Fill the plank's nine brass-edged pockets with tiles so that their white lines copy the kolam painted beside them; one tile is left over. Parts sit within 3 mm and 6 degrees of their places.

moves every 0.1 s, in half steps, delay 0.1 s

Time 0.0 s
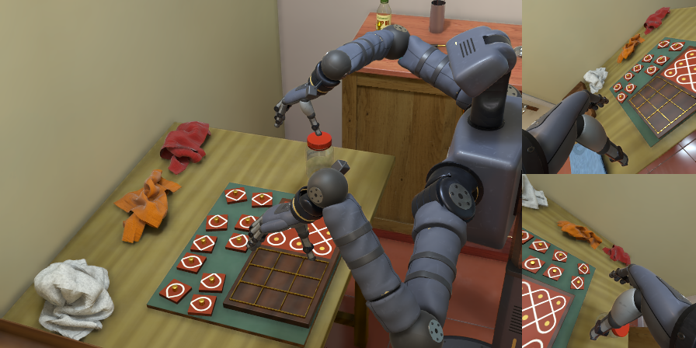C536 R505745632500600500413500549096t515488623i521606624m504606625r487607622l472604602e574713683 L493738509500600500587500451096t515512623i521394624m504394625r487393622l472396602e550747455

hold
R500496500 L500496500
R500488500e500488500 L500488500e500488500
R500476500e500474500 L500476500e502474499
R502464499e500464500 L503464501e500464500
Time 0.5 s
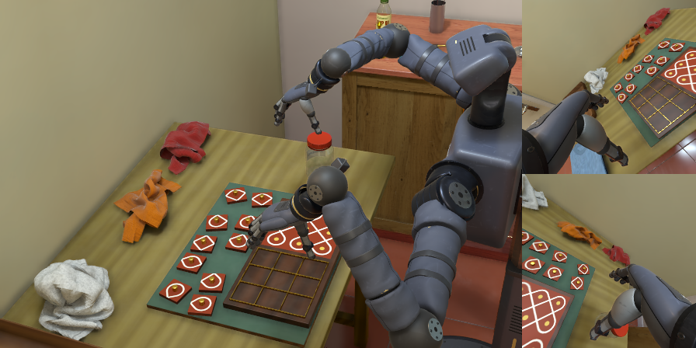C536 R505743632500600500413500549096t515488623i521606624m504606625r487607622l472604602e574712683 L493736509500600500587500451096t515512623i521394624m504394625r487393622l472396602e550746455

R503454501e500458500 L503454501e496458502
R501446502e501452497 L500446500e493452503
R500456500e500458500 L500454500e496458502
R500460500e500460500 L500460500e500460500
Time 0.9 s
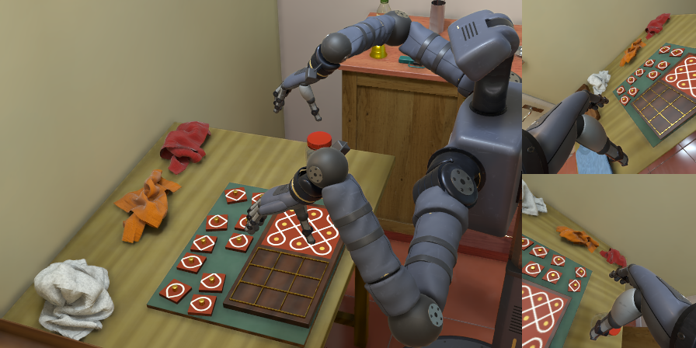C536 R505732632500600500413500549096t515488623i521606624m504606625r487607622l472604602e575703683 L493726509500600500587500451096t515512623i521394624m504394625r487393622l472396602e549736455

R500458500e500460500 L500458500e500460500
R500460500e500460500 L500462500e502460499
R500462500e500460500 L500462500e502460499
R500460500e500460500 L500460500e500460500
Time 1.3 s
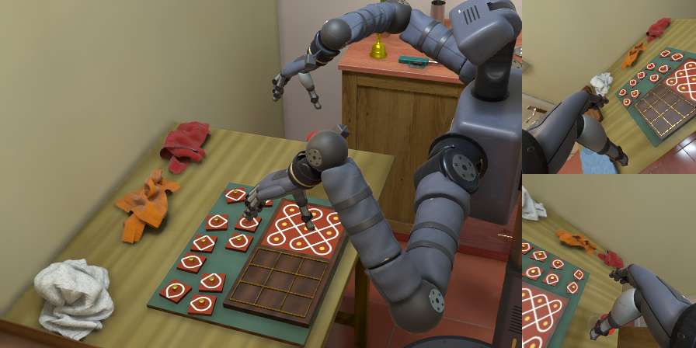C536 R505724632500600500413500549096t515488623i521606624m504606625r487607622l472604602e574694683 L493717509500600500587500451096t515512623i521394624m504394625r487393622l472396602e549728455

R500460500e500460500 L501458502e500460500
R500460500e500460500 L501460502e500460500
R501462502e501462502 L502462499e502462499
R503460501e501460502 L502460499e500462500
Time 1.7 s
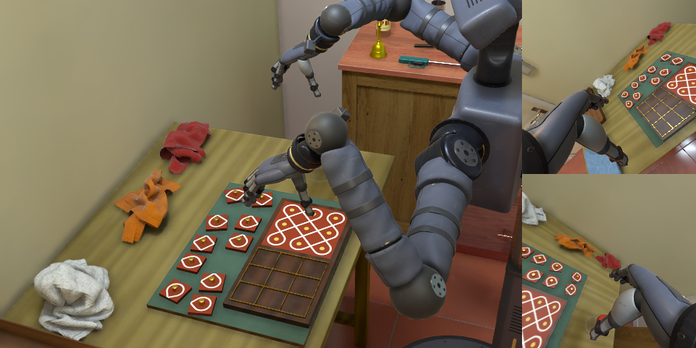C536 R505715632500600500413500549096t515488623i521606624m504606625r487607622l472604602e574685683 L493708509500600500587500451096t515512623i521394624m504394625r487393622l472396602e549719455

R502460499e500458500 L500458500e500458500
R500458500e500458500 L500458500e502458499
R500462500e500460500 L500462500e504460498
R500470500e499466503 L500470500e506466498
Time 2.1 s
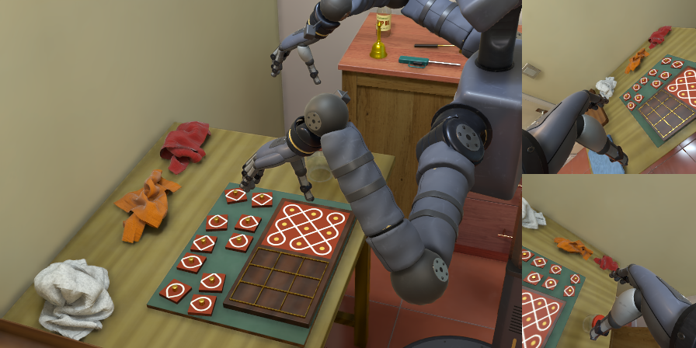C536 R505706632500600500413500549096t515488623i521606624m504606625r487607622l472604602e574676683 L493699508500600500587500451096t515512623i521394624m504394625r487393622l472396602e549710455

R500482500e499476503 L501482502e508476499
R501492502
L500498500
hold
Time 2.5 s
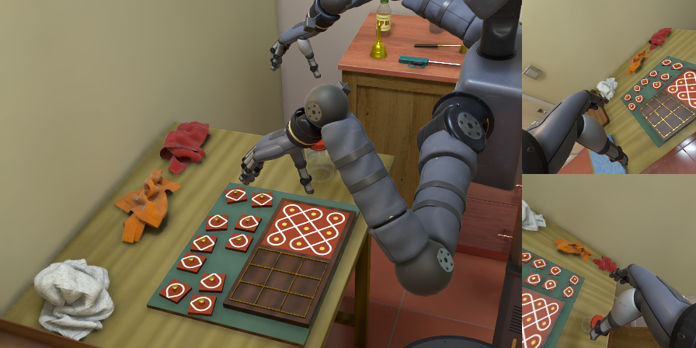C536 R505703632500600500413500549096t515488623i521606624m504606625r487607622l472604602e574671683 L493696509500600500587500451096t515512623i521394624m504394625r487393622l472396602e550704455

hold
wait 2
Lr500503501
R500500500 Li501500500m501500500r500525500l501510505
Li502500500m502500500r501555484l504540505
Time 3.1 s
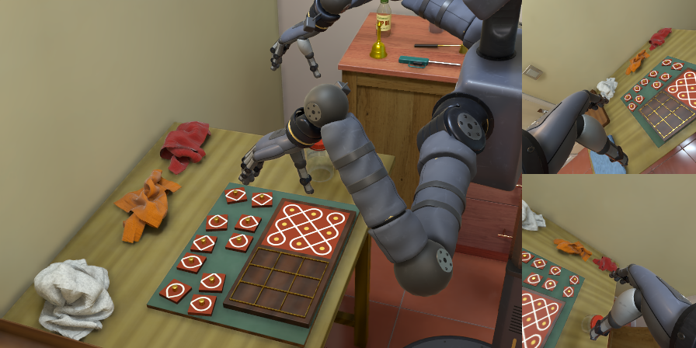C536 R505702632500600500413500549096t515488623i521606624m504606625r487607622l472604602e574671683 L493696509500600500587500451096t515512623i521394624m504394625r487394622l472396602e550704455

Li502500500r502558458l507562483
Lr502537446l506551456
Lr501512463l503523457
Lr501501485l500502474
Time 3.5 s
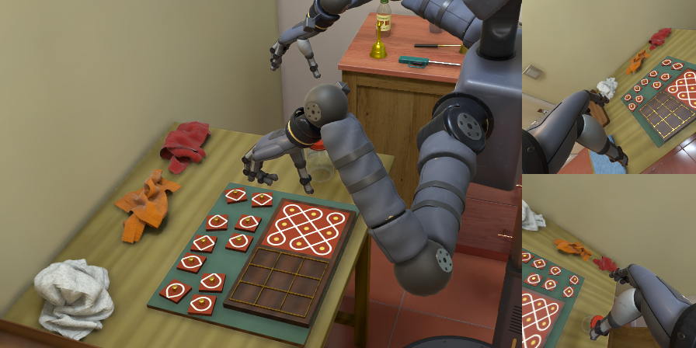C536 R505702632500600500413500549096t515488623i521606624m504606625r487607622l472604602e574671683 L493696509500600500587500451096t515512623i523394624m506394625r489459582l478459586e550704455

Ll500500494
Lr500500498l501500498
L500502500l501500498
L498504501r500500499
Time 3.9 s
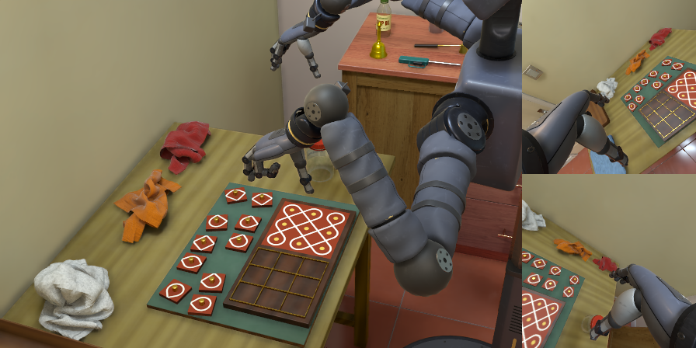C536 R505702632500600500413500549096t515488623i521606624m504606625r487607622l472604602e574671683 L493696509500600500587500451096t515512623i523394624m506394625r490460567l479462562e550704455

L496506500502498499500
L491508499504498498500
L488512498504496498500e498514501
L485516500504496498500e493516505
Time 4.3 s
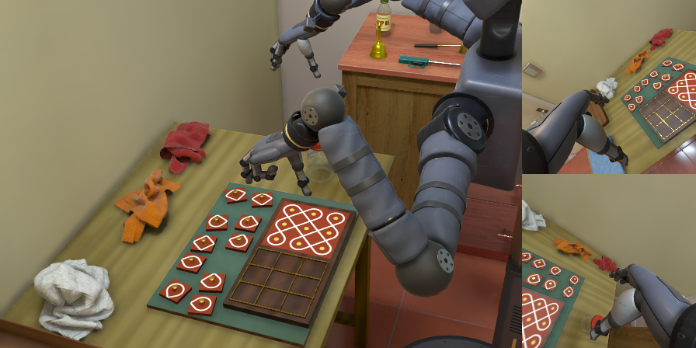C536 R505702632500600500413500549096t515488623i521606624m504606625r487607622l472604602e574671683 L491697509501600502588500452096t515512623i523394624m506394625r490460566l479461560e551705454

L482520499506496498500e499516503
L480524500506496498500e503516501
L478530500507494495500e499518503
L476530504507494495500e497520503
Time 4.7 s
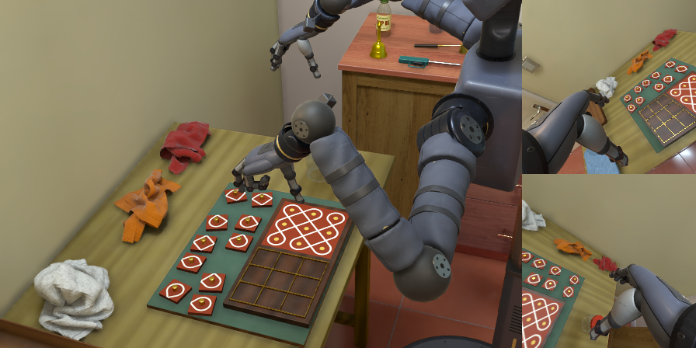C536 R505702632500600500413500549096t515488623i521606624m504606625r487607622l472604602e574671683 L487702509503600506589500455096t515512623i523394624m506394625r490460566l479461560e550708455

L472536505507496497500e496522506
L471540508507496497500e495526509
L470544511507494497500e495528509
L469548513507494497500e493526509
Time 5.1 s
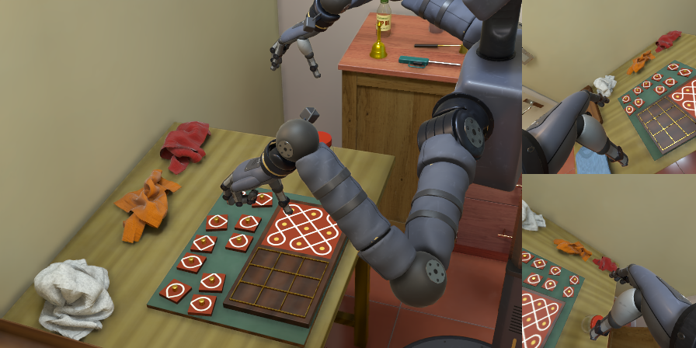C536 R505702632500600500413500549096t515488623i521606624m504606625r487607622l472604602e574671683 L481711510506599512591499459096t515512623i523394624m506394625r490460566l479461560e549713457

L468552518508496494500e488532514
L469554524508498494500e486534517
L469556529507498495500e486530517
L469560535506500498500e486530517
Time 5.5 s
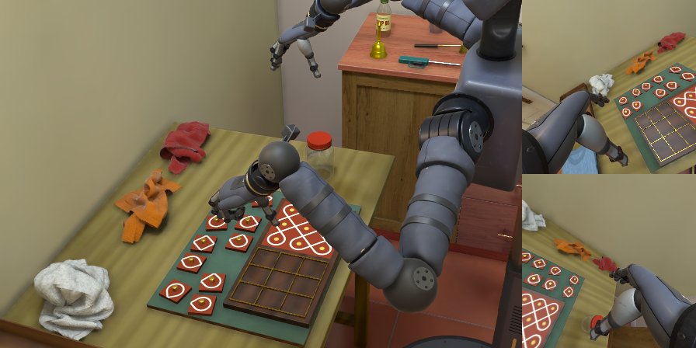C536 R505702632500600500413500549096t515488623i521606624m504606625r487607622l472604602e574671683 L474722515510598518592498461096t515512623i523394624m506394625r490460566l479461560e546719459

L470562541506500498500e483532520
L472562547505500496500e480532524
L474560552505502496500e476528525
L474560557504506498500e477528527
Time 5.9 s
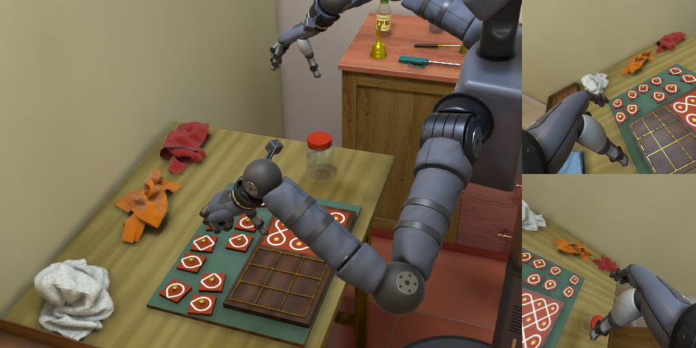C536 R505702632500600500413500549096t515488623i521606624m504606625r487607622l472604602e574671683 L468736525514597521592496460096t515512623i523394624m506394625r490460566l479461560e542725464

L477560562502506499500e473526529
L482558569502506499500e472524531
L485554572500508500500e472522531
L488552573499510503500e470518532
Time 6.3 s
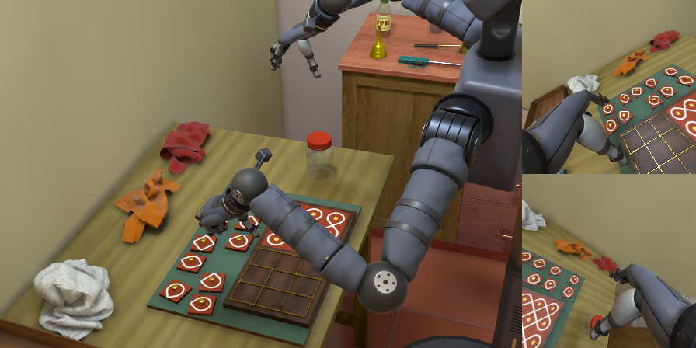C536 R505702632500600500413500549096t515488623i521606624m504606625r487607622l472604602e574671683 L463749539516596522589495456096t515512623i523394624m506394625r490460566l479461560e536731470

L490550574499510503500e470516532
L493546575497512503500e470512532
L496540573496512506500e470506532
L498538571496512506500e470504532
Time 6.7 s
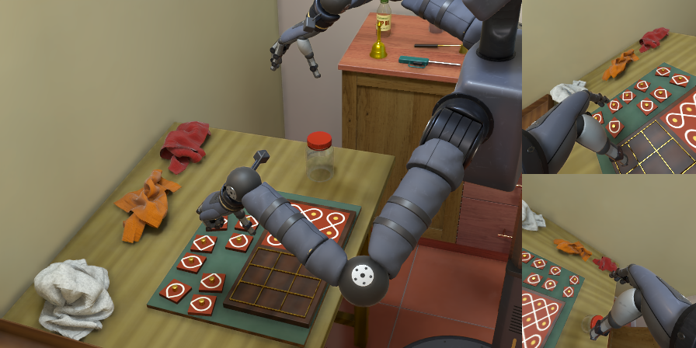C536 R505702632500600500413500549096t515488623i521606624m504606625r487607622l472604602e574671683 L461760555516597518585496448096t515512623i523394624m506394625r490460566l479461560e529734478

L500536567496514506500e470502532
L501532565494514507500e471498530
L502528560495512509500e473496529
L504526555495512509500e474494526
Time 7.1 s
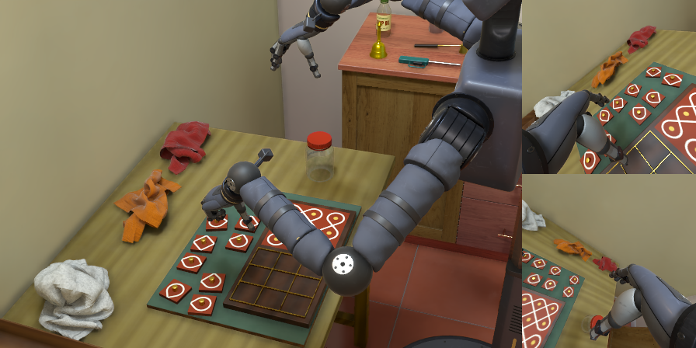C536 R505702632500600500413500549096t515488623i521606624m504606625r487607622l472604602e574671683 L461768570513598512580497440096t515512623i523394624m506394625r490460566l479461560e522734485

L506524550493512509500e476492525
L504520544493512509500e478492525
L504516540494512507500e479490522
L503516533494510507500e482490519
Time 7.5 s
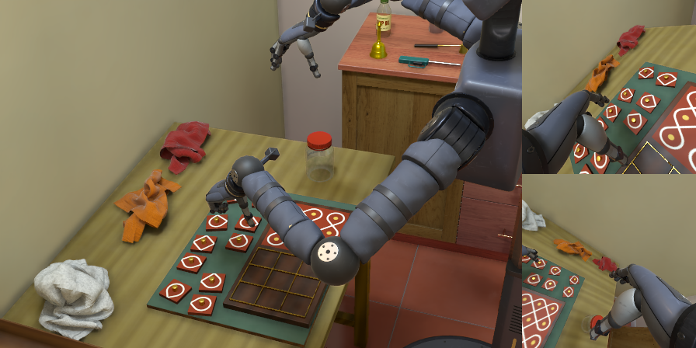C536 R505702632500600500413500549096t515488623i521606624m504606625r487607622l472604602e574671683 L461773580507600506574499432096t515512623i523394624m506394625r490460566l479461560e517733491

L504514529494510507500e486492517
L502512525496508506500e487492514
L502508521496506506500e488492512
L502506514498506505500e491494508
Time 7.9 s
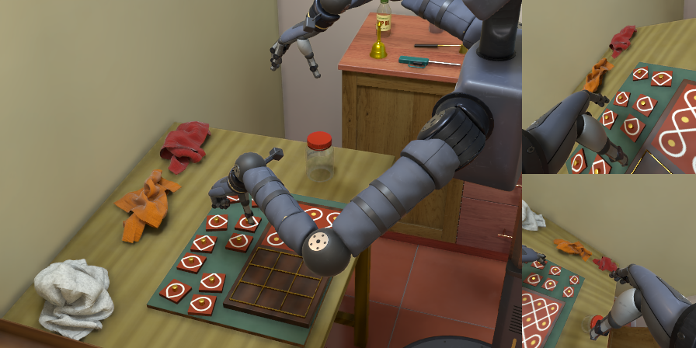C536 R505703632500600500413500549096t515488623i521606624m504606625r487607622l472604602e574671683 L462776586503600502569499428096t515512623i523394624m506394625r490460566l479461560e513731495

L503504512498504505500e494496507
L501504508499502503500e496496506
L502502504498502501500
hold
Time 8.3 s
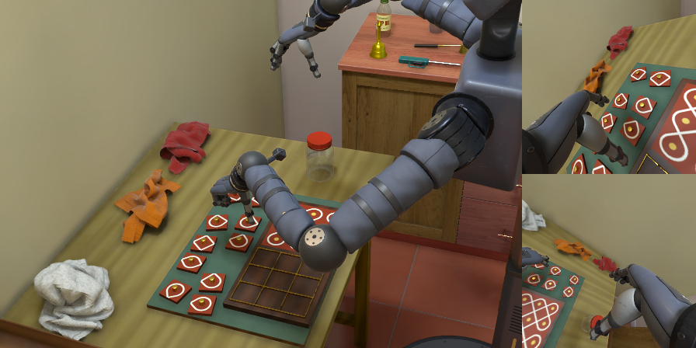C536 R505702632500600500413500549096t515488623i521606624m504606625r487607622l472604602e574671683 L462777588500600500567500426096t515512623i523394624m506394625r490460566l479461560e512730497

L500500500
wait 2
L500506500t500492501i500511501m500508500
L500514500t500488501i500515501m500512500
L500516500t500488501i501513500m500512500
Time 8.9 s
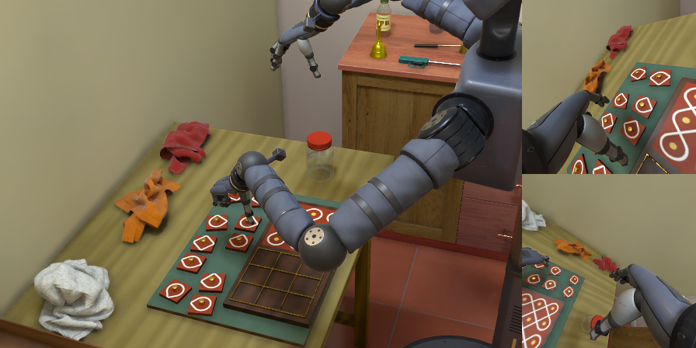C536 R505702632500600500413500549096t515488623i521606624m504606625r487607622l472604602e574671683 L462777588500600500567500426096t515510624i523398625m506396625r490460566l479461560e512730497

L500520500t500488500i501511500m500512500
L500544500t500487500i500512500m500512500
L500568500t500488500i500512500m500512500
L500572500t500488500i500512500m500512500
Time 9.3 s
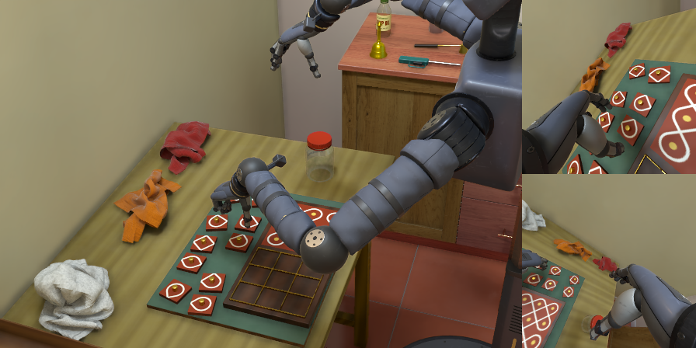C536 R505702632500600500413500549096t515488623i521606624m504606625r487607622l472604602e574671683 L462783588500600500567500425065t515494624i524416625m506412625r490460566l479461560e512732498

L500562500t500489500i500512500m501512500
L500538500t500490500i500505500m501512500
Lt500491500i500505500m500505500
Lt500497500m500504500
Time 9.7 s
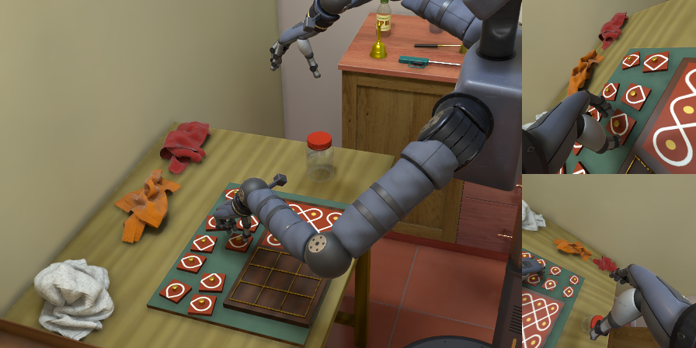C536 R505702632500600500413500549096t515488623i521606624m504606625r487607622l472604602e574671683 L462796588500600500567500426036t515480624i524430625m507428625r490460566l479461560e515737500

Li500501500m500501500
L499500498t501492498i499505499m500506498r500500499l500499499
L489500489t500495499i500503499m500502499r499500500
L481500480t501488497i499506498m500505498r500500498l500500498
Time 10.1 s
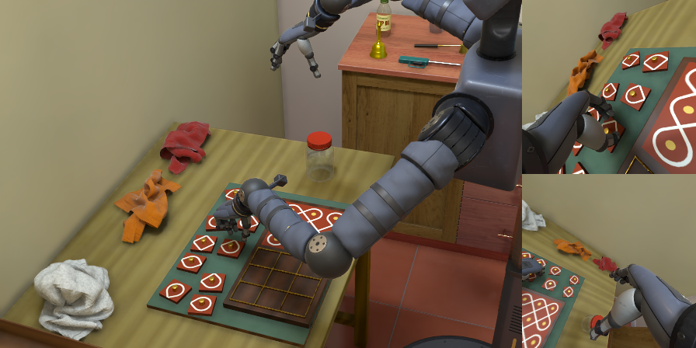C536 R505702632500600500413500549096t515488623i521606624m504606625r487607622l472604602e574671683 L462797588500600500567500426028t515475624i524432625m507432625r490460566l479461560e515737500

L476498475t499503501i500497501m500498501r500500501l500500501
L477498477l500500501
L486498487
hold
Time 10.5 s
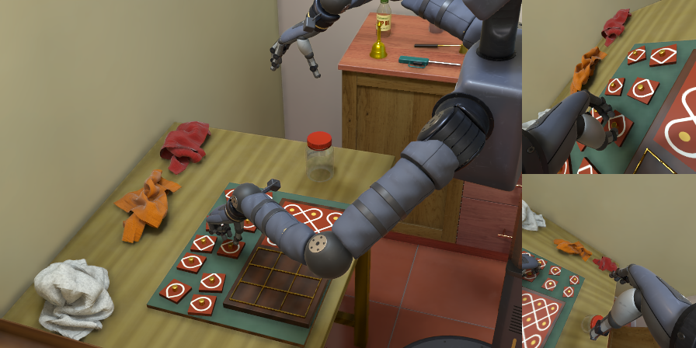C536 R505702632500600500413500549096t515488623i521606624m504606625r487607622l472604602e574671683 L457797584500600500567500425023t515471624i523433625m506433625r490460566l479461560e514735498

hold
L500500500
hold
L500504500
L500508500500502500500
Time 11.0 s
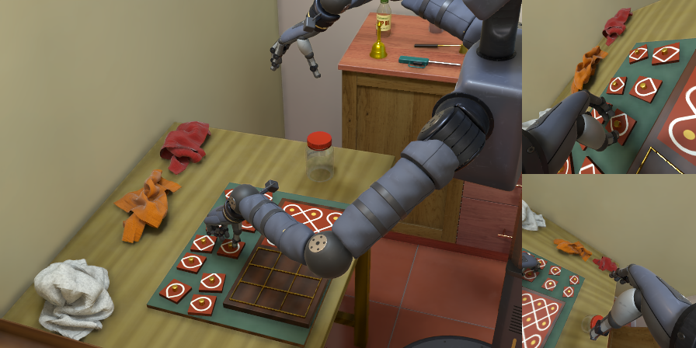C536 R505702632500600500413500549096t515488623i521606624m504606625r487607622l472604602e574671683 L456797583500600500567500426027t515474624i523432626m506432625r490460566l478461560e514735498

L500510500
L500510500
L500510500
L502510499
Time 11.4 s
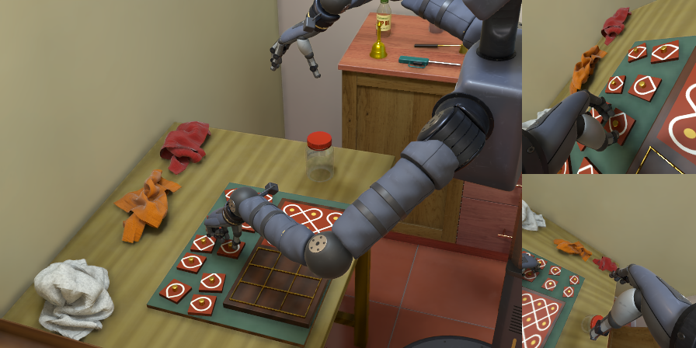C536 R505702632500600500413500549096t515488623i521606624m504606625r487607622l472604602e574671683 L456798583500600500566500425027t515474624i523432626m506432625r490460566l478461560e514736499

L503510501
L501510502
L500510500
L500510500
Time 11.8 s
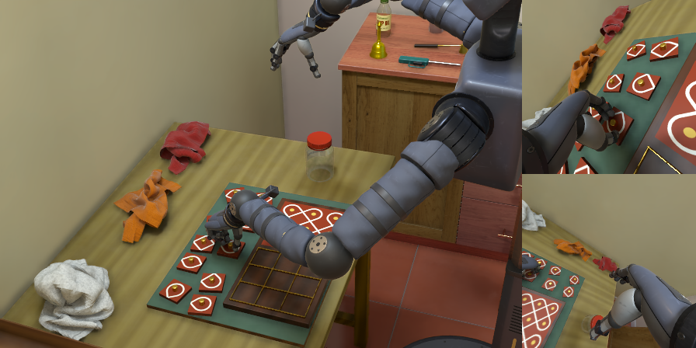C536 R505702632500600500413500549096t515488623i521606624m504606625r487607622l472604602e574671683 L456801583500600500566500425027t515474624i523432626m506432625r490460566l478461560e515737499

L500510500
L500500500
Lt501500500
Li501500500
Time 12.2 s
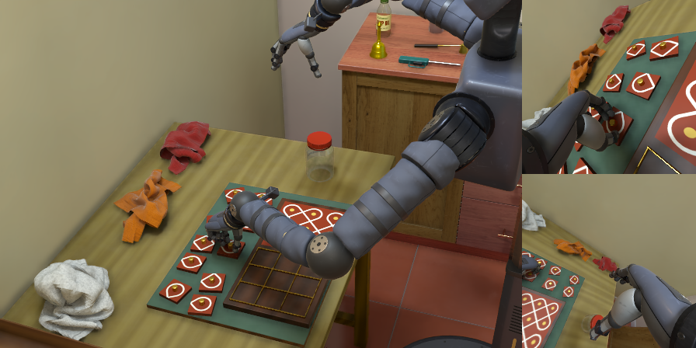C536 R505702632500600500413500549096t515488623i521606624m504606625r487607622l472604602e574671683 L456801583500600500566500425027t515474624i523432626m506432625r490460566l478461560e515737499

hold
hold
L502500499
Lt500496500i500505500m500504500
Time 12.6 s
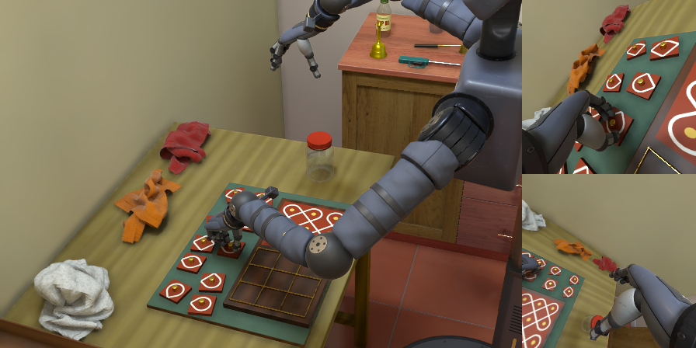C536 R505702632500600500413500549096t515488623i521606624m504606625r487607622l472604602e574671683 L456801583500600500566500425027t515474624i524432626m506432625r490460566l478461560e515737499

L500498500t500495500i500506500m500505500
L500496500i499506500m500505500
Lt500496500i499506500m500505500
L500500500t500496500i500506500m500505500
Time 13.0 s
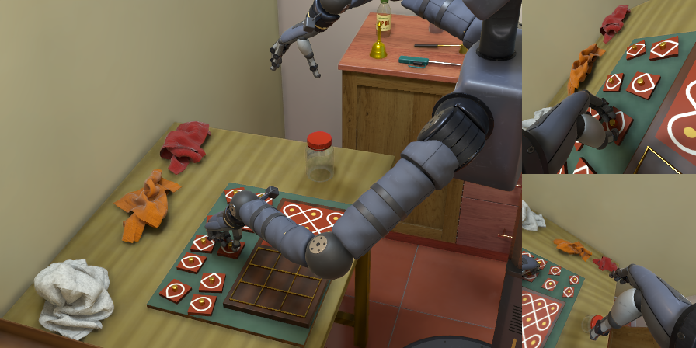C536 R505702632500600500413500549096t515488623i521606624m504606625r487607622l472604602e574671683 L456801583500600500566500425018t515470624i524438626m506437625r490460566l478461560e515737499

Lt499496500i500506500m500505500
Lt499496500i500507499m500505500
Lt500501500i500501499m500505500
Lm500505500
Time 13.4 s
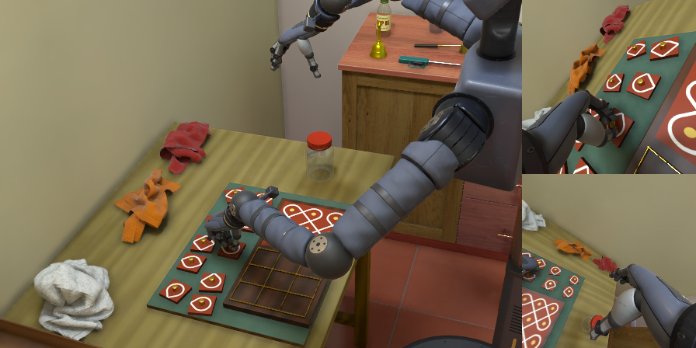C536 R505702632500600500413500549096t515488623i521606624m504606625r487607622l472604602e574671683 L456801583500600500566500425009t515467625i524443626m506443625r490460566l478461560e515737499

Lm500505500
Lt501493498i499504499m500501499r500500499l500500499
Lt500491498i499505499r500500497l500500497
L500494500t500493499i499504500
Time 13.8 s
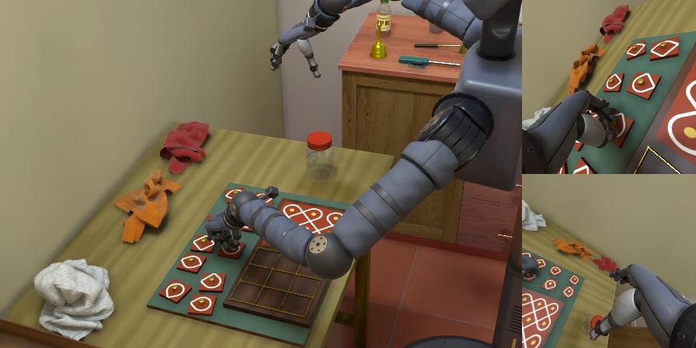C536 R505702632500600500413500549096t515488623i521606624m504606625r487607622l472604602e574671683 L456801583500600500566500425007t515468624i524444625m507448625r490460566l478461560e515737499

L500484500i499504499r500500497l501500497
L500474500i499505498r500500497l501499498
L502466499i499505498m500502499l501499498
L509462490r500499498l500499498
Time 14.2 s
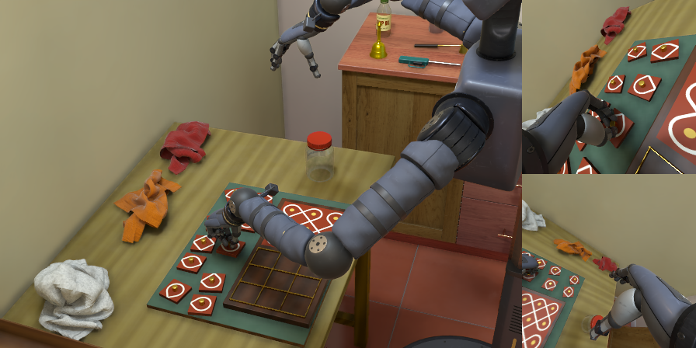C536 R505702632500600500413500549096t515488623i521606624m504606625r487607622l472604602e574671683 L456798583500600500566500425006t514466625i524444626m507446625r490460562l479460556e514736499

L517460478
L532464458499500498500t502494498m499501499r500499498
L549472436497500499500
L562482417496500500500t502493498i499505498r500499499l500500499
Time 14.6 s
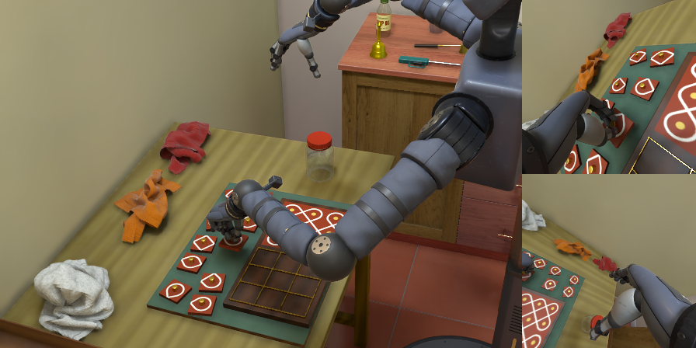C536 R505702632500600500413500549096t515488623i521606624m504606625r487607622l472604602e574671683 L460790578500600499566499425006t514466625i524444626m506447625r490459560l478459554e516731491

L572492404495502498500i499506498m500501500r500499499
L578498397l500500499
L578500397497500497500r500499499
L576504398495500498500
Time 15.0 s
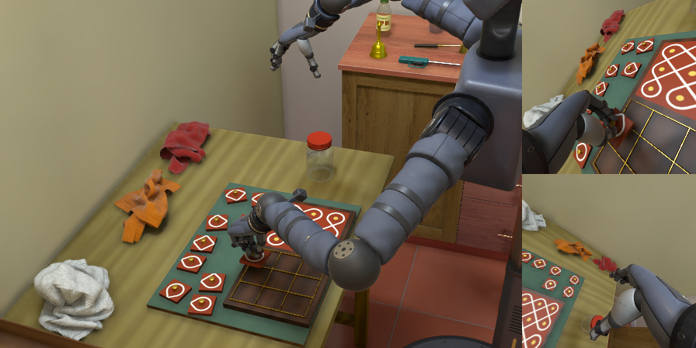C536 R505702632500600500413500549096t515488623i521606624m504606625r487607622l472604602e574671683 L475787557500600496566497425005t514465624i524444626m506447624r490458559l478459553e526717472

L575510401495500498500
L567514413495502498500t501494499m501500500
L554516429t501495499m500499500
L538516451497500497500r500501501
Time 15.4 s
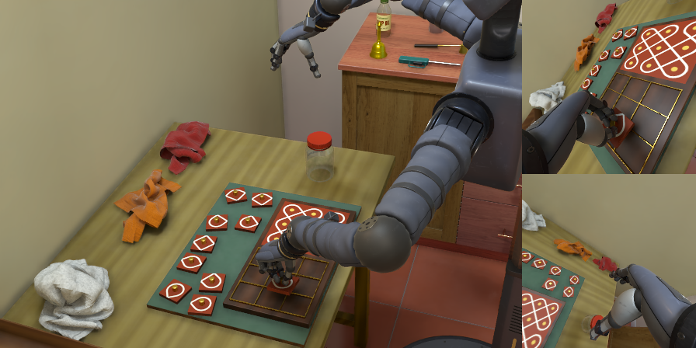C536 R505702632500600500413500549096t515488623i521606624m504606625r487607622l472604602e574671683 L491789536501600493565494425005t514465624i525444626m506447624r490457558l478459553e535694461

L522512471l501500501
L510506487
hold
hold
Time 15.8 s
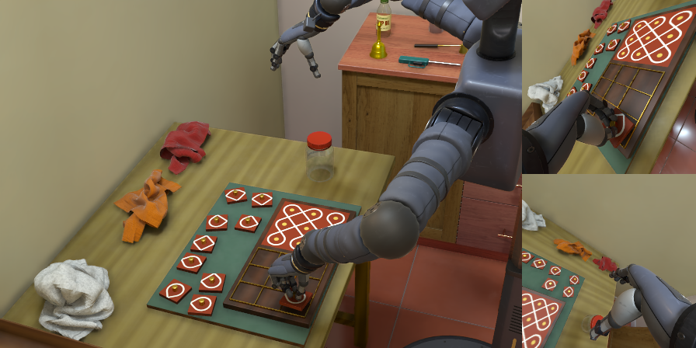C536 R505702632500600500413500549096t515488623i521606624m504606625r487607622l472604602e574671683 L497792528502600491565492425005t514466624i524444626m506446624r490458559l479459554e537688461

L500504500498484501500
L500508500499470503500
L498510501501478502500
L498512501501492502500
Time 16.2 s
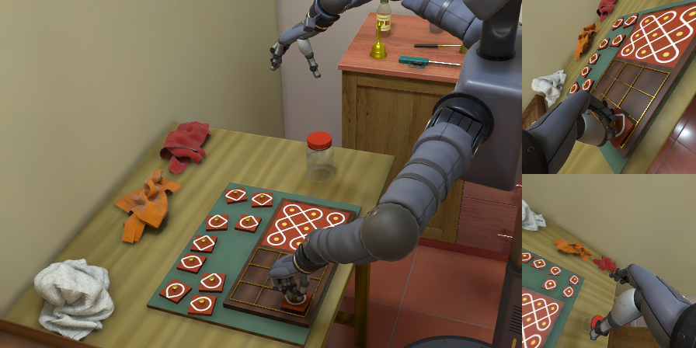C536 R505702632500600500413500549096t515488623i521606624m504606625r487607622l472604602e574671683 L497793528502600491573492432005t514465624i524444626m506446624r490458559l479459554e537689460

L499512503
L500508504
L499506503505500502500
L500508500510500504500t503495498
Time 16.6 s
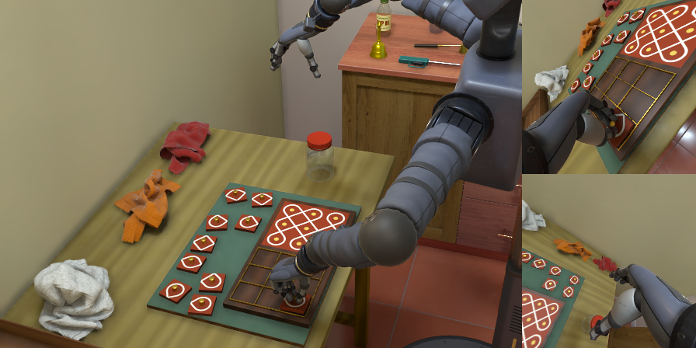C536 R505702632500600500413500549096t515488623i521606624m504606625r487607622l472604602e574671683 L496795529502600492576493435005t514465624i524444626m506446624r490458559l479459554e536692461

L500508496510500504500
L500508496510500502500t503495499i499504499m500501500r500500501
L501504497l500500501
hold
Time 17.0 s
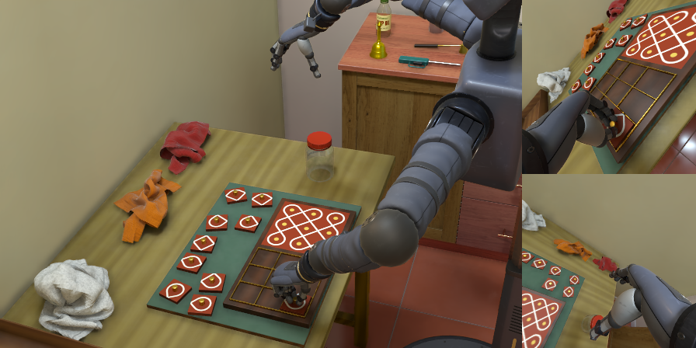C536 R505702632500600500413500549096t515488623i521606624m504606625r487607622l472604602e574671683 L496797529500600499576500435006t514466624i524445625m506446624r490458559l479459554e536692460

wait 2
Lt501497499i499502499
Lt500500499i500499500
L500500500t500502500i500498500m500498500
Lt500503500i500497500m500497500
L500498500t500504500i500496500m500495500
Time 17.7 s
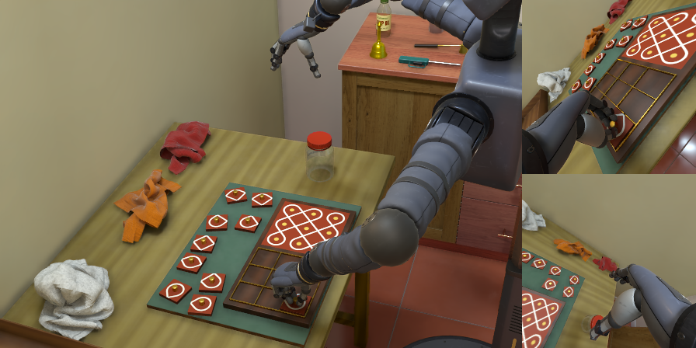C536 R505702632500600500413500549096t515488623i521606624m504606625r487607622l472604602e574671683 L496797528500600500576500435009t514468624i525443626m506446625r490458560l478459555e536692460

L500496500t501507500i500491500m500490500r500501501l500501501
L500490500i500490500m500489501r500500502l500500502
L501486502t501503500i499493500r499500503l500500502
L501480506500498500500r499500503l500500502
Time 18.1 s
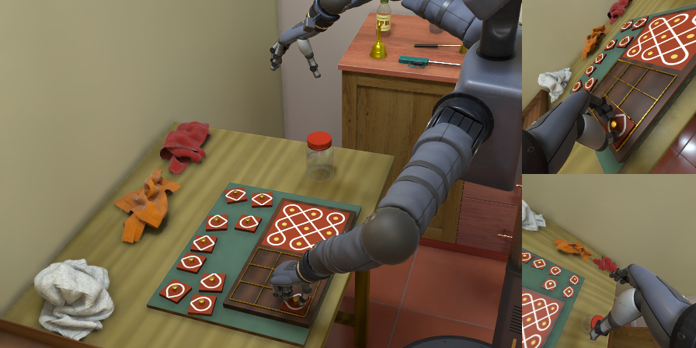C536 R505702632500600500413500549096t515488623i521606624m504606625r487607622l472604602e574671683 L496795528500600500576500435025t515474624i524433626m506435625r490459562l478460556e537691460

L498476516502496499500m500498500
L491476541500492500500r500500502l500500501
L486480565500488500500l501500501
L483488592500482500500r500500501
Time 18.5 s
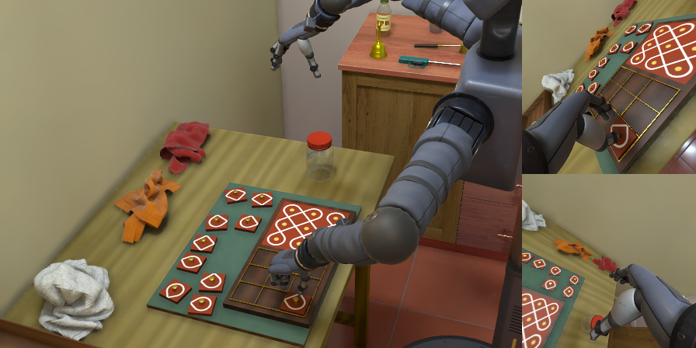C536 R505702632500600500413500549096t515488623i521606624m504606625r487607622l472604602e574671683 L495791535500600500579500439028t515474624i523432626m506432625r490459564l478460558e536691460

L478496612500478500500r500501501
L476498623500476500500l500501501e448628561
L475498626500476500500r500501501
L476498628500476500500
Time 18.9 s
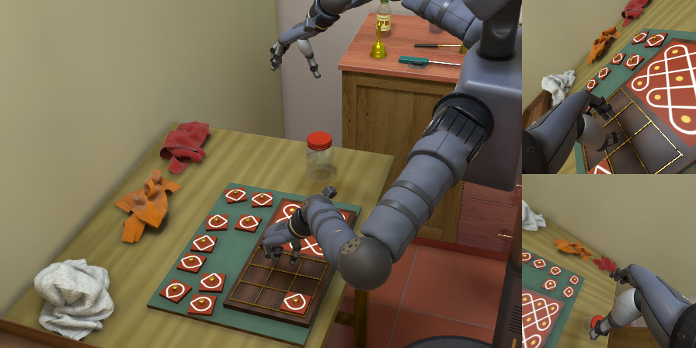C536 R505702631500600500413500549096t515488623i521606624m504606625r487607622l472604602e574671683 L490789559500600500588500452028t515474624i523432626m506432625r490460566l479461559e528714469

L476500628498474501500
L476500628499474503500
L478500627501476502500
L478500627500476500500e473550646
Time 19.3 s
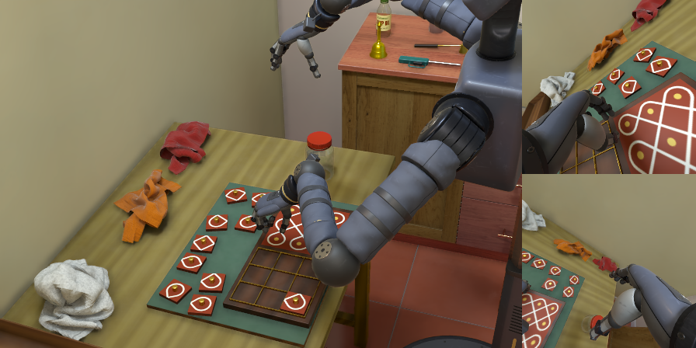C536 R505702632500600500413500549096t515488623i521606624m504606625r487607622l472604602e574671683 L485789587500600500595500470028t515474624i523432626m506432625r490460566l478461559e518738495

L476500628500474500500e479534650
L476506628501474502500e490524650
L479514624501476502500e501514645
L481520608501480502500
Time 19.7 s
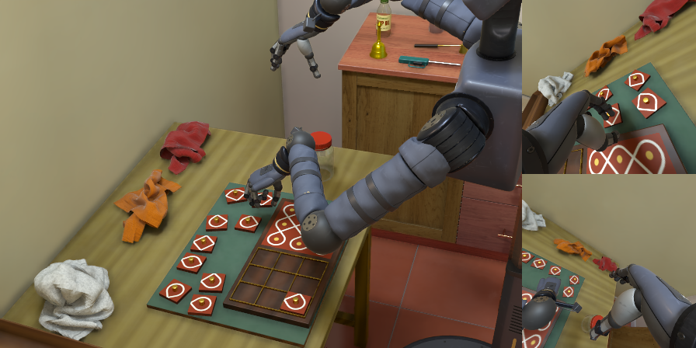C536 R505703632500600500413500549096t515488623i521606624m504606625r487607622l472604602e574671683 L480791615500600500599500489028t515474624i523432626m506432625r490460566l478461559e514746528

L485526587501484502500
L490524559501488502500
L493516535501494502500
L496510515
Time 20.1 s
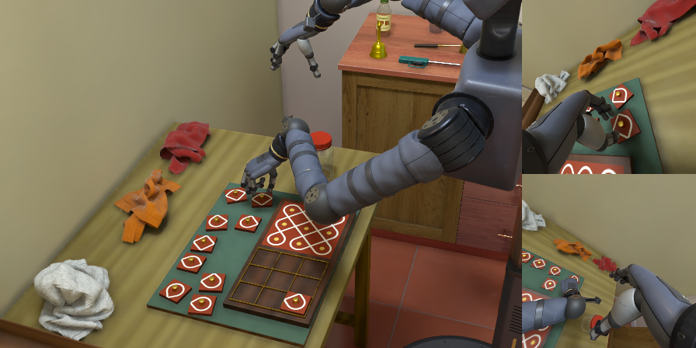C536 R505702632500600500413500549096t515488623i521606624m504606625r487607622l472604602e574671683 L477795632500600499600500501028t515474624i523432626m506432625r490460566l478461559e517747551

hold
L499502498500498500500
hold
hold
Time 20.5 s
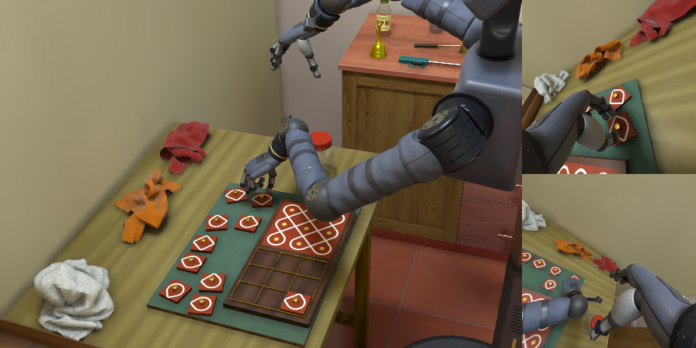C536 R505702632500600500413500549096t515488623i521606624m504606625r487607622l472604602e574671683 L477796634500600500600500502028t515474624i523432626m506432625r490460566l478461559e517746554

L503512501500502500500t500496500i500505500m500504500
L503522501t500495500i500506500m500505500
L503522501i500507500m500505500
L500516500t500496500i500507500m500505500
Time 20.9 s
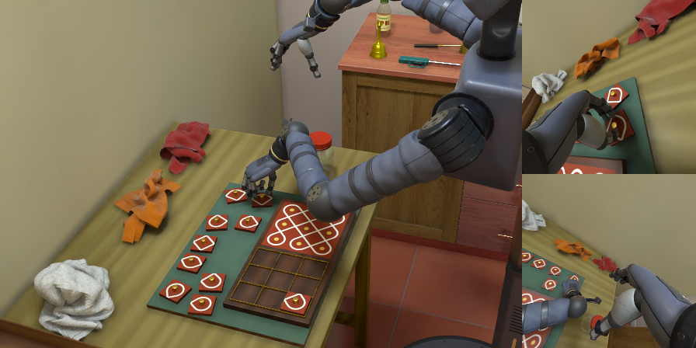C536 R505702632500600500413500549096t515488623i521606624m504606625r487607622l472604602e574671683 L477799634500600500600500501020t515471624i524437626m506436625r490460566l478461559e518747554

L500510500t500496500i500507500m500505500
Lt500496500i500507499m500505500
Lt500496500i500507499m500505500
Lt500501500i500502500m500505500
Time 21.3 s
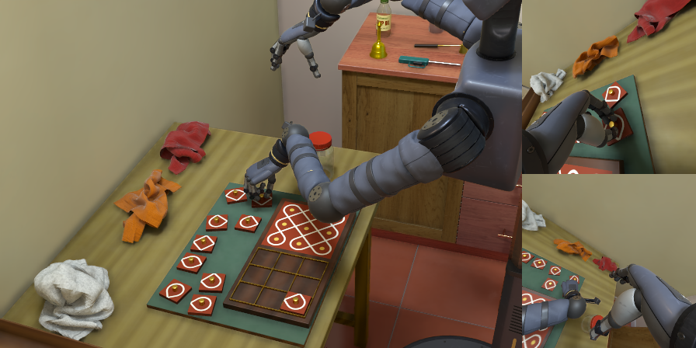C536 R505702632500600500413500549096t515488623i521606624m504606625r487607622l472604602e574671683 L477801634500600500600500501009t515467624i524444626m506442625r490460566l478461559e519748555

Lt500501500m500505500
Lt500498500i499502500m500501500
Lt501492499i499504499m500501499r500500499
Lt501491498r500500497l501499498
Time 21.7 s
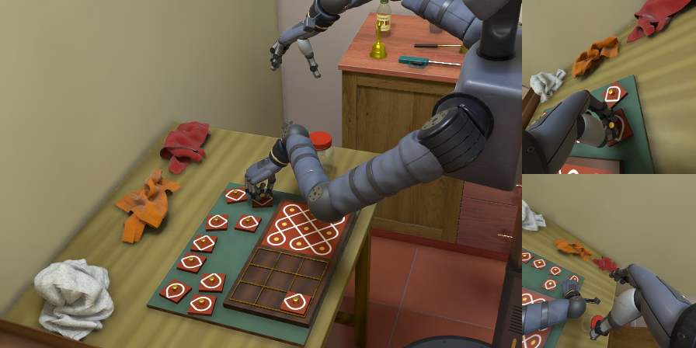C536 R505702632500600500413500549096t515488623i521606624m504606625r487607622l472604602e574671683 L477801634500600500600500501008t515468625i524446626m506445626r490460566l478461559e519748555

Li499505499m500503499
L500494500i499505498r500500497l501500497
L500486500i499506498m500504498r500500497l500500498
L500474500t501493498l500500498
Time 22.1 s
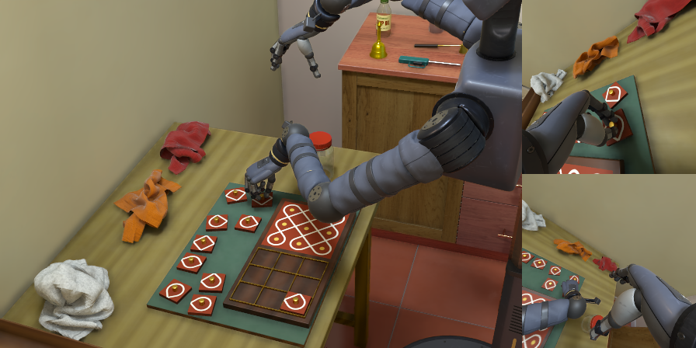C536 R505702632500600500413500549096t515488623i521606624m504606625r487607622l472604602e574671683 L477800634500600500600500501006t515466625i524446626m506445626r490460563l479460557e519748554

L501466497t501492498r500499498l500499498
L504462490500506500500r500499498
L508462477500514500500e479490461
L512466456499526498500r500499499l500500499
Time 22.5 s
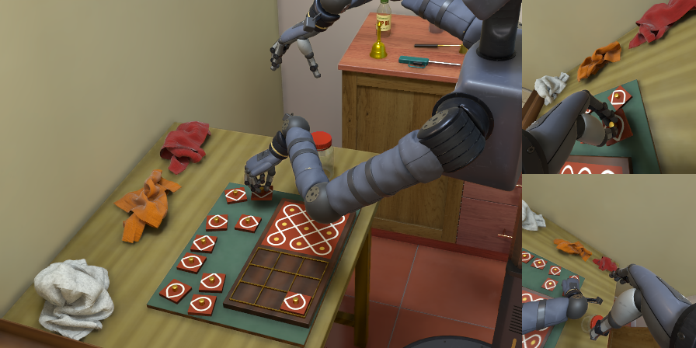C536 R505702632500600500413500549096t515488623i521606624m504606625r487607622l472604602e574671683 L478793632500600500600500497005t515466625i524447626m506445625r490459560l478459554e517746552

L517472434498538496500t501491498r500499499
L524482414498552496500
L527492401498560496500r500499498l500499499
L531498395498564496500e497464349
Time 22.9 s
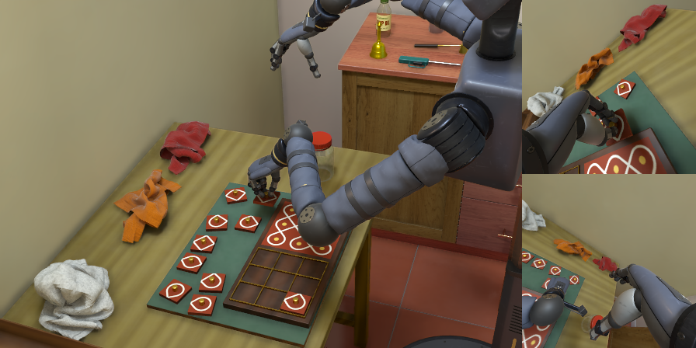C536 R505702632500600500413500549096t515488623i521606624m504606625r487607622l472604602e574671683 L482788617501600499594499465005t514466625i524447626m506445625r490458559l478459553e512745532

L533498394498566496500m500504498e504448352
L533500394498566496500e515438361
L531500395499564494500e519428372
L531502393499564494500
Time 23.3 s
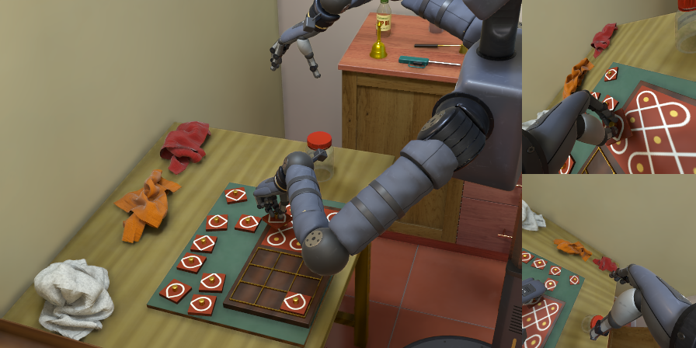C536 R505702632500600500413500549096t515488623i521606624m504606625r487607622l472604602e574671683 L489787593502600496566496425005t514466625i524447626m506445625r490458558l478459553e513735500

L529500394499566494500
L529500399499564494500
L526500402499560494500
L526504402501558493500
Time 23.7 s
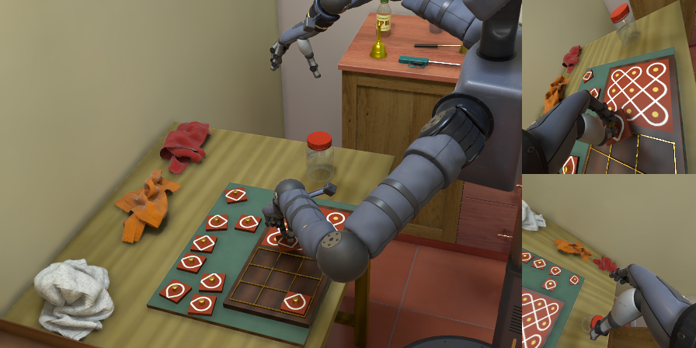C536 R505702631500600500413500549096t515488623i521606624m504606625r487607622l472604602e574671683 L496787571503600494524493403005t514466625i524447626m507445625r490458558l478459553e519718478

L526508402501560493500
L522512410501556493500t502491497l501500499
L519516422501548493500
L515516444500536496500
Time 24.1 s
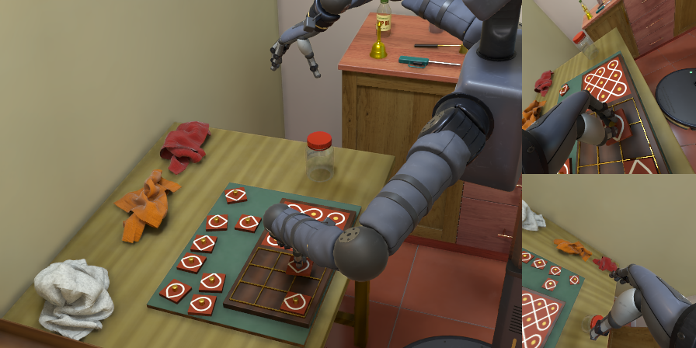C536 R505702632500600500413500549096t515488623i521606624m504606625r487607622l472604602e574671683 L501789550505600493481494402005t515466625i524447626m507445625r490458557l478459552e526708469

L508512464499522498500
L504508483499512498500
L502504495499504498500
L500500500
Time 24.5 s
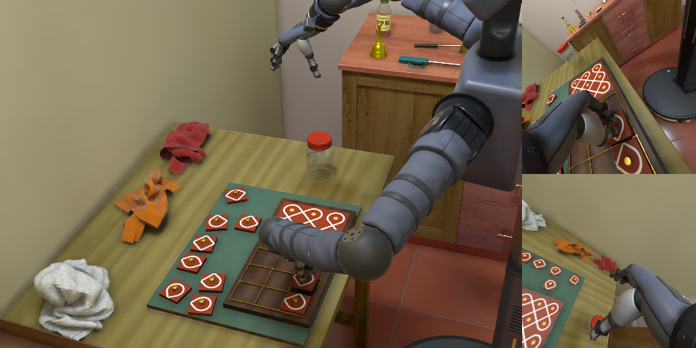C536 R505702632500600500413500549096t515488623i521606624m504606625r487607622l472604602e574671683 L503792543506600492466495406005t515466625i524447626m506445625r490458557l479459552e528706467

hold
hold
L500506500500496500500
L500516500497490499500
L498518501497490499500
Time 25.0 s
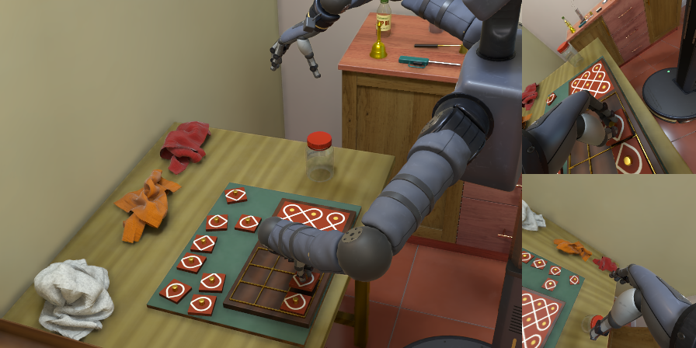C536 R505702632500600500413500549096t515488623i521606624m504606625r487607622l472604602e574671683 L503792543506600492468495406005t515466625i524447626m506445625r490458557l479459552e528707467

L497514503
L499510503503500503500
L500508500509500505500
L503506497511500506500
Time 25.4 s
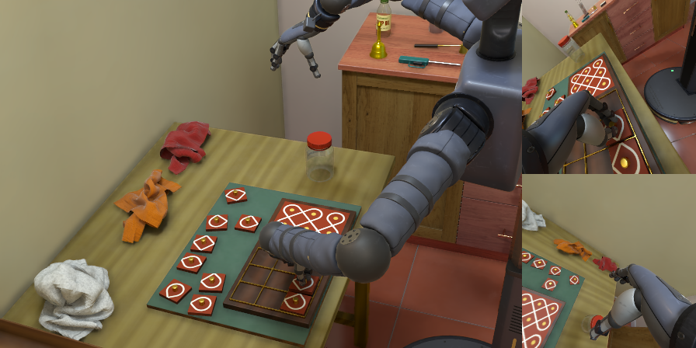C536 R505702632500600500413500549096t515488623i521606624m504606625r487607622l472604602e574671683 L502795544506600492472494404005t515466625i524447626m506445625r490458557l479459552e527708468

L505508496511500511500
L505506496508500509500
hold
hold
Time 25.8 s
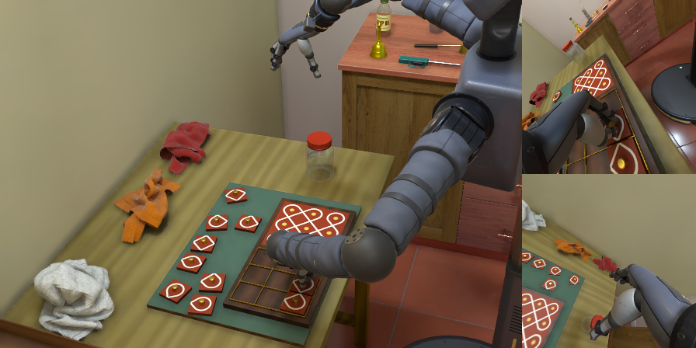C536 R505702632500600500413500549096t515488623i521606624m504606625r487607622l472604602e574671683 L503797543500600500472500404005t515466624i524447626m507445625r490458557l479459552e529706466

L501500502t502492498m500503499
Lt501496499i499502499m500501499
L500500500t500501500i500499500m500499500
L500498500t500502500i500498500m500498500
Lt500503500i500497500m500497500
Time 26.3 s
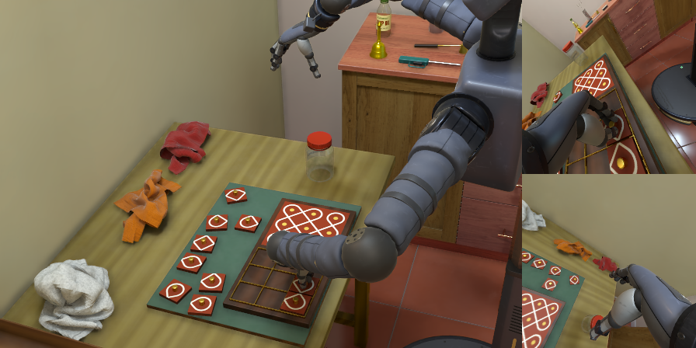C536 R505702632500600500413500549096t515488623i521606624m504606625r487607622l472604602e574671683 L503797543500600500472500404008t515467625i524445626m507444625r490458557l479459552e529706466

L500496500t500504500i500496500m500496500
L500492500t500508500i500487500m500491500r500500502l500501502
L498486501t500506500m500491500l501502503
L494480501500498500500t500503500i499492499r500502506l500502505
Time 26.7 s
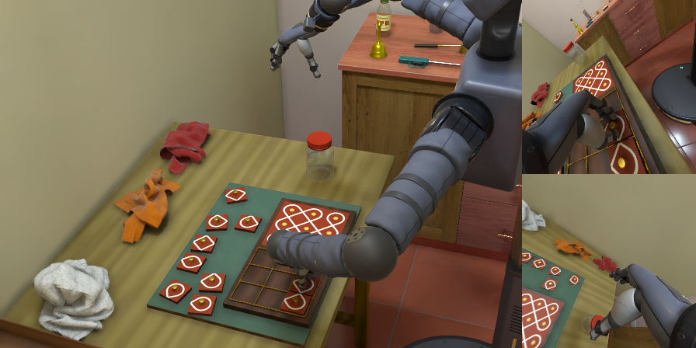C536 R505702632500600500413500549096t515488623i521606624m504606625r487607622l472604602e574671683 L503795543500600500472500404022t515473625i524437626m507437625r490458558l479459553e530705465

L483476501500492500500l500501504
L460476502500484500500r500501505l500500504
L434480504500474500500r500500502l500500502
L407488507500462500500r500500502l500500502
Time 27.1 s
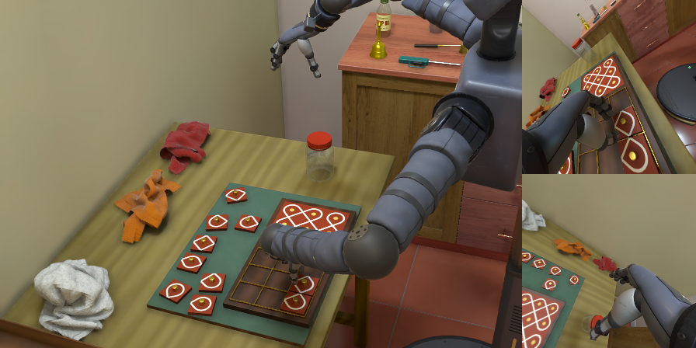C536 R505702632500600500413500549096t515488623i521606624m504606625r487607622l472604602e574671683 L496790544500600500480500402028t515475625i523432625m507432625r490460564l479461558e530704465

L383496506500454500500
L372500507500450500500
L369500508500448500500e463532540
L369500508498446501500
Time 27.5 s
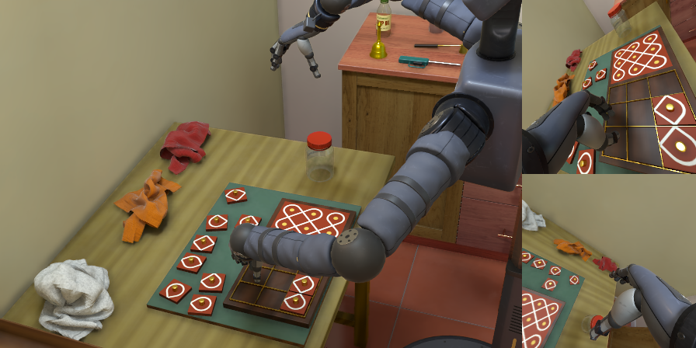C536 R505702632500600500413500549096t515488623i521606624m504606625r487607622l472604602e574671683 L471790545501600500516500401028t515475625i523432625m507432625r490460566l478461560e525710470

L369500508499446503500
L369506508499448503500
L371512509499448503500
L388522507498454501500
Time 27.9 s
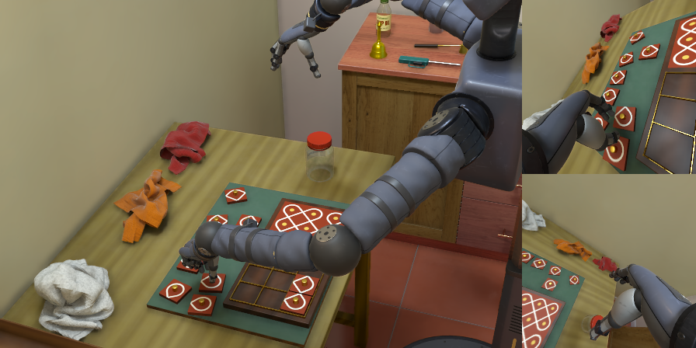C536 R505702632500600500413500549096t515488623i521606624m504606625r487607622l472604602e574671683 L442790547501600500553500415028t515475625i523432625m507432625r490460566l478461560e516717482

L408526504498462501500
L437522505499474503500e473514555
L462518503499484503500e483506538
L483510501
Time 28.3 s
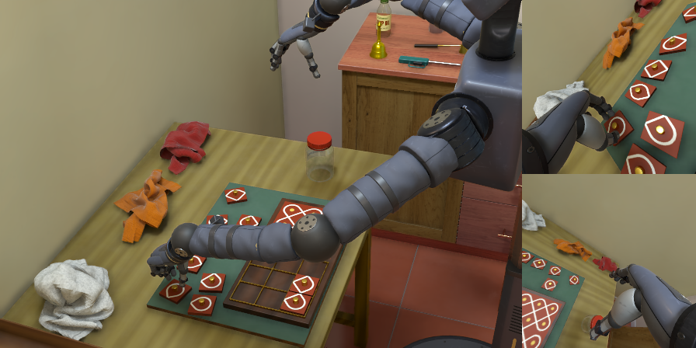C536 R505703632500600500413500549096t515488623i521606624m504606625r487607622l472604602e574671683 L424795548501600500572499431028t515475625i523432625m507432625r490460566l478461560e508722497

hold
hold
hold
L501514497t500494500i500503500m500504500
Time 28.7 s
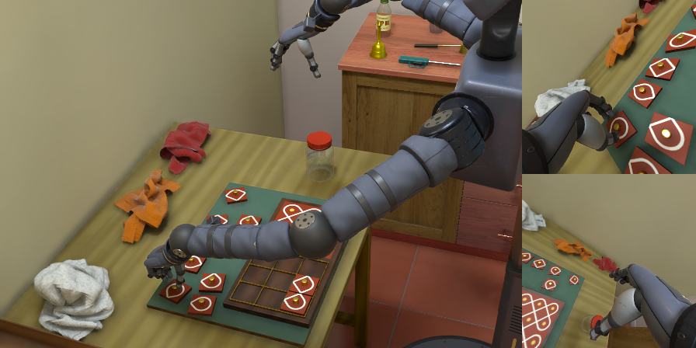C536 R505702632500600500413500549096t515488623i521606624m504606625r487607622l472604602e574671683 L423796548500600500574500432028t515475625i523432625m507432625r490460566l478461560e507723499

L501524497i500504500m500505500
L500524500t500494500i500504500m500505500
L501516502t500494500i500504500m500505500
L502508499t500495500i500504500m500505500
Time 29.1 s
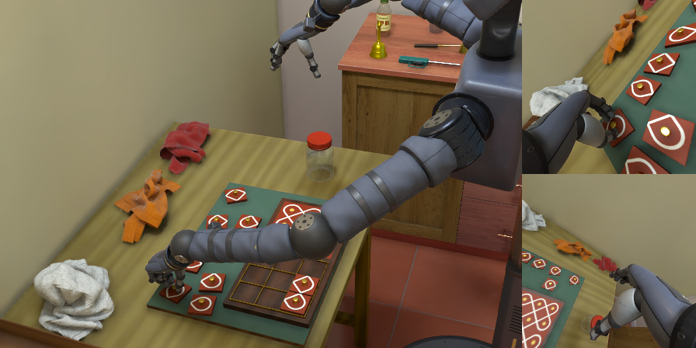C536 R505702632500600500413500549096t515488623i521606624m504606625r487607622l472604602e574671683 L423800548500600500573500432017t515469625i523436625m507438625r490460566l478461560e507725501

L500502500t500495500i500504500m500505500
L500500500t500494500i500505500m500505500
Lt500496500i500505500m500506500
Lt500497499i500501500m500501499
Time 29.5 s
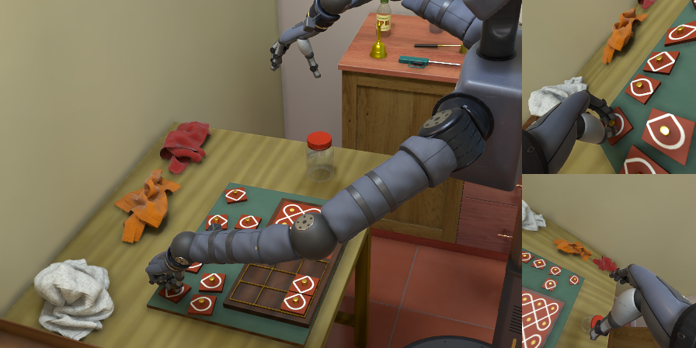C536 R505702632500600500413500549096t515488623i521606624m504606625r487607622l472604602e574671683 L423801548500600500573500432007t515464625i523441626m507443626r490460566l478461560e507726501

Lt501493497i500502499m499503498r500500499l501500499
Lt501490496i499502498r500500497l501500497
Lt501491497i499503498m500504498
Lt500494499i499503499m500503499r500500497l500500497
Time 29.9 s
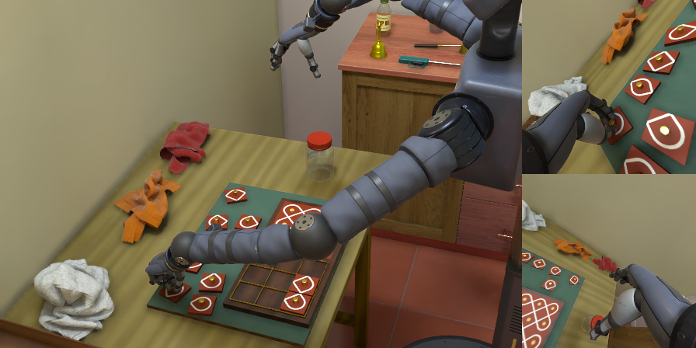C536 R505702632500600500413500549096t515488623i521606624m504606625r487607622l472604602e574671683 L423801548500600500573500432005t515462624i524440625m506443625r490460564l479461558e507726501

L500492500t500495499i500504499r500500497l500500498
L500484500l500499498
L500474500r500499498
L503468501
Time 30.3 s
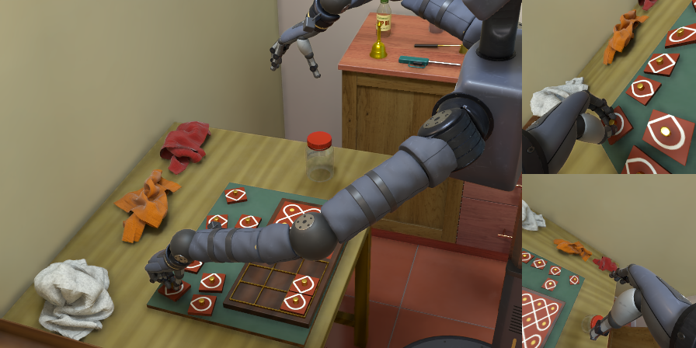C536 R505702632500600500413500549096t515488623i521606624m504606625r487607622l472604602e574671683 L423799548500600500573500432006t515463625i524440625m506444625r490460561l479460555e507725501

L513462501500498500500
L529460503
L557464506498496501500t500494498i499504499l500500499
L583470510497492499500t500493498r499499499
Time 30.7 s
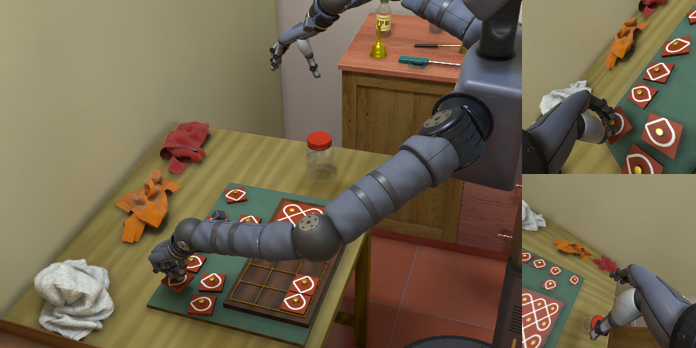C536 R505702632500600500413500549096t515488623i521606624m504606625r487607622l472604602e574671683 L427791548500600499574500433006t515463625i524440625m506444625r491459560l479460554e509720494

L609482512497490499500
L628492515495490498500t501492498i499505499r500499499l500499499
L636496518495488498500r500499499
L636498518497488497500m500503498r500499498
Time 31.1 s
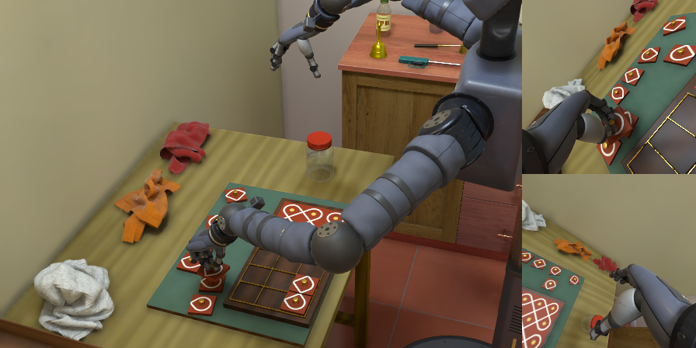C536 R505702632500600500413500549096t515488623i521606624m504606625r487607622l472604602e574671683 L452787551500600496579497439005t515462625i524441626m506444625r490458559l478459553e517713479

L636500518497488497500
L634502519496488500500
L634506519496488500500
L631508516497490497500e506508499
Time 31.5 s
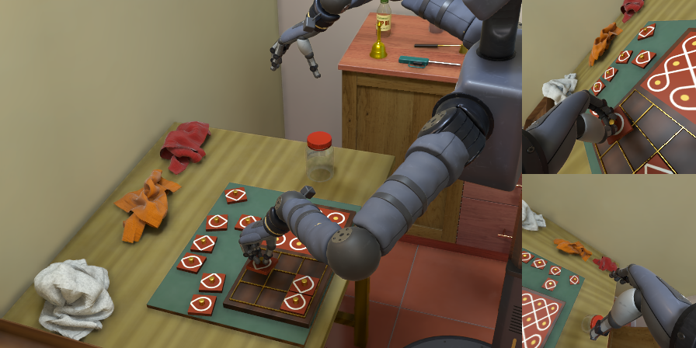C536 R505702632500600500413500549096t515488623i521606624m504606625r487607622l472604602e574671683 L482788554500600493584496446005t515462625i524441626m506444625r490457557l478459553e523710472

L615512514497490497500e500516504
L594516512497492499500e498524510
L565516509497496499500
L537512506497498499500
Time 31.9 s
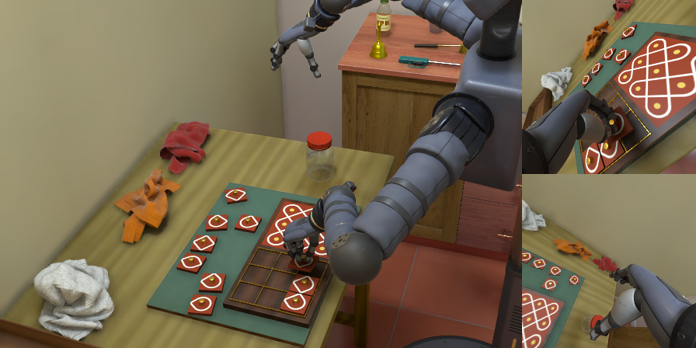C536 R505702632500600500413500549096t515488623i521606624m504606625r487607622l472604602e574671683 L505790557501600491588494452005t515462625i524441626m506444625r490457557l478459553e524714472

L519508503t500494498m500502500
Lt500495498i499504498m500501500r500501501
Ll501501501
Lm500502499r500501501
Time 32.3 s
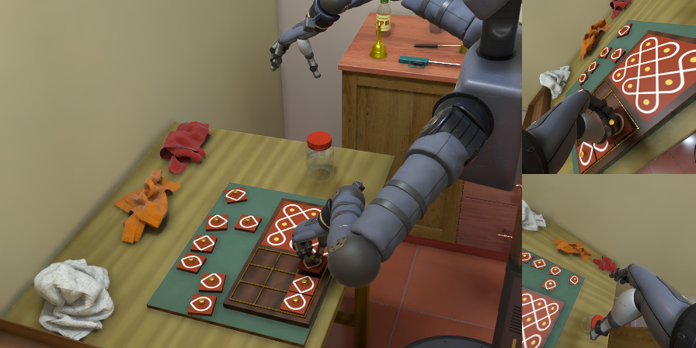C536 R505702632500600500413500549096t515488623i521606624m504606625r487607622l472604602e574671683 L509792557502599490588494453005t515462625i524441625m506444625r490458558l478459553e524716473

L500500500500498500500r500500501
L499508498498490501500
L502518499496482502500
L501516502
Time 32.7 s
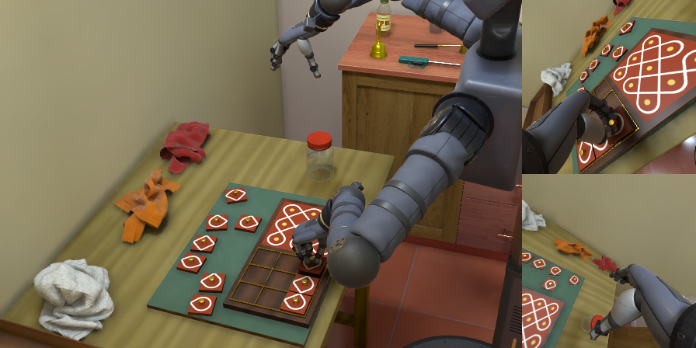C536 R505702632500600500413500549096t515488623i521606624m504606625r487607622l472604602e574671683 L509793557502599489590494458005t515462624i524441625m506444625r490458559l479460554e524718474

L500512504500496500500
L499508503505498502500
L500508500510500504500
L499508494514500503500
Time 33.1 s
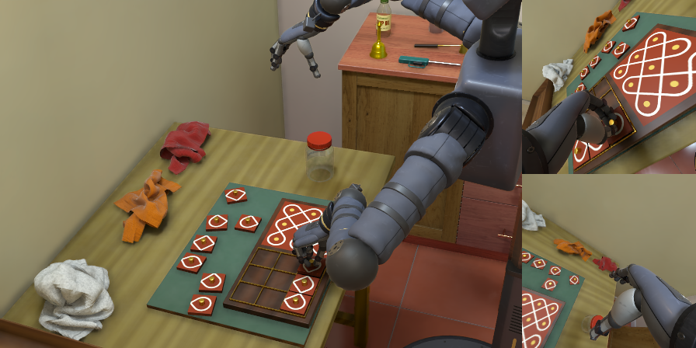C536 R505702632500600500413500549096t515488623i521606624m504606625r487607622l472604602e574671683 L509796558501600491592496461005t514463624i524441625m506444625r490458559l479460554e523721476

L501508493516500502500
L502504495
hold
hold
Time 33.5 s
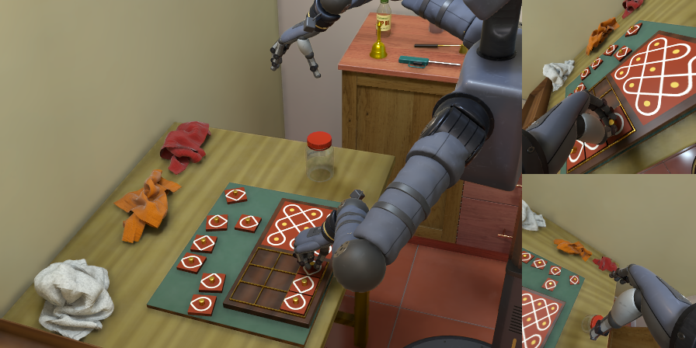C536 R505702632500600500413500549096t515488623i521606624m504606625r487607622l472604602e574671683 L509797557500600500592500461005t515463624i524441625m506444625r490458559l479460554e526718472

L500500500t501495499i499503500m500501500
L500498500t500498500i500501500
Lt500501500i500499500m500499500
Lt500502500i500498500m500498500
L500498500t500503500i500497500m500496500
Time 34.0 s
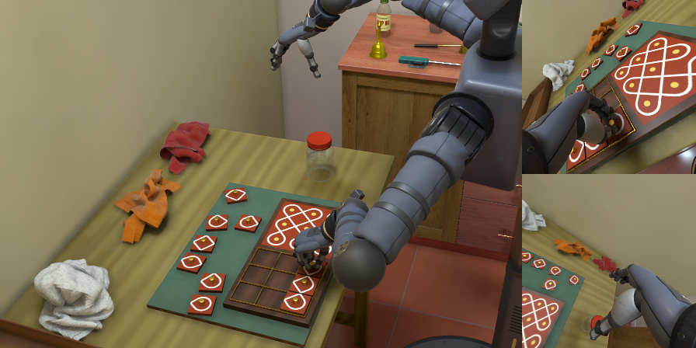C536 R505702632500600500413500549096t515488623i521606624m504606625r487607622l472604602e574671683 L509797557500600500592500461007t514464625i524440625m506443625r490458559l479460554e526718472

L500496500t500504500i500496500m500495500
L500492500t500510500i500492500m500490500r500501503l500500502
L499486503i500495500r500501505l500501504
L493480505r500501505l500501504
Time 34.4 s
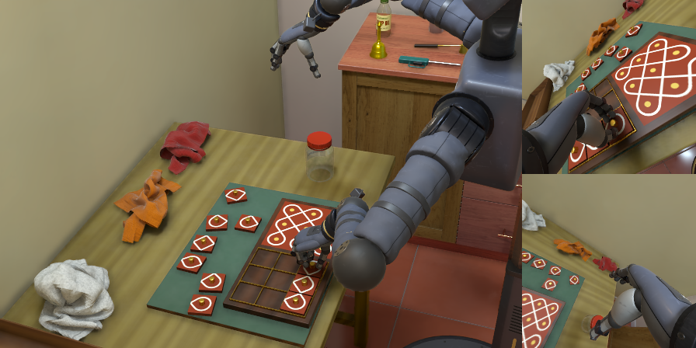C536 R505702632500600500413500549096t515488623i521606624m504606625r487607622l472604602e574671683 L509795557500600500592500461022t514471625i524433625m506435625r490459561l479460555e526717472

L488476512i499500500r500501503
L471476528500502500500t501500500r500500502l500500502
L448480546
L425488563500502500500r500500501
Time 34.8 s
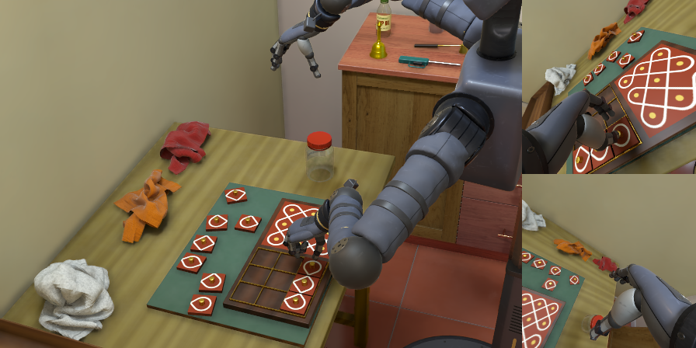C536 R505702631500600500413500549096t515488623i521606624m504606625r487607622l472604602e574671683 L504790561500600500592500460027t515474625i524432625m506432625r490460565l478461559e524717473

L407496579500504500500e453530563
L398498587500504500500
L396498588500504500500
L398500587501504502500
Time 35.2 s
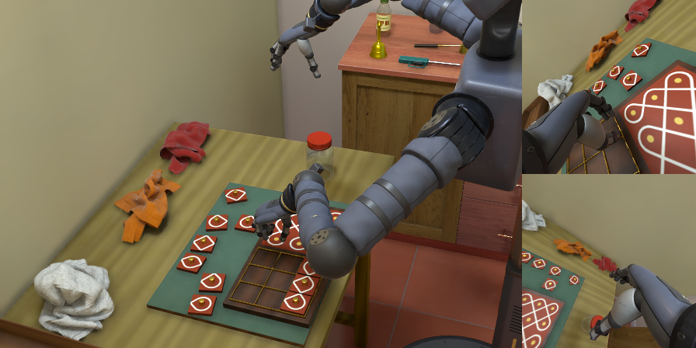C536 R505702632500600500413500549096t515488623i521606624m504606625r487607622l472604602e574671683 L483790579501600500591499458027t515474625i523432625m506432625r490460566l478461559e515724487

L396500588501504502500e459516593
L396506588501504502500e463510601
L400512586501504502500e470510604
L412522574
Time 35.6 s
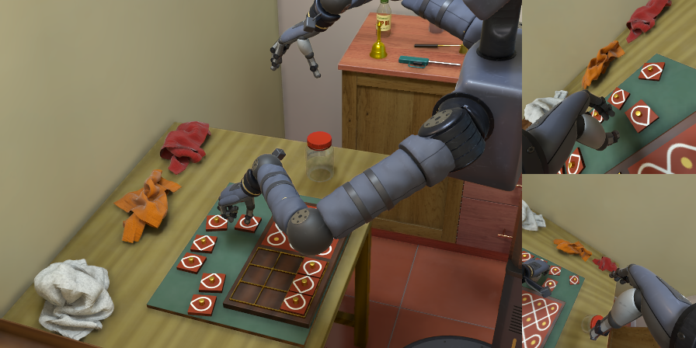C536 R505702632500600500413500549096t515488623i521606624m504606625r487607622l472604602e574671683 L460790598501600500589499455027t515474625i523432625m506432625r490460566l478461559e506728508

L428526561501502502500
L450524541501502502500
L470518521
L486510508
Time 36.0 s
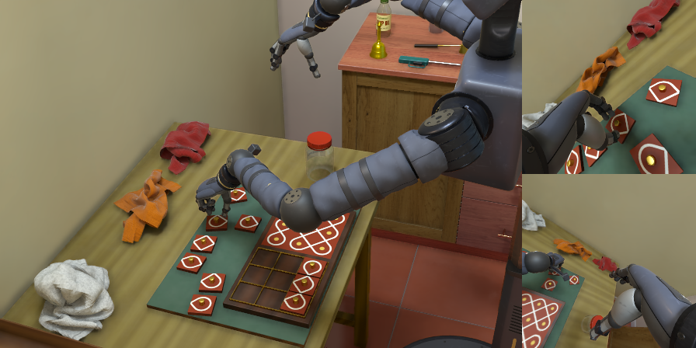C536 R505702632500600500413500549096t515488623i521606624m504606625r487607622l472604602e574671683 L446795611501600500588499453027t515474625i523432625m506432625r490460566l478461559e503730527

hold
L501502497
hold
hold
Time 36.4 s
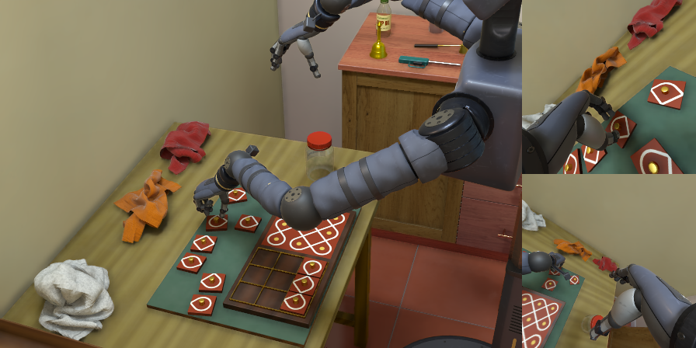C536 R505702632500600500413500549096t515488623i521606624m504606625r487607622l472604602e574671683 L446796611500600500588500453027t515474625i523432625m506432625r490460566l478461559e504730529

hold
L500512500t500494500i500505500m500505500
L500524500500502500500
L503524501t500494500i500506500m500505500
L503518501t500494500i500506500m500505500
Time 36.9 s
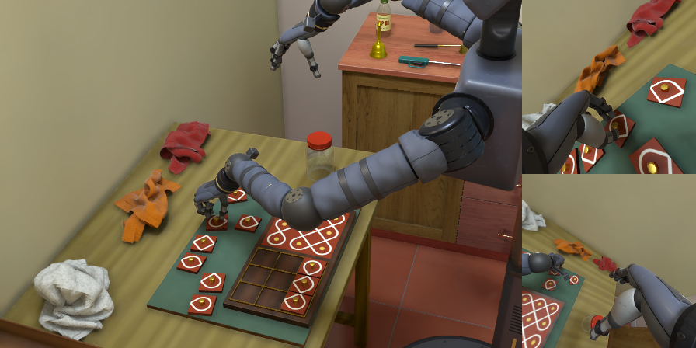C536 R505702632500600500413500549096t515488623i521606624m504606625r487607622l472604602e574671683 L445799611500600500588500453019t515470625i523436626m506436625r490460566l478461559e504732530

L500510500t500495500i500506500m500505500
Lt500494500i500506500m500505500
L500500500t500494500i500506500m500505500
Lt500499499i500501499
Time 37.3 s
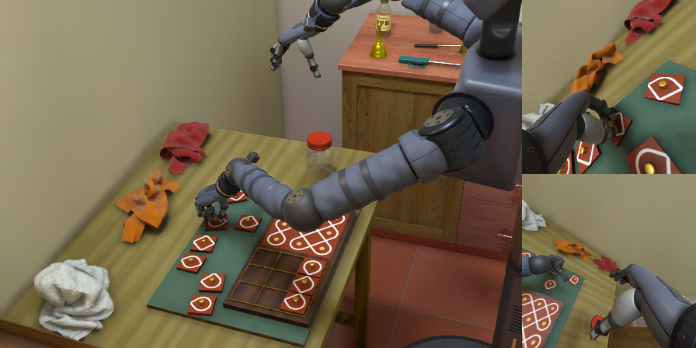C536 R505702632500600500413500549096t515488623i521606624m504606625r487607622l472604602e574671683 L446801611500600500588500453008t515465625i524442626m506441626r490460566l478461559e505733531

Lt500494497i499503498m500502498
Lt501490496i499504498m500503497r500500497l501500497
Lt501492498i500503500m500502499
Li500503499m500502499r500500497
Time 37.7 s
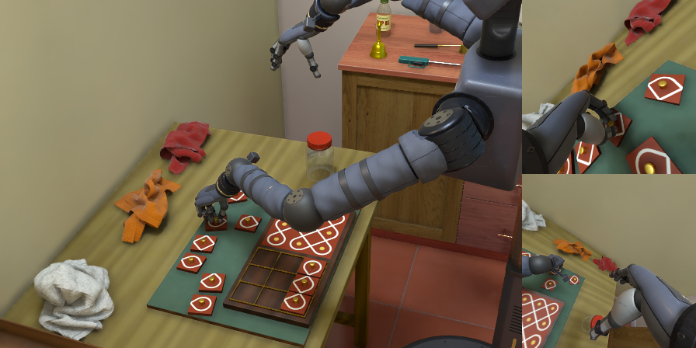C536 R505702632500600500413500549096t515488623i521606624m504606625r487607622l472604602e574671683 L446801611500600500588500453006t515464624i524443625m506442625r490460565l479461559e505733531

L500498500i499503499m500503499r500500497l500500498
L500494500
L500486500
L500474500r500499498l500499499
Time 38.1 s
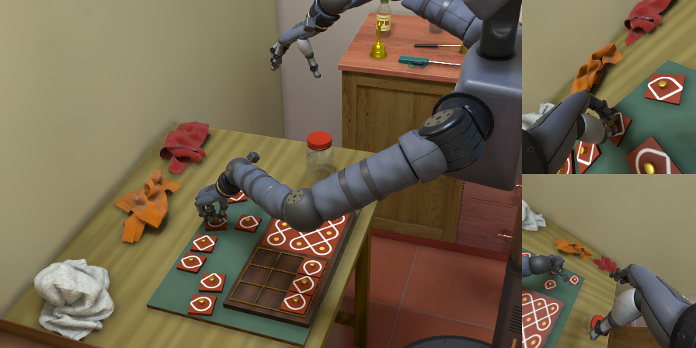C536 R505702632500600500413500549096t515488623i521606624m504606625r487607622l472604602e574671683 L446801611500600500588500453006t515463625i524443626m506442625r490460561l479461555e505733530

L501466497l500499499
L508462488l500499499e490480476
L513462475500504500500i499504499r499499499
L524464449497508499500
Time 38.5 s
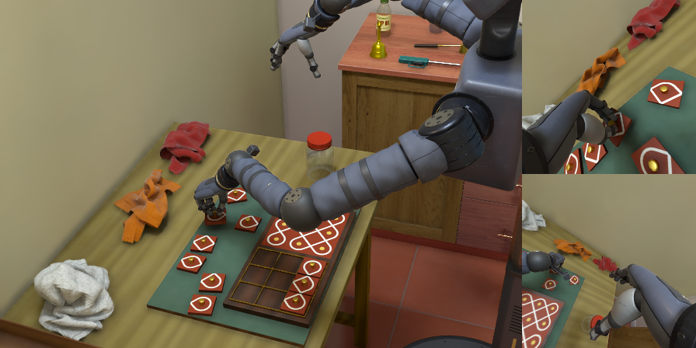C536 R505702632500600500413500549096t515488623i521606624m504606625r487607622l472604602e574671683 L446794610500600500588500453006t515463625i524443626m507442625r490459559l478460554e503730527

L536470426497512499500t501493498l500500499
L547482402497514499500t501492497m500504498r500499499
L556492387497516497500
L560498381497518497500e537460382
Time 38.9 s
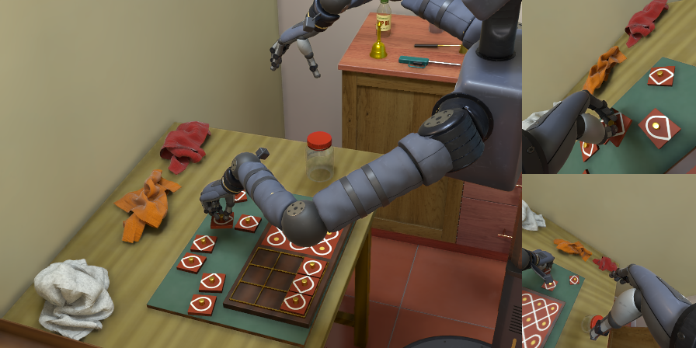C536 R505702632500600500413500549096t515488623i521606624m504606625r487607622l472604602e574671683 L453788595500600498584499446006t515463625i524443626m507442625r490458559l478459553e505725508

L559500379495520498500r500500499l501499499
L561502378494518496500
L561504378496518495500
L559506379496518495500
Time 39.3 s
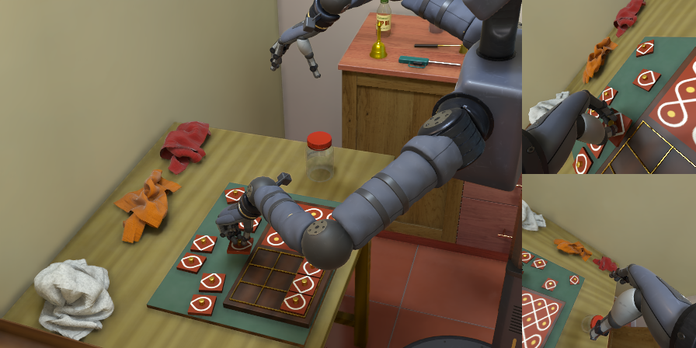C536 R505702632500600500413500549096t515488623i521606624m504606625r487607622l472604602e574671683 L466787568501600495576496435006t515463624i524443626m507442625r490458558l479459552e514716483

L558508382497518497500
L551514396497516497500
L542518415497512497500
L526514443498508496500
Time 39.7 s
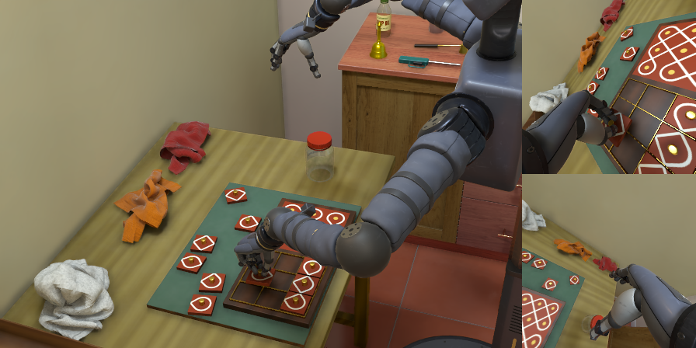C536 R505702631500600500413500549096t515488623i521606624m504606625r487607622l472604602e574671683 L479789543501600492567493426006t515463624i524443626m507442625r490458558l479458552e528703466

L516510467499506498500
L507506486
hold
L500500500
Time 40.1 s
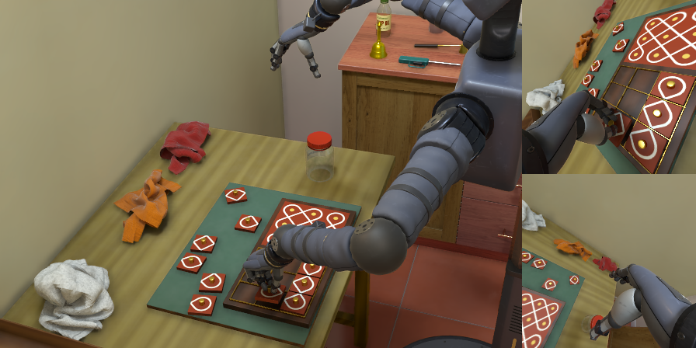C536 R505702632500600500413500549096t515488623i521606624m504606625r487607622l472604602e574671683 L483792534502600491563492423006t515463624i524443626m507442625r490458558l479458552e533698463

hold
L500502500
L500510500501502497500
L500516500502504495500
L499516503
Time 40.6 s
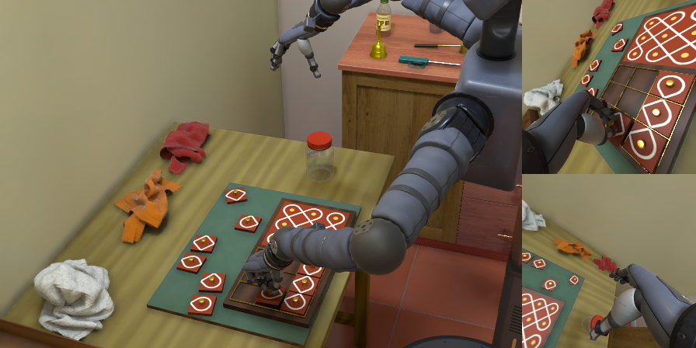C536 R505702632500600500413500549096t515488623i521606624m504606625r487607622l472604602e574671683 L483793534503600492562491422006t515463624i524443626m507442625r490458558l479458552e532699463

L500510504502500499500
L501508502505500502500
L502508499510500504500
L502508495511500506500
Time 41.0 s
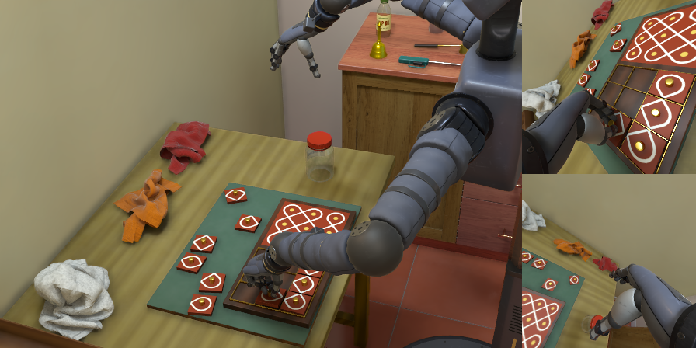C536 R505702632500600500413500549096t515488623i521606624m504606625r487607622l472604602e574671683 L483796535503600495561494421006t515463624i524443626m507442625r490458558l479458552e532700464

L502506495507500506500
L503504497503500503500
hold
hold
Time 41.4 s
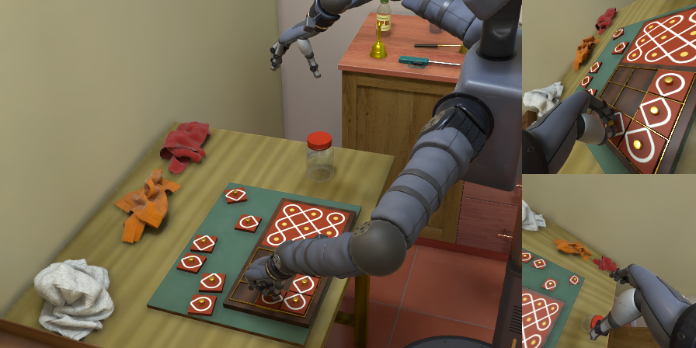C536 R505702632500600500413500549096t515488623i521606624m504606625r487607622l472604602e574671683 L483797534500600500562500421006t515463624i524443626m507442625r490458558l479458552e533700463

Lt500494499m499503499
L500500500t500498500i500501500m500501500
Lt500501500i500499500m500499500
L500500500t500502500i500498500m501498500
L500498500t500503500i500496500m500496500
L500496500t500504500i500495500m500495500
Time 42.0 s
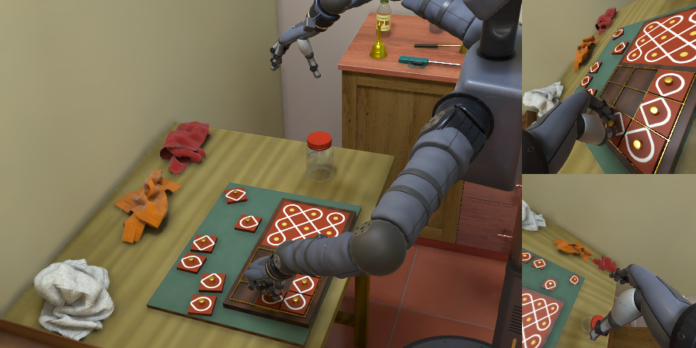C536 R505702632500600500413500549096t515488623i521606624m504606625r487607622l472604602e574671683 L483797534500600500562500421009t515465625i524442626m507440625r490458558l479458552e533700463

L500492500t500508500i500489500m500491500r500502503l500501502
L501486502i500492500m500494500r500503504l501503503
L496478506t500505500r500501506l501503504
L490474513
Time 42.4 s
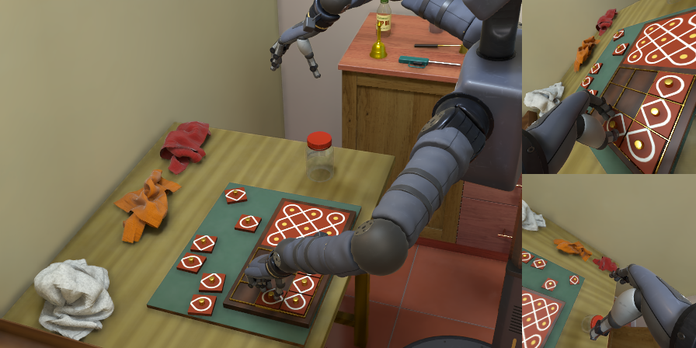C536 R505702632500600500413500549096t515488623i521606624m504606625r487607622l472604602e574671683 L483795534500600500562500421026t515473625i524432626m507432625r490460561l479461555e533699462

L477474527r500499503l500500502
L463478546r500500502l500500502
L446488567500498500500r500500502
L432496581l500500502
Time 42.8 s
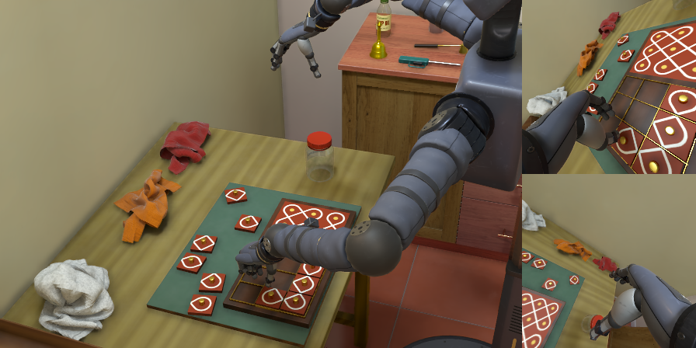C536 R505702632500600500413500549096t515488623i521606624m504606625r487607622l472604602e574671683 L477790542500600500562500421027t515474625i524432626m507432625r490460565l479462558e531701464

L427500590e438550563
L426500592l500499501
L424498593501498502500
L426500592
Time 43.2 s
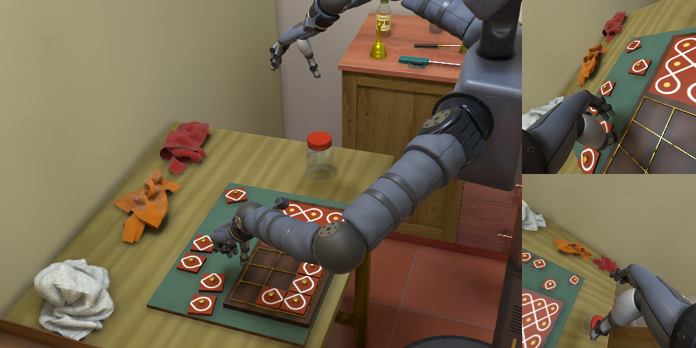C536 R505702632500600500413500549096t515488623i521606624m504606625r487607622l472604602e574671683 L461790562501600500562499422027t515474625i524432626m507432625r490460566l479461559e518712478

L428506592
L429512589
L437520577
L449526563499498503500e473520585
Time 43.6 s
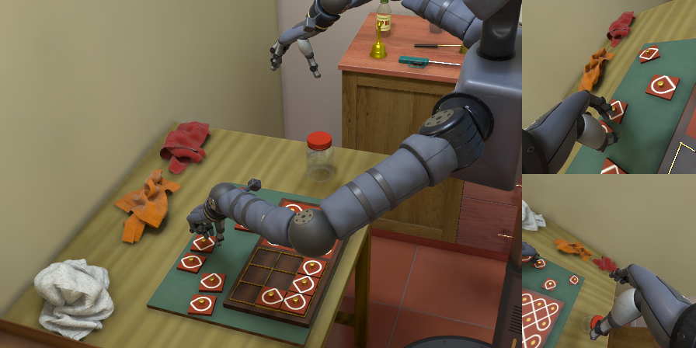C536 R505702632500600500413500549096t515488623i521606624m504606625r487607622l472604602e574671683 L445791582501600500563500422027t515474625i524432626m507432625r490460566l479461559e507721499

L463524542
L478518525
hold
L498502501
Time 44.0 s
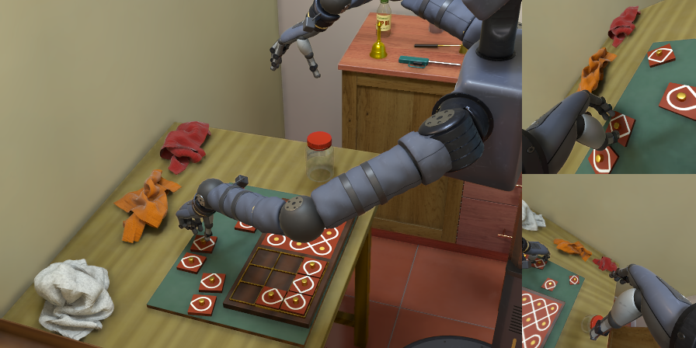C536 R505702632500600500413500549096t515488623i521606624m504606625r487607622l472604602e574671683 L438796590500600500563500423027t515474625i524432626m507432625r490460566l479461559e503724513

hold
hold
L502514499t500495500i500506500m500504500
L502524499t500494500i500507500m500505500
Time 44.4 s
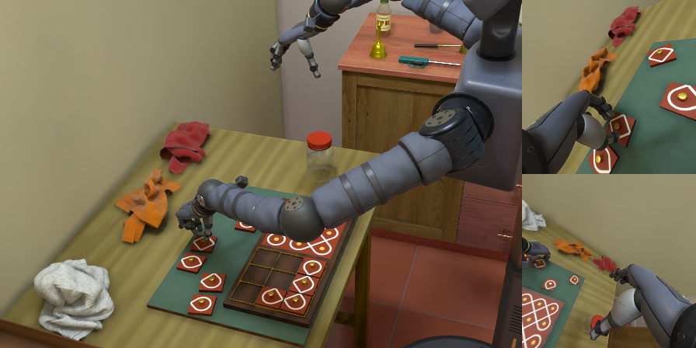C536 R505702632500600500413500549096t515488623i521606624m504606625r487607622l472604602e574671683 L438796590500600500564500423027t515474625i524432626m507432625r490460566l479461559e503725514

L503524501t500494500i500507500m500505500
L500516500t500494500i500507500m500505500
L500508500t500495500i500507500m500505500
L500502500t500495500i500508499m500505500
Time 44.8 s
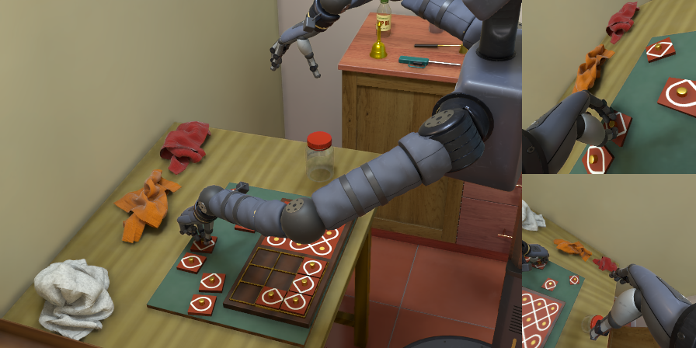C536 R505702632500600500413500549096t515488623i521606624m504606625r487607622l472604602e574671683 L438801590500600500563500423012t515466625i524441626m507439625r490460566l479461559e504727515

Lt500498500m500505500
Lt500499499i499502499m500506500
Lt501495498i499503499m500501499
Lt501489497i499505498m499502498r500500498l500500498
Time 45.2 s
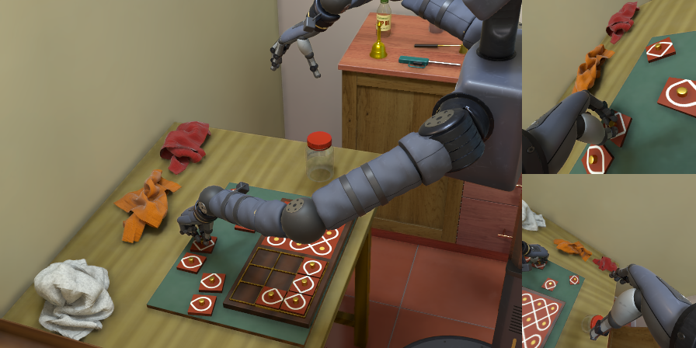C536 R505702632500600500413500549096t515488623i521606624m504606625r487607622l472604602e574671683 L438801590500600500563500423007t515466625i524445626m507444626r490460566l479461559e504727515

Lt501491498i499504499m499500499r500500497
Lm500502499l501500497
Lr500500497
L500494500t501494498r500500497l501499498
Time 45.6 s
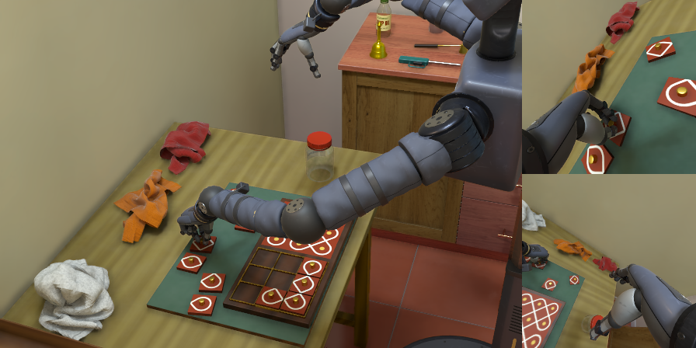C536 R505702632500600500413500549096t515488623i521606624m504606625r487607622l472604602e574671683 L438801590500600500563500423006t514464625i524445626m506442625r490460563l479461557e504727515

L500486500
L500474500
L503466501r500499499l500500499
L510462493
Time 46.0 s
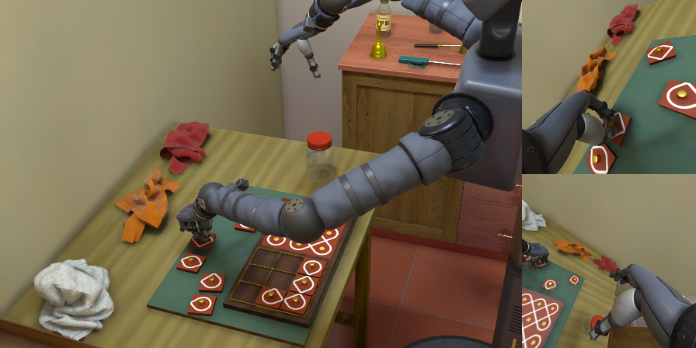C536 R505702632500600500413500549096t515488623i521606624m504606625r487607622l472604602e574671683 L438797590500600500564500423006t514464624i524445626m507442625r490460561l479460555e503726514

L521460482499502498500
L540464467499504498500
L558470453497506499500e518470425
L577482437496508500500e527468415
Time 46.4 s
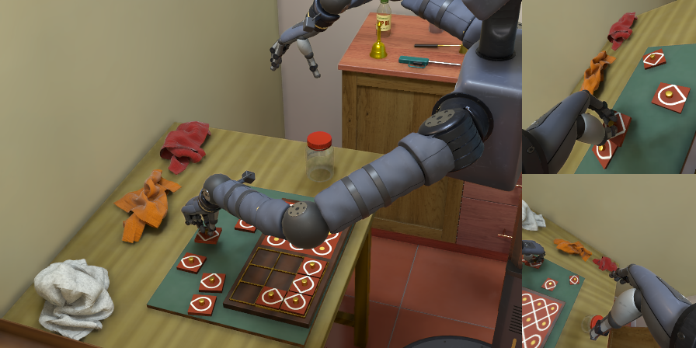C536 R505702632500600500413500549096t515488623i521606624m504606625r487607622l472604602e574671683 L445789585500600499562499422006t514464624i524445626m507442625r490459560l479460554e504722506

L590490427496508500500t501493498i499505498m499504498r500500499
L597498422497508497500t501492498r500499498l500499499
L597502422497508497500i499505498l500499498
L595506422495508498500
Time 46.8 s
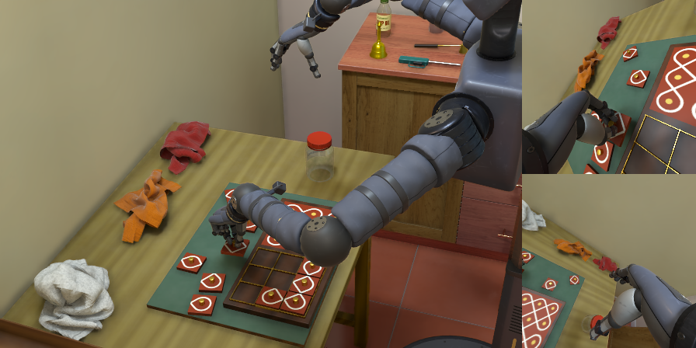C536 R505702632500600500413500549096t515488623i521606624m504606625r487607622l472604602e574671683 L464787568500600496557497418005t514464624i524445626m506443625r490458559l478459554e512715486

L594510425494508496500t502492498r499500499
L583514434497508497500
L569518447497508497500
L547516463t501493498
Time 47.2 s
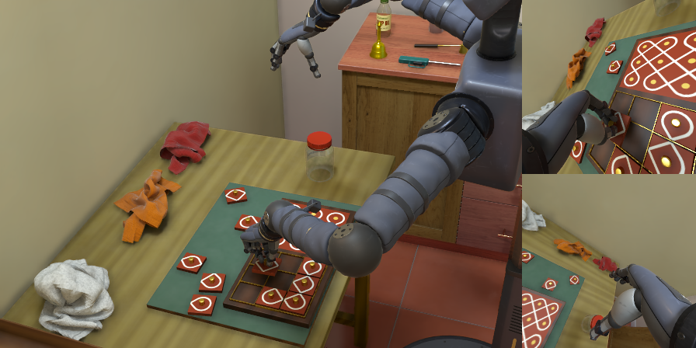C536 R505702632500600500413500549096t515488623i521606624m504606625r487607622l472604602e574671683 L483790553500600493552494415005t514464625i524446626m506443625r490458558l478459553e524707470

L527512477499502498500t501494498i499504499m500503499
L511506491r500500501l500500501
hold
hold
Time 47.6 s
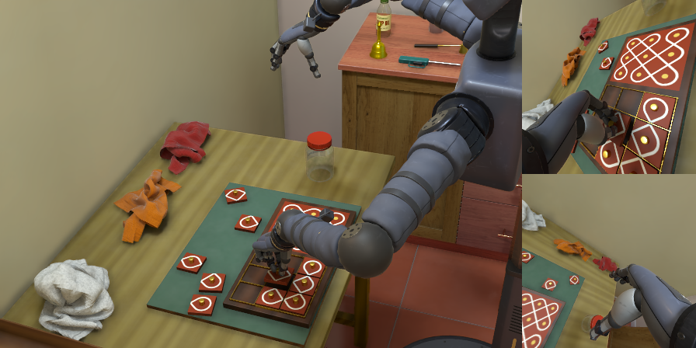C536 R505702632500600500413500549096t515488623i521606624m504606625r487607622l472604602e574671683 L488792548501600492551493414005t514464624i524445626m506442625r490458558l478459553e528704467

hold
L503510501501502497500
L503518501502504495500
L501518502
L500512504502500499500
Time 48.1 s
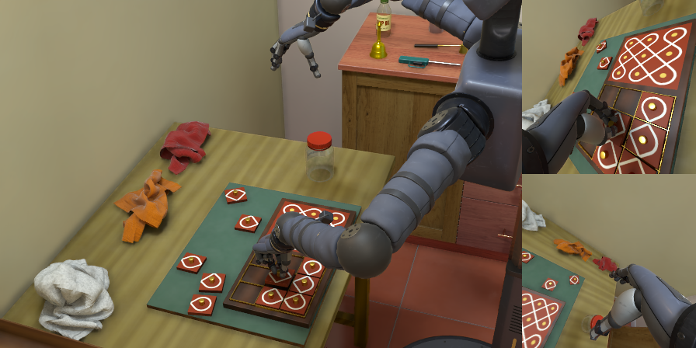C536 R505702632500600500413500549096t515488623i521606624m504606625r487607622l472604602e574671683 L489794549503600493549492413005t514464624i524446626m506443625r490458559l478459553e527705467

L499508503505500502500
L500506500510500504500
L503508497511500506500
L503508497507500506500
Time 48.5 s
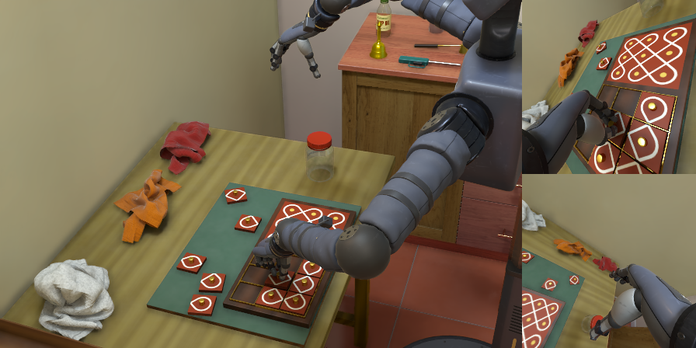C536 R505702632500600500413500549096t515488623i521606624m504606625r487607622l472604602e574671683 L488796549502600497549496413005t514464624i524446626m506443625r490458559l478459553e527706467

L501504497503500503500
hold
hold
hold
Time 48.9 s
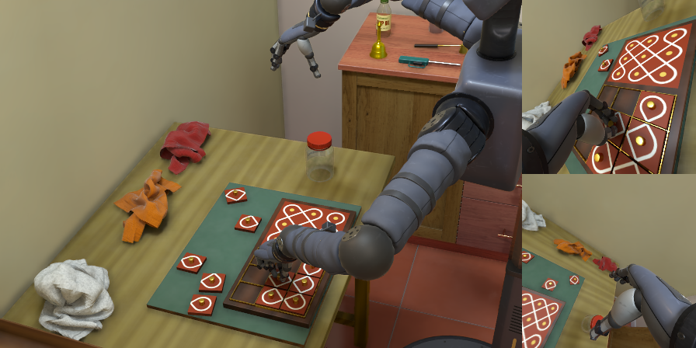C536 R505702632500600500413500549096t515488623i521606624m504606625r487607622l472604602e574671683 L488797549500600501549501413005t514464624i524446626m506443625r490458559l478459553e528705467

Lt501495499i499503499m500502499
L502500499t500498500i500501500m500501500
Lt500501500i500499500m500499500
L500500500t500502500i500498500m500498500
L500498500t500504500i500497500m500497500
L500496500t500505500i500496500m500496500
L500492500t501508500i500487500m500491500r500501503l500500502
L498486501i499489500m500493500r500501505
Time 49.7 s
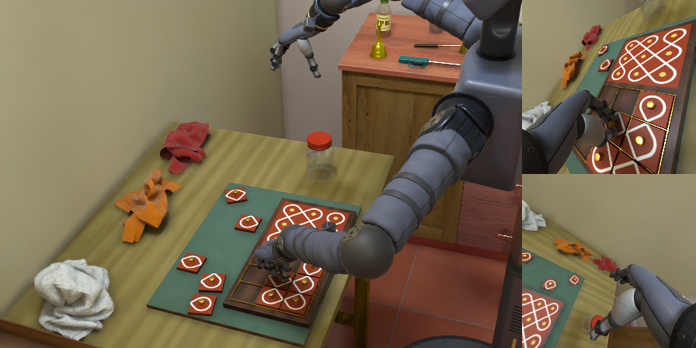C536 R505702632500600500413500549096t515488623i521606624m504606625r487607622l472604602e574671683 L489796549500600501549501413013t514468625i525443626m506439625r490458559l478459553e528705466

L494478502l501502503
L486474504r500501503l501502503
L467476503500498500500r500500502l501501503
L443480505500496500500m501500500r500500502
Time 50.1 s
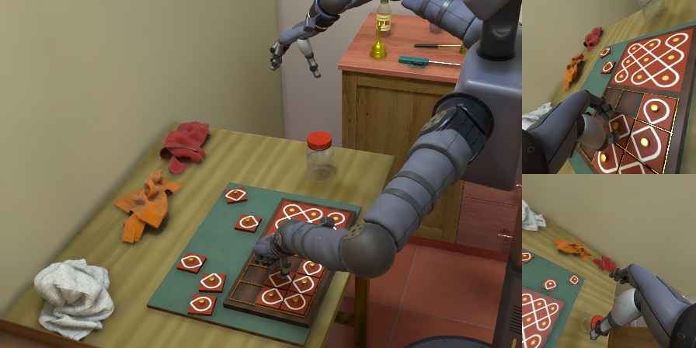C536 R505702632500600500413500549096t515488623i521606624m504606625r487607622l472604602e574671683 L487792549500600501549501413027t515474625i524432626m506432625r490460564l478461557e529704466

L419488509500496500500l500500502
L403496511500494500500
L394506512498494501500e456528545
L394512511498494501500e453528553
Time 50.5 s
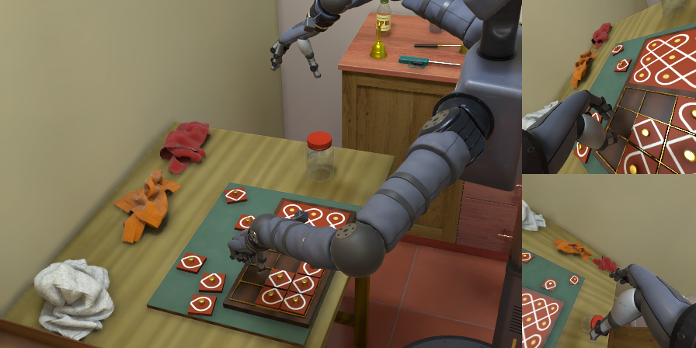C536 R505702632500600500413500549096t515488623i521606624m504606625r487607622l472604602e574671683 L471790551500600501552501415028t515475625i524432626m507432625r490460566l478461559e524707471

L404518510500494500500
L423526509500494500500
L448524505
L470518502
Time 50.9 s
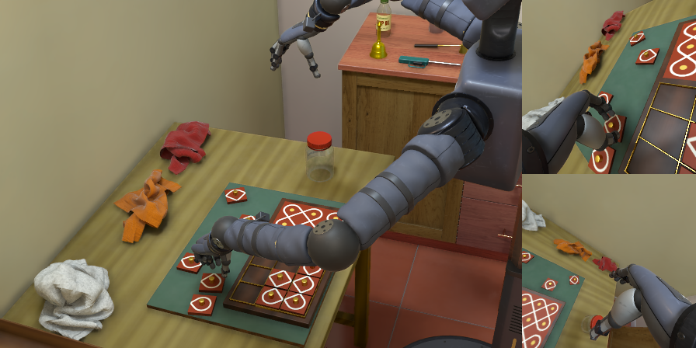C536 R505702632500600500413500549096t515488623i521606624m504606625r487607622l472604602e574671683 L450794553501600500556500417028t515475625i524432626m507432625r490460566l478461560e515714482

L487508499499498503500
hold
hold
hold
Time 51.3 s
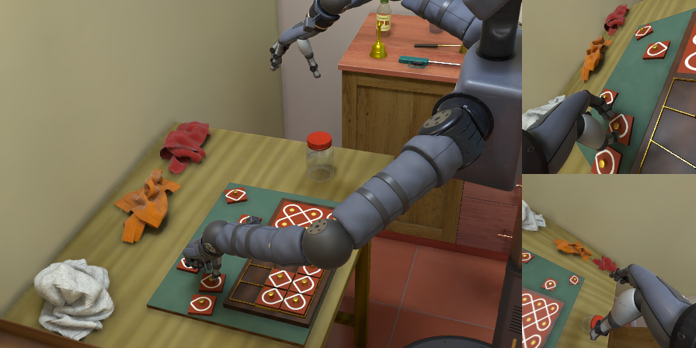C536 R505702632500600500413500549096t515488623i521606624m504606625r487607622l472604602e574671683 L446796553500600500557500418028t515475625i524432626m507432625r490460566l478461560e513716485

L501512502t500495500i500507500m500505500
L501524502t500494500
L503524501t500494500i500508499m500506500
L502516499t500495500i500508499m500506500
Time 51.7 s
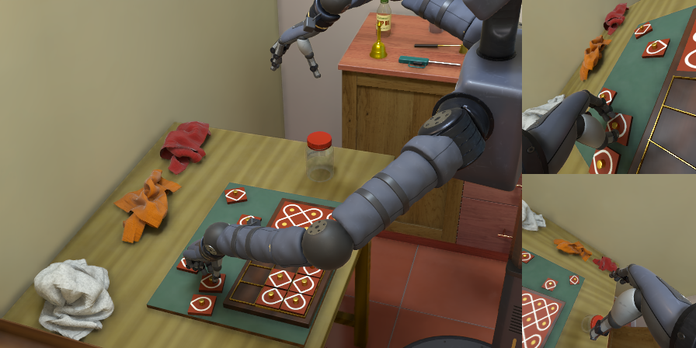C536 R505702632500600500413500549096t515488623i521606624m504606625r487607622l472604602e574671683 L446799554500600500557500418020t515471625i524437626m507436626r490460566l478461560e513718486

L500508500t500495500i500507500m500506500
Lt500495500i500505500m500506500
Li500506500m500506500
Lt500497499i500503499m500502499
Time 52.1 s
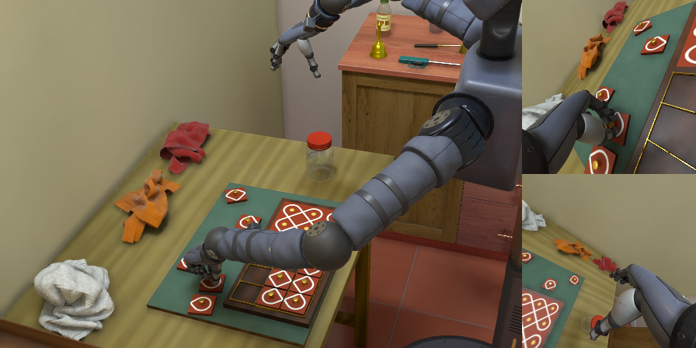C536 R505702632500600500413500549096t515488623i521606624m504606625r487607622l472604602e574671683 L446801554500600500557500418008t515466625i524444626m507442626r490460566l478461560e513719487

Lt501492497i499504498m499503498r500500499l501500499
Lt501492497i499502498m499502498r500500497l501500497
Lt501493498i499502499
Lr500500497l501500497
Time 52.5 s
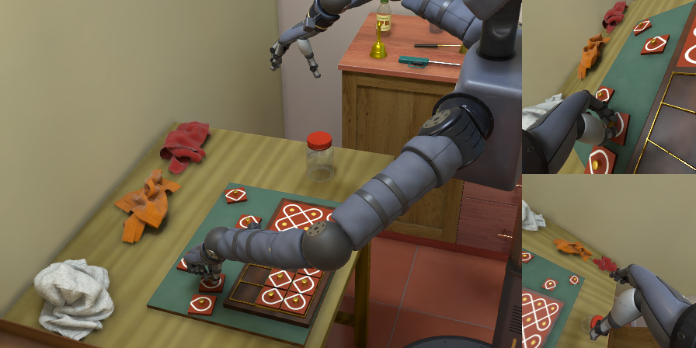C536 R505702632500600500413500549096t515488623i521606624m504606625r487607622l472604602e574671683 L446801554500600500557500418006t515465624i524446625m506443626r490460565l479461558e513719487

Li499503499r500500497
L500494500i499504499l500499498
L500486500r500499498
L500474500l500499499
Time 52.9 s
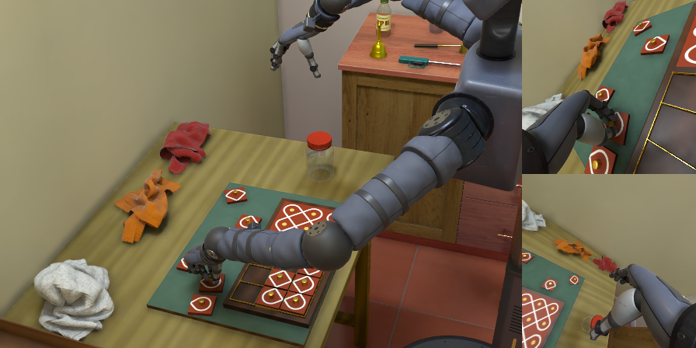C536 R505702632500600500413500549096t515488623i521606624m504606625r487607622l472604602e574671683 L446801553500600500557500418006t515465624i524445626m506443626r490460561l479461555e513719487

L503466501r500499498l500499499
L508460503502494499500m500503498
L517460504501486497500l500500499
L531466506499476498500t500493498r500499499
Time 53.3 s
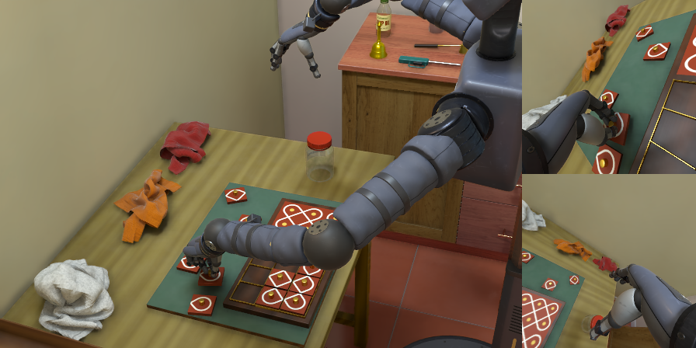C536 R505702632500600500413500549096t515488623i521606624m504606625r487607622l472604602e574671683 L446794554500600500559500419006t515465624i524445626m506443625r490459559l478459554e514715484

L545472509499466498500
L557482512500458496500i499504498
L560492513500452496500m500504499r500500499l500500499e520510481
L564498516500448496500
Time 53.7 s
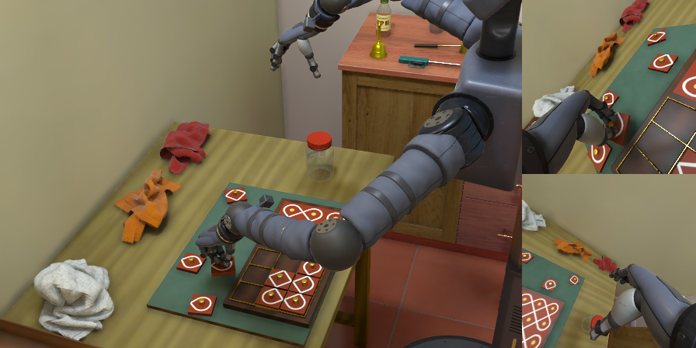C536 R505702632500600500413500549096t515488623i521606624m504606625r487607622l472604602e574671683 L456788555502600500576499435006t514465624i524446626m506443625r490458558l478459553e517711478

L570500516500442496500
L572498517498440496500
L572498517498440496500
L574502516498440496500
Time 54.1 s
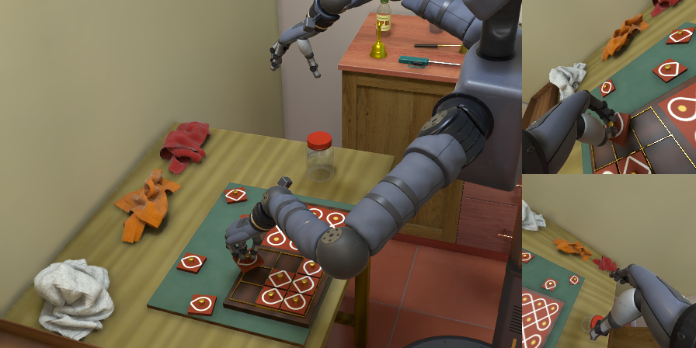C536 R505702632500600500413500549096t515488623i521606624m504606625r487607622l472604602e574671683 L471787559504600501596496472005t514465624i524446625m506443626r490458558l478459552e519716478

L574508516498440494500
L568514517498446494500
L558518514498454494500
L543518510496466495500
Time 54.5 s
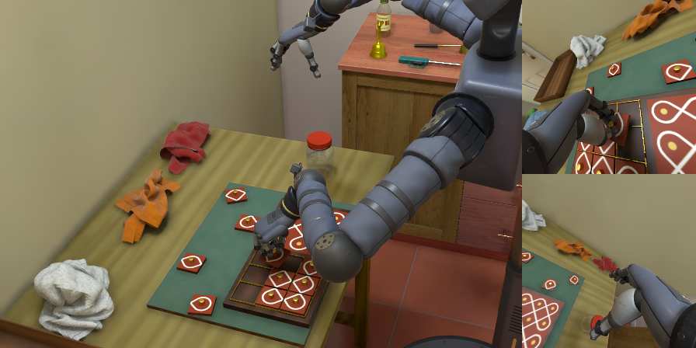C536 R505702632500600500413500549096t515488623i521606624m504606625r487607622l472604602e574671683 L487789562506600503599494515005t514465624i524446625m506443626r490458558l478459552e517725485

L529514507496478495500
L515508504498488496500
Lt502492498m500504498l501499500
L500502500500500500500
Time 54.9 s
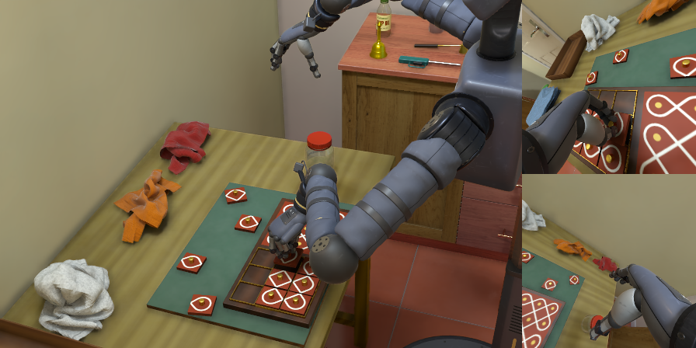C536 R505702632500600500413500549096t515488623i521606624m504606625r487607622l472604602e574671683 L494791564508600503594492534005t514465624i524446625m506443626r490458558l478459552e516731491

hold
hold
L502506499499500498500
L502516499498502496500e497498503
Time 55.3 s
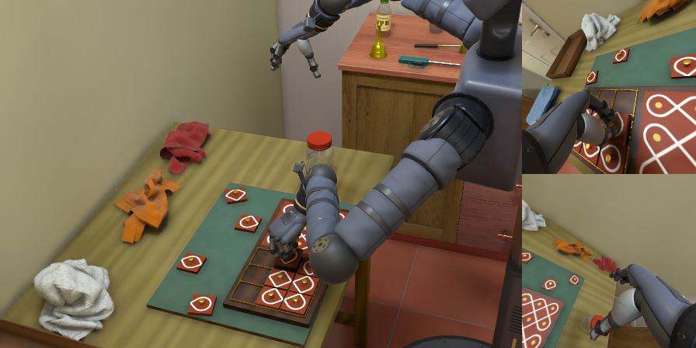C536 R505702632500600500413500549096t515488623i521606624m504606625r487607622l472604602e574671683 L494792564508600503594492534005t515465624i524445625m506443625r490458558l479458552e516731491

L500520500498502496500
L495514498
L497508499497500503500
L500506500495500509500
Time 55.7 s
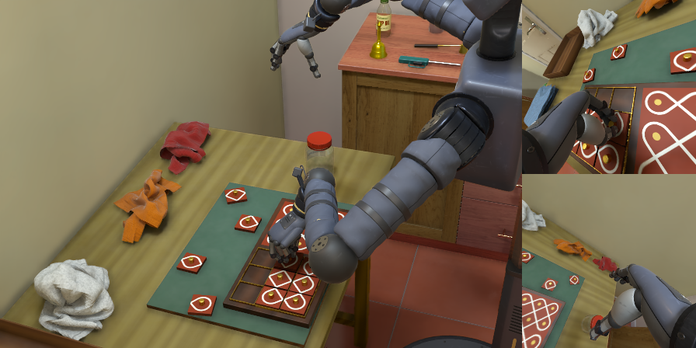C536 R505702632500600500413500549096t515488623i521606624m504606625r487607622l472604602e574671683 L493795564510599502594490533005t515465624i524445625m506443625r490458558l479458552e516731491

L504508500497500512500
L506508499499498513500
L504506500502500510500
L503502501
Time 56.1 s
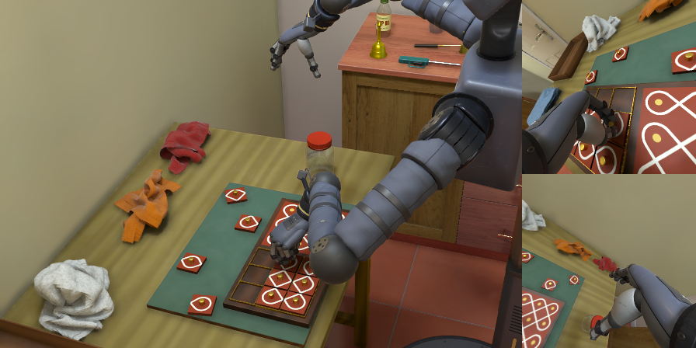C536 R505702632500600500413500549096t515488623i521606624m504606625r487607622l472604602e574671683 L494797563502600500594498534005t515465624i524446625m507443625r490458558l479458552e517734492

L503502501500500500500
hold
Lt500493498
Lt500497499i500502499m500502499
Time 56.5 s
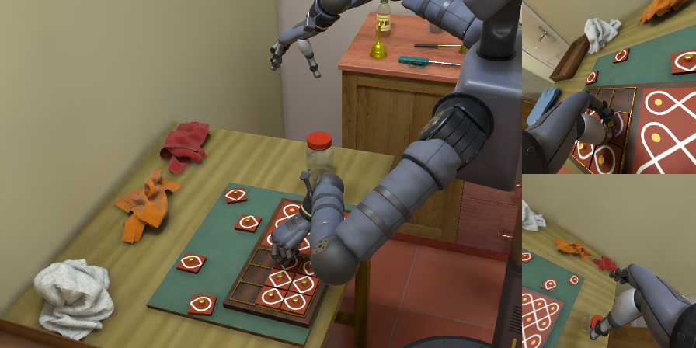C536 R505702632500600500413500549096t515488623i521606624m504606625r487607622l472604602e574671683 L494797564500600500594500534005t515465624i524445625m507443625r490458558l479458552e517734492

L500500500t501500500i500499500m500499500
Lt500502500i500498500m500498500
L500500500t500503500i500497500m500497500
L500498500t500504500i500496500m500496500
Lt500508500i500490500m500492500r500500502l500501502
L500494500i500490500m500492500r500502503
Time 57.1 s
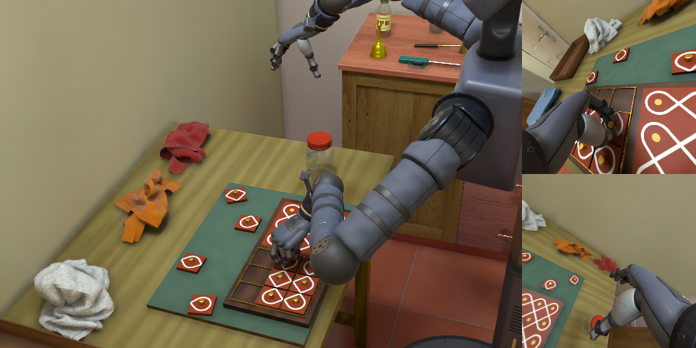C536 R505702632500600500413500549096t515488623i521606624m504606625r487607622l472604602e574671683 L494797564500600500594500533012t515468625i524442625m507440625r490458558l479458552e517734492

L500488500r500503504l501502503
L497482497r500502504l500502503
L491476495r500500502l500501503
L475474487r500500502l500501502
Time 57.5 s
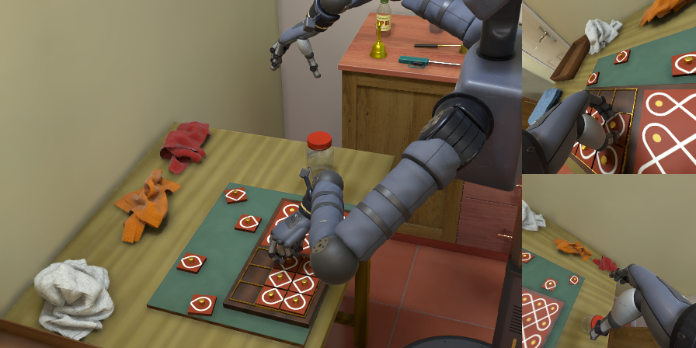C536 R505702632500600500413500549096t515488623i521606624m504606625r487607622l472604602e574671683 L494794563500600500594500534027t515474624i524432625m507432625r490461562l479461556e517733492

L455476476500498500500r500500502l501500502
L432484464r500500502
L412492453e501460471
L401498447500498500500r500499501l500500501e500460474
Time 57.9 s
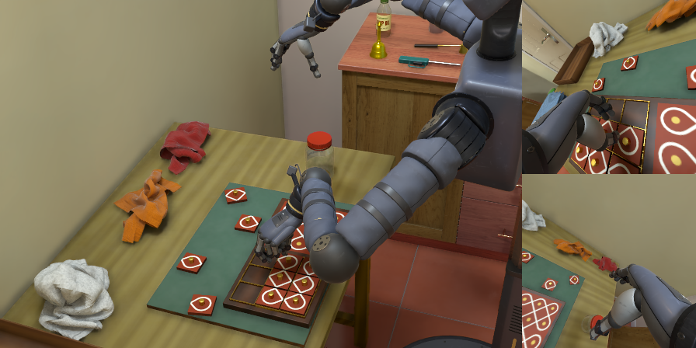C536 R505702632500600500413500549096t515488623i521606624m504606625r487607622l472604602e574671683 L484790558500600500594500534028t515475625i524432625m507432625r490461564l479461558e516728488

L396500444r500499501
L393504443501498502500
L393508443501498502500
L404516448500498500500
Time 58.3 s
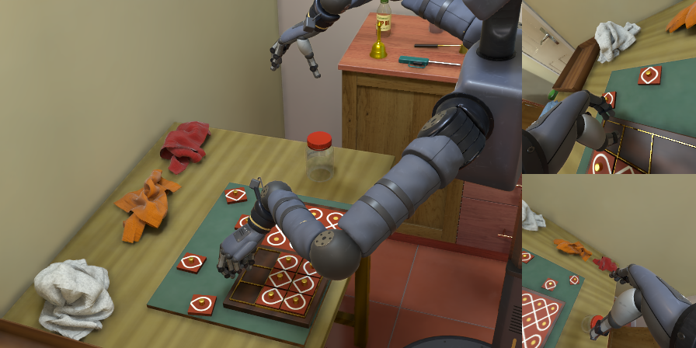C536 R505702632500600500413500549096t515488623i521606624m504606625r487607622l472604602e574671683 L461790546500600500593500536028t515475625i524432625m507432625r490460566l479461559e516721483

L418524457
L441526469499498503500
L464520481
L482512493
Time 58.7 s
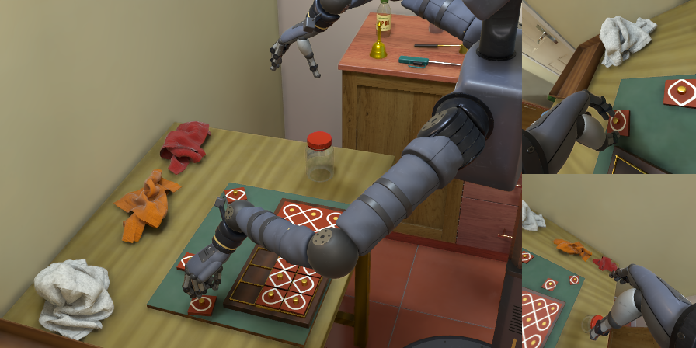C536 R505702632500600500413500549096t515488623i521606624m504606625r487607622l472604602e574671683 L443794537501600500593499537028t515475625i524432625m507432625r490460566l479461559e515722485

L495504498
hold
hold
L500502500t500499500m500501500
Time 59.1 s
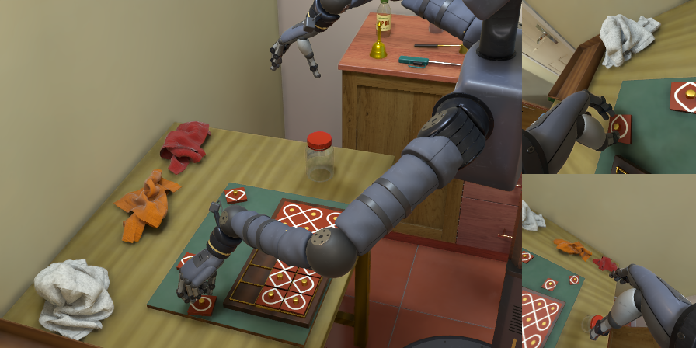C536 R505702632500600500413500549096t515488623i521606624m504606625r487607622l472604602e574671683 L440796536500600500593500537028t515475625i524432625m507432625r490460566l479461559e515723486

L502514499t500494500i500504500m500505500
L503524501
L503524501t500495500i499505500m500505500
L503516501t500495500i499505500m500505500
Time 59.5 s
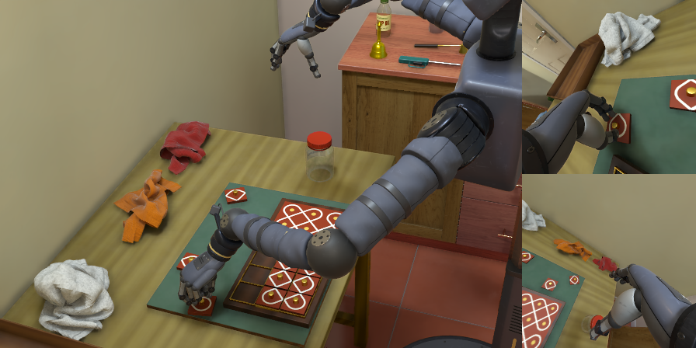C536 R505702632500600500413500549096t515488623i521606624m504606625r487607622l472604602e574671683 L441799535500600500593500537020t515470625i524435625m507436625r490460566l479461559e515724487

L500508500t500495500i500505500m500505500
L500504500t500495500i500505500m500505500
Lt500495500i500505500m500505500
Lt500500499i500505500m500501500
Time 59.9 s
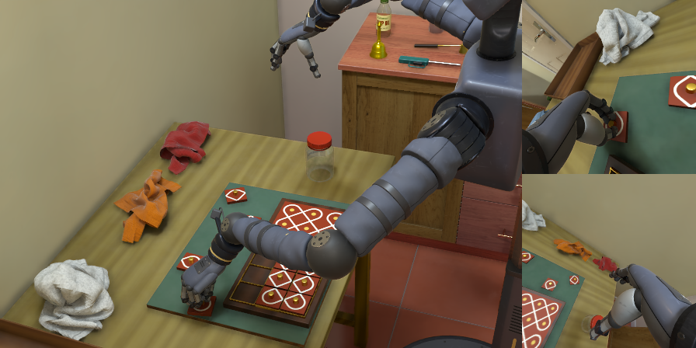C536 R505702632500600500413500549096t515488623i521606624m504606625r487607622l472604602e574671683 L441801536500600500593500537009t515465625i524441625m507441626r490460566l479461559e515725488

L500500500t500498499i500502500m500502499
Lt500493498i499501499m499503498
Lt501491498i499501499m499504499r500500497l500499498
Lt501493498m500503499l501500497
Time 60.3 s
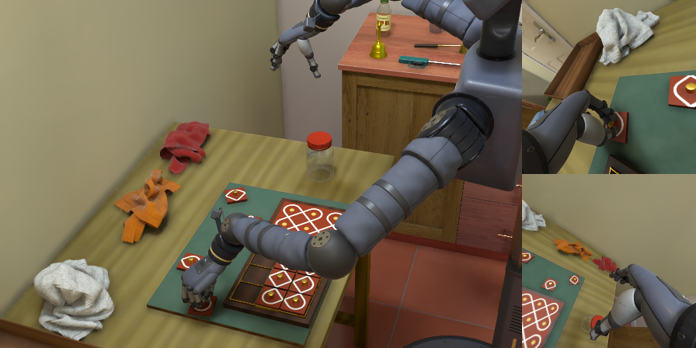C536 R505702632500600500413500549096t515488623i521606624m504606625r487607622l472604602e574671683 L441801536500600500593500537007t515465624i524443626m506443625r490460566l479461559e515725488

L500498500r500500497l501500497
L500492500t500495499i500503499r500500497l500500498
L500486500l500499498
L500476500
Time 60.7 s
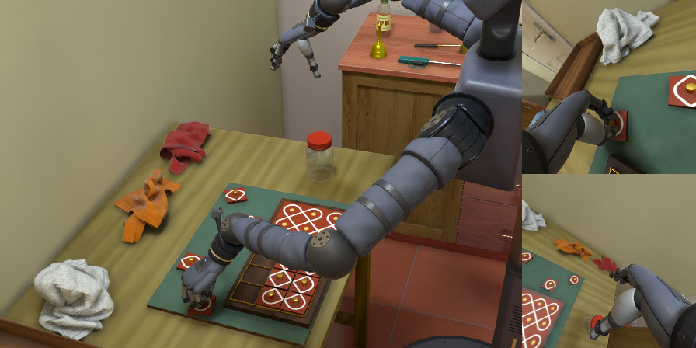C536 R505702632500600500413500549096t515488623i521606624m504606625r487607622l472604602e574671683 L441801536500600500593500537006t515464624i524442625m507443626r490460562l479461556e515725488

L502466499t500494498r499499499l500499499e498480490
L504460500500506500500e498474486
L507460501499514498500
L514464503499528498500r500499499l500500499
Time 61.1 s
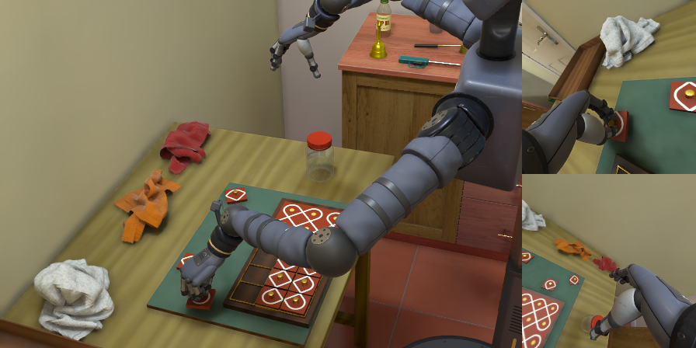C536 R505702632500600500413500549096t515488623i521606624m504606625r487607622l472604602e574671683 L441794536500600500594501535006t515464624i524443625m507443626r490459560l479460554e515721485

L521470504499540498500
L530482505499554498500
L535492505499564498500
L537498506498566496500t500493498m499504498
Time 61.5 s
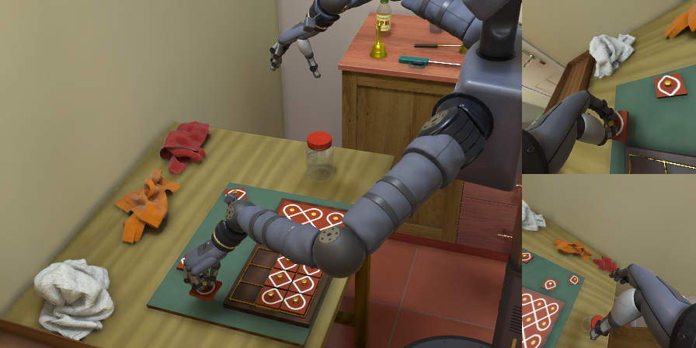C536 R505702632500600500413500549096t515488623i521606624m504606625r487607622l472604602e574671683 L445788536501600499600499507006t515464624i524443625m507443626r490458559l478460554e519715478

L537500506498568496500i499503499r500500499
L535500507498568496500l500499499
L535500505498568496500i499504499r500500498
L535500505498568496500
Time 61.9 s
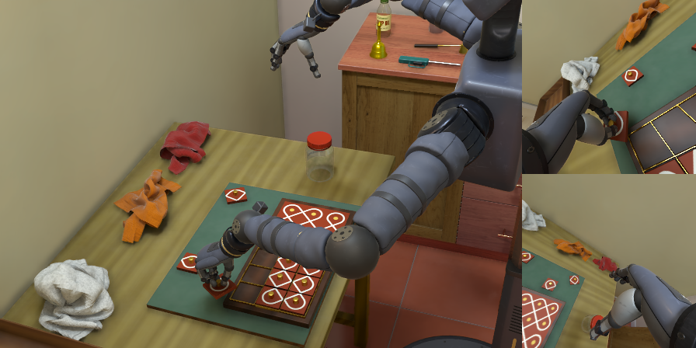C536 R505702632500600500413500549096t515488623i521606624m504606625r487607622l472604602e574671683 L454788538502600496590497457006t515464624i524443625m506443625r490458559l478459553e523709471

L535500505500566496500
L535502507500566496500
L535508507500566496500
L531514506499560494500t500494498i499503499r500499500
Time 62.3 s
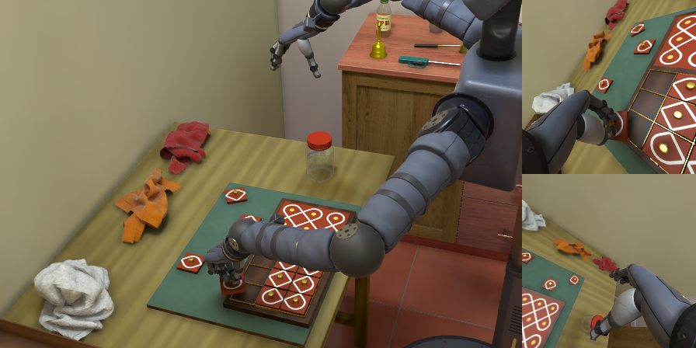C536 R505702632500600500413500549096t515488623i521606624m504606625r487607622l472604602e574671683 L461788538502600494558494419006t515464624i524443625m506443625r490458557l478459553e525707470

L527516506500550496500m501503499
L519514505499536498500t500495499m501502499r500500501
L512510503499522498500l501501501
L507506501499512498500i500502499r500501501
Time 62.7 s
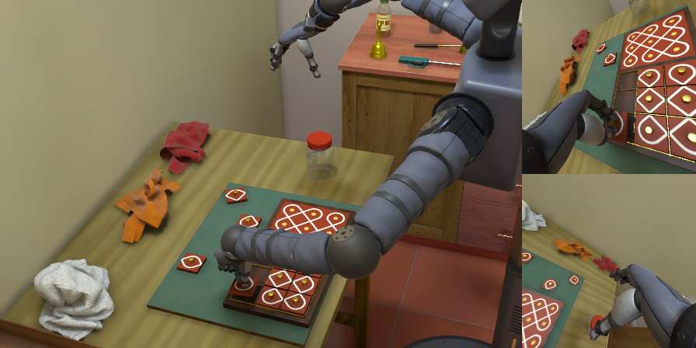C536 R505702632500600500413500549096t515488623i521606624m504606625r487607622l472604602e574671683 L467791540503600493524492403006t515464624i523443625m507443625r490458558l478459553e523709471

L502502499
L500500500500500500500
hold
hold
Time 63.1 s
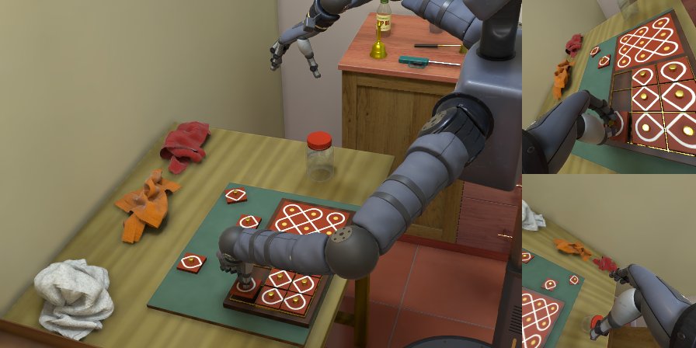C536 R505702632500600500413500549096t515488623i521606624m504606625r487607622l472604602e574671683 L468792540503600493519492402006t515464625i524443625m507442626r490459559l479460553e523710472

L502508499496496500500
L502518499492490501500
L501516502e495498504
L500510504
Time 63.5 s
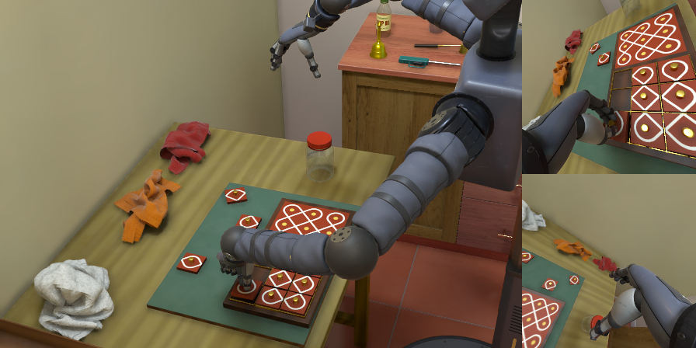C536 R505702632500600500413500549096t515488623i521606624m504606625r487607622l472604602e574671683 L468794539503599490522489403006t515464625i524443625m507442626r490459559l479460553e523711472

L498508505503500503500
L500510500509500505500
L502508495515500504500
L503506492517500504500
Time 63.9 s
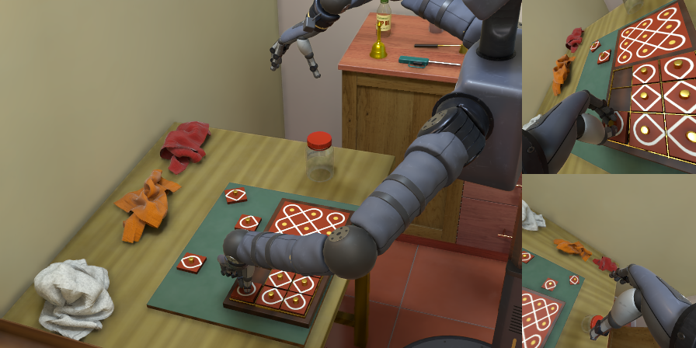C536 R505702632500600500413500549096t515488623i521606624m504606625r487607622l472604602e574671683 L468796540501600492523492403006t515464625i524443625m507442625r490459559l479460553e522711473

hold
L499502498
hold
Lt500494498i499503499m499503499
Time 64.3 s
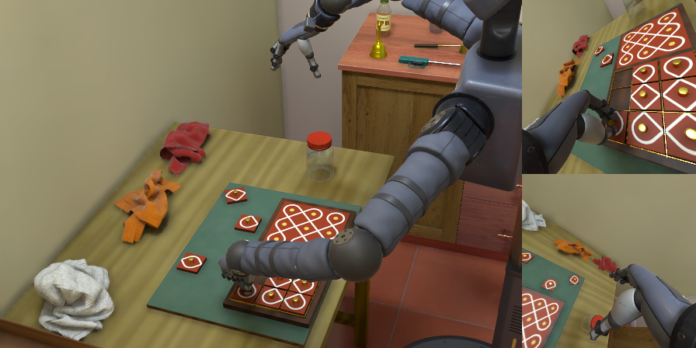C536 R505702632500600500413500549096t515488623i521606624m504606625r487607622l472604602e574671683 L468797539500600500523500403006t515464625i524443625m507442625r490459559l479460553e524711471

Lt500495498
L500500500t500498500i500501500m500501500
Lt500501500i500499500m501499500
Lt500502500i500498500m501498500
L500498500t500504500i500496500m500496500
Lt500504500i500496500m500495500
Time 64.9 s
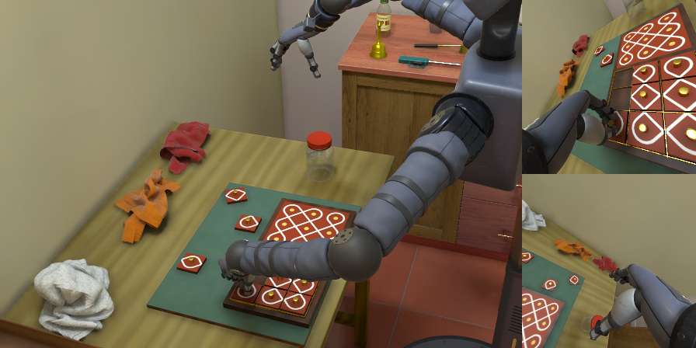C536 R505702632500600500413500549096t515488623i521606624m504606625r487607622l472604602e574671683 L468797539500600500523500403009t515465625i524441625m507441626r490459559l479460553e524711471

L500496500t500509500i500492500m500491500r500500502l500500502
L500492500m500494500r500501505l500501504
L500486500t500505500
L501480506r500501504l500501504
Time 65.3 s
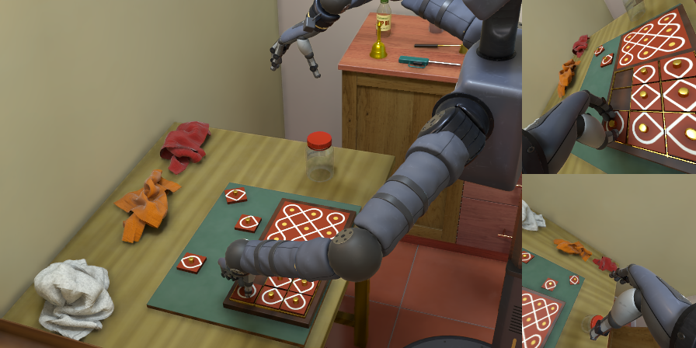C536 R505702632500600500413500549096t515488623i521606624m504606625r487607622l472604602e574671683 L468796539500600499523500403025t515473625i524434625m507433626r490459561l478460555e524710471

L500474515502498499500l500500502
L496474536502496499500r500500502
L495480559500494500500l501500501
L491488586500492500500
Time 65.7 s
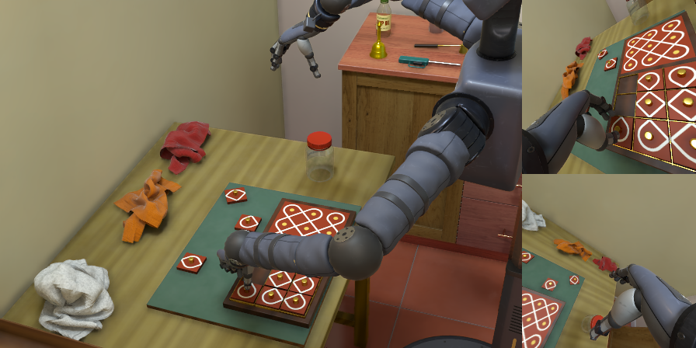C536 R505702631500600500413500549096t515488623i521606624m504606625r487607622l472604602e574671683 L467791543500600500525500403027t515475625i524432625m507432626r490460565l478461559e524709471

L489494607500490500500
L487498618500490500500e453530563
L488500620500490500500e451528573
L487500623500488500500
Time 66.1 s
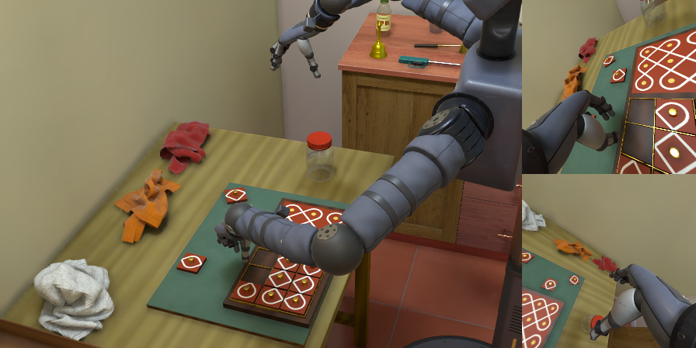C536 R505702632500600500413500549096t515488623i521606624m504606625r487607622l472604602e574671683 L465789565500600500531500405027t515475625i524432625m507432626r490460566l479461560e515715482

L489500622500488500500
L488498620501488502500
L486498621501488502500
L487500623500488500500
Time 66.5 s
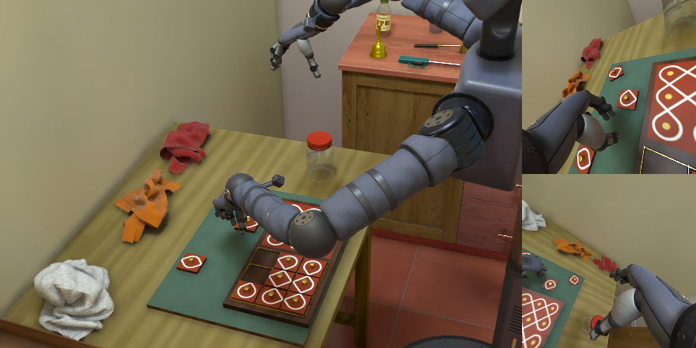C536 R505702632500600500413500549096t515488623i521606624m504606625r487607622l472604602e574671683 L463789592500600500539500408027t515475625i524432625m507432626r490460566l479461560e506722501

L487500623501488502500
L488506620499488503500e486510615
L489512618501488502500
L490518604500490500500
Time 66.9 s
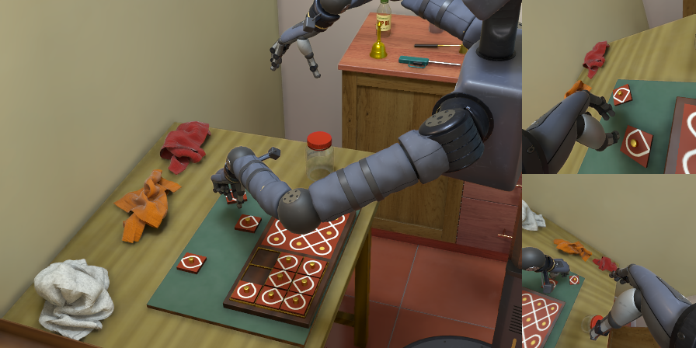C536 R505702632500600500413500549096t515488623i521606624m504606625r487607622l472604602e574671683 L460790619500600500547500412027t515475625i524432625m507432626r490460566l479461560e502726526

L491524586500492500500
L493524560501494502500
L497520534
L499512513
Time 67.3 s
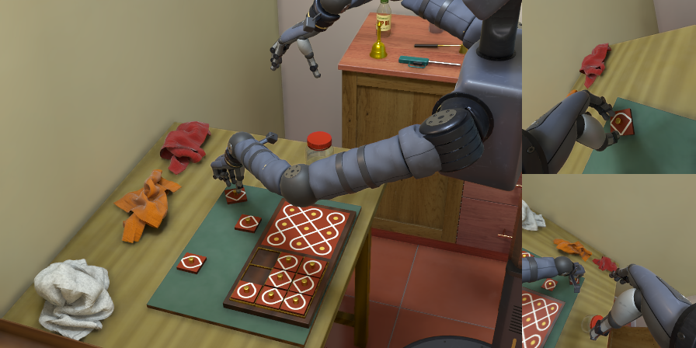C536 R505702632500600500413500549096t515488623i521606624m504606625r487607622l472604602e574671683 L458794639501600500553499415027t515475625i524432625m507432626r490460566l479461560e504729548

hold
hold
hold
L500514500t500495500i500503500m499504500
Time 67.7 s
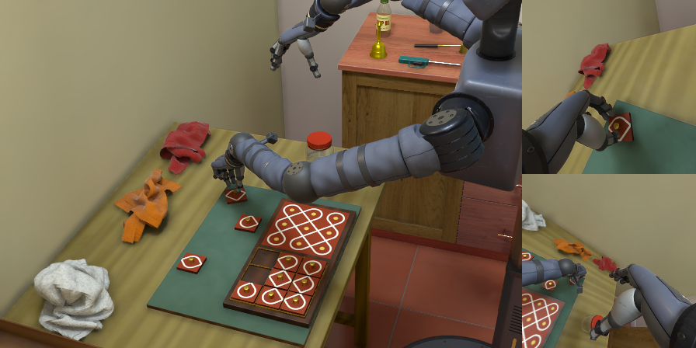C536 R505702632500600500413500549096t515488623i521606624m504606625r487607622l472604602e574671683 L458796641500600500553500415027t515475625i524432625m507432626r490460566l479461560e505729550

L500524500t500494500i500505500m499506500
L502524499t500494500i500505500m500506500
L500516500t500494500i500505500m500506500
L500508500t500495500i500505500m500506500
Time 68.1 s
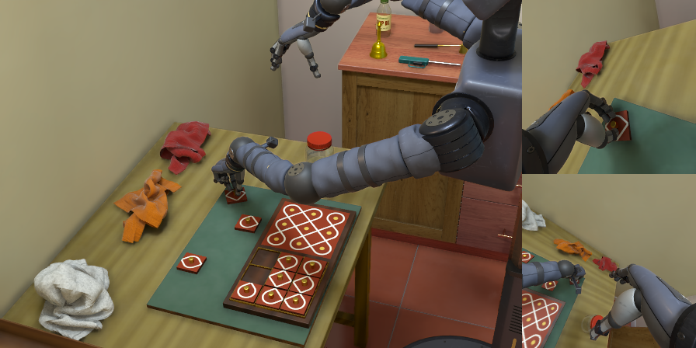C536 R505702632500600500413500549096t515488623i521606624m504606625r487607622l472604602e574671683 L458800640500600500553500415017t515469625i524437625m506438626r490460566l479461560e506731551

L500502500t500495500i500505500m500506500
Lt500494500i500506500m500506500
Lt500499500i500506500m500501500
Lt500496498i499502499m500503498
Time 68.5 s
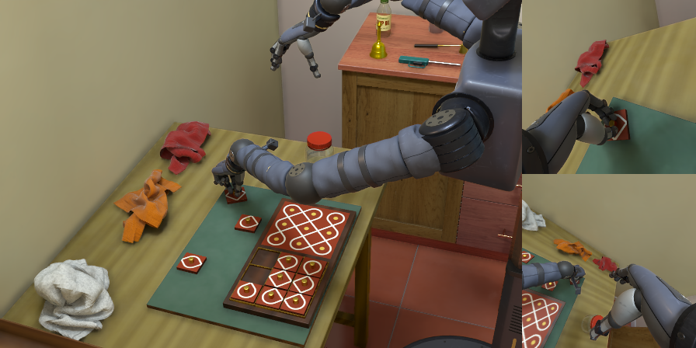C536 R505702632500600500413500549096t515488623i521606624m504606625r487607622l472604602e574671683 L458801641500600500553500415007t515465625i524442626m506443626r490460566l479461560e507731552

Lt501491497i499502498m500505497r500500498l500500498
Lt501492498i499501499m500504498r500500497
Ll500500497
Lr500500497
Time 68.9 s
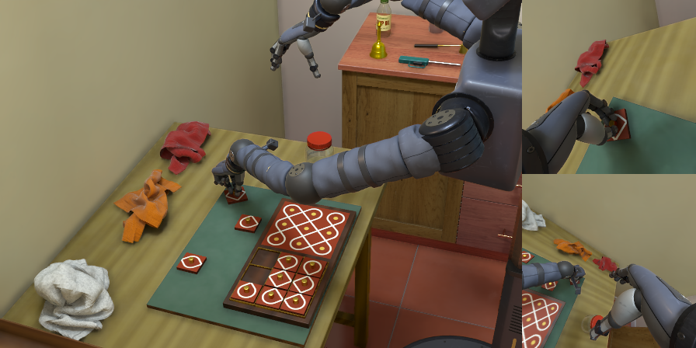C536 R505702632500600500413500549096t515488623i521606624m504606625r487607622l472604602e574671683 L458801641500600500553500415006t515464625i524443625m506444626r490460564l479461558e507731552

L500494500i499503499l500499498
L500486500
L500474500r500499498l500499498
L501466497500498500500
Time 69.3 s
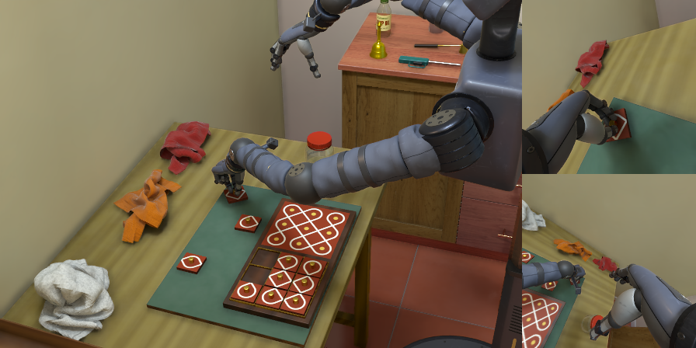C536 R505702632500600500413500549096t515488623i521606624m504606625r487607622l472604602e574671683 L458800641500600500553500415006t516464625i524442626m506444626r490460561l479460556e506731551

L502460490500496500500
L505460476500492500500t499493498r499499499l500500499
L510464452501484497500e481482436
L513472429501478497500r500499499
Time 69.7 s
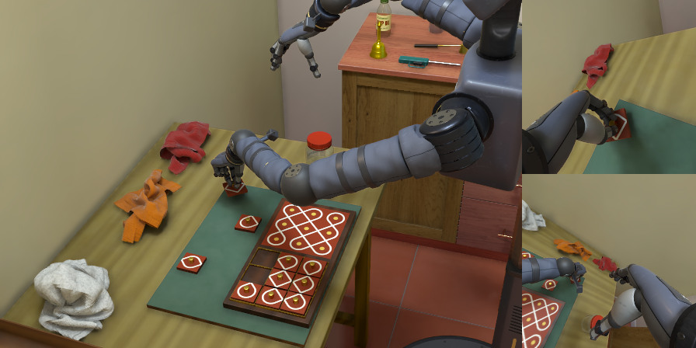C536 R505702632500600500413500549096t515488623i521606624m504606625r487607622l472604602e574671683 L458792638500600500556500417006t516464625i524442626m506444626r490459560l478460554e504728546

L516482406501472497500t500492497i499504498
L521492391500466496500r500500499l500499499
L522498384500462496500i499504499r500500499
L522500384500462496500
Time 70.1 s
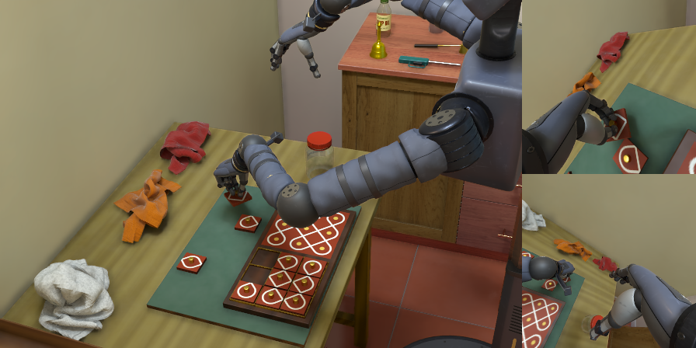C536 R505702632500600500413500549096t515488623i521606624m504606625r487607622l472604602e574671683 L462787619502600501572500431006t515464625i524443625m506444626r490458559l478459553e502727525

L521500387500464496500
L521500387500464496500
L522500384499462494500e528478412
L522502384498462494500
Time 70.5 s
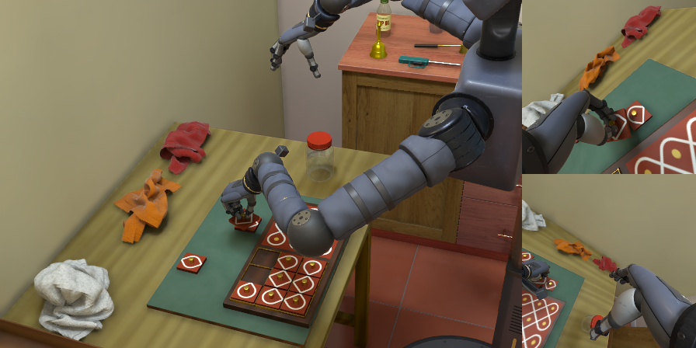C536 R505702632500600500413500549096t515488623i521606624m504606625r487607622l472604602e574671683 L466787593503600503589498454005t515464624i524443626m506444626r490458558l478459553e507726503

L521506387498464496500
L522510388499466494500
L519514401498468494500
L516518419498474496500
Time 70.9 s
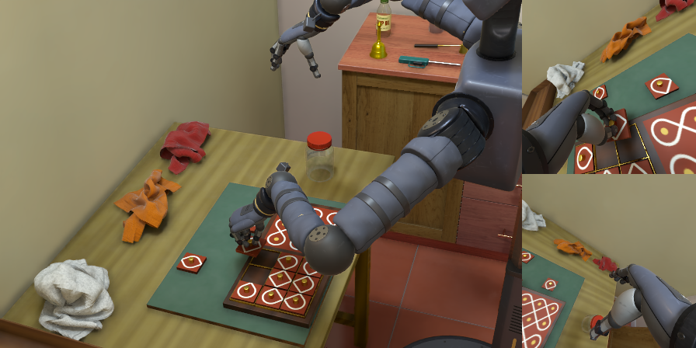C536 R505702632500600500413500549096t515488623i521606624m504606625r487607622l472604602e574671683 L471788568506600504598495480005t515464624i524443626m506444626r490458558l478459553e515721485

L510516448499482498500
L505510470499490498500
L503506486499496498500
hold
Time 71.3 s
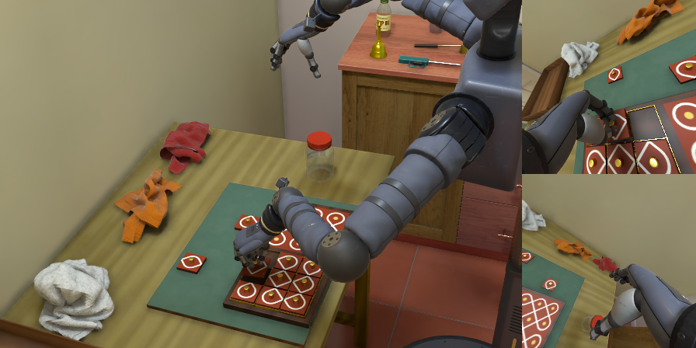C536 R505702632500600500413500549096t515488623i521606624m504606625r487607622l472604602e574671683 L474791555507600505600493495005t515464624i524443626m506444626r490458558l478459553e520717478

hold
hold
L501508502500506500500
L503516501501510502500
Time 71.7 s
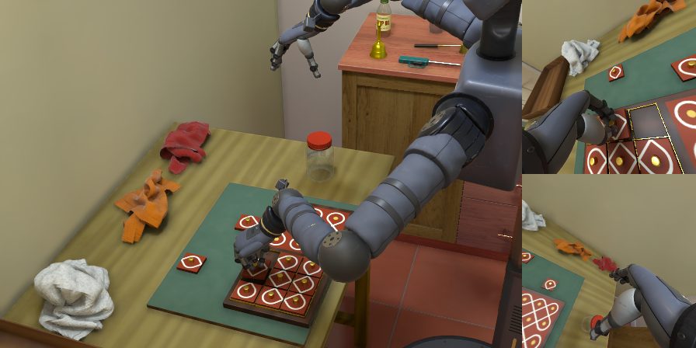C536 R505702632500600500413500549096t515488623i521606624m504606625r487607622l472604602e574671683 L474792554508600505600493495005t515464624i524443626m506444626r490458558l478459553e520717477

L500516500501508502500
L497512497
L497510499498500505500
L500508500496500510500
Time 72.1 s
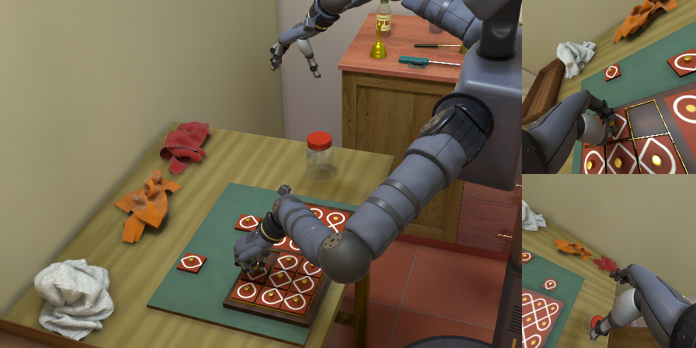C536 R505702632500600500413500549096t515488623i521606624m504606625r487607622l472604602e574671683 L473795554506600504599494490005t515464624i524443626m506444626r490458558l478459553e520718477

L505508502494500511500
L506506504494500507500t499493498r500500499
L503504503497500503500
hold
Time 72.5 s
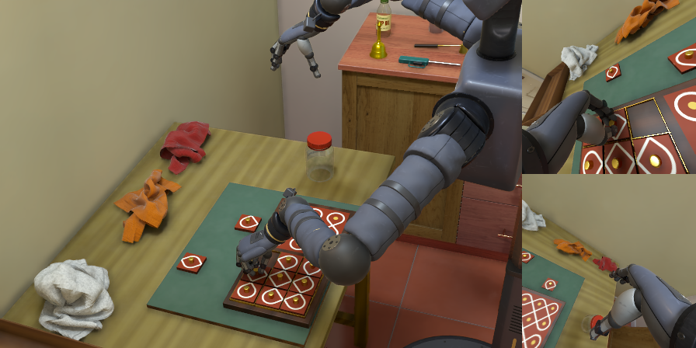C536 R505702632500600500413500549096t515488623i521606624m504606625r487607622l472604602e574671683 L474797555500600500600500490006t515464624i524443626m506444626r490458558l478459553e520720478

hold
L500500500t499494499i500503499m500503499
L500498500t500498500i500501500m500501500
Lt500501500i500499500m500499500
Lt500502500i499498500m500498500
L500498500t500503500i500496500m500496500
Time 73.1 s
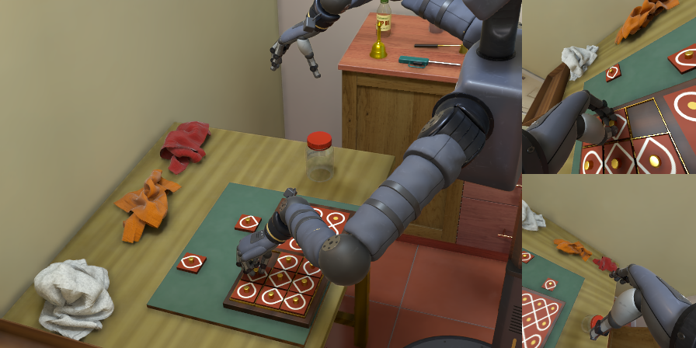C536 R505702632500600500413500549096t515488623i521606624m504606625r487607622l472604602e574671683 L474797554500600500600500490007t515465625i524442626m506444626r490458557l478459553e520720478

L500496500t500504500i500496500m500495500
L500492500t500508499i500491499m500490499r500501504l501502502
L501486502l500501504
L501480506i500495500
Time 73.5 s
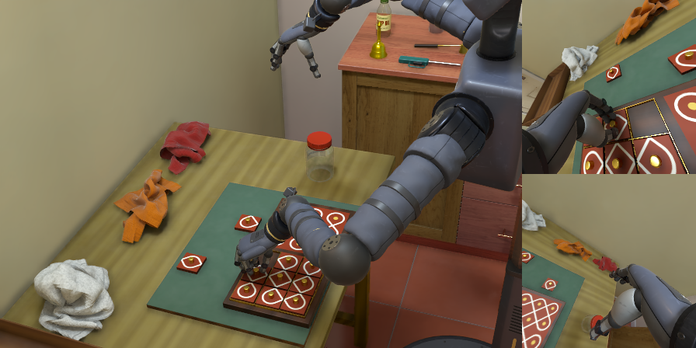C536 R505702632500600500413500549096t515488623i521606624m504606625r487607622l472604602e574671683 L474796554500600500600500490018t515470625i524437626m506437626r490458558l478459553e520720478

L499476513t500502500r500500502l500500503
L495476535r500500502e481500521
L493480555r500500502l501500502e473516540
L490488578498502501500r500500502e467532560
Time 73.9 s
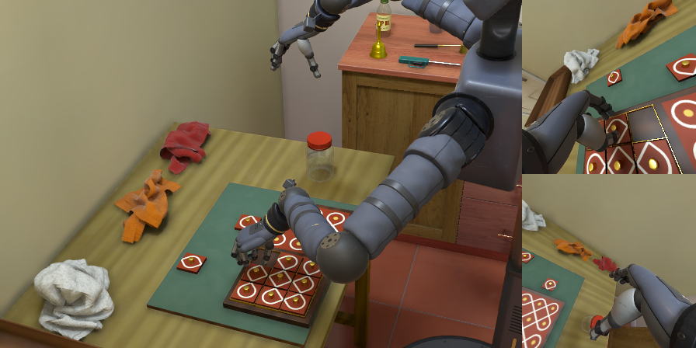C536 R505702631500600500413500549096t515488623i521606624m504606625r487607622l472604602e574671683 L473791558500600501600500490028t515475624i524432626m507432625r490459562l478460557e518719480

L489496596r500500502
L486498606500504500500r500500502l500501501
L485500608
L487506608500502500500r500501501
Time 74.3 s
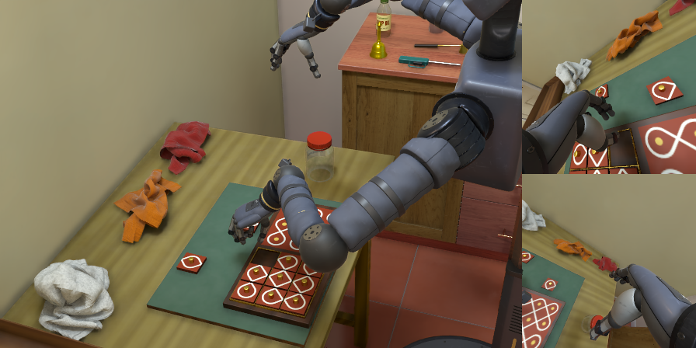C536 R505702632500600500413500549096t515488623i521606624m504606625r487607622l472604602e574671683 L471790578500600500599500488028t515475624i524432626m507432625r490459565l479460559e511727496

L488512605500502500500
L490520593500502500500e486520591
L491524576e493514575
L493522551501502502500
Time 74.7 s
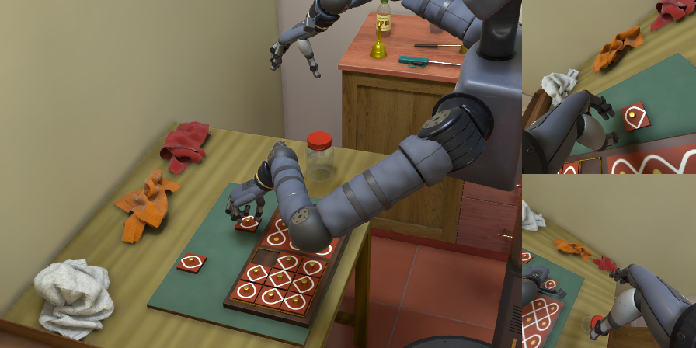C536 R505702632500600500413500549096t515488623i521606624m504606625r487607622l472604602e574671683 L468792601501600500599499487028t515475624i524432626m507432625r490460566l478461559e507734518

L497516529
L499508513
hold
hold
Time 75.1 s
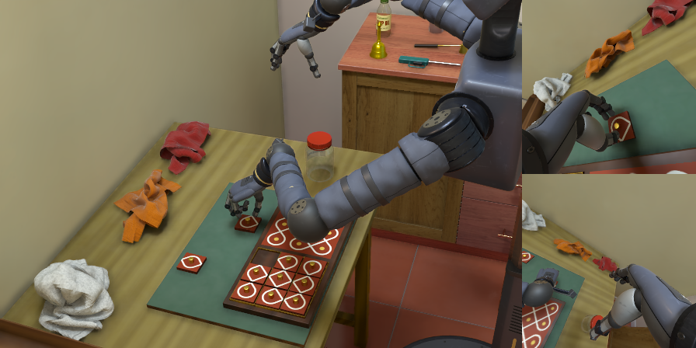C536 R505702632500600500413500549096t515488623i521606624m504606625r487607622l472604602e574671683 L467796609500600500599500486028t515475624i524432626m507432625r490460566l478461559e507736526

hold
L500512500t500495500i500506500m500504500
L500524500
L502524499i500506500m500505500
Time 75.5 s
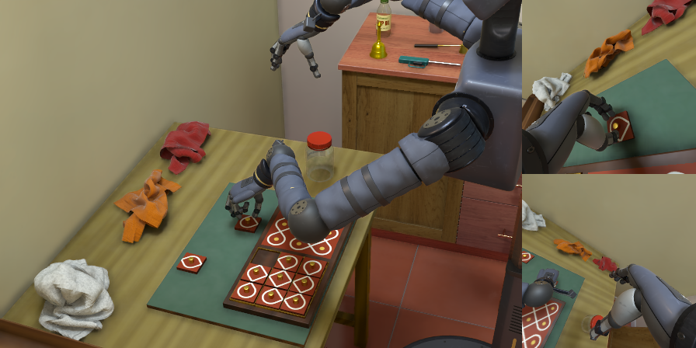C536 R505702632500600500413500549096t515488623i521606624m504606625r487607622l472604602e574671683 L467798609500600500599500486023t515472624i524435626m506434625r490460566l478461559e507737526

L502516499t500496500i500506500m500505500
L500510500t500496500i500506500m500505500
Lt500496500i500506500m500505500
Lt500496500i500506499m500505500
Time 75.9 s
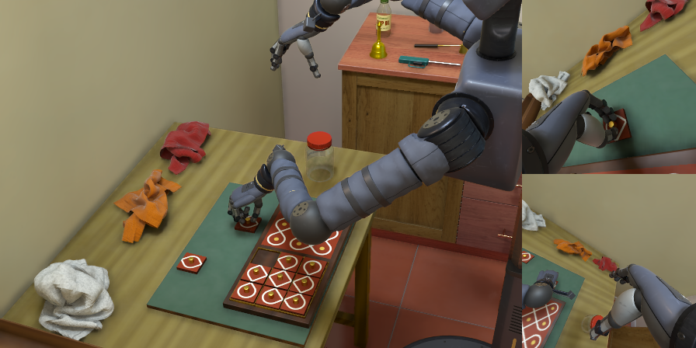C536 R505702632500600500413500549096t515488623i521606624m504606625r487607622l472604602e574671683 L467801609500600500599500486011t515467624i524442626m506440625r490460566l478461559e508738527

Lt500496500i500506499m500505500
Lt500501500i500501500m500505500
Lt501496499i499502499m500501499
Lt501491497i499503499m499502498r500500498l501499498
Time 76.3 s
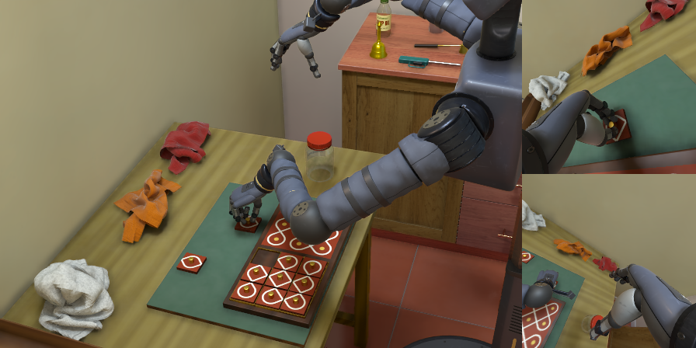C536 R505702632500600500413500549096t515488623i521606624m504606625r487607622l472604602e574671683 L467801609500600500599500486007t515467625i524446626m507444626r490460566l478461559e508738527

Lt501493498i499502499m500500499r500500497
Lm500501499r500500497l501500497
L500492500i499503499m500502499r500500497l500500498
L502484499l500500498
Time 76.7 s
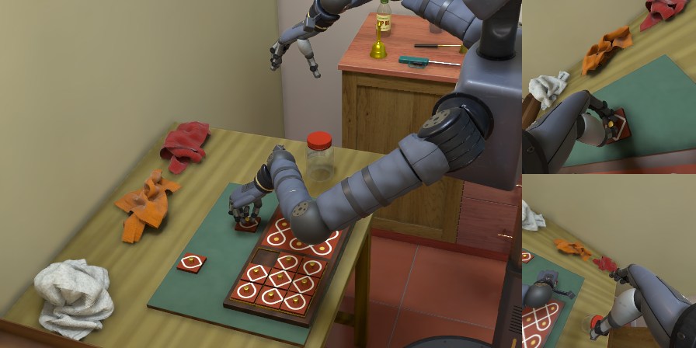C536 R505702632500600500413500549096t515488623i521606624m504606625r487607622l472604602e574671683 L467801609500600500599500486006t515465624i524445626m506443625r490460563l479460557e508738527

L500474500t500495499r500499498l500499498
L499468498500502500500m500503499r500499498
L502462495500506500500
L504460490499514498500r499499498l500500499e489476474
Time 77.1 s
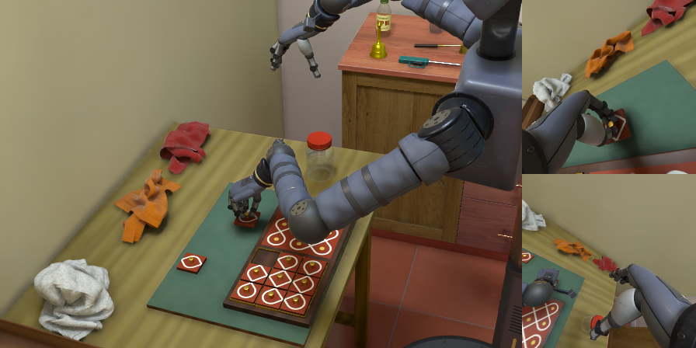C536 R505702632500600500413500549096t515488623i521606624m504606625r487607622l472604602e574671683 L467795608500600500599500485006t515465624i524445626m506443625r491459560l479459554e507737525

L506464478499526498500e490470456
L510472467499538498500e494468440
L514482457498548496500t500494498r500499499l500500499
L516490450498558496500
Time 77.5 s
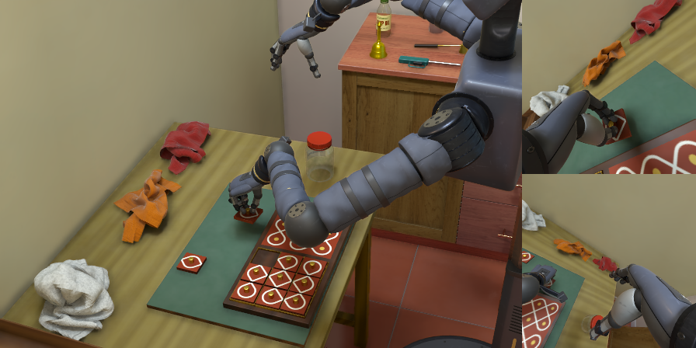C536 R505703632500600500413500549096t515488623i521606624m504606625r487607622l472604602e574671683 L469788603501600499593499463006t515465624i524445626m506443625r490459559l478459554e505731516

L517498447498562496500t501493498i499504499
L517500447498562496500
L517500447498562496500r500500499
L515500448498564494500m500503498
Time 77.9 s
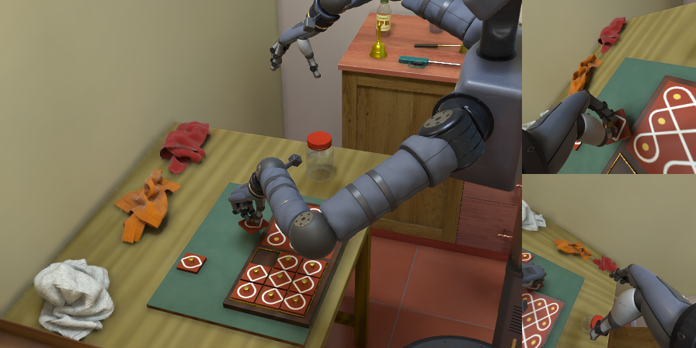C536 R505702632500600500413500549096t515488623i521606624m504606625r487607622l472604602e574671683 L473787591502600496566496425006t515465624i524446626m506443625r490458558l478459553e507723500

L515500448499564494500
L515500448499562494500
L515504448499562494500
L516508450499560494500
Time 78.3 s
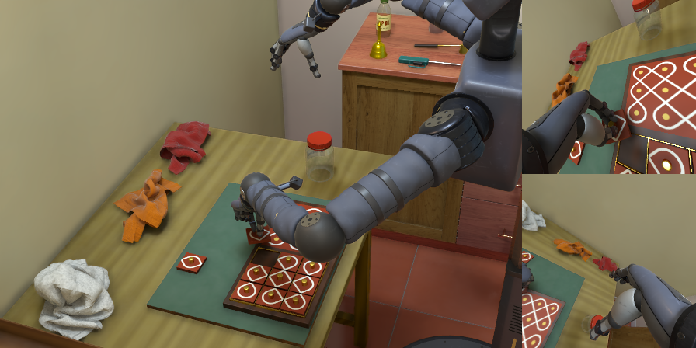C536 R505702632500600500413500549096t515488623i521606624m504606625r487607622l472604602e574671683 L476787580504600494524493403006t515465624i524446626m507443625r490458558l478459553e510716490

L514514457502554495500
L511516465502546495500
L509514475500532496500
L504510485499518498500e497498503
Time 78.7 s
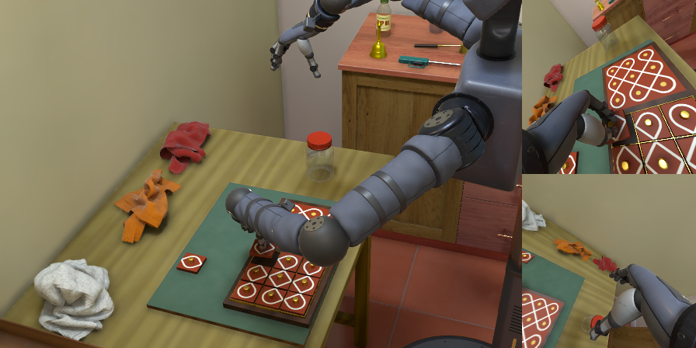C536 R505702632500600500413500549096t515488623i521606624m504606625r487607622l472604602e574671683 L479791571505600493487494401006t515465624i524446626m507443625r490458558l478459553e511717488

L503506492500508500500
hold
hold
hold
L500510500498502494500
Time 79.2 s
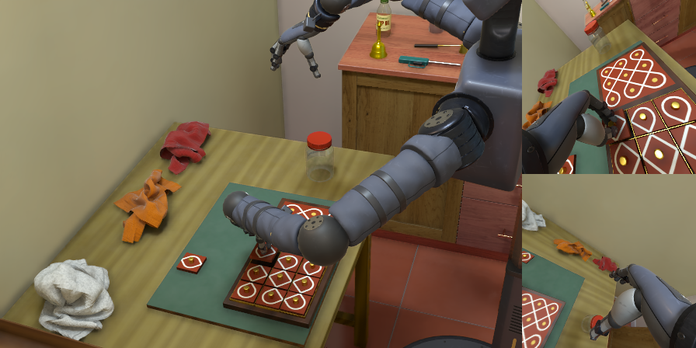C536 R505702632500600500413500549096t515488623i521606624m504606625r487607622l472604602e574671683 L479792569505600493481494402006t515465624i524446626m507443625r490458558l478459553e511716488

L500520500498504490500
L499518503
L498512505
L501508502505500502500
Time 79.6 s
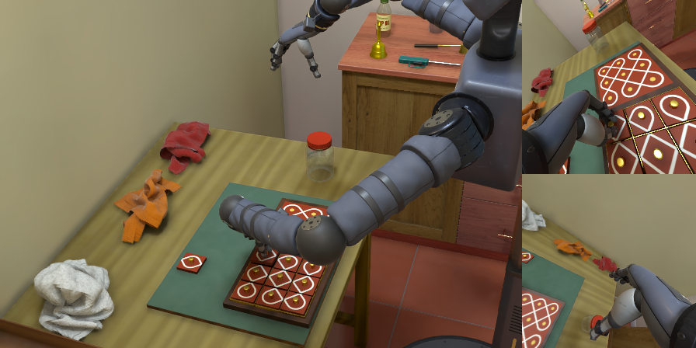C536 R505702632500600500413500549096t515488623i521606624m504606625r487607622l472604602e574671683 L479795569509599492479494402006t515465624i524446626m507443625r490458558l478459553e510718491

L504508498510500504500
L505508496513500510500
L505506496512500512500
L503504497506500508500
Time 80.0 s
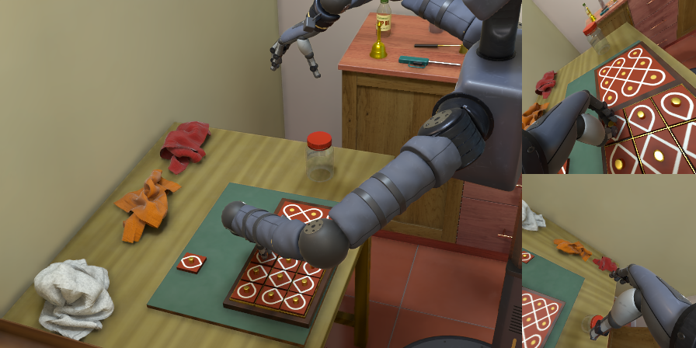C536 R505702632500600500413500549096t515488623i521606624m504606625r487607622l472604602e574671683 L479797569506600498480500402006t515465624i524446626m507443625r490458558l478459553e512720488

hold
hold
hold
Lt500495499i499503499m500502500
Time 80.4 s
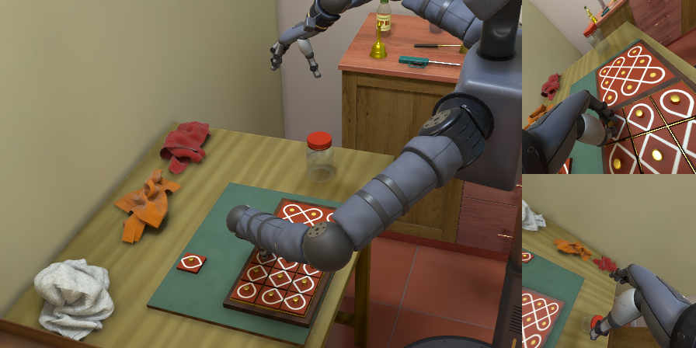C536 R505702632500600500413500549096t515488623i521606624m504606625r487607622l472604602e574671683 L480797569502600501480501402006t515465624i524446626m507443625r490458558l478459553e513719487

L502500499t500498500i500501500m500501500
Lt500501500i500499500m500499500
L500500500t500502500i500498500m500498500
L500498500t500503500i500497500m500496500
L500496500t500505500i500495500m500496500
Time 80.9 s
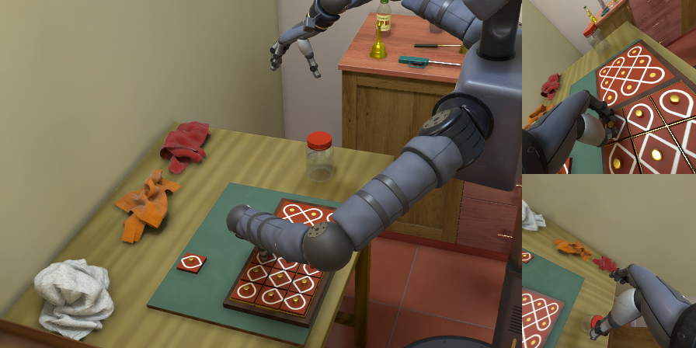C536 R505702632500600500413500549096t515488623i521606624m504606625r487607622l472604602e574671683 L480797569502600501480501402009t515467624i524444626m507441625r490458558l478459553e513719486

L500484500t500512500i500485500m500488500r500501504l500500502
L501472502t500513500i500483499m500487500
L501452502t501509500l501501505
L499434498r500500502
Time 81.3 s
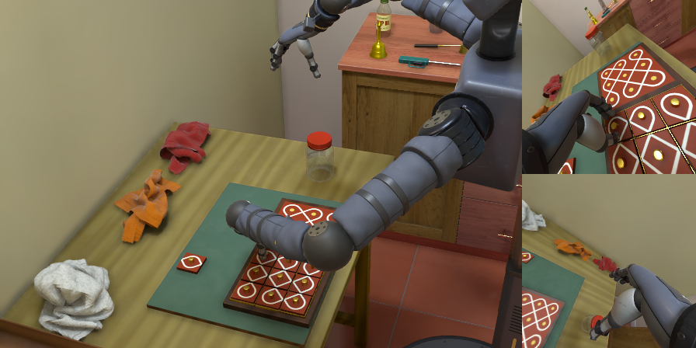C536 R505702632500600500413500549096t515488623i521606624m504606625r487607622l472604602e574671683 L480793569502600501479501402035t514479625i524429625m507428625r490459561l478460555e513718486

L494422492r500500502l501501504
L491418484r500500502l500500502
L486420471499500503500r500500502
L480430463r500500502l500500501e508462479
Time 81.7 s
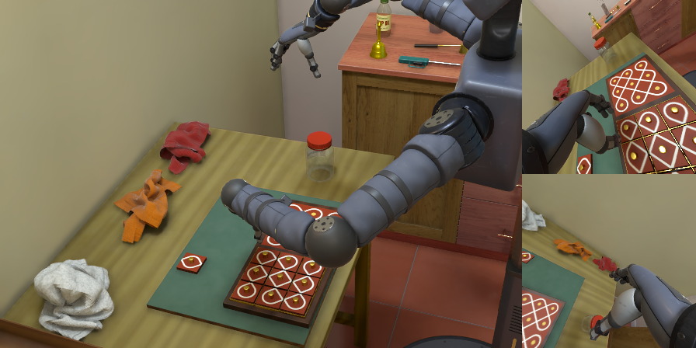C536 R505702632500600500413500549096t515488623i521606624m504606625r487607622l472604602e574671683 L478775566501600501480501402040t515481625i524425625m507426625r490459564l479461559e514712482

L482446468e508472483
L489464479498500501500
L496484491r500501501
hold
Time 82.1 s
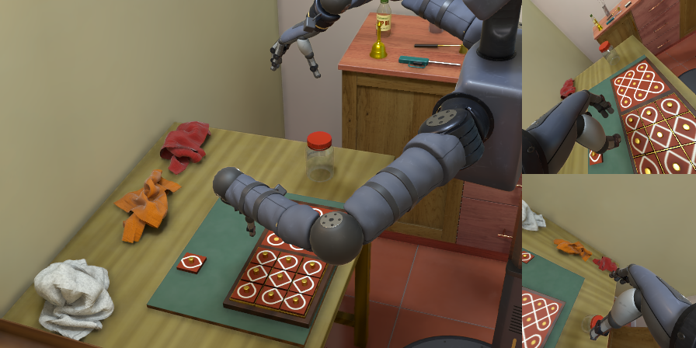C536 R505702632500600500413500549096t515488623i521606624m504606625r487607622l472604602e574671683 L475765560500600500480500402040t515481625i524425625m507426625r490459565l479461560e516706478

hold
hold
hold
hold
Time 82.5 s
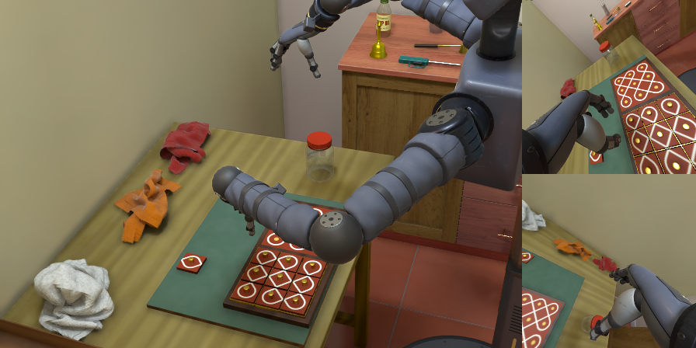C536 R505702632500600500413500549096t515488623i521606624m504606625r487607622l472604602e574671683 L475765560500600500480500402040t515481625i524425625m507426625r490460566l479461560e516706478

L500500500
hold
hold
hold
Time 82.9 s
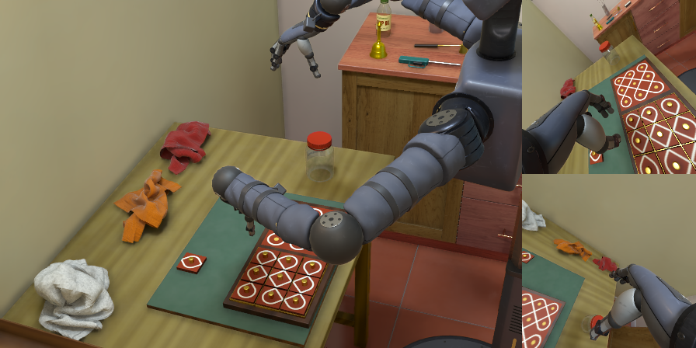C536 R505702632500600500413500549096t515488623i521606624m504606625r487607622l472604602e574671683 L475765560500600500480500402040t515481625i524425625m507426625r490460566l479461560e516706478

done
